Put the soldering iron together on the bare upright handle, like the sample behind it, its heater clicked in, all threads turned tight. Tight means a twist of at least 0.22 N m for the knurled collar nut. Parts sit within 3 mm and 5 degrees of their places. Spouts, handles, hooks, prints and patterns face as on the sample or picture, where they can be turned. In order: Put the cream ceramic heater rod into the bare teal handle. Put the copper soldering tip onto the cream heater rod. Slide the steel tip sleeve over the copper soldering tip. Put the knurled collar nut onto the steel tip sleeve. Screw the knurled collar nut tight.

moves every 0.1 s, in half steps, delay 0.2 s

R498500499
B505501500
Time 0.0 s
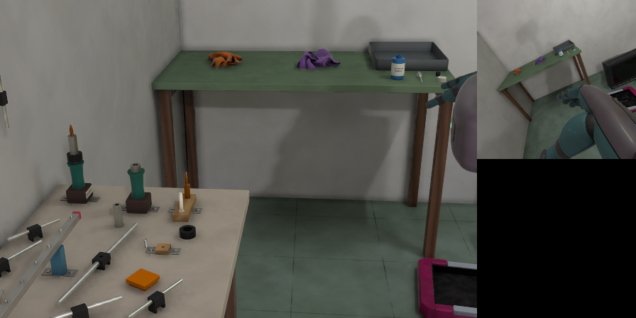C523 R603598555426547549554497584096t515488623i521606624m504606625r487607622l472604602e640497536

B517503500
B533506500
B546508500
R490500500 B552509500
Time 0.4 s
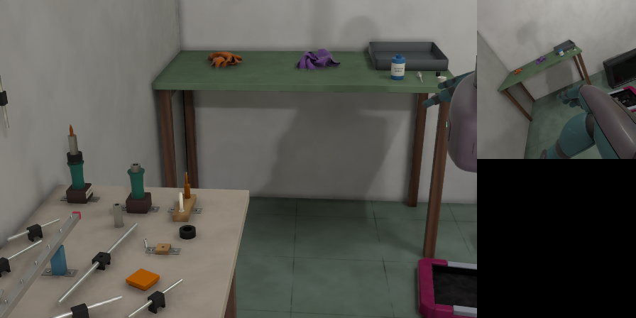C523 R602597555426546549554497584096t515488623i521606624m504606625r487607622l472604602e637497536

B550508500
B541507500
B526504500
B510502500
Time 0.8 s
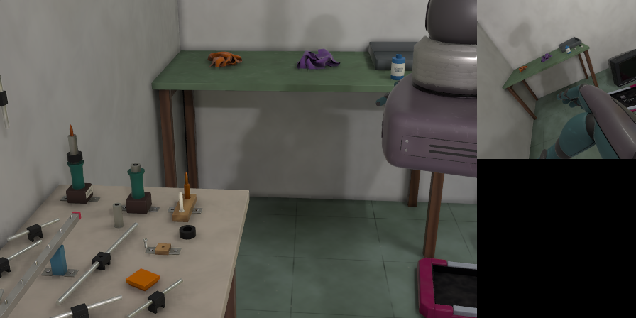C523 R579598560426547549554497584096t515488623i521606624m504606625r487607622l472604602e616497541

hold
hold
hold
hold
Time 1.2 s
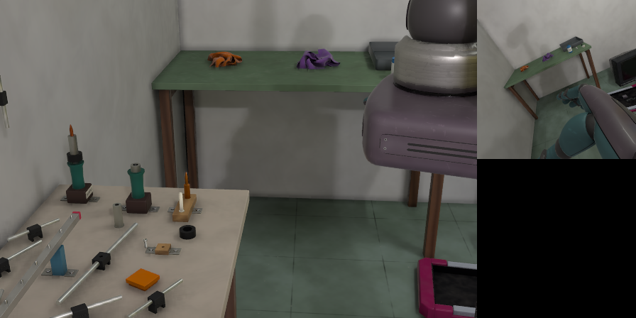C523 R574597562426547549554497584096t515488623i521606624m504606625r487607622l472604602e610497543

hold
hold
hold
hold
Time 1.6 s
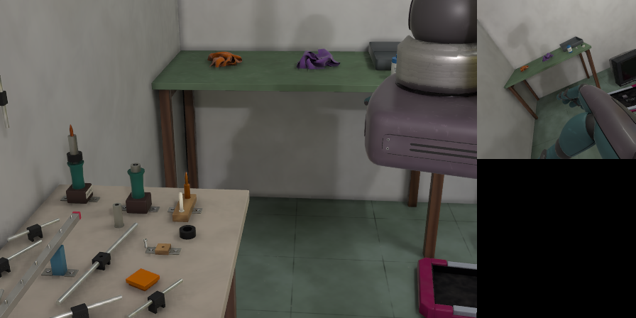C523 R574598562426547549554497584096t515488623i521606624m504606625r487607622l472604602e610497543

Rm500498500
Ri498500500m500481499r500489501l500498501
Ri496500500m500456485r500458494l502476507
Ri495500500m502445462r502437467l506446496
Rm502460456r503450448l507439468
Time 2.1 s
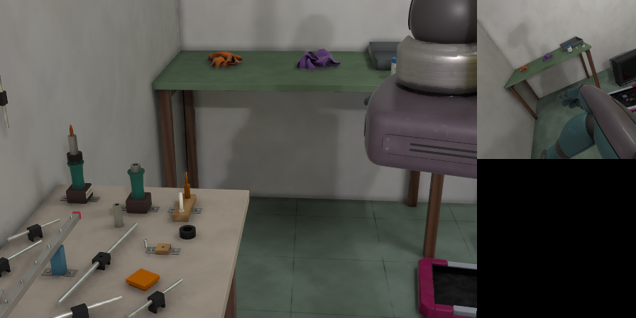C523 R574598562426547549554497584096t515488623i520606624m504593625r487599622l472602603e610497543

Ri498500500l505462455
Rl501489465
Rm500499494l500500486
Rt500501500i500499500m500500495r500501495l500501494
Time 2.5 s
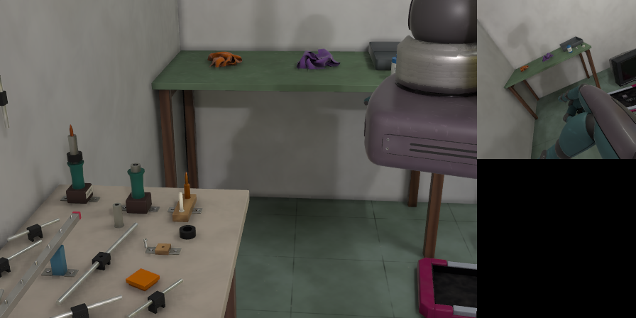C523 R573598562426547549554497584071t515488623i516605624m506544580r490540572l479537570e610497543

R494504505502500497500t500512501i500489501
R488510516504500491500t500514501i500488501
R475518534507498480500t500513499i500485495r500500499
R464526548510498470500t500511493i500486487
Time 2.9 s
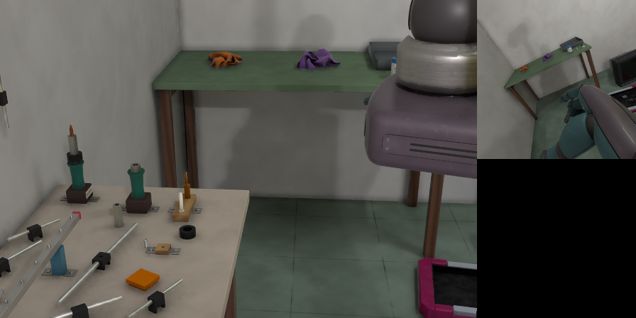C523 R573598562427547549554497584066t515491624i515601625m506544574r490540567l478539561e610497543

R452532561513498462500t500513485i500487484
R441536566517500458500t501510484i501490488
R427538571518502456500t501511489i501490495
R416540572517504458500t501511496i501490499
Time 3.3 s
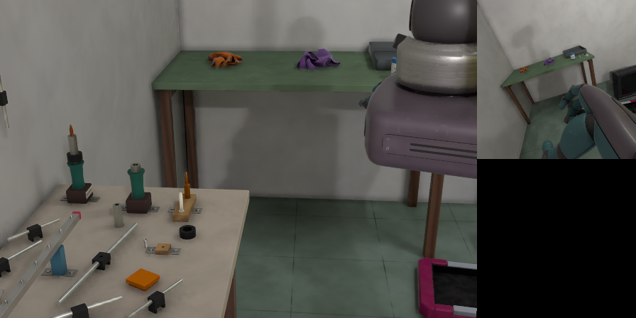C523 R568602570434555551551483584034t516513614i516579610m506544574r490540566l478539560e603500548

R404542568514508461500t501512499i501495500
R396542562512510464500t501509500i501495500
R388540553508512466500t500499499i501497499
R380536543504512468500t500502498i502491496m500500498r500500498l501501498
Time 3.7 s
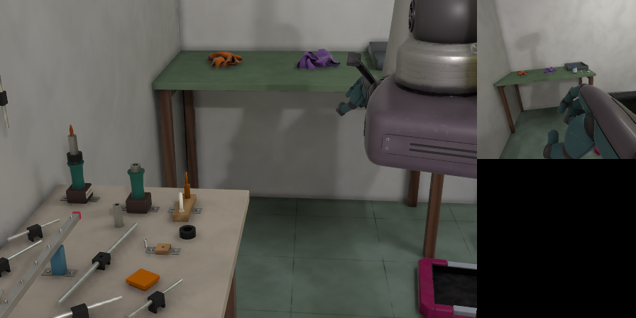C523 R555609582449564558547464581016t517526607i517569608m506543574r490540566l478539560e589506555

R376534532500512473500t500499500i500498500m501500500r499500500l501500500e400536510
R372532521495514476500t500502500m500500501r500500501e405534504
R371530509490514480500t500502500i499498501m500500501r500500501e411532499
R371528496488514483500t501510496i501490496m500500498r500500497l500500498e412530494
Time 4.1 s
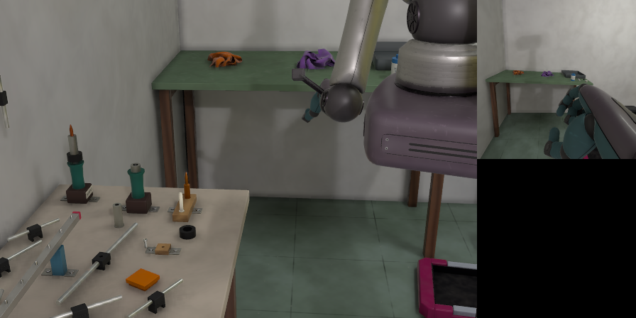C523 R537616590464570562545454577011t517527606i518563607m506543573r490540566l479539559e571513558

R372526484484512485500t500503499i500497499m500500499r500500499l500500499e416526489
R373524473481512486500t500499501i499504501m500500501l500501500e420526487
R376524462477510488500r500500502l500500501
R379524455473508490500r500500501
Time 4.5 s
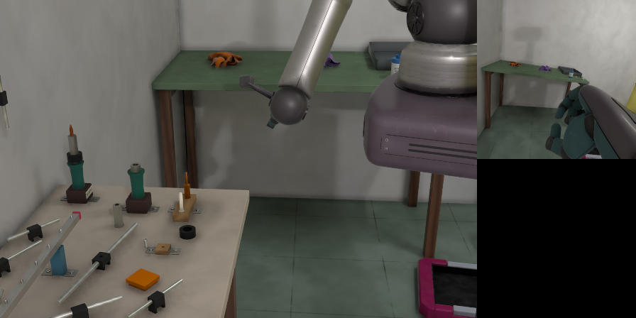C523 R519620590474576560546455576002t518534604i519558605m506543572r490540565l479539558e557518558

R384526445469506492500
R387528441468504493500
R392532434466504495500
R400536430465504494500e451538486
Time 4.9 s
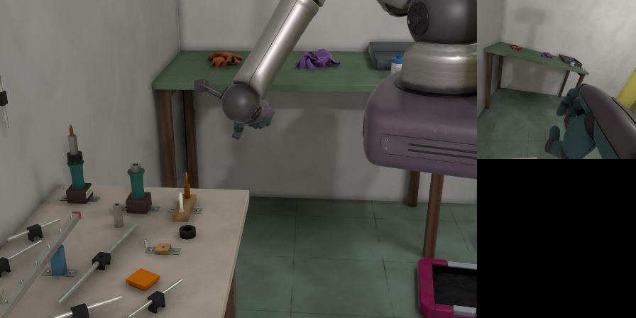C523 R498625582483586548547464580009t517530606i518564607m506543574r490540566l479539559e546522555

R405544427464502495500
R413552425464500495500
R421556426468498496500
R429556432472498497500
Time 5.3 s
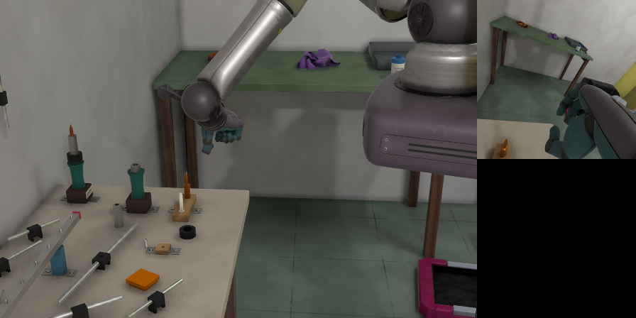C523 R482632571487594531548478585009t517530606i518564607m506543574r490540566l479539559e537527552

R443550442478498499500
R455542454483500500500
R470530467487500500500
R480520477
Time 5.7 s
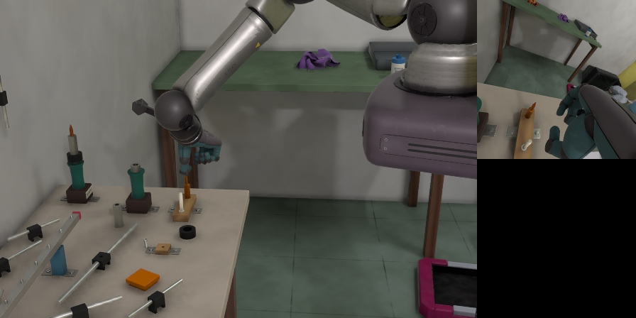C523 R471641560489598517547490588009t517530606i518564607m506543574r490540566l479539559e529535549

R490512487
R496506492497498500500
hold
hold
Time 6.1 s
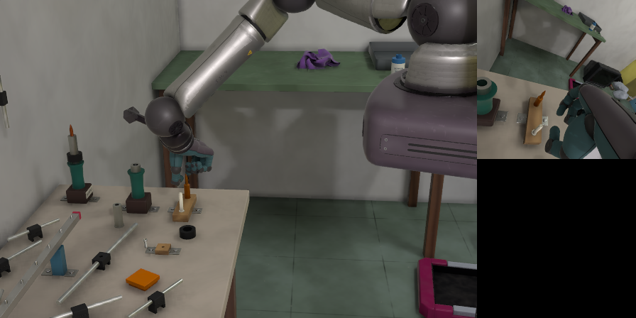C523 R467644556489599513547494588009t517530606i518564607m506543574r490540566l479539559e526539547

R503498500500500500500
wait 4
R503496500
hold
hold
hold
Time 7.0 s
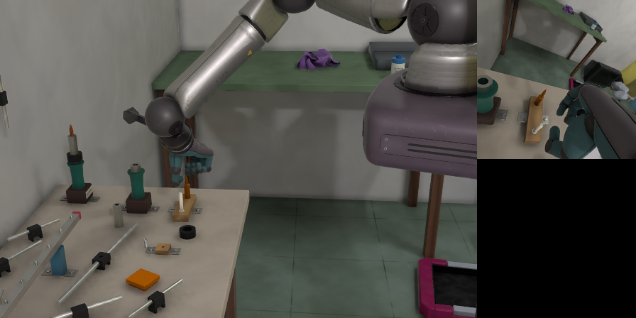C523 R467644556489599512547495588009t517530606i518564607m506543574r490540566l479539559e526539547

R503502500
R499512502
R495526506e494528498
R490542510
R489552512
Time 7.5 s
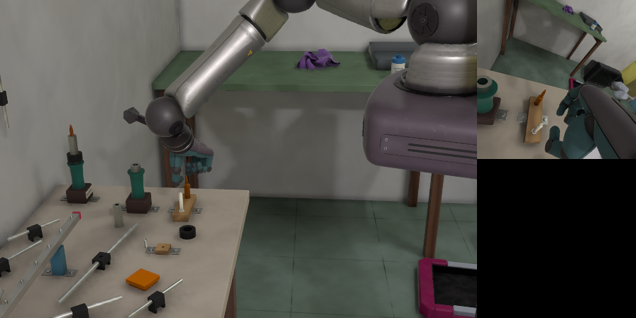C523 R467644556489599512547495588009t517530606i518564607m506543574r490540566l479539559e526540547

R491554508
R494550505
R498544503
R500538500t500505500i500495500
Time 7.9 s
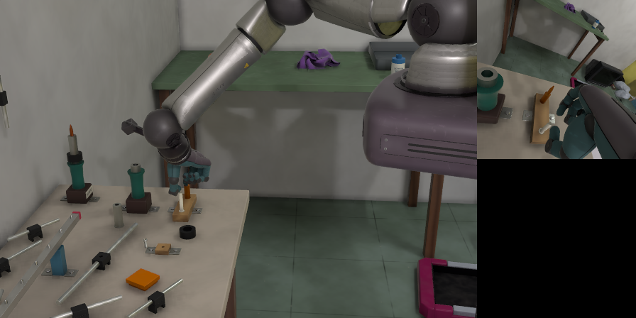C523 R465652558489599512547495588009t517530606i518564607m506543574r490540566l479539559e524546546

R500526500
R503516500
Ri500495500
hold
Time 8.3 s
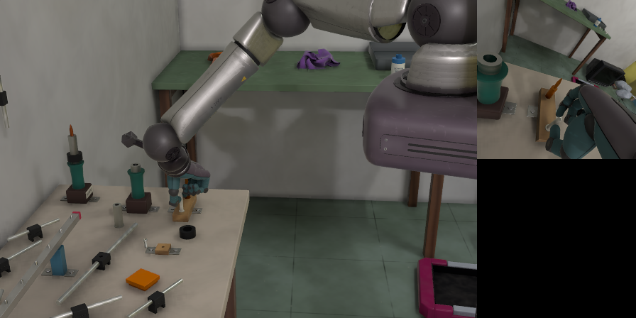C523 R465659558489599512547495588004t517533606i518561608m506543574r490540566l479539559e523551544

Rt500501500i500495500
Rt500502500i500495500
Rt500501500i500497500
R501498498t501502498i501496497m500500499r500500499l500500499
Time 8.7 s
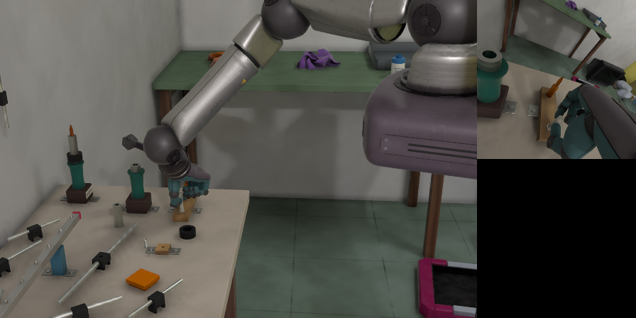C523 R465660558489599512547495588000t517535606i518557608m506543574r490540566l479539559e523551544

R501494498t502507495i502493494m500500497r500500497l501500498
R501486498t502511493i503490492l501500497
R501474498i502491494m500500497r500500497
R502464501t501512495i502489495m500500497r500500497l501500497
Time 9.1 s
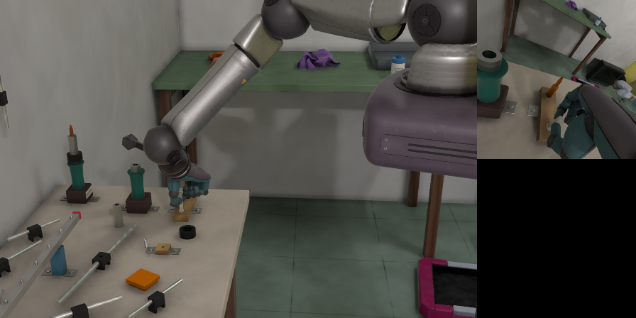C523 R465660558489599512547495588000t518536605i519554607m506543573r490540565l479539559e523551544

R502462501m500500497r500500497
R503468500i501489494m500500497r500500497l500501498
Rt501512494i501489493m500500497r500500497l500500498
R501490498
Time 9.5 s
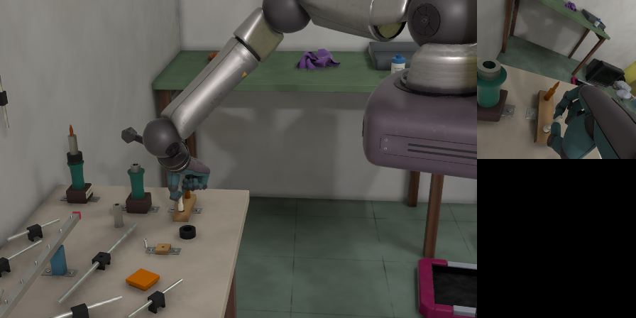C523 R465656558489599512547495588000t518536606i520554608m506543569r490540562l479539555e523548545

Rt502512493m500500497r500501498l500501498
hold
hold
R500482500m500501498r499501499l500501499
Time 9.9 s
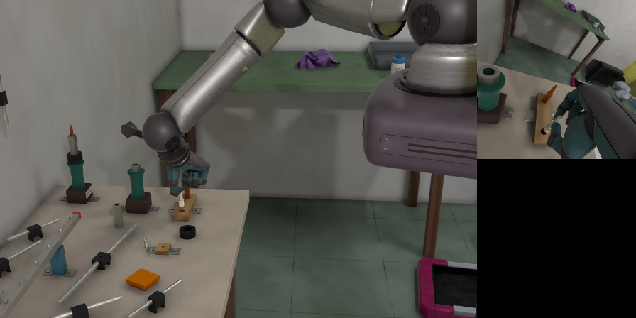C523 R465653558489599512547495588000t517536606i519554608m506543566r490540558l479539553e524546546

R499466502
R489440504e511470508
R480422510m500501500r500501499l500501499e506460505
R464414518500492500500
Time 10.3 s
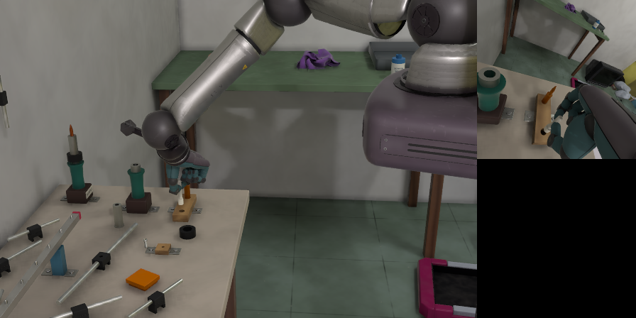C523 R464651558489599512547495588000t518536606i519554608m506544563r490541557l478541551e524545546

R448416526500480500500
R434424531500470500500
R426432535500464500500
R433446533500466500500
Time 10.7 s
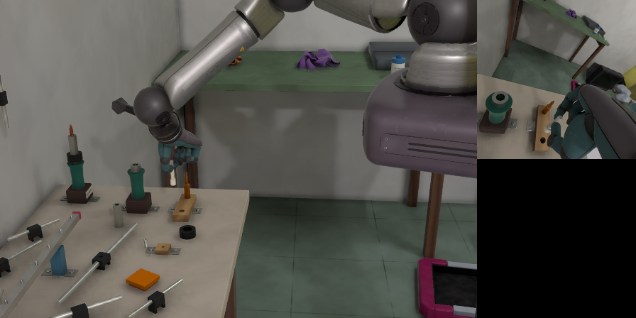C523 R460639561488599512544495590000t518536606i519554608m506545563r490542556l478542551e525538546

R442460527500470500500
R446474525
R448482523
R452494521500496503500
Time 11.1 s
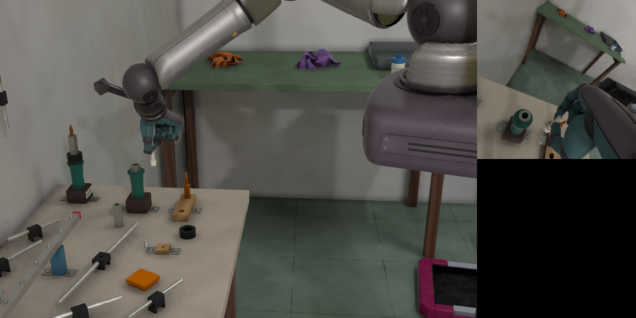C523 R450630565487599509528495596000t518536606i519554608m506545563r490542556l478542551e524533545

R460502517
R475504514
hold
R498500503
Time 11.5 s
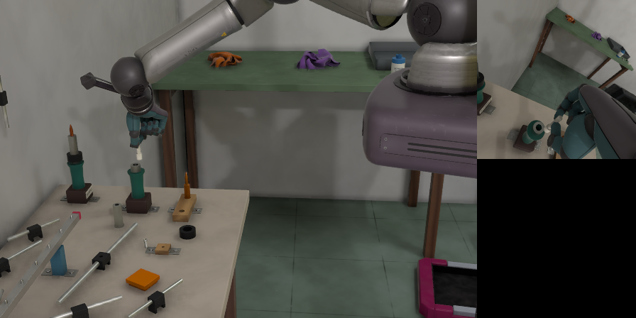C523 R440628569486599508522495597000t518536606i519554608m506545563r490542556l478542551e521535543

hold
hold
R501504498
R500508500502500501500
R500514500
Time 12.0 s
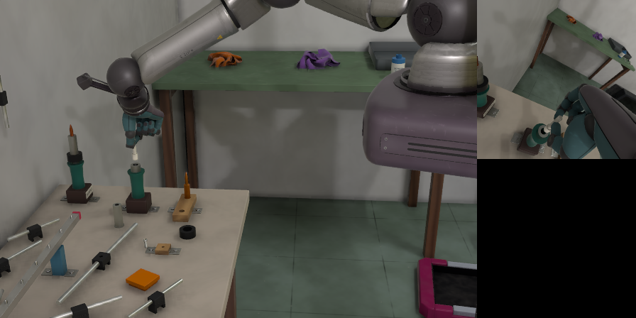C523 R439629570486599508522495597000t518536606i519554608m506545563r490542556l478542551e520536542

R502514501
R503510500
hold
hold
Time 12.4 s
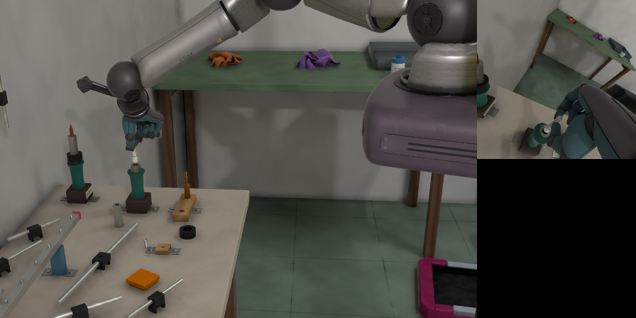C523 R438631571485598509522494597000t518536606i519554608m506545563r490542556l478542551e519537542

hold
hold
R501504498
R501506498
R501512498
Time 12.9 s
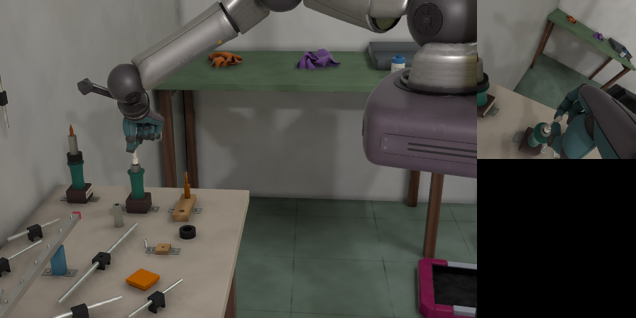C523 R438631570485598509522494597000t518536606i519554608m506545563r490542556l478542551e519538542

R503512500
R503510500
R503504500
hold
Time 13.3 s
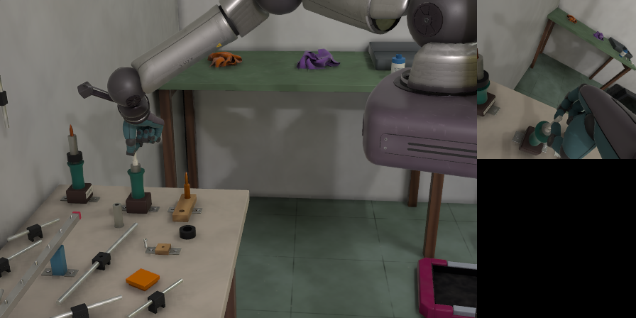C523 R438633570485598509522494597000t518536606i519554608m506545563r490542556l478542551e519539542

hold
R503504500t502514491i503487491r500501500
R503510500t503519487i504482487
R503516500t503520486i504482486
R501516498t503521486i505480486
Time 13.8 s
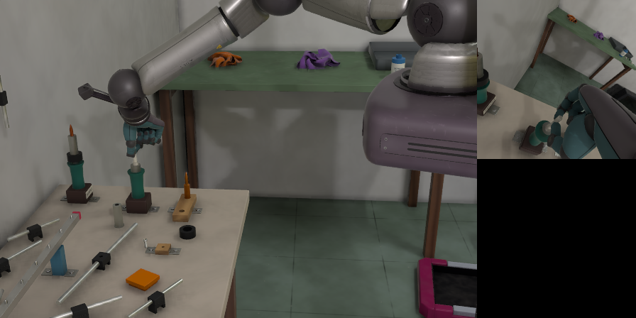C523 R438634570485598509522494597000t518536606i519554608m506545563r490543556l478542551e519540542

R501518498e497520498
R503522500e495522496
R503528500e497528498
R503530500
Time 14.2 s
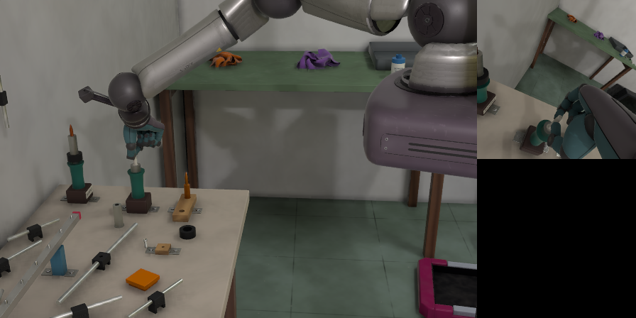C523 R438636571485598510522494597000t518536606i519554608m506545563r490543556l478542551e518541541

R504530498
R504530498
hold
hold
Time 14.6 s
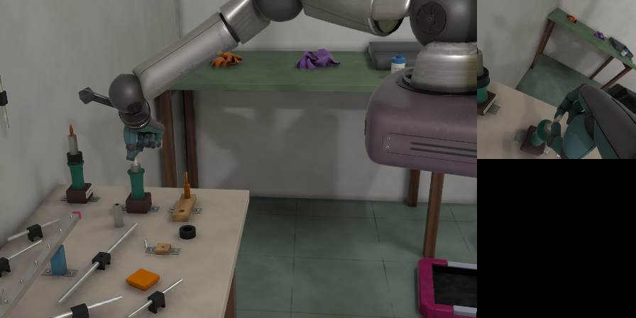C523 R438636571484598510522494597000t518536605i519554607m506545563r490543556l478542551e518543541

R504518498
R504510498
R504500498
R504494498
R504492498
hold
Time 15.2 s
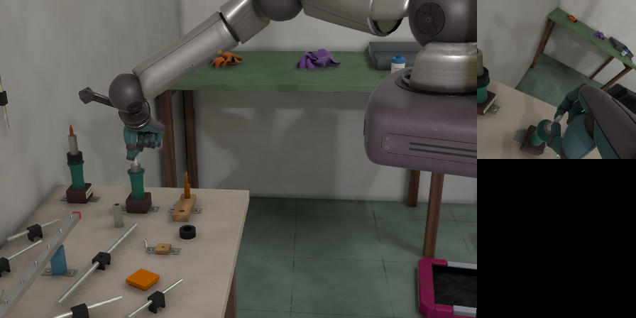C523 R438636571484598510522494597000t518536605i519554607m506545563r490543556l478542551e519542541

hold
hold
Rt502519488i504483487
Rt502516493i503485494
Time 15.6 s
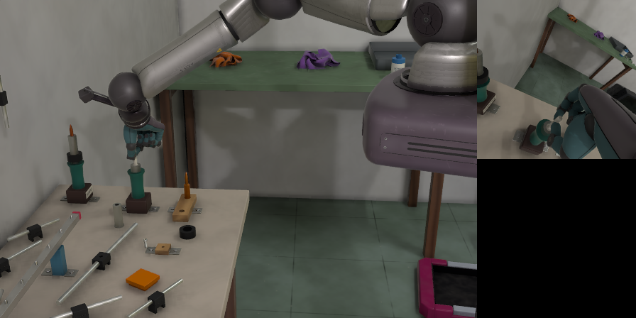C523 R438636570485598509522494597000t518536606i519554609m506545563r490543556l478542551e519541542

Rt501502509i498505512m500499503r500500501l500500501
Rt499476519i495535518m500499504r500498504l501499503
Rt498456515i495550512m500499506r500497505
Rt499457506m500499508r500499505l501498507
Rt499475498i502519497m500500507r500500503l500499503
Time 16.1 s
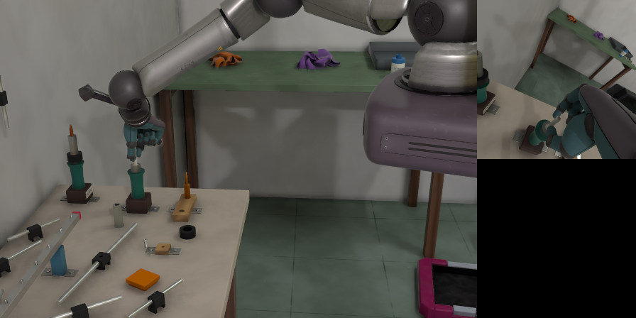C523 R439635570485598509522494597021t517524622i515575626m506544566r490541559l478541553e519541542

Rt499490497i502506498r500500502
Rr500500502l500500502
Rr500500502l500500502
Rr500500502
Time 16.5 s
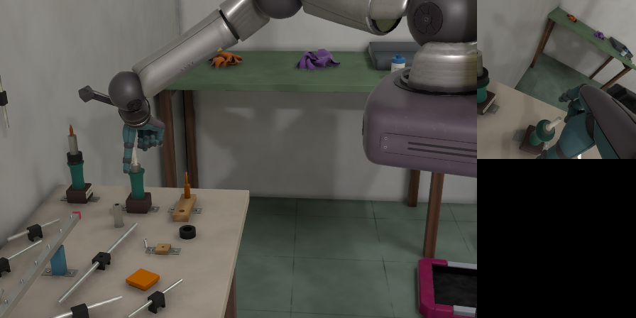C523 R439635570485598509522494597070t516489623i515604624m506544574r490541563l478540556e519541542

Rt500508502i500493502r500500502l500499502
R514496498t500518502i500482502
R529490494
R558490496t500512500i500488500
R581494498500498503500t500511500i500489500
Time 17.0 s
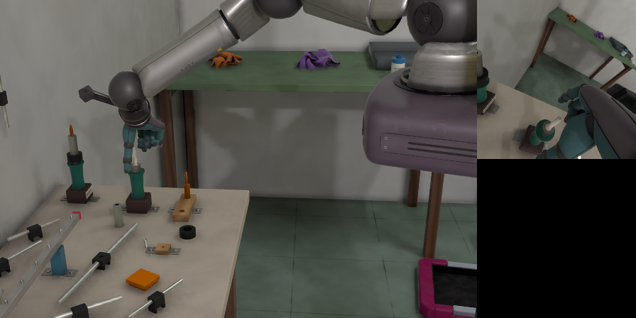C523 R439635570485598509522494597059t515496624i515597625m506544574r490541566l478539560e519541542

R603508509498498509500t500512500i500489500
R614524518495498514500t500511500i500489500
R612532521496498515500t500509500i500488500
R600534520495498514500t500509500i500494500e580494543
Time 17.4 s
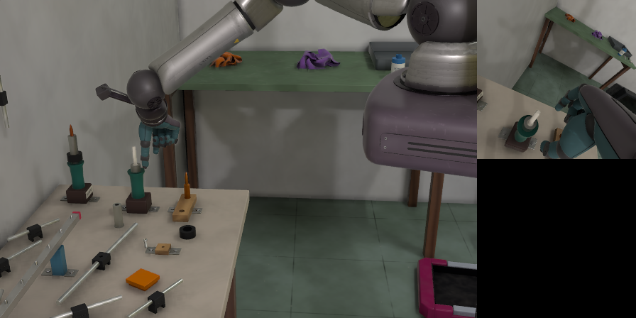C523 R449635570483598509522495597034t515513625i515580626m506544574r490541566l478539560e527535548

R578528516497500510500t500502500i500495500e568502533
R562522511497500508500t500504500
R541514506498500506500t500505499i500492499l501500499
R528508503t500503500i500499500l501500500
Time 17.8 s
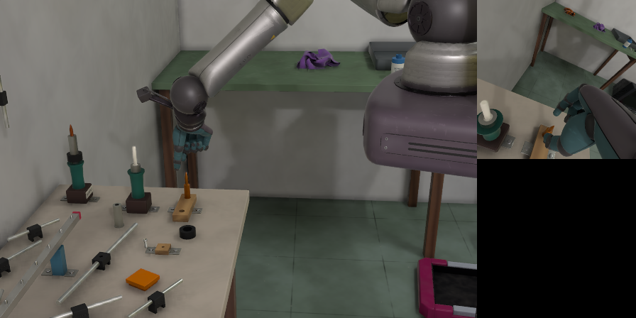C523 R465640574476597507521498598019t515523625i515570626m506544574r490541566l478539560e540533555

Rt500501500
hold
hold
hold
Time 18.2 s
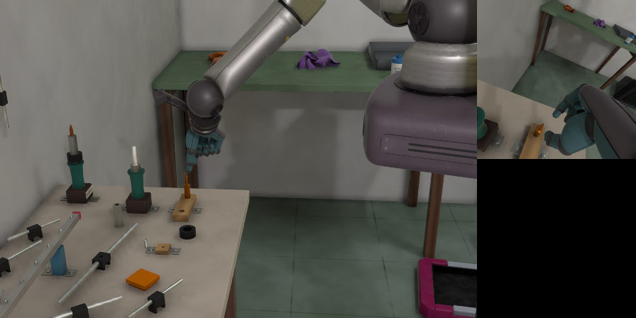C523 R470642575473596506521500598015t515526625i515567626m506544574r490541566l479539560e545534557

R494510501
R486524502
R480538503
R480546503
R488548503
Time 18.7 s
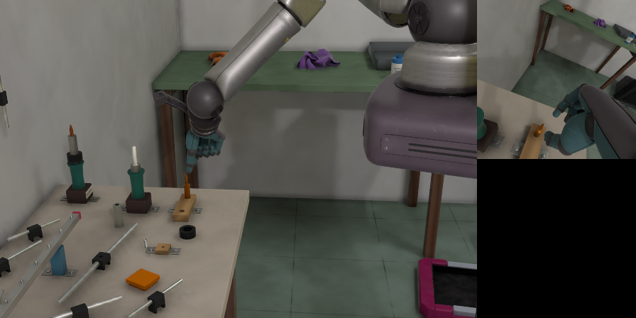C523 R470643575473596506521500598015t515526625i515568626m506544574r490541566l479539560e544535557

R494548501
R498544499
R501538498t500506500i500494500
R501528498
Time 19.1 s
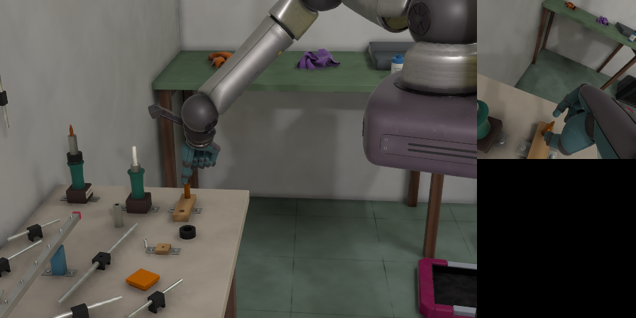C523 R467651576474596506521500598015t515526625i515568626m506544574r490541566l479539560e540541556

Rt500506500i500494500
Rt500505500i501493500
Rt500505500i501494500
Rt500503500i501493500
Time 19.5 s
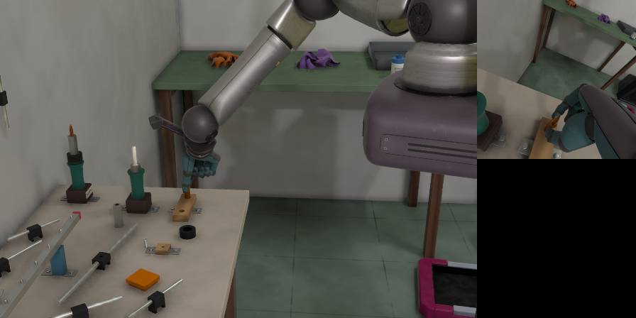C523 R467656575474596506521500598007t515531625i515562626m506544574r490541566l479539560e539545555

Rt500505498i500495498l500500499
Rt501510496i501490496m500500497r500500497l500500498
Rt501515494i502487494l500500497
Rm500500497r500500497l501500497
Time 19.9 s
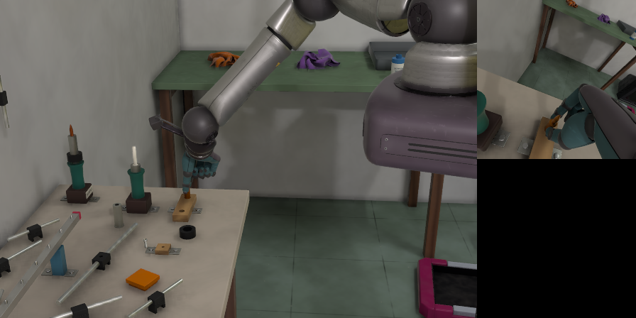C523 R467656576473596506521500598004t515532625i516558627m506544574r490541566l479539560e539545555

Rm500500497r500500497
R501492498t502513496m500500497r500500497l501501498
R501486498m500500497r500500497l500500498
R501474498
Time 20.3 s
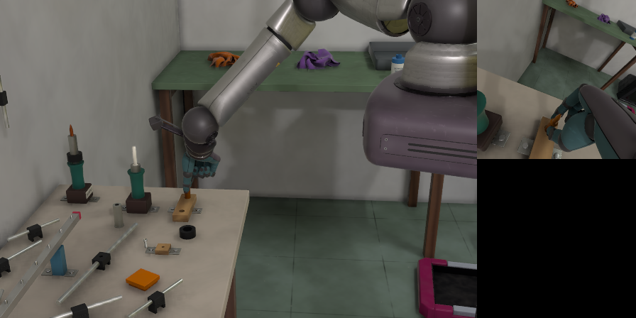C523 R467656576473596506521500598002t515534624i516558625m506544571r490541563l479539557e539545555

R501464498m500500497r500500497l500500498e515480506
R501464498e511480508
R501468498
Rm500500497r499501498l500501498
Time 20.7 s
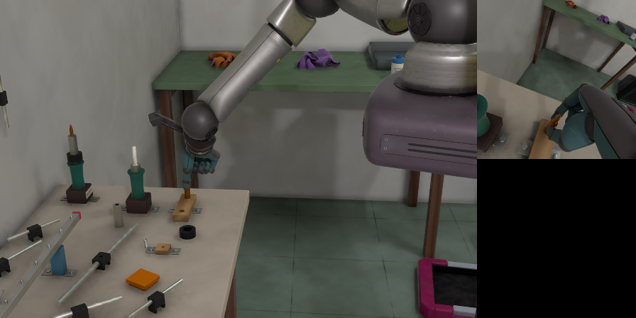C523 R467654576473596506521500598002t515534624i516558625m507544568r490540560l479539554e540543555

R501488498
hold
Rt503513496m500501499r500502499l500501499
hold
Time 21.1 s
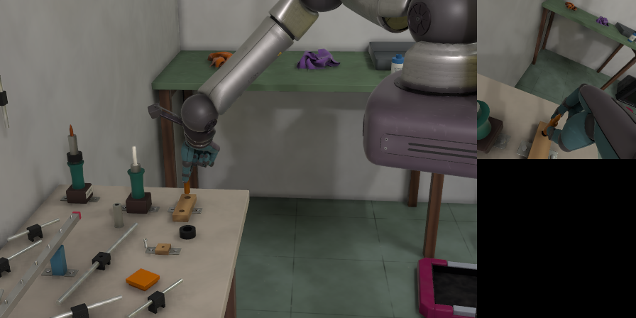C523 R467649575473596506521500598002t515534624i516558625m507544564r490541557l479540552e541540556

hold
R501482498
R501460498
R497428498
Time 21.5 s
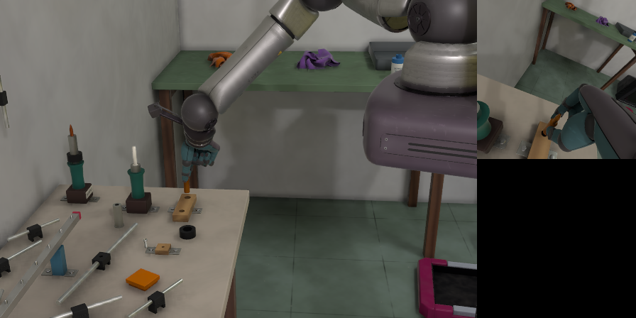C523 R467649576473596506521500598003t516534624i516558625m507545563r490543556l478541551e541540556

R491404498
R476384495e509428494
R462376491e501430488
R441378486e486442482
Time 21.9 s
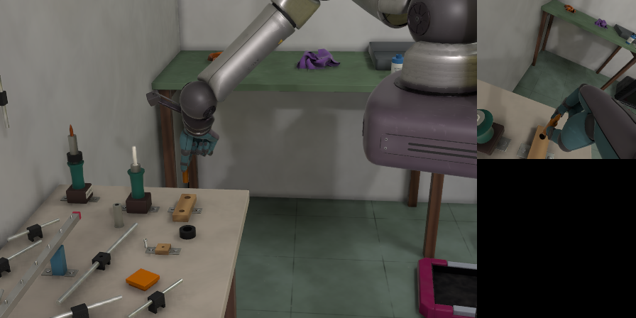C523 R466643575473596506521500598003t516534624i516558625m507545563r490543556l478541551e542534556

R423388483
R414406481
R414428481
R422452481
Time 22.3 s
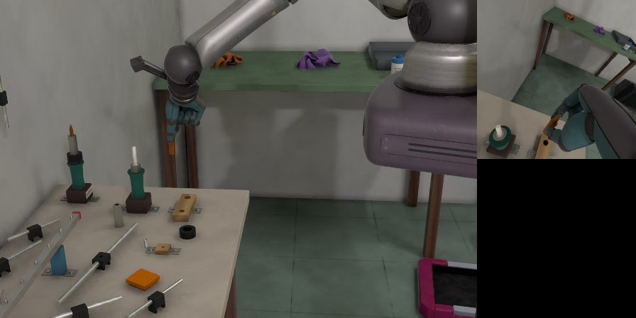C523 R458622574473596506521500598003t516534624i516558625m507545563r490543556l478541551e541523554

R429474482
R442496487
R456512489
R472514494
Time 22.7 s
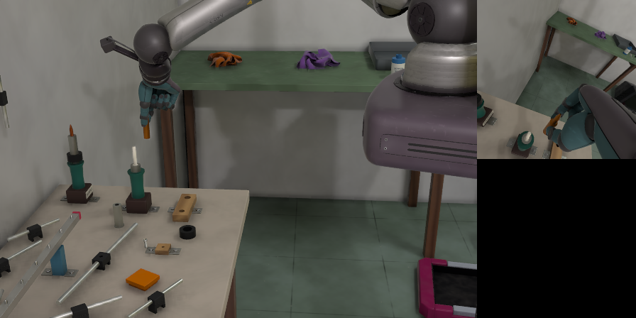C523 R445613571474596506521500598003t516534624i516558625m507545563r490543556l478541551e533522549

R485508496500500503500
hold
hold
hold
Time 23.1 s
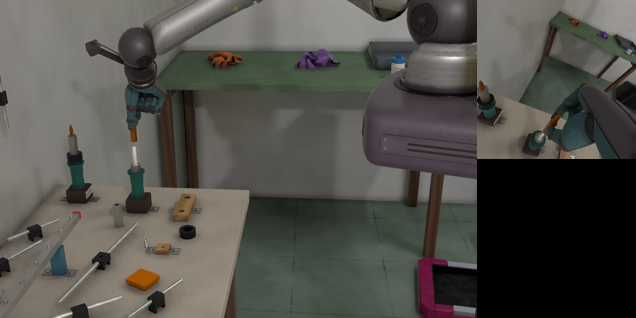C523 R439614570474596506521500598003t516534624i516558625m507545563r490543556l478541551e528525547

R503506500504500498500
R501514498507500498500
R502520497
R502524497
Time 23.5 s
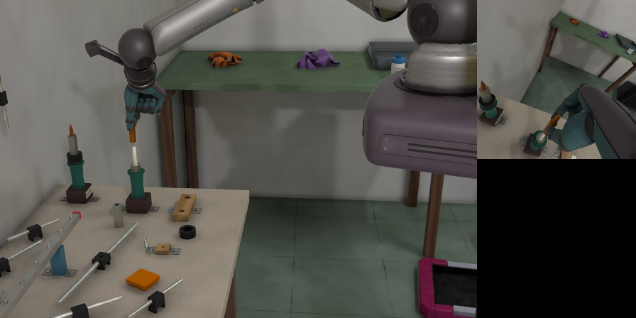C523 R438615570473596506521500598003t516534624i516558625m507545563r490543556l478541551e528525547

R501530498
R501538498
R501546498
R503550500
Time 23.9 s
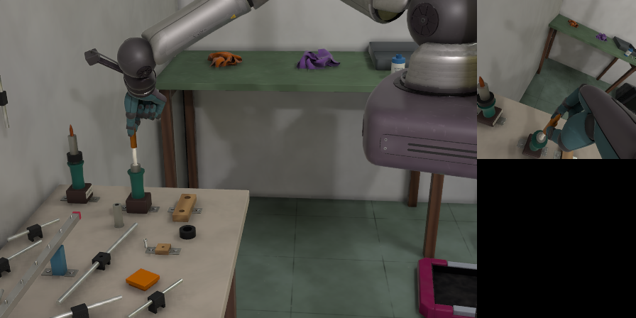C523 R439618570474596509521497598003t516534624i516558625m507545563r490543556l478541551e526528546

R503544500
R503534500
R501518498
hold
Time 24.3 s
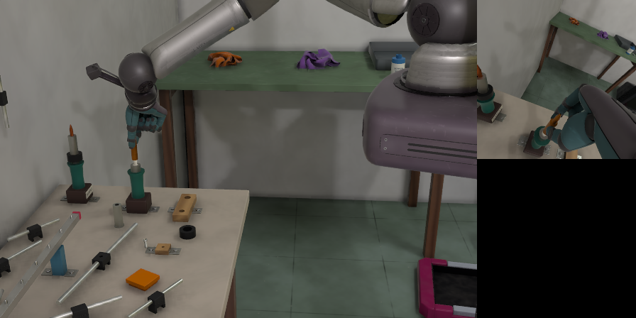C523 R438626570474596509521497598003t516534624i516558625m507545563r490543556l478541551e524532545

hold
R503500500
Re503506502
hold
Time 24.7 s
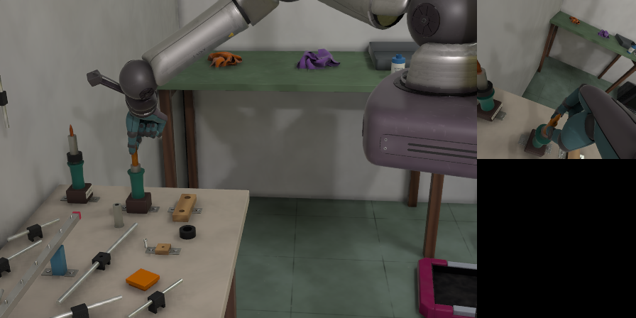C523 R438629570474596509521497598003t516534624i516558625m507545563r490543556l478541551e524534545

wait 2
Rt501510498i502490497
R501502498t500503499i500497499
Rt500499500i500501500
Rt500497500i499503500
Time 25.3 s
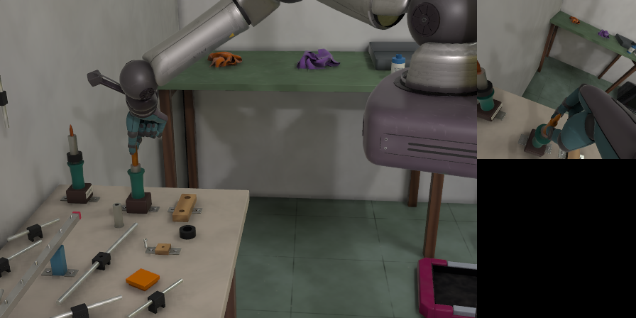C523 R439629570474596509521497598003t516534624i516558625m507545563r490543556l478541551e524534545

Rt500495500i499505500
Rt500489500i499513500m500498503r500498504l500500503
Rt500492500i500510500m500499504r500499504l500499503
Rm500500506r500498507l501498506
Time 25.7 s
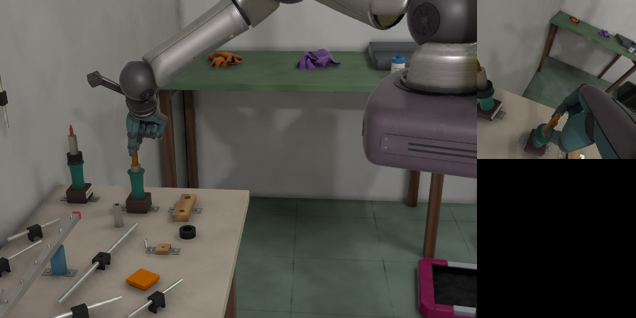C523 R438629570474596509521497598008t516531624i515561626m507545563r490543556l478541551e524535545

Rm500500506l500499504
R504496501m499500506r500500504l500500503
R515490496m499499505r500500502l500500502
R529484492m500500502r500500502
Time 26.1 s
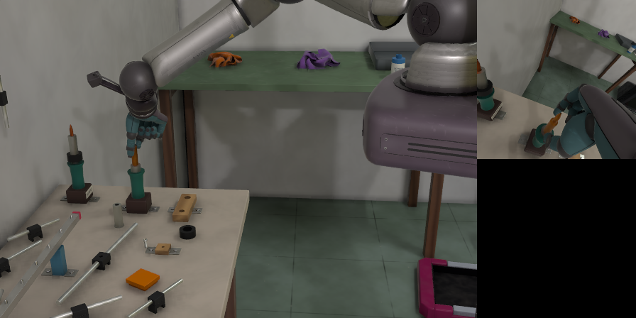C523 R438629570474596509521497598020t516523624i515571626m507544569r490540563l478540556e524535545

R547478480m500500502
R555482466t499500500m500500501r500500501l501500501
R539502452502510507500r500500501
R510528443504520515500
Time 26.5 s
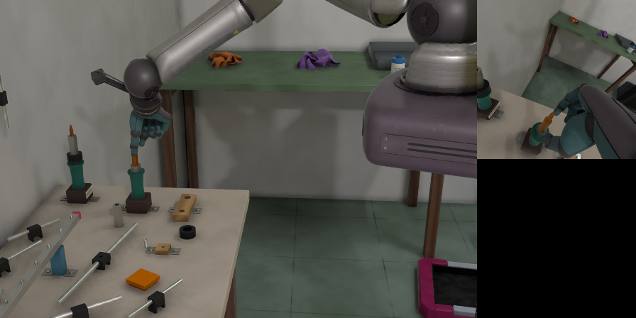C523 R441628569474596509521497598020t516522624i516571626m506544573r490540565l478540558e526532547

R481554431504528521500e453556472
R465570424505532524500e440576460
R462570424503530522500
R466562432504526518500
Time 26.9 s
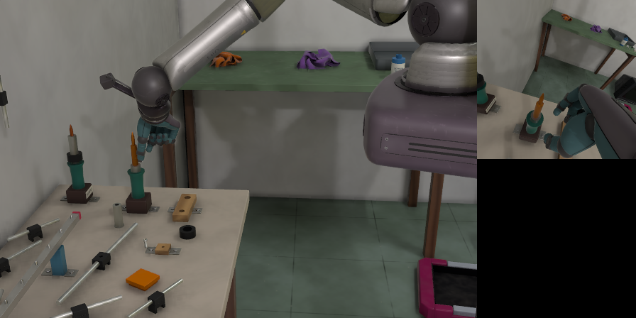C523 R445630561469594513529497596020t515522624i516571626m506543574r490540566l479540559e525532546

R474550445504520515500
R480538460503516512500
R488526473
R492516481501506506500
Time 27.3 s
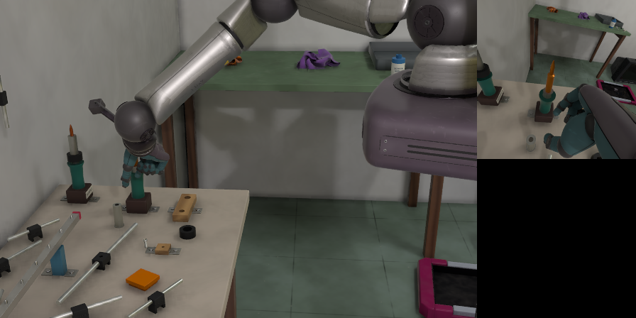C523 R439639551462590519542499591020t515522624i516571626m506543574r490540566l479540559e516544539

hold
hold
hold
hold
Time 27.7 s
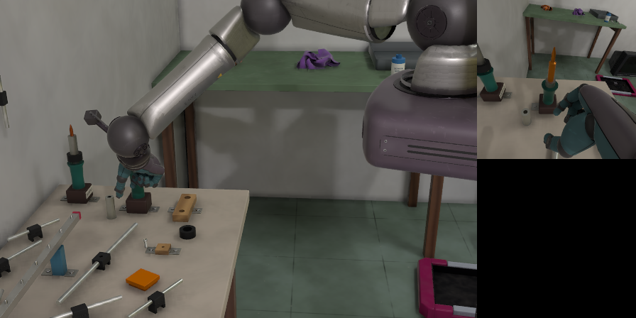C523 R436644547459588522547500588020t515522624i516571626m506543574r490540566l479540559e513547535

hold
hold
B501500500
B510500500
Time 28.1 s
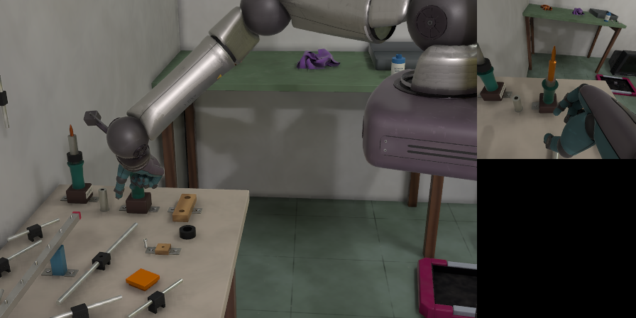C523 R436644546459588522548500588020t515522624i516571626m506543574r490540566l479540559e512548535

B524499500
B538499499
B547498499
B550498499
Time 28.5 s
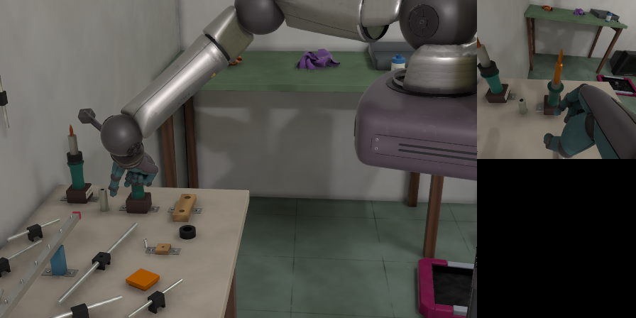C523 R431643549458588523547500588020t515522624i516571626m506543574r490540566l479540559e508548537

B546499500
B537499500
B525499500
hold
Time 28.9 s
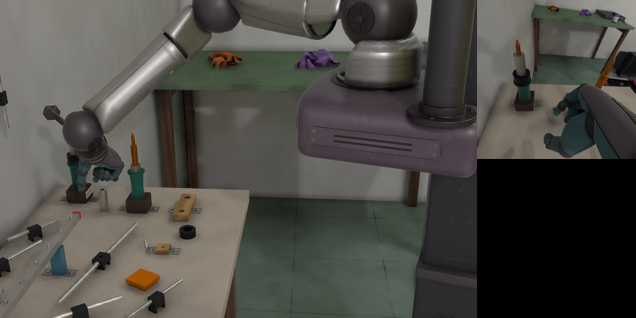C523 R413645558459588522548500588020t515522624i516571626m506543574r490540566l479540559e490548546

hold
hold
hold
hold
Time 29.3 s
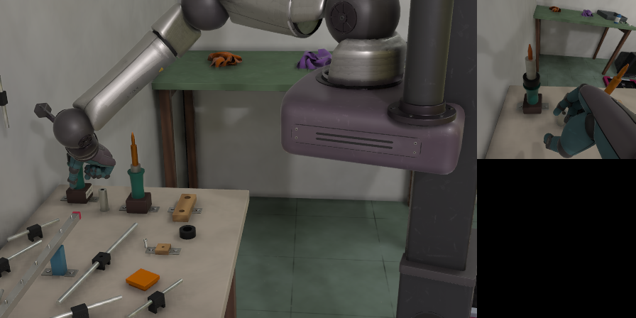C523 R409644560459588523548500588020t515522624i516571626m506543574r490540566l479540559e485547549

hold
hold
hold
R506498502498506499500
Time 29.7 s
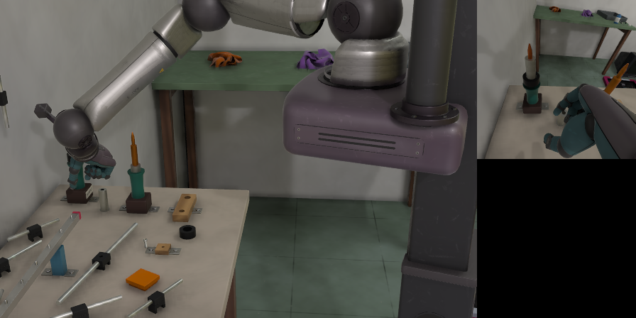C523 R408644560459588523548500588020t515522624i516571626m506543574r490540566l479540559e485548549

R509498504497512498500
R515498506495520494500
R520498510493528492500
R523498512492534491500
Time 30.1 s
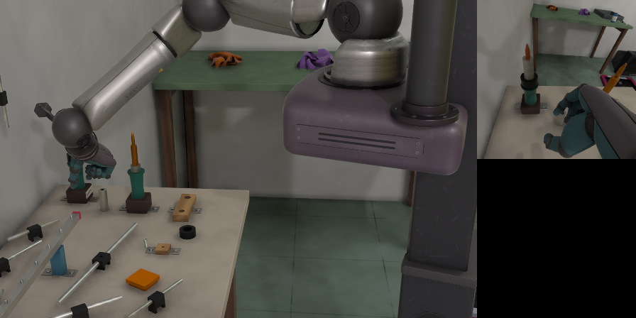C523 R409644561460589523551500586020t515522624i516571626m506543574r490540566l479540559e484548549

R526496515490540490500
R528496516488542489500
R530498517488542489500
R528498516488540489500
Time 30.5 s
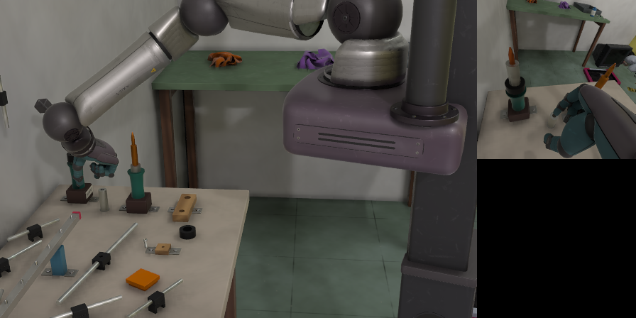C523 R413644563469592526566501575020t515522624i516571626m506543574r490540566l479540559e484550548

R525498514490534490500
R520498510493528492500
R515498506495520494500
R511498506498514496500
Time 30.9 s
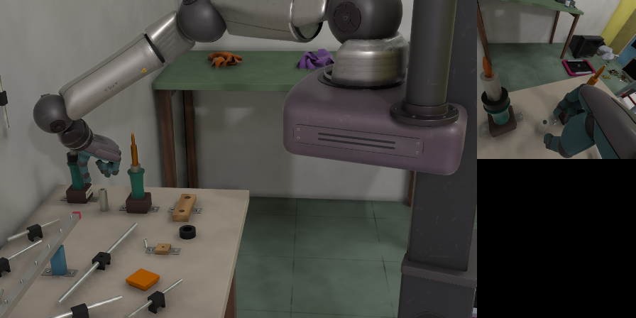C523 R417644565480595525580501559020t515522624i516571626m506543574r490540566l479540559e483552546

R508498503497508498500
hold
R503498502500502500500
hold
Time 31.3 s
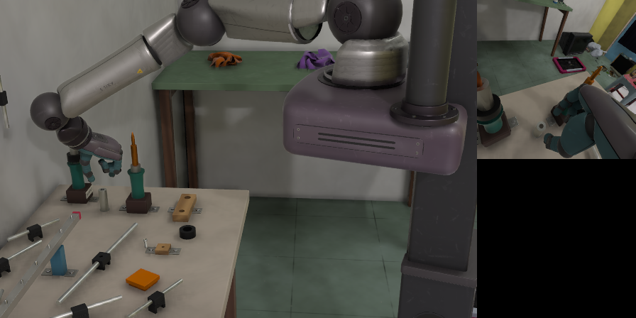C523 R419644566484596525585500553020t515522624i516571626m506543574r490540566l479540559e482554545

hold
hold
R499510504
R497522510
R495536514
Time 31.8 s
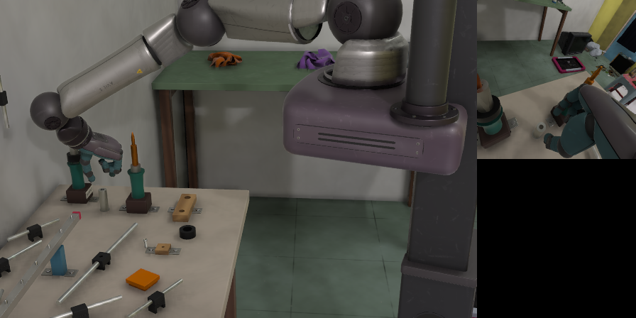C523 R419644566485596525585500552020t515522624i516571626m506543574r490540566l479540559e482554545

R495544516
R496548515
R497546510
R501540506
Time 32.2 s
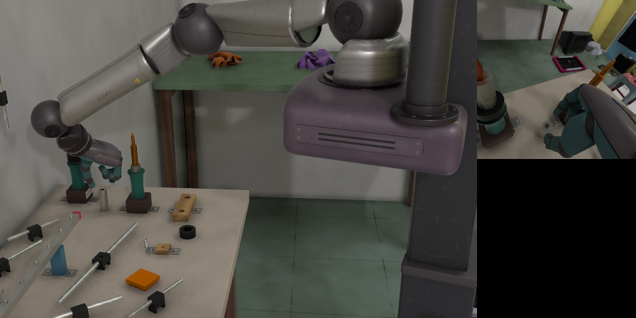C523 R418650568485596525585500552020t515522624i516571626m506543574r490540566l479540559e481558542

R502534501t500505500i499495500
R502524501
R503514500i500494500
R503506500t500504500i500494500
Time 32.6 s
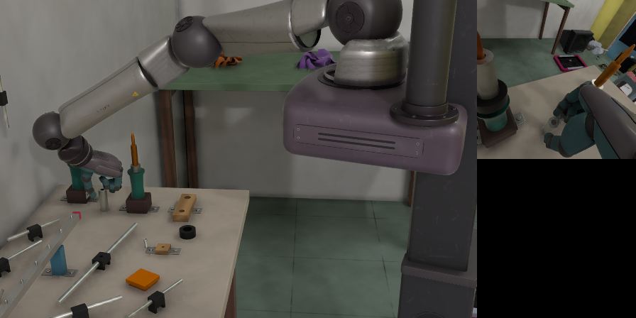C523 R417656569485596525585500552017t515525624i515569626m506543574r490540566l479540559e479563539

Rt500504500i500494500
Rt500504500i500494500
Rt500504500i501493500
Rt500501500i500496499
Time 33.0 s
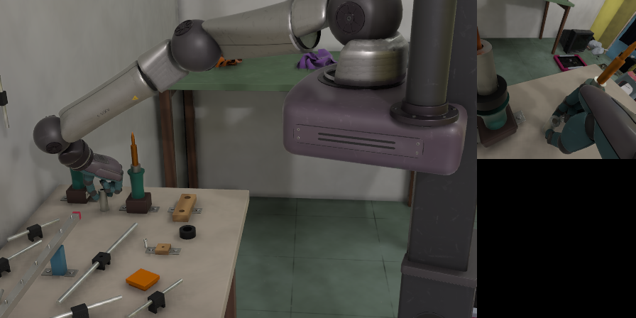C523 R417658569485596525585500552008t515530624i515562626m506543574r490540566l479540559e479565538

Rt501507498i502491497m500500498r500500499l500500499
Rt501513496i502487495m500500497r500500497l500500497
Rt501516495i502487495m500500497
R503494500t501517495i502486495m500500497r500500497
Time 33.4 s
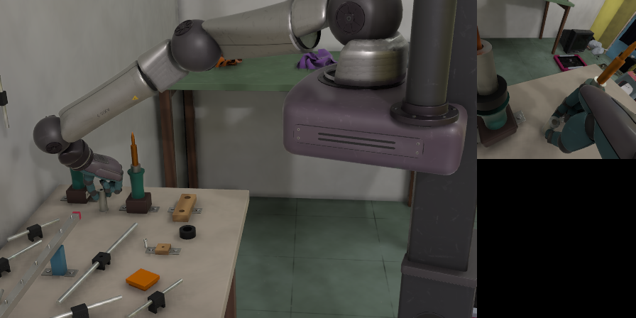C523 R417658569485596525585500552007t515530625i516559626m506544573r490540566l479540559e479565538

R503488500t502516495m500500497r500500497l501501498
R502476501m500500497l501501498
R502468501t502515496m500500497r500500497l500501498
R503468500
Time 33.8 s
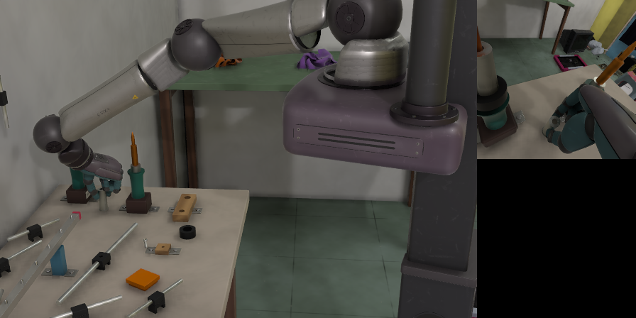C523 R417657569485596525585500552006t515531624i516559626m506544569r490540562l479540555e479565538

R503472500m500500497r500501497l500500498
hold
Rm500500497r500501498l500501498
R503496500
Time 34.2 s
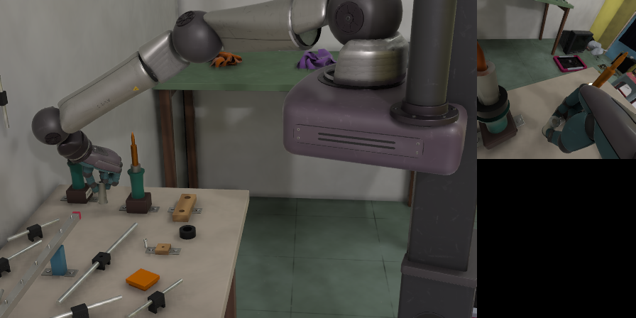C523 R417653569485596525585500552006t515531624i516559626m506544567r490541559l479541553e480561540

Rm500501498r499501498
hold
hold
R503480500
R503460500500498500500
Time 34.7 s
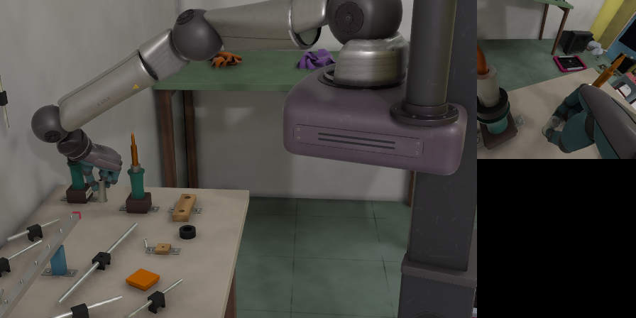C523 R417652569485596525585500552006t515531624i516559626m506545563r490542556l478542551e480560541

R503430500500496500500
R503404502500494500500
R503382502500492500500
R504368501500490500500e526416539
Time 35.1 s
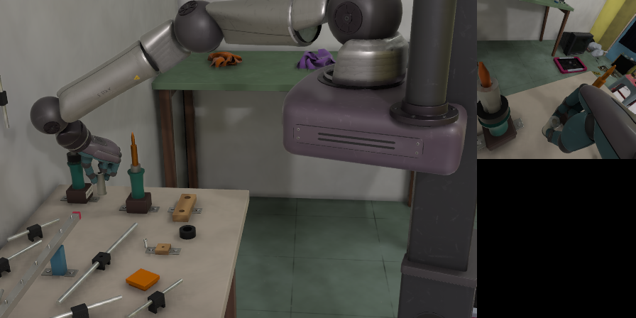C523 R417645569484596525584500553007t515531624i516559626m506545563r490542556l478542551e481557543

R508360499500490500500
R517360500500488500500
R536364502498482499500
R553376502498474499500
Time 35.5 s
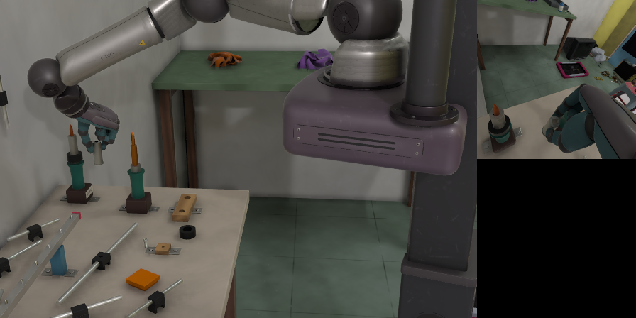C523 R417628570483596524582500557007t515531624i516559626m506545563r490542556l478542551e485543549

R568406503500468500500
R573438502500466500500
R574472501500474500500
R570494500e562474534
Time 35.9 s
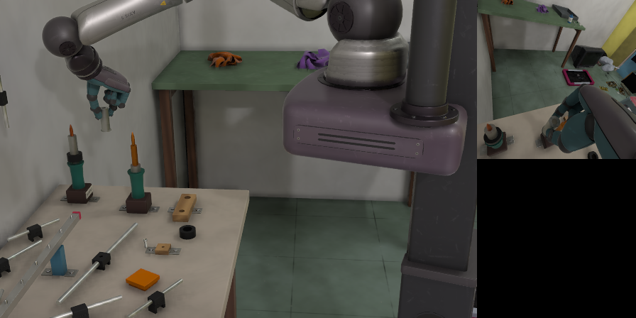C523 R425607570480596521573500569007t515531624i516559626m506545563r490542556l478542551e495527557

R560510500
R548518499
R531516498
hold
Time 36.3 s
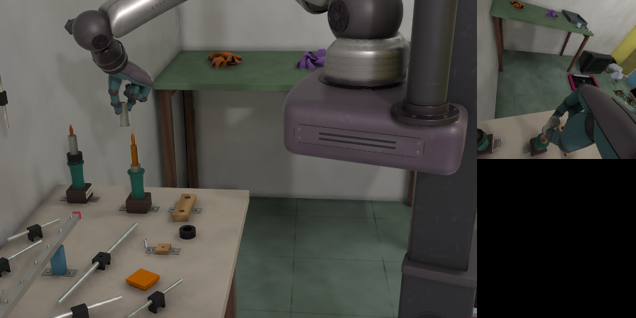C523 R435605570478596519566500575007t515531624i516559626m506545563r490542556l478542551e506521562

Rt503516495m500500499r500501500
hold
hold
R503508500
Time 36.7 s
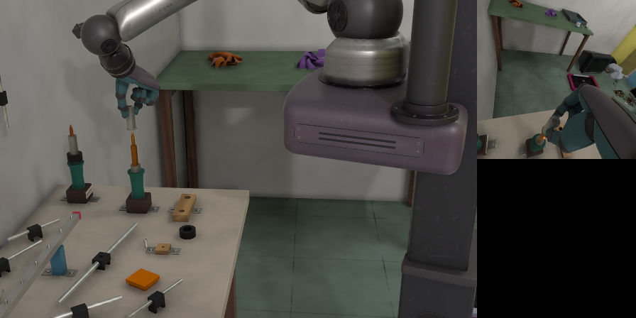C523 R438607570478596519566500575007t515531624i516559626m506545563r490542556l478542551e508521564

R504518498
R504530498
R502538497t501515495
R501546498
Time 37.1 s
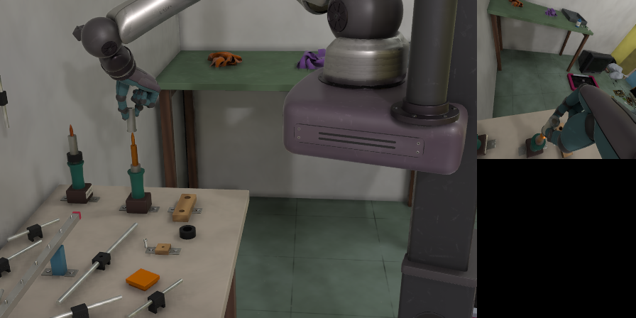C523 R439609570478596519566500575006t516531624i516559626m506545563r490543556l478542551e508522564

R501552498
R503556500
R503558500
R503558500e487544500
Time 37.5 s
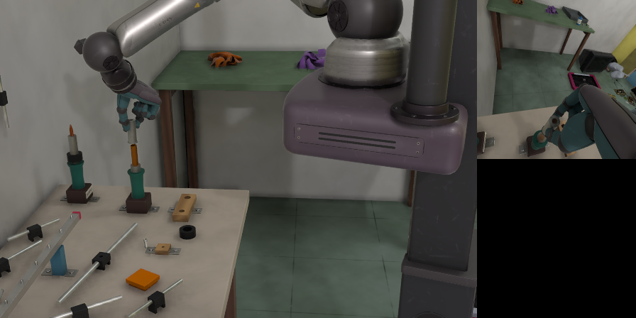C523 R438616570478596519566500575006t516531624i516559626m506545563r490543556l478542551e506525564

R501554498
R503546500
R503534500
hold
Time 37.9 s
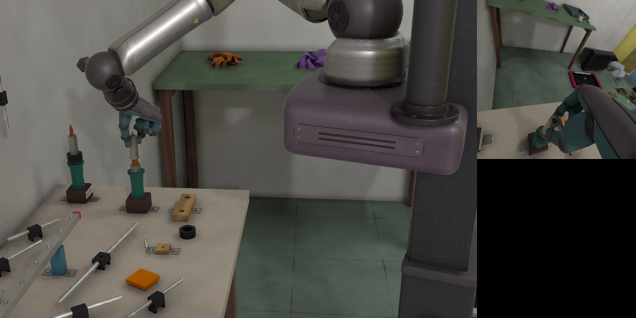C523 R439626570478596519566500575006t516531624i516559626m506545563r490543556l478542551e504532564

hold
R501502498
hold
hold
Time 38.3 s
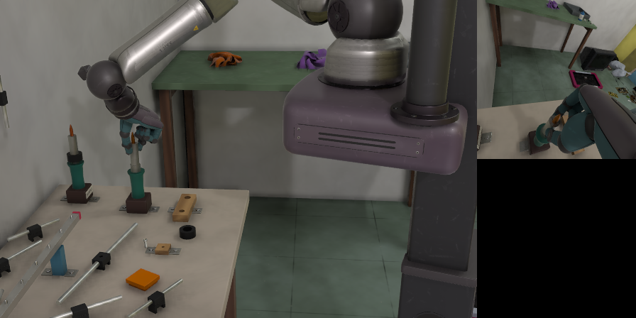C523 R439629570478596519566500575006t516531624i516559626m506545563r490543556l478542551e503534564

hold
R503500500t500511497i502489497
R503502500t500504499i501496499
Rt500499500i500501500
Rt500497500i499503500
Rt500495500i499505500
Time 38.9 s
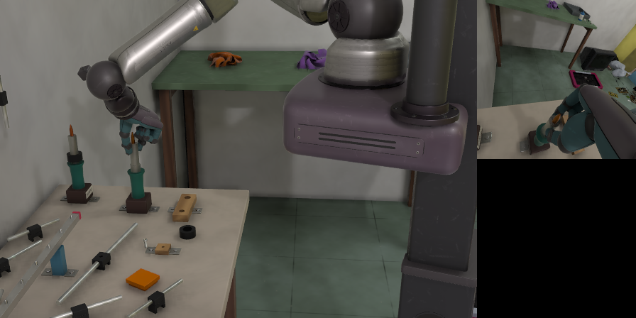C523 R439629570478596519566500575007t516531624i516560626m506545562r490543556l478542551e503535564

Rt500483500i500519499m500499505r500499502l501498502
Rt500485500i500517499m500499504r500498506l500499503
Rt499491500m500499508r500498506l500498506
Rm500499507r500500502
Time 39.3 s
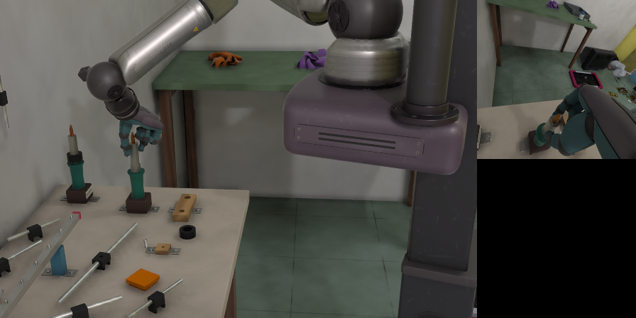C523 R439630570478596519566500575018t516523624i515568626m506545564r490542557l478541552e503535564

Rm500500506r500500502l500500503
R504496498r500500502l501500502
R514492488
R528490476m500500501r500500502
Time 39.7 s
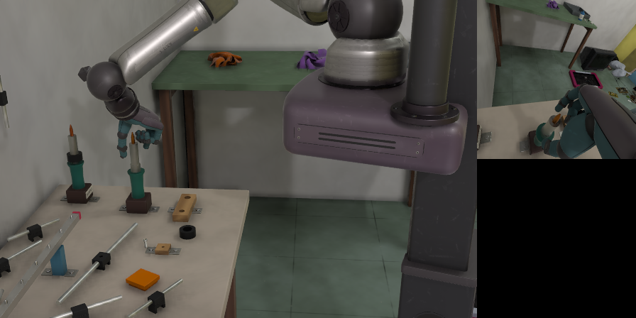C523 R439630570478596519566500575033t515514624i515580625m506543573r490541562l478539557e503535564

R547496460r500500502l500500501
R561504448500496500500
R563514449502484504500e525498514
R559524454504472508500
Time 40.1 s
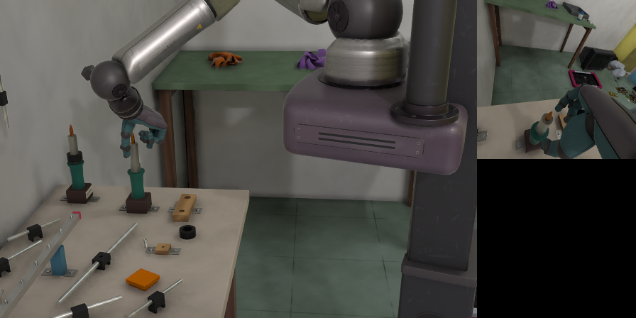C523 R442629567478596519566500575033t515514624i515580625m506544574r490541565l479539559e505533564

R566538452504464511500
R576550442503458512500
R586558434503458512500
R589562431505456514500e516534509
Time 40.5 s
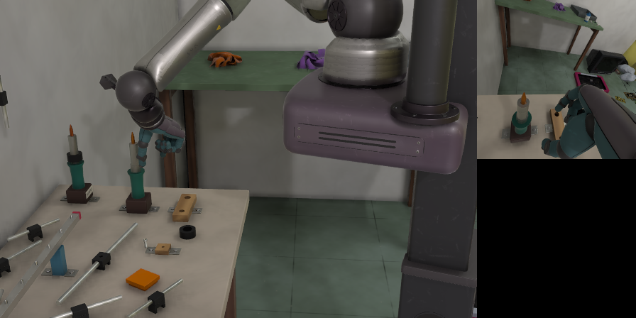C523 R451632559473594518557501582033t515514624i515580625m506544574r490541565l478539560e509533567

R590562430506456512500e510546507
R587560433506458512500
R578554438504462511500
R567546447503468510500
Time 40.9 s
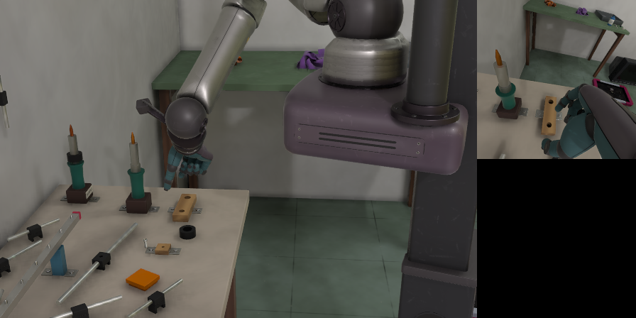C523 R463640550464592514539501592033t515514624i515580625m506544574r490541565l478539560e512536569

R554538458501474508500
R541528468501480506500
R528518479502486504500
R518510486
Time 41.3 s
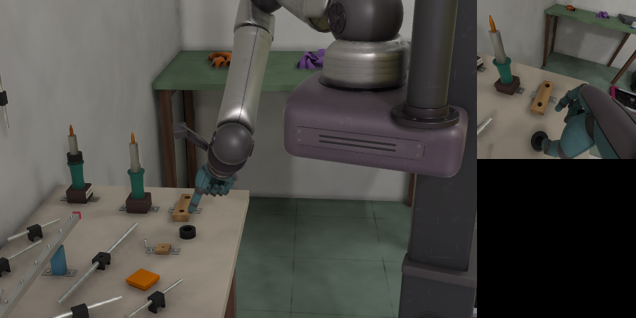C523 R475650540456589507517500598033t515514624i515580625m506544574r490541565l478539560e512544569

R510506493
R505502496500498500500
hold
hold
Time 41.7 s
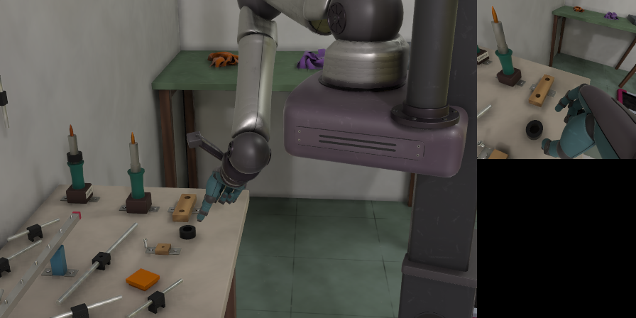C523 R479652537454588505511500599033t515514624i515580625m506544574r490541565l478539560e511547568

R500500500
R490508500
R480518500
R467530501
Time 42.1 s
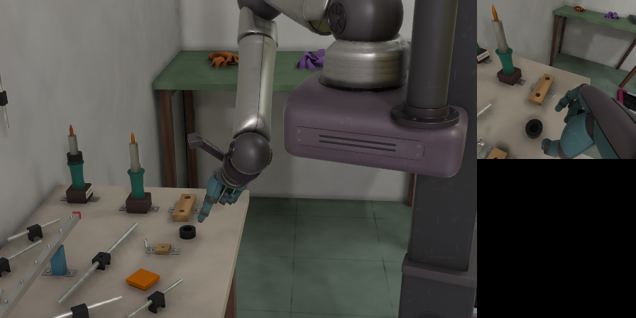C523 R479652537454589505511500599033t515514624i515580625m506544574r490541565l478539560e511547568

R459538502e486532489
R462542501
R469542502
R482540501
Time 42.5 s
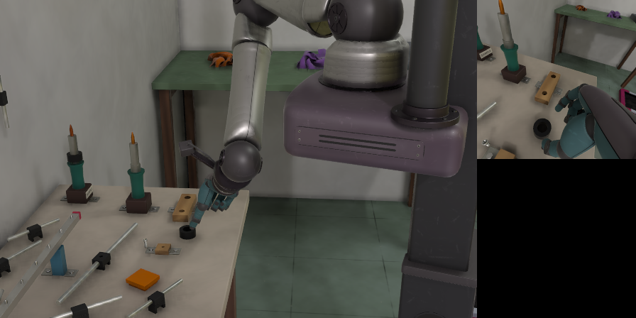C523 R473657537454588505511500599033t515514624i515580625m506544574r490541565l478539560e509550567

R490534500t500505500i500495501
R496524499
R498514499t500505500i500495500
R501506498t500504500i500494500
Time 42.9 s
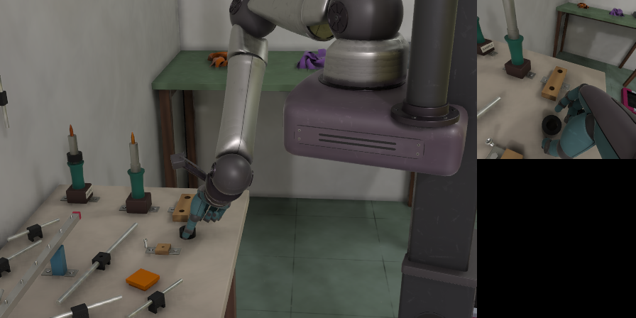C523 R470663538454589505511500599029t515516625i515577626m506544574r490541565l478539560e507555565

Rt500504500i500494500
R503500500t500504500i500495500
Rt500504500i500494500
Rt500501500i500498500
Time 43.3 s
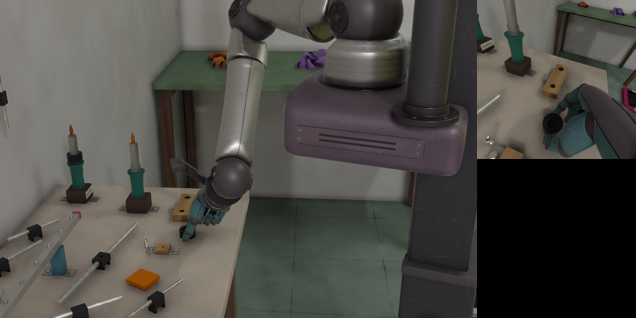C523 R470665538454589505511500599021t515521625i515571626m506544574r490541565l478539560e507557565

Rt500506498i500492498m500500499l501500499
Rt501513497i502487496m500500497r500500497l501500497
Rt501517496i502484495
R501494498m500500497r500500497
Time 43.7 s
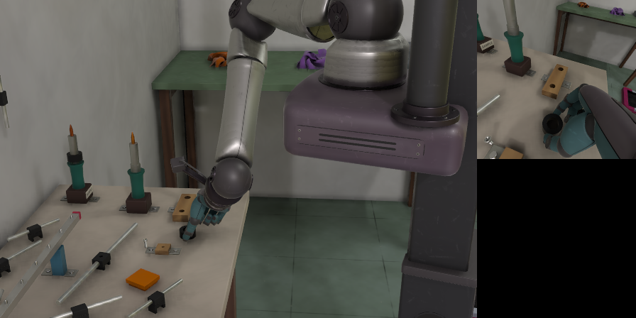C523 R470665538454589505511500599019t515522625i515569626m506544574r490541565l479539559e507557565

R501488498t501517496m500500497r500500497l501500498
R500478500m500500497l501500498
R502470501m500500497r500500497l500500498
R503468500m500500497r500501497l500500498
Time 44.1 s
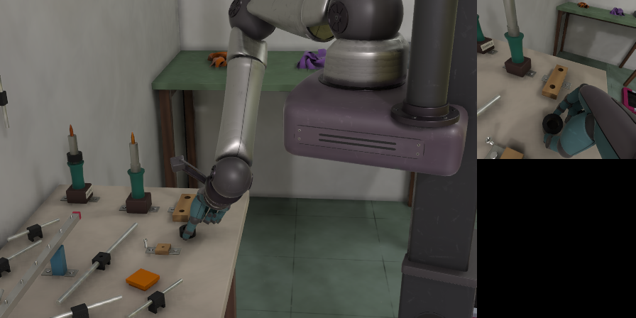C523 R470664538454589505511500599018t515523624i515567625m507544569r490540561l479539556e507556565

R503472500
Rm500500497r500501497l500501498
hold
hold
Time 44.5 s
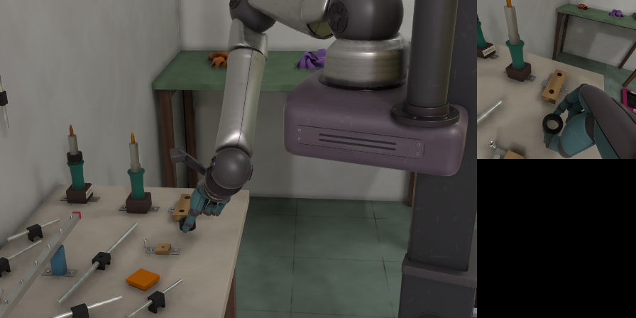C523 R470660538454589505511500599018t515523624i515567625m507544566r490541558l479540554e507553566

Rm500501498r499501499l500501499
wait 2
R501482498
R500460500
R496430505e516442512
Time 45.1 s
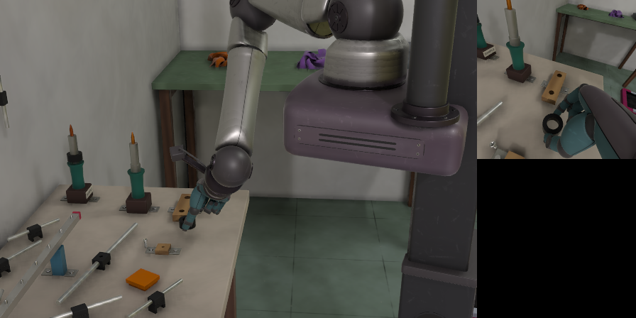C523 R470659538454589505511500599018t515523624i515567625m507545563r490542556l478541551e507552566

R493404510
R482386521
R471378533
R455380547500494500500e549372501
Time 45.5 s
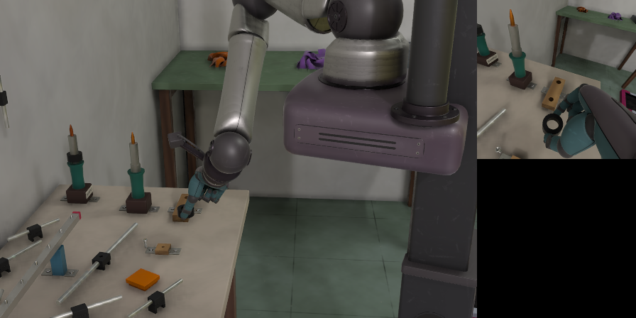C523 R469650538454589505511500599018t515523624i515567625m507545563r490542556l478541551e509544567

R444388558502488501500e557372497
R435398571500484503500
R427406578499484502500
R424410583500484500500
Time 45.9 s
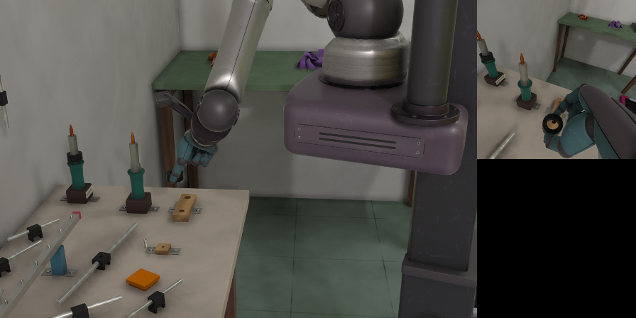C523 R463632545454589504509500600018t515523624i515567625m507545563r490542556l478541551e515525568

R422414582500486500500
R428422576502484501500e534432478
R436434569500484503500e528450483
R446460559e515476494
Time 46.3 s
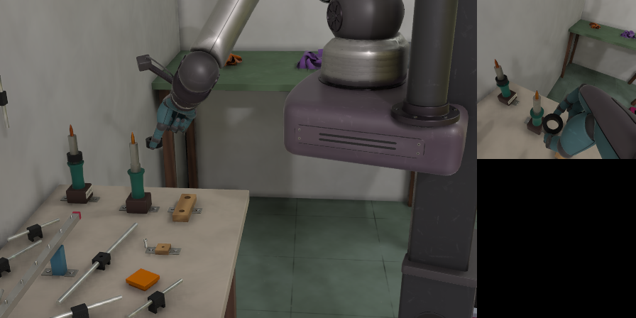C523 R453619556453589500501500600018t515523624i515567625m507545563r490542556l478541551e523507565

R454486548e498498499
R468516533500498500500e487522508
R481536518e484538515
R494546508
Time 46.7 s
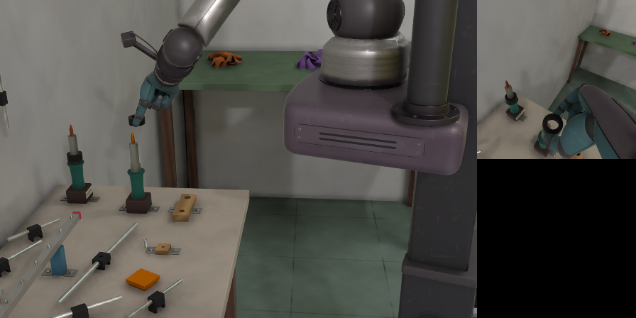C523 R441610567453588497493500600018t515523624i515567625m507545563r490542556l478541551e526501563

R500548503
R503546500
R501540498
R501528498
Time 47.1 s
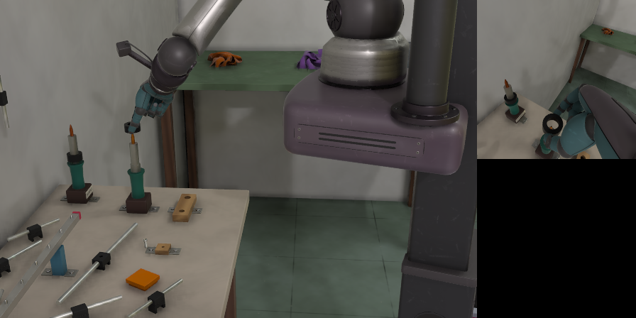C523 R439616570453588497493500600018t515523624i515567625m507545563r490542556l478541551e523507565

hold
hold
hold
hold
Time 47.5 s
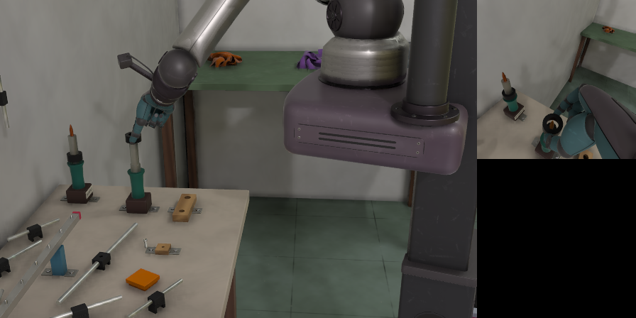C523 R439622570453588497493500600018t515523624i515567625m507545563r490542556l478541551e522512567

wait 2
R500504500t500517496r500501499
R500508500
R500514500
R500516500
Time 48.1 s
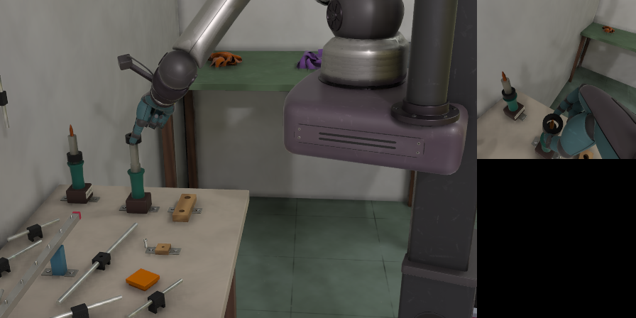C523 R439622570453588497493500600018t515523624i515567625m507545563r490543556l478541551e522512567

hold
hold
hold
hold
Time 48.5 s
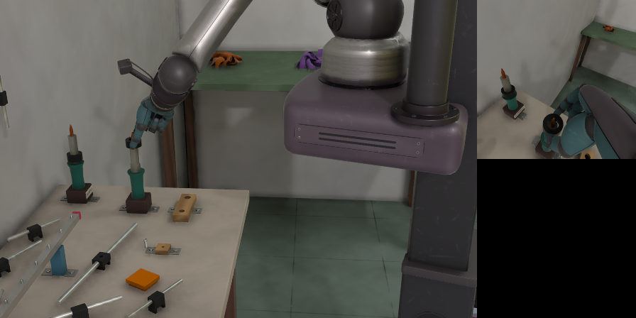C523 R438625570453588497493500600018t514523624i515567625m507545563r490543556l478541551e521514567

R501500498
R500502497
R501504496
R502506497
R501510498
R503512500
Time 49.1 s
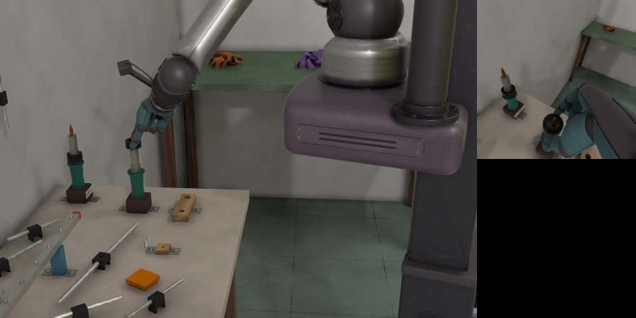C523 R438625570453588497493500600018t514523624i515567625m507545563r490543556l478541551e520515567

hold
hold
hold
hold
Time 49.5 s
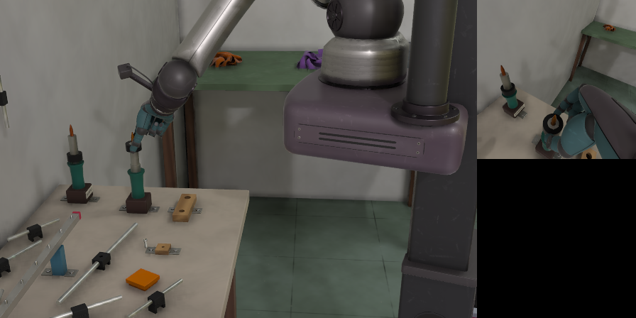C523 R438627570453588497493500600018t514523624i515567625m507545563r490543556l478541551e520517568

R501512498
R501526498
R501536498e497536510
R501538498
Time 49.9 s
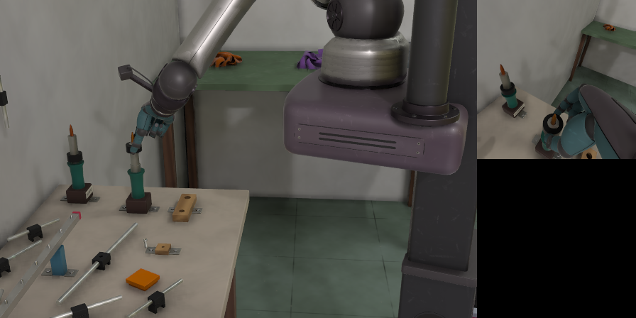C523 R438628570453588497493500600018t514523624i515567625m507545563r490543556l478541551e520517568

R501536498
R501532498
R502526497
R503518500
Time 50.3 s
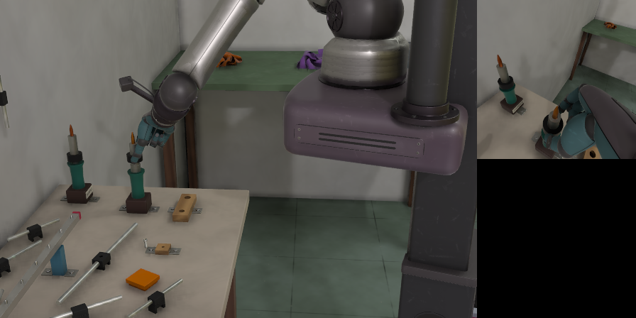C523 R438634570453588497493500600018t514523624i515567625m507545563r490543556l478541551e519523569

R503510500
hold
hold
Rt502512497i502489497
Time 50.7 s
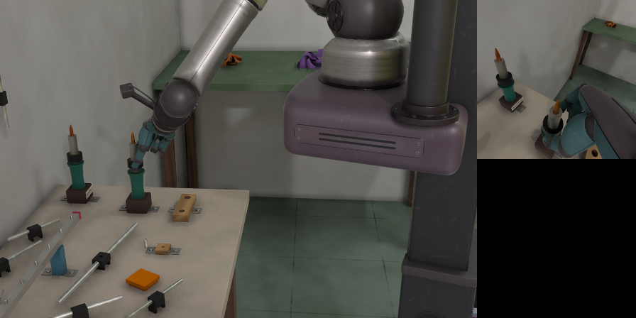C523 R438637570453588497493500600018t514523624i515568625m507545563r490543556l478541551e518526570

R501498498t501504499i501496499
Rt500499500i500501500
Rt499497500i499503500
Rt499495500i499505500
Rt500494500i500507500m500499505r500498504l500499502
Rt501497500i501505500m500499506r500499504l501498505
Rm500500507r500498507l500499504
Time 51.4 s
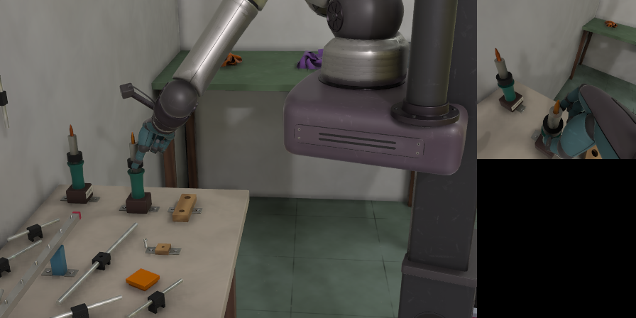C523 R438637570453588497493500600025t514519624i514573625m507545563r490543556l478541551e518526570

R501498496m500500506
R498500483m499500505r500500504l500500502
R495502469500500503500r500500502
R509502472m500500502r500500502l501500502
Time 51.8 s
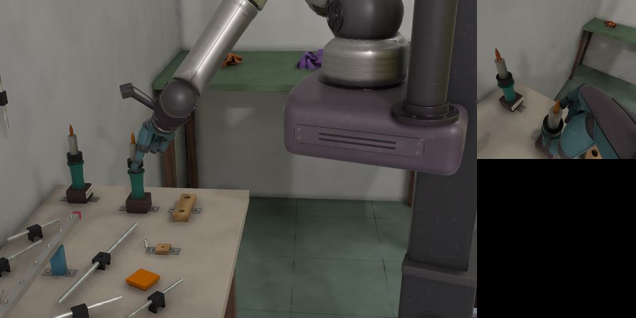C523 R438637570453588497493500600028t515517624i515576625m507544572r490540563l478540556e518526570

R527502480500500503500r500500502l501500502
R538500479500500503500i500496500
R540502470499500504500i499493500r500500501
R528500456i499491500l500499501e508512506
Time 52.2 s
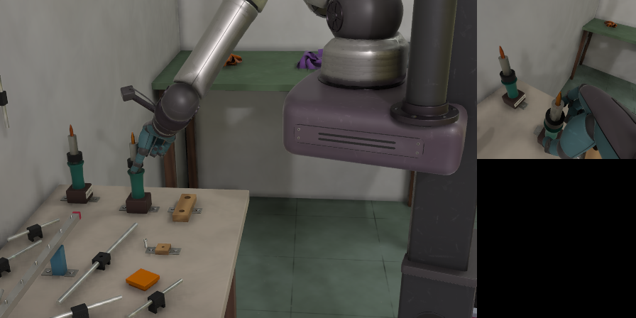C523 R440637567452588497493500600031t515517624i516582625m506544574r490541566l479540558e517527569

R517500450i500489500e502516504
R523500465i501489499e512512507
R534500495499498502500i502489499e526498509
R533500549i502494499e542486511
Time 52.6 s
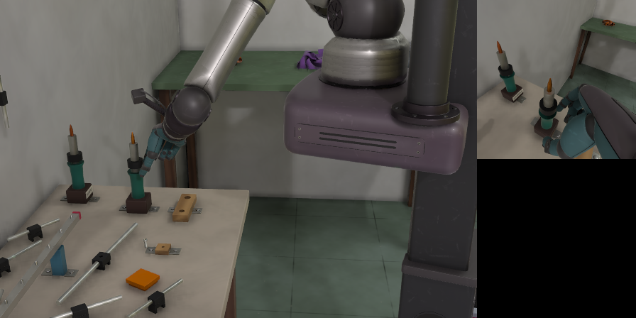C523 R444637562451587497494500600031t515517624i513581626m506544574r490540566l478539559e519528571

R521498593i500502500e547480510
R492498608i500504501e531484505
R468498596i500504501
R463498547
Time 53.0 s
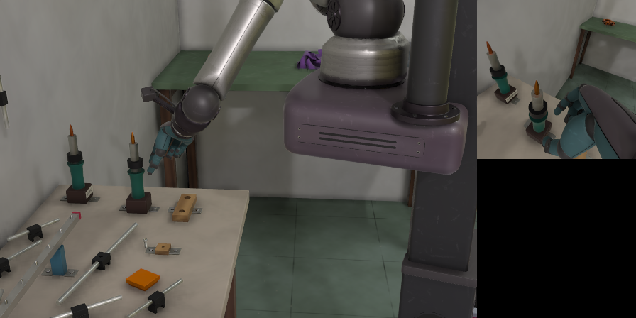C523 R448638568450587496493500600026t515517624i515573625m506544574r490540566l478539560e524527572

R466498499
R462498474
R454498468
R459500452t505499501
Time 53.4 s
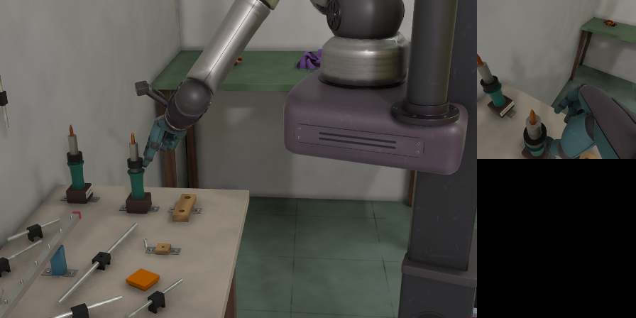C523 R443638576450587496493500600027t512518624i515576626m506544574r490540566l478539560e524526572

R474500438t509501502e463516490
R504500448t508504501e485512496
R529498464t502502500e509506504
R543498472t499501500
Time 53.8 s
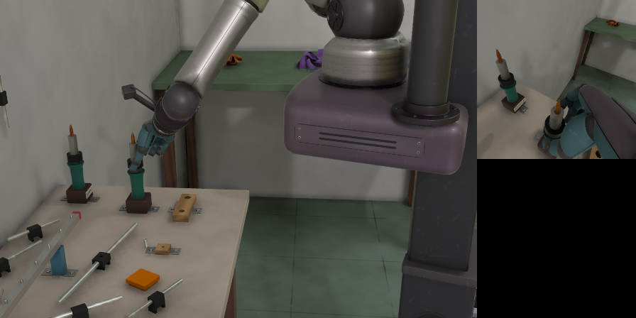C523 R437638569450587496493500600029t516516625i515576626m506544574r490540566l478539560e518527570

R542500467
R529500454i500492499
R515500449t499500500i500490499
R522500464i501489499
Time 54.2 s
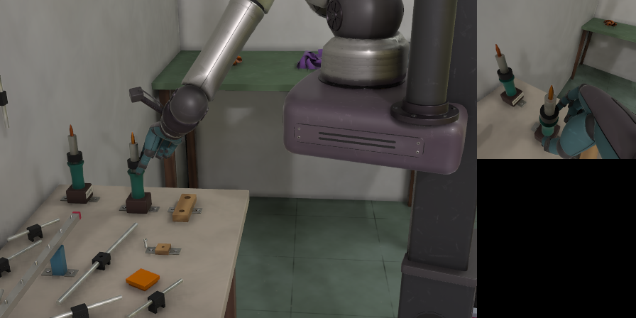C523 R442638566450587497493500600031t516518625i515583626m506544574r490540566l478539560e520527571

R535500493i502489499
R534500545i502490499
R521498593i500501500e550484513
R492498608i500504501
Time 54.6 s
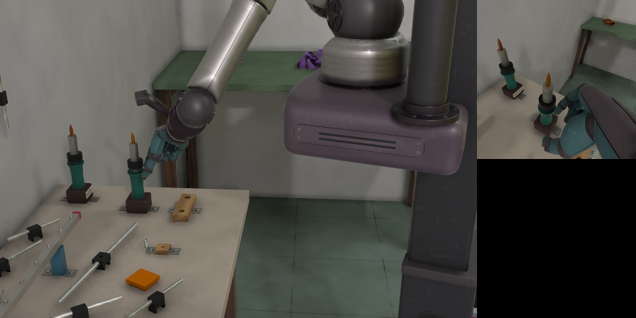C523 R447638561450587497493500600026t515518625i515572625m506544574r490540566l478539560e520528571

R468498596i500505501
R461498546
R464498498
R462498474
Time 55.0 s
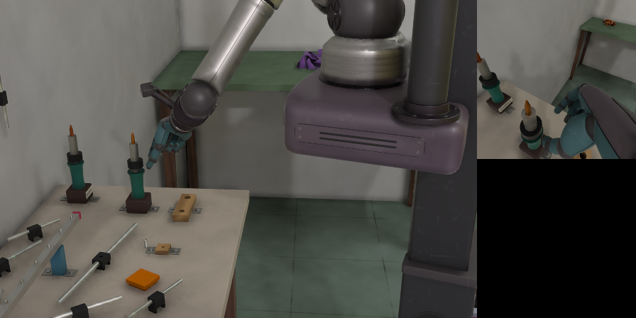C523 R445638576450587496493500600027t515518625i515576625m506544574r490540566l478539560e525525572

R454498468
R459500452t506498500
R474500438t510501500
R504500448t509504500e485512496
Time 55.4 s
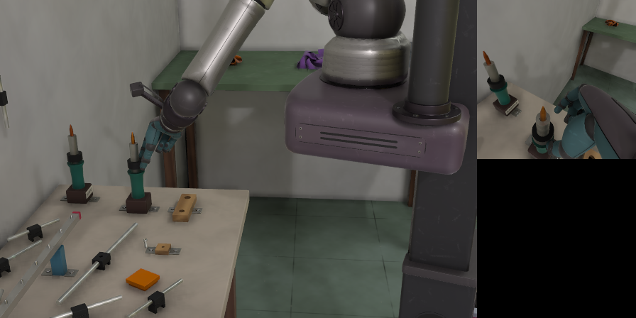C523 R441638575450587496492500600029t508516624i515576625m506544574r490540566l478539560e521525571

R530500463t502502500e509506504
R543498472t499501500
R542500467t497500500i499495499
R528498456t498500500i499492499
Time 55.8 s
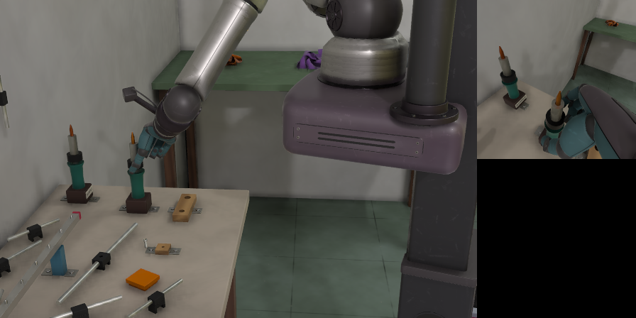C523 R439638567450587497493500600030t517517624i515582626m506544574r490540566l478539560e517527569

R517500450i500490499
R523500465i502489500
R535500493i503489500
R533498547e543490512
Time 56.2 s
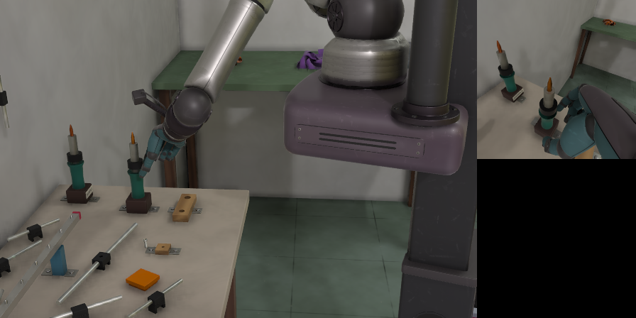C523 R444638562450587497494500600030t515517624i513581625m506544574r490540566l478539560e518527570

R524498588i500501500e552484514
R511498583i499504500
R505498551i499504500
hold
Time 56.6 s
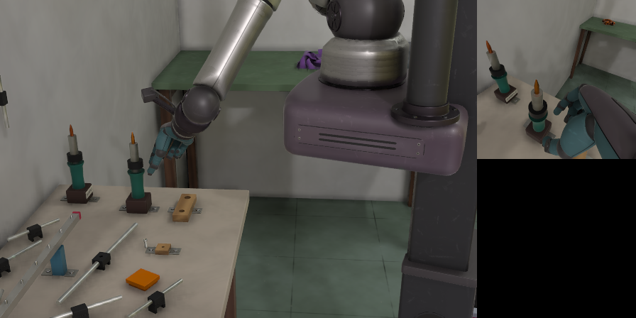C523 R448638566450587496493500600026t515517624i516572625m506544574r490540566l478539560e523526571

R502498504
hold
hold
R481498526
R464498545
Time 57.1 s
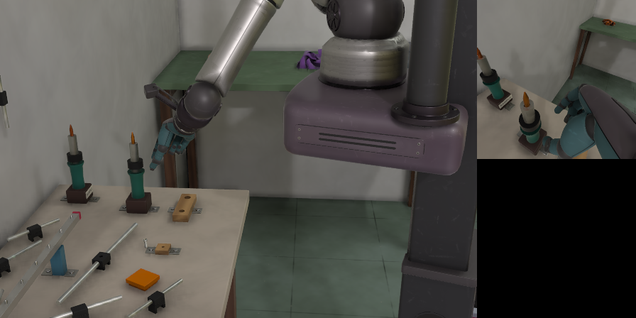C523 R449638573450587496493500600027t515518624i515576625m506544574r490540566l478539560e526525572

R459498529
R463498493
R460498473
R452498467
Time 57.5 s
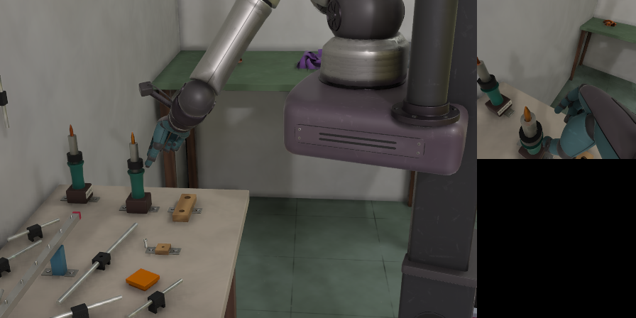C523 R445638577450587496493500600027t515518624i515576625m506544574r490540566l478539560e524525571

R459498452t506499501e461514489
R474500438t510501501
R504500448t509504501
R529500464t502502500
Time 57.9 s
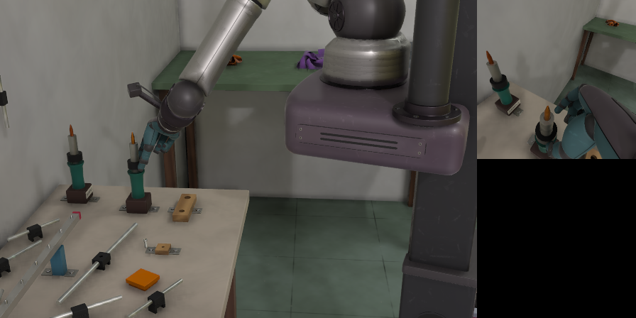C523 R439638573450587496492500600031t509514624i515576625m506544574r490540566l478539560e518525569

R542498474t499501500
R543500469t498500500
R529500454i500493500
R518500449i501491500
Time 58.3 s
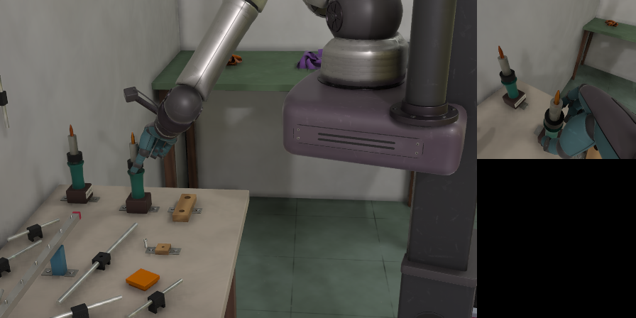C523 R439638567450587497493500600030t517517625i515581625m506544574r490540566l478539560e517526569

R525500463i502490500
R535500493i503488500
R532500544i503488500e546492515
R519498592i500499500
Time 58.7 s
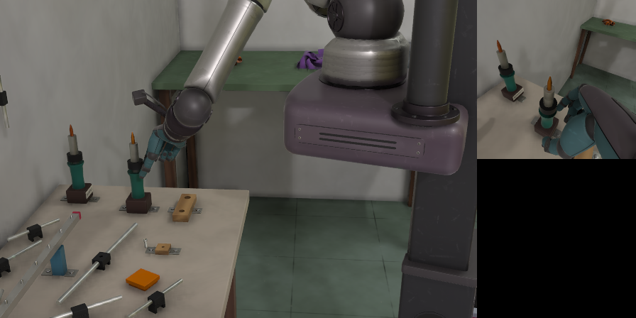C523 R445638561450587497494500600031t515517625i513581626m506544574r490540566l478539560e517526569

R492498608i499504500
R468498596i499505500
R463498547
R466496499
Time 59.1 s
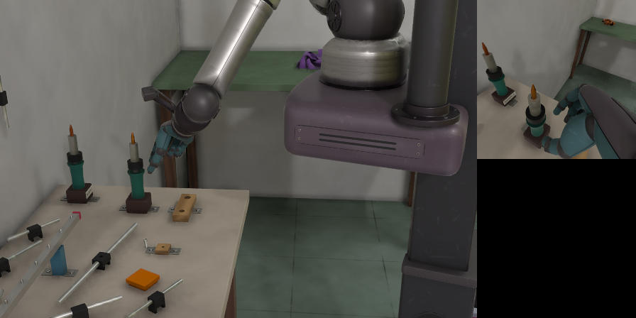C523 R448638571450587496493500600026t515517625i516573626m506544574r490540566l478539560e524525571

R462498474
R453498470t502500500
R459500452t506499500
R472500437t511500501e467514491
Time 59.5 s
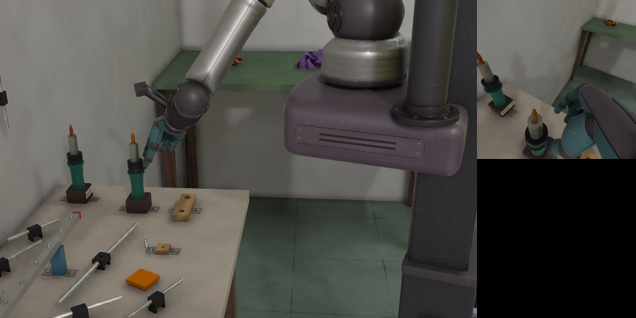C523 R443638576450587496493500600027t512518624i515576626m506544574r490540566l478539560e521524570

R502500447t511504500
R529500464t503502500
R543498472t499501500
R542500467t497500500
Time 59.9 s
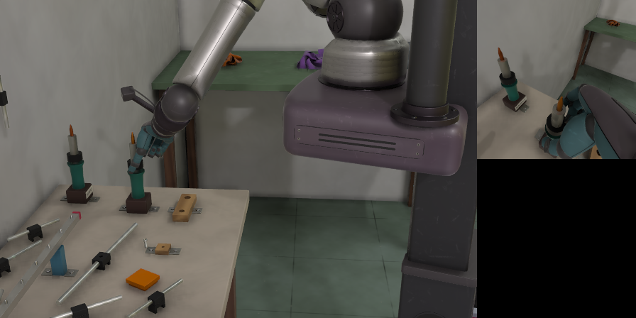C523 R437638569450587496492500600029t516516624i515576626m506544574r490540566l478539560e515526568

R529500454i500493499
R517500448i500491499
R522500464i501490499
R533500492i502489499
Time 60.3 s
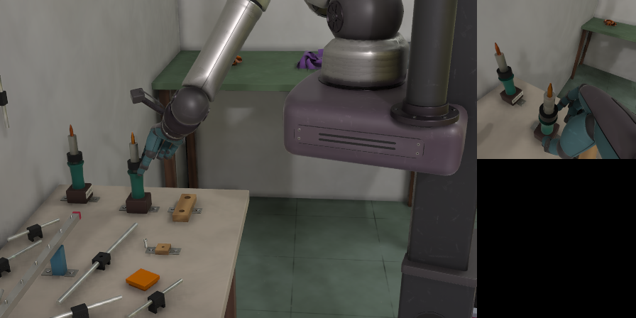C523 R443638565450587497493500600031t515517624i514582626m506544574r490540566l478539560e517526569

R532500544e544492515
R524498588i500501500
R513498582i500504501
R506498552
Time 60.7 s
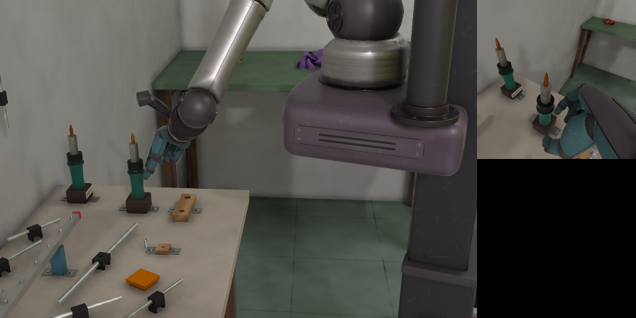C523 R447638562450587497493500600026t515517624i515572624m506544574r490540566l478539560e519526570

hold
hold
hold
hold
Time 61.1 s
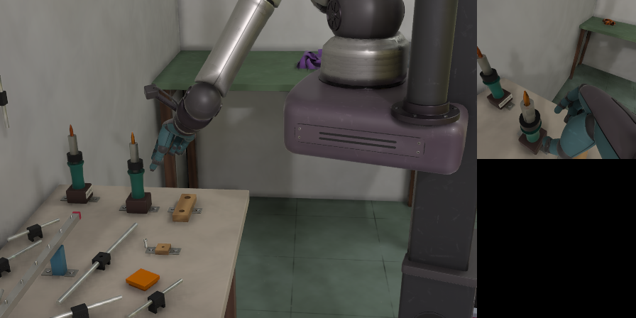C523 R449638572450587496493500600027t515517624i515576625m506544574r490540566l478539560e524524571

R481498526
R463498543
R457498528
R465498494
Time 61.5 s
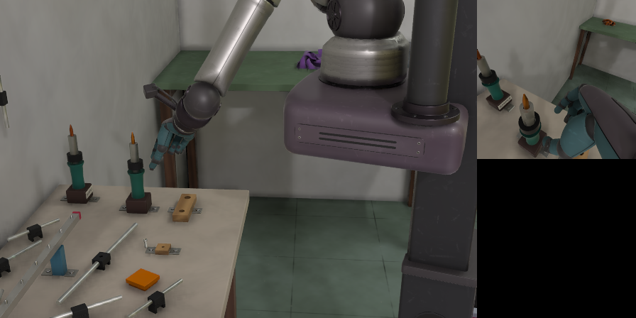C523 R447638575450587496493500600028t515517624i515576625m506544574r490540566l478539560e524524571

R462498474
R454498468
R457500451t506498501e460516487
R474502438t510501501
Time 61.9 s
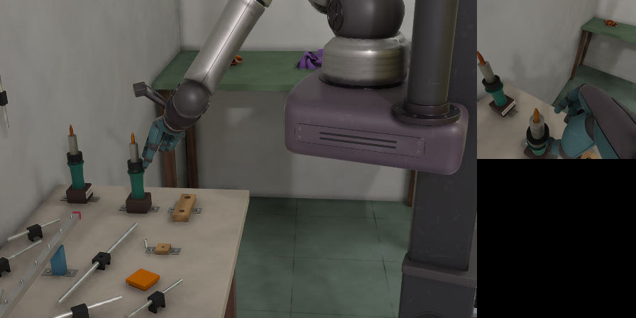C523 R442638576450587496493500600027t509518623i515576625m506544574r490540566l478539560e520524570

R502502447502502501500t510504501
R531500465t503502500
R542498474t499501500
R541498468t497500500
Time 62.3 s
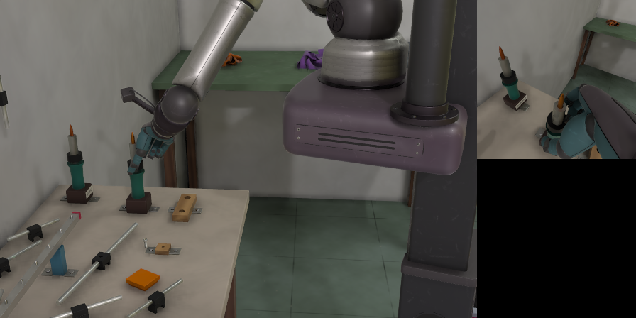C523 R438638568450587497493500600029t518517625i515578626m506544574r490540566l478539560e515526568

R529500454i500494500
R518500449i500491500
R525500463i501489499
R535500493i502488499e523498509
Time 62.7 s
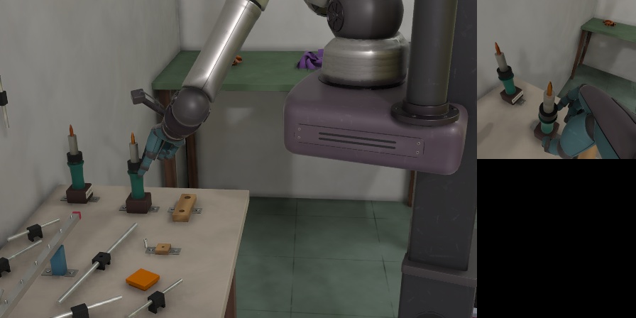C523 R444638564450587497494499600032t515517625i514584626m506544574r490540566l478539560e516525569

R532500544i502489499e544492515
R524500588i500500501e551486515
R511498583i500504501e542488511
Re519492504
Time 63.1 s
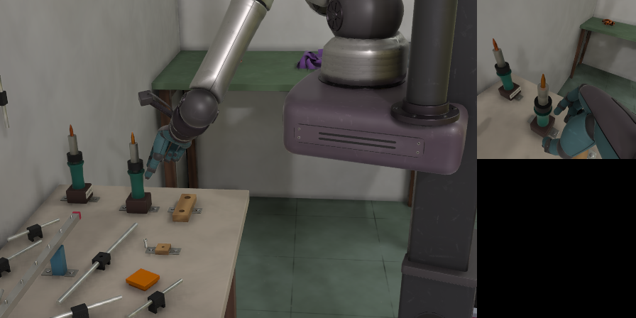C523 R448638564450587497493500600026t515517625i515572625m506544574r490540566l478539560e518525570

hold
R502498504
hold
hold
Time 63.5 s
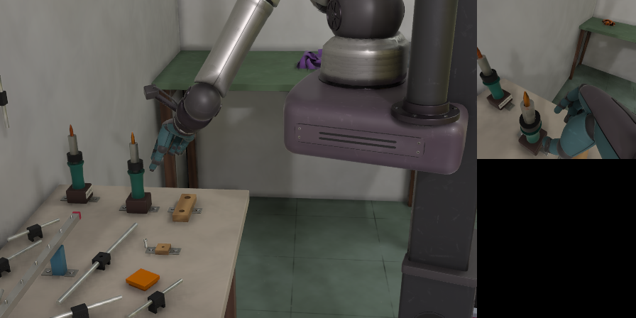C523 R448638573450587497493500600028t515517625i515576626m506544574r490540566l478539560e523524571

R481498526500498500500
R464498545500496500500
R457498531500492500500
R464498495500492500500
R460498473500492500500
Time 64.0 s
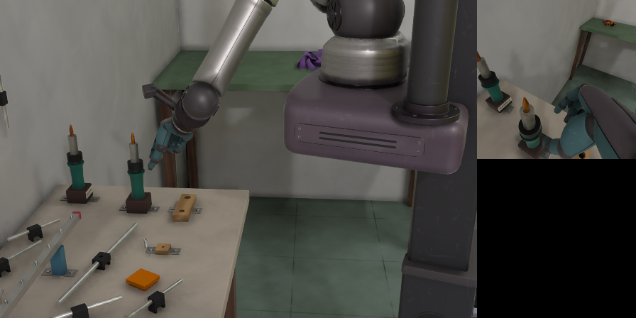C523 R446639576450587496492500600028t515517625i515576626m506544574r490540566l478539560e523523571

R452498467500492500500
R460500450500492500500t506498501e472512491
R477502438502492501500t510501501e479512494
R507502448502494501500t511505500
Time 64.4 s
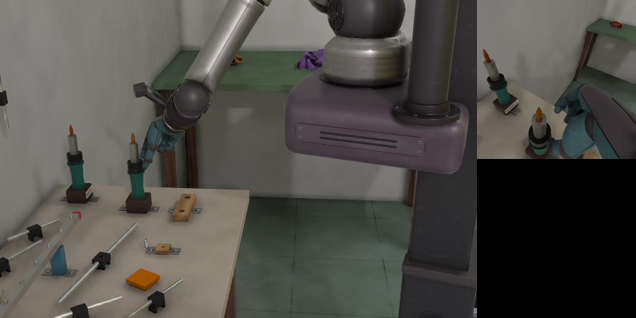C523 R442638576451587494488500599027t508518624i515576626m506544574r490540566l478539560e519523569

R532498467502494501500t503502500
R546498479500494500500t499501500
R546500475500492500500t497500500
R534500461499492502500i500493499
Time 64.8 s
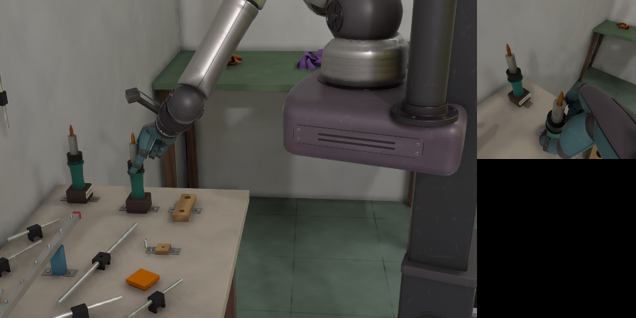C523 R439639567451587492484499599030t518517625i516580626m506544574r490540566l478539560e517524569

R526500455499492502500i500491499
R530500470498490499500i500489499
R536500502500490500500i502489499
R525500553500490500500i502491499e548490513
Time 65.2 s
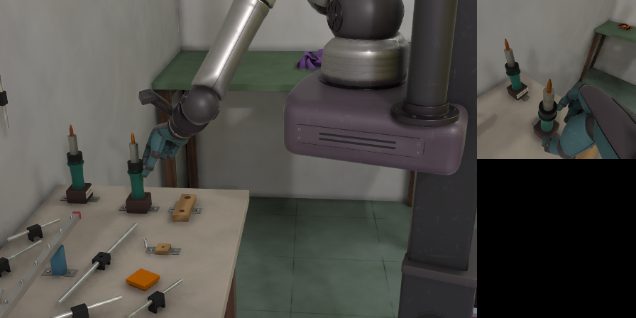C523 R445639564451587491480499598031t515518625i514582625m506544574r490540566l478539560e520524570

R504498598500492500500i501501500e546490512
R471498606500492500500i500504501
R450498587500492500500
R453498540500492500500
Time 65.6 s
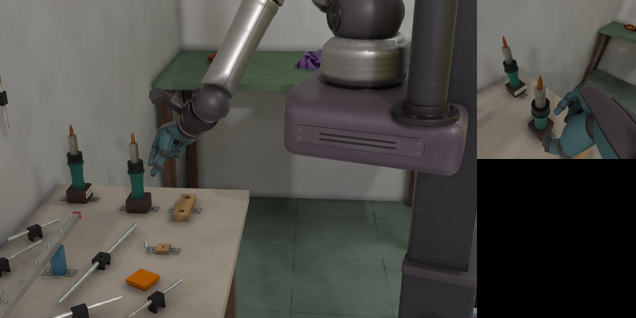C523 R448639568451587488475500597026t515518625i515572624m506544574r490540566l478539560e526523572

R465498494500492500500
R467498468500492500500
R461498459500492500500
R470500443500492500500t506498501
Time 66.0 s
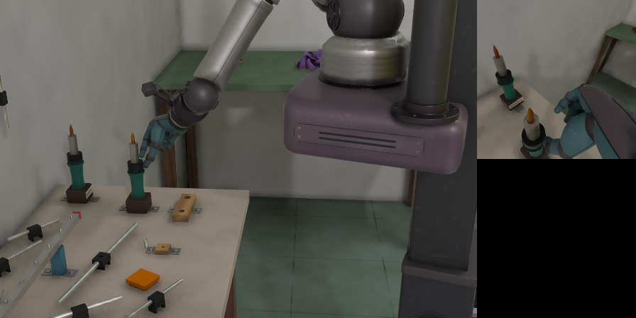C523 R442639578452587486471500596028t514517624i515576625m506544574r490540566l478539560e525523571

R488500432502494501500t510500501
R515500449502494501500t510504500
R537500473500494500500t503502500
R547498487499492502500t499501500
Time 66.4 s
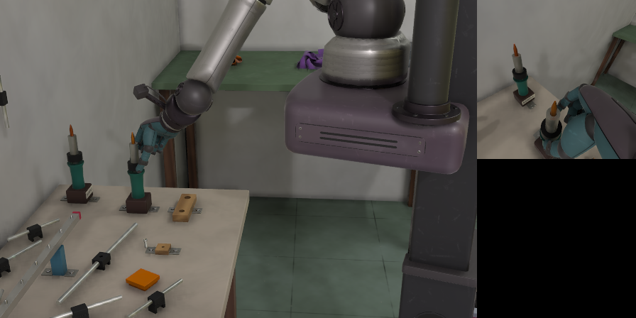C523 R438639571453587483466500594030t514515625i515576625m506544574r490540566l478539560e520523570

R549500484499492502500t497500500
R541500468500492500500t498500500i499493499
R534500461500492500500i500490499e524506508
R535500476500492500500i501489499e533504509
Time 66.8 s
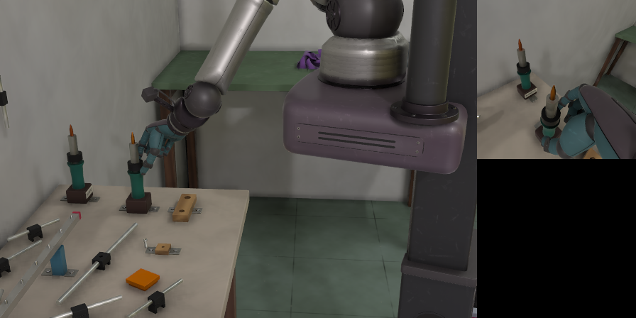C523 R443639567453587482463500593031t516517625i515583626m506544574r490540566l478539560e525523571

R536500509500490500500i502489500e549502511
R514498555500490500500i502491500
R484498595500492500500i500501500
R450498597500492500500i500504500
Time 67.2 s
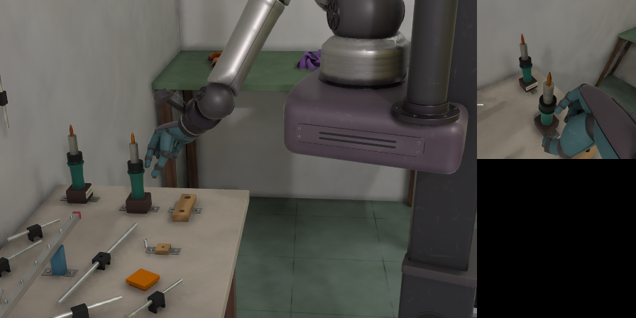C523 R449639564454587480459499591027t515517625i515573625m506544574r490540566l478539560e530523573

R433498577500492500500
R447496528500492500500
R468496486500492500500
R474496461500492500500
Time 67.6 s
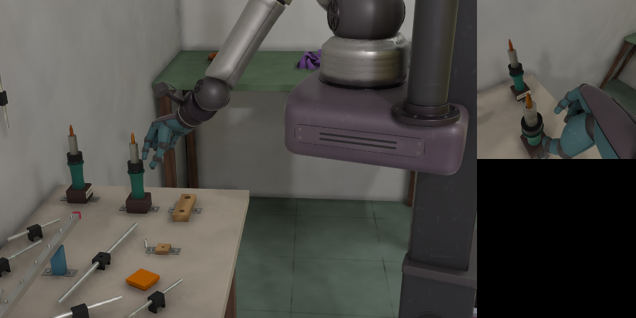C523 R443639578455587478455500589027t515517625i515575625m506544574r490540566l478539560e531524573

R467498453
R477498453
R495498454499498502500t511496501
R503500462t515495502
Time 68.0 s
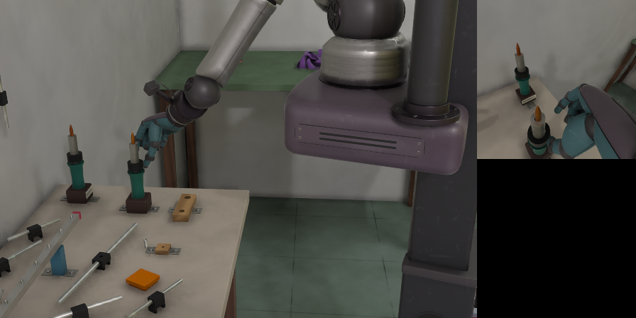C523 R439639577457587476451500587024t507521623i515576625m506544574r490540566l478539560e527523572

R501500471t517496502
R504500491t510499500
R505498496500500500500t500501500
Rt495501500
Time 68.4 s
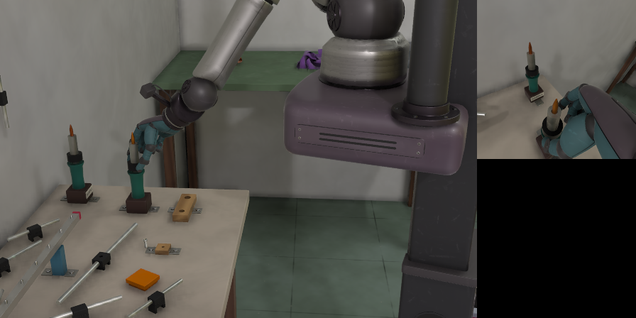C523 R438639571457587475450500586029t518516625i515576625m506544574r490540566l478539560e525523571

hold
Rt497505500i500496500
R502500497
R502502497t499505500
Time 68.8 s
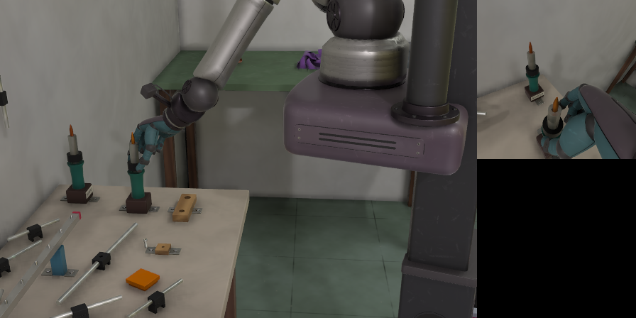C523 R438638571457587475450500587028t516517625i515576625m506544574r490540566l478539560e525523571

Rt500504500i500496500
Rt500505500
Rt500499500i500496500
Rt500507498i500495499
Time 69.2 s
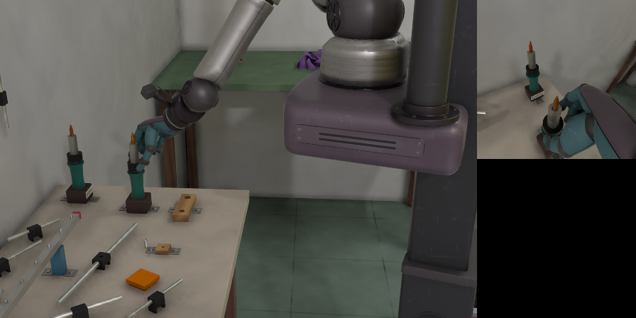C523 R438639570457587475450500586022t515521625i515572625m506544574r490540566l478539560e525523571

Rt501522494i502481495m500500497r500500497l501501498
R501500498500502500500t503536487i505469487
R501498498500516500500t504539485i506465485m500500497r500500497l501501497
R504498498500532500500t504539484i507465484m500500497r500500497e468494489
R504498495500544500500t503539484m500500497r500500497l501500498
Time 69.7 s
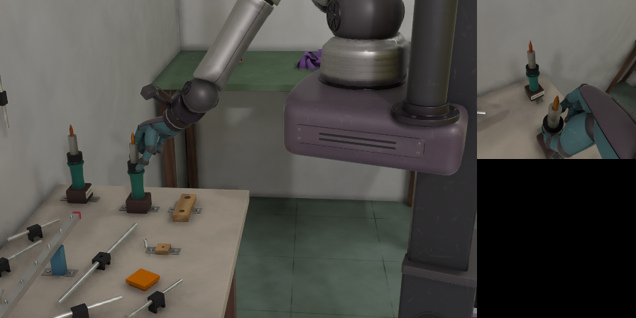C523 R438639570457587475450500587017t516524624i515568625m507544572r490540564l479540558e525523571

R505498496500550500500m500500497r500500497l500500498
R505500496500552500500t506538484m500500497r500500497l500500498
R505500496501554498500
R505500496503554500500m500500497r500501497l500501498
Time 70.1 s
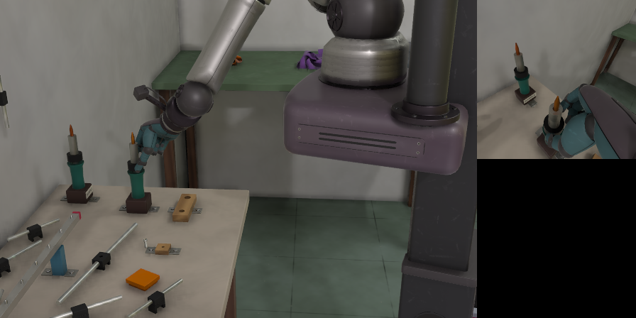C523 R438639570452586485471500596016t512525624i515568625m507544568r490540560l479540555e520522569

R504500495503556500500
R504500495503556500500t511537485m500500497l500501498e455522484
R504500495500556500500
R504502495500554500500t514537485m500501498r500501499l500501499
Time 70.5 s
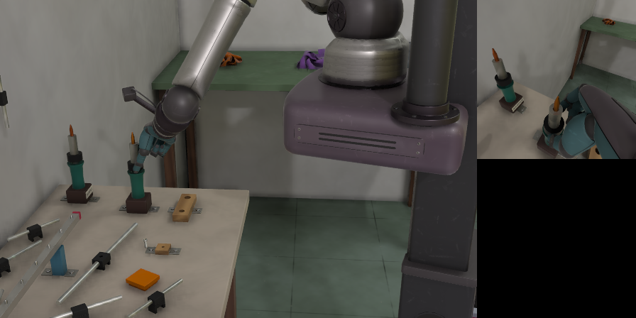C523 R438639570450586500499500600015t509526623i515568625m507544565r490541557l478541553e511523566

R504502495500552500500
R504502495501540498500
Rt516537485r499501499
hold
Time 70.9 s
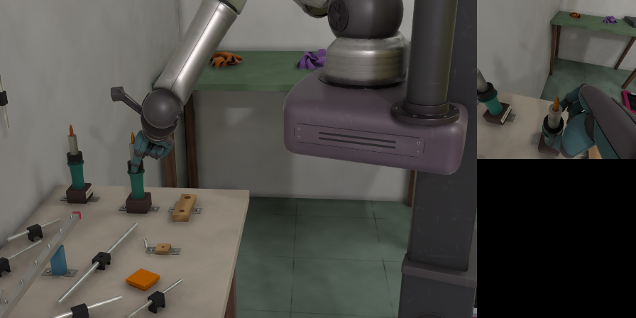C523 R438639570451586513527501596016t508526623i516568625m507545562r490542557l478542551e506526564

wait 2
Rt516537484
R503502500502502501500t513529490i503473490
R503500500t505510498i501490498
R502500501t500499500i500501500
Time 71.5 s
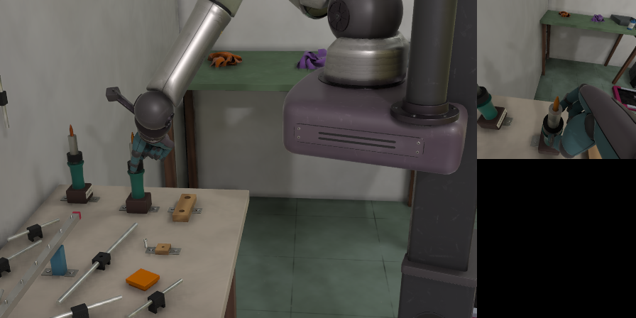C523 R438639570453587516533500594016t509526623i516568625m507545562r489543556l478542551e503527563

R502500501t500497500i501503500
Rt500495500i500505500
Rt504492500i500508500m500499505r500500503l501498503
R500498500500498500500t506493501i499504500m500499506r500499504l500499503
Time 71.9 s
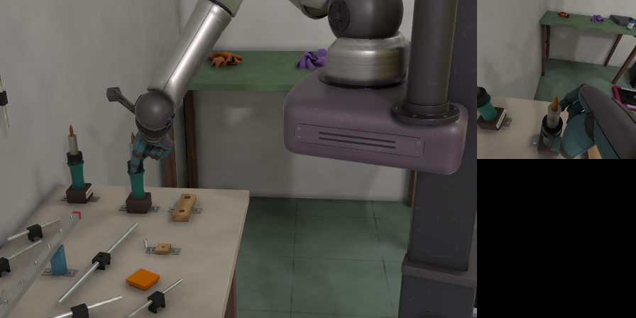C523 R439639570453587517534500594020t508523623i516570625m507545562r489543556l478542551e503527563

R503498500500484500500t505497501i499501500m500500507r500498507l500499504
R502498501500468500500t503501501m500500506r500499504
R503498502500456500500m499500505r500501503
R502498504500450500500r500500502l501500502
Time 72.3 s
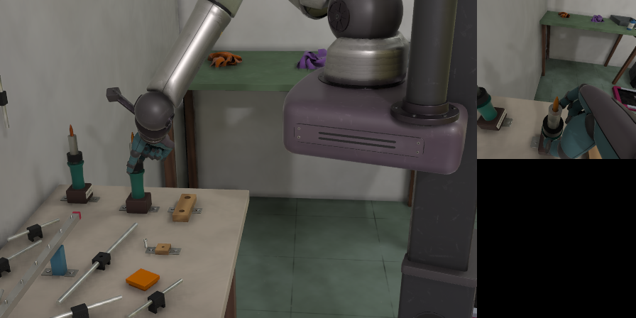C523 R439639570453587517533500594029t513516624i516576625m507544567r490542559l478541554e503527563

R502498504500448500500m500500502
R503498502500448500500r500500502e547486520
R503498502500448500500r500500502l500500501
R503498502500450500500
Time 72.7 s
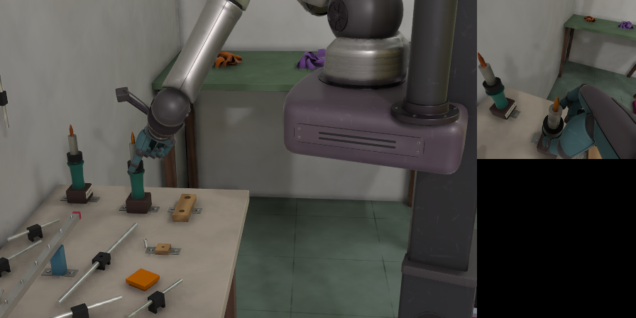C523 R438639570450587504508500600027t515518624i515576625m506544573r490541564l478540557e508524565

R503498502500464500500r500499501l500499501
hold
hold
Rl501500501
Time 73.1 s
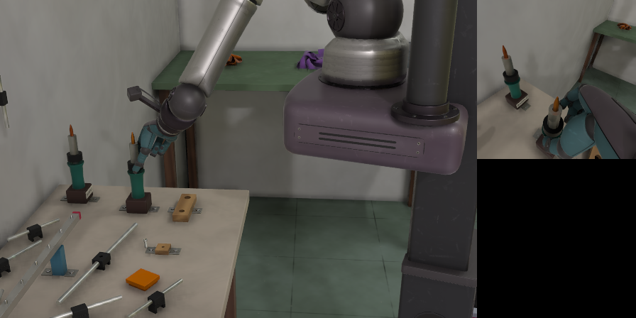C523 R438639570451587491481500598027t515518624i515575625m506544574r490541566l478540558e515522568

hold
Rl501500501
R501500498t500505500i500495500
hold
R501502498t500505500i500495500
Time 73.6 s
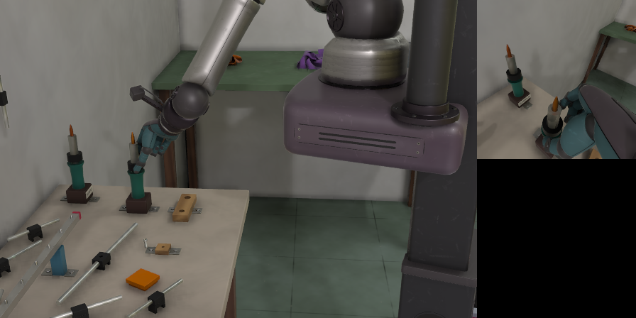C523 R439639570451587489478500597027t515518624i515575625m506544574r490540566l479539560e516522568

Rt501500500i500495500
Rt500499500i500495500
Rt500507499i500494499
Rt502524494i503481494m500500498r500500497l500500498
Rt503537487i505469487m500500497
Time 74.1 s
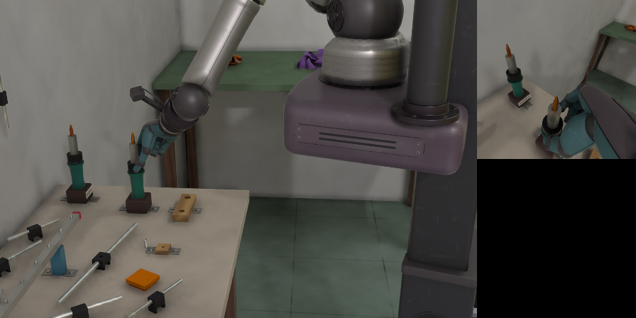C523 R439639570451587489478500598021t515520625i515569626m507544574r490540566l479539560e516522568

R501498498500502500500t505539484i506465484m500500497r500500497l501500497
R501498498500516500500t505539484i506464483m500500497r500500497
R502498497500530500500m500500497r500500497l501501498
R501498496500544500500m500500497r500500497l500500498
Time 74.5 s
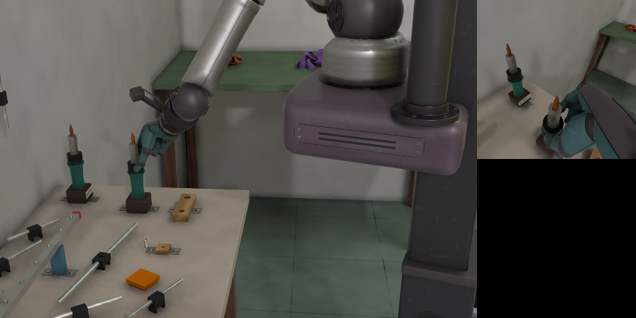C523 R438639570451587489478500598017t514524624i515568625m507544571r490540563l479539557e516522568

R501500496500550500500m500500497r500500497l500500498
R501500496500552500500
R501500496502554501500t510538484m500500497r500501497l500501498e458524483
R499500494502554501500
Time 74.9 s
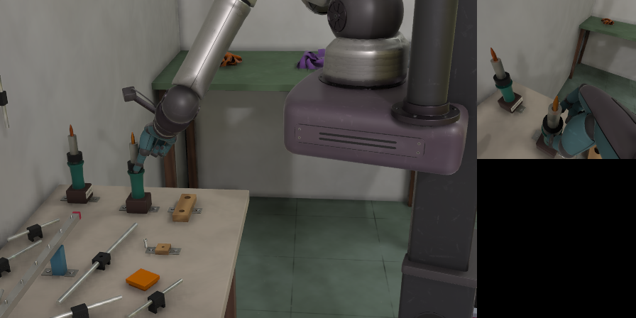C523 R439639570450587500500500600016t510525624i515567625m507544567r490540560l479540554e511523566

R501502496503552500500t513538485m500500497l500501498
R504500495501540498500
Rt515537485m500501498r500501499
hold
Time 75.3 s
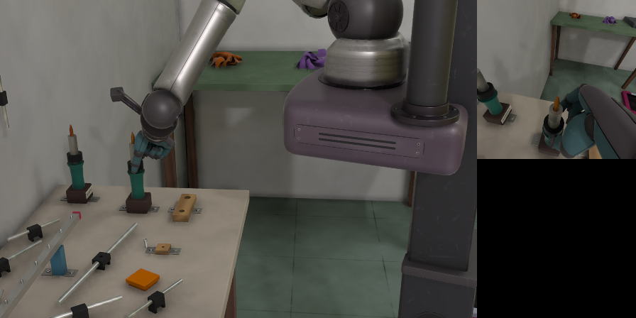C523 R438639570451586512524500597015t507526623i516568625m507544564r490541557l478541552e505526563

Rt517537485r500501499l500501499
hold
hold
R503500500t510520495i502480494
R502498501t499500500i500499500l500499500
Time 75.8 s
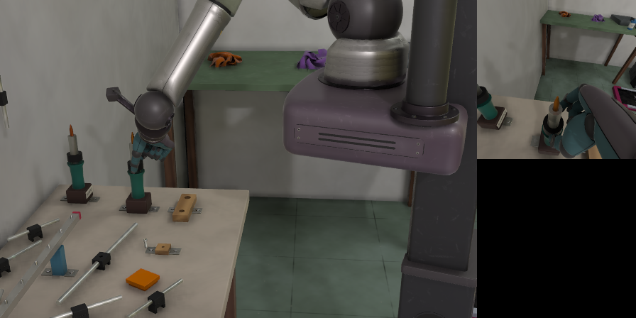C523 R438639570453587516533500594015t507526623i516568625m507545562r490542556l478542551e503527562

Rt500498500i500502500
Rt500496500i500504500
Rt503489500i499510500m500499503r500499502l501500501
Rt507482500i499517499m500499506r500499504l501499503
Rt507486501i499511500l501497504
R504498498t505494501m500500506r500499506l500499505
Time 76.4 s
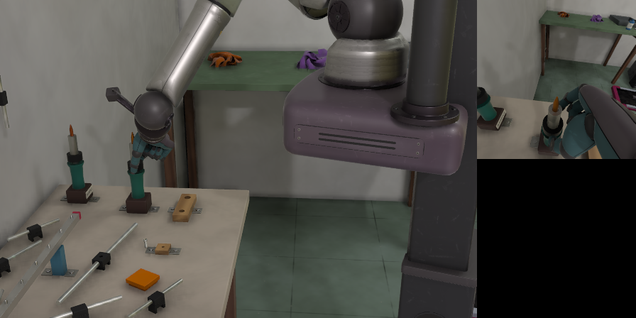C523 R439639570453587517534500594024t507520623i516573626m507545563r490542556l478541551e503527562

R515492494t502501501m500500506
R531486488t501502500r500500504l501500503
R548476483r500500502l501500502
R561468478r500500502e532468511
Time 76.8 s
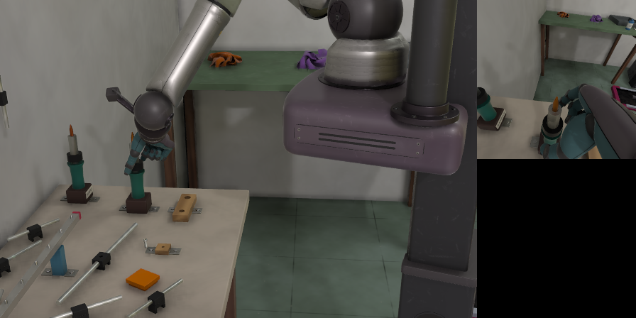C523 R439639570453587517534500594042t514507624i516585626m507544570r490540562l478539556e503527562

R569456474m499500501l500500502
R573446472l500500501
R576440472
R575436473
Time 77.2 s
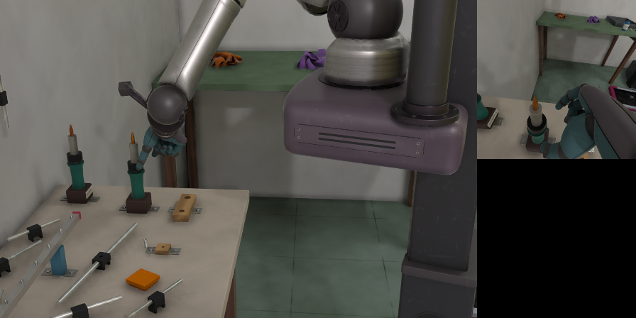C523 R447634567453587517534500594040t515509624i515585626m506544574r490540566l479539559e507522564

R564444478
R549458481
R528474489
R515488494
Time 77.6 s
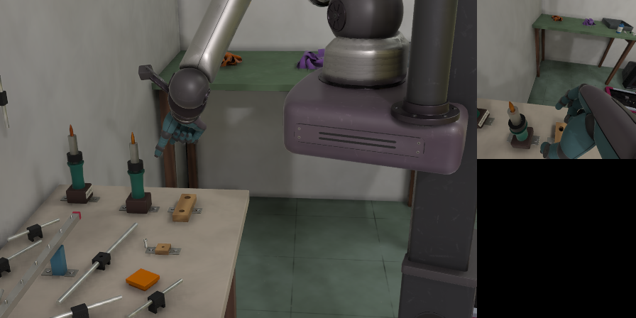C523 R457626563453587517534500594040t515509624i515585626m506544574r490540566l479539559e514512564

hold
hold
R503498500
hold
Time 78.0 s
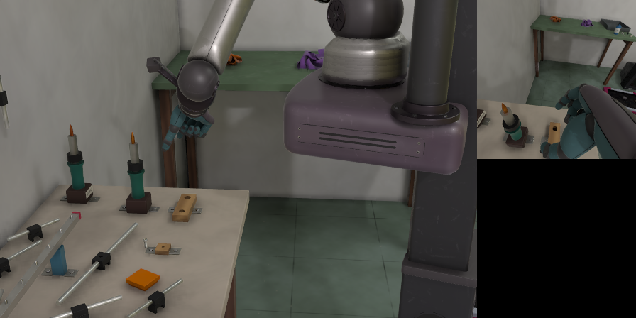C523 R462622561453587517534500594040t515509624i515585626m506544574r490540566l479539559e516509563

hold
hold
hold
hold
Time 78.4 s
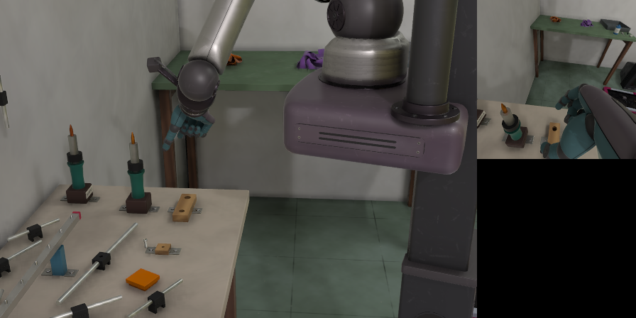C523 R462622561453587517534500594040t515509624i515585626m506544574r490540566l479539559e516509563

hold
hold
hold
hold
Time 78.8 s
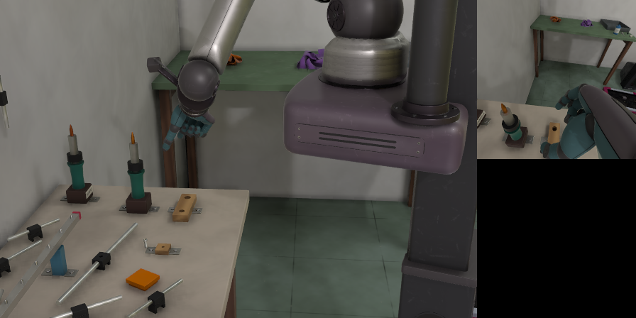C523 R462622561453587517534500594040t515509624i515585626m506544574r490540566l479539559e516509563

done
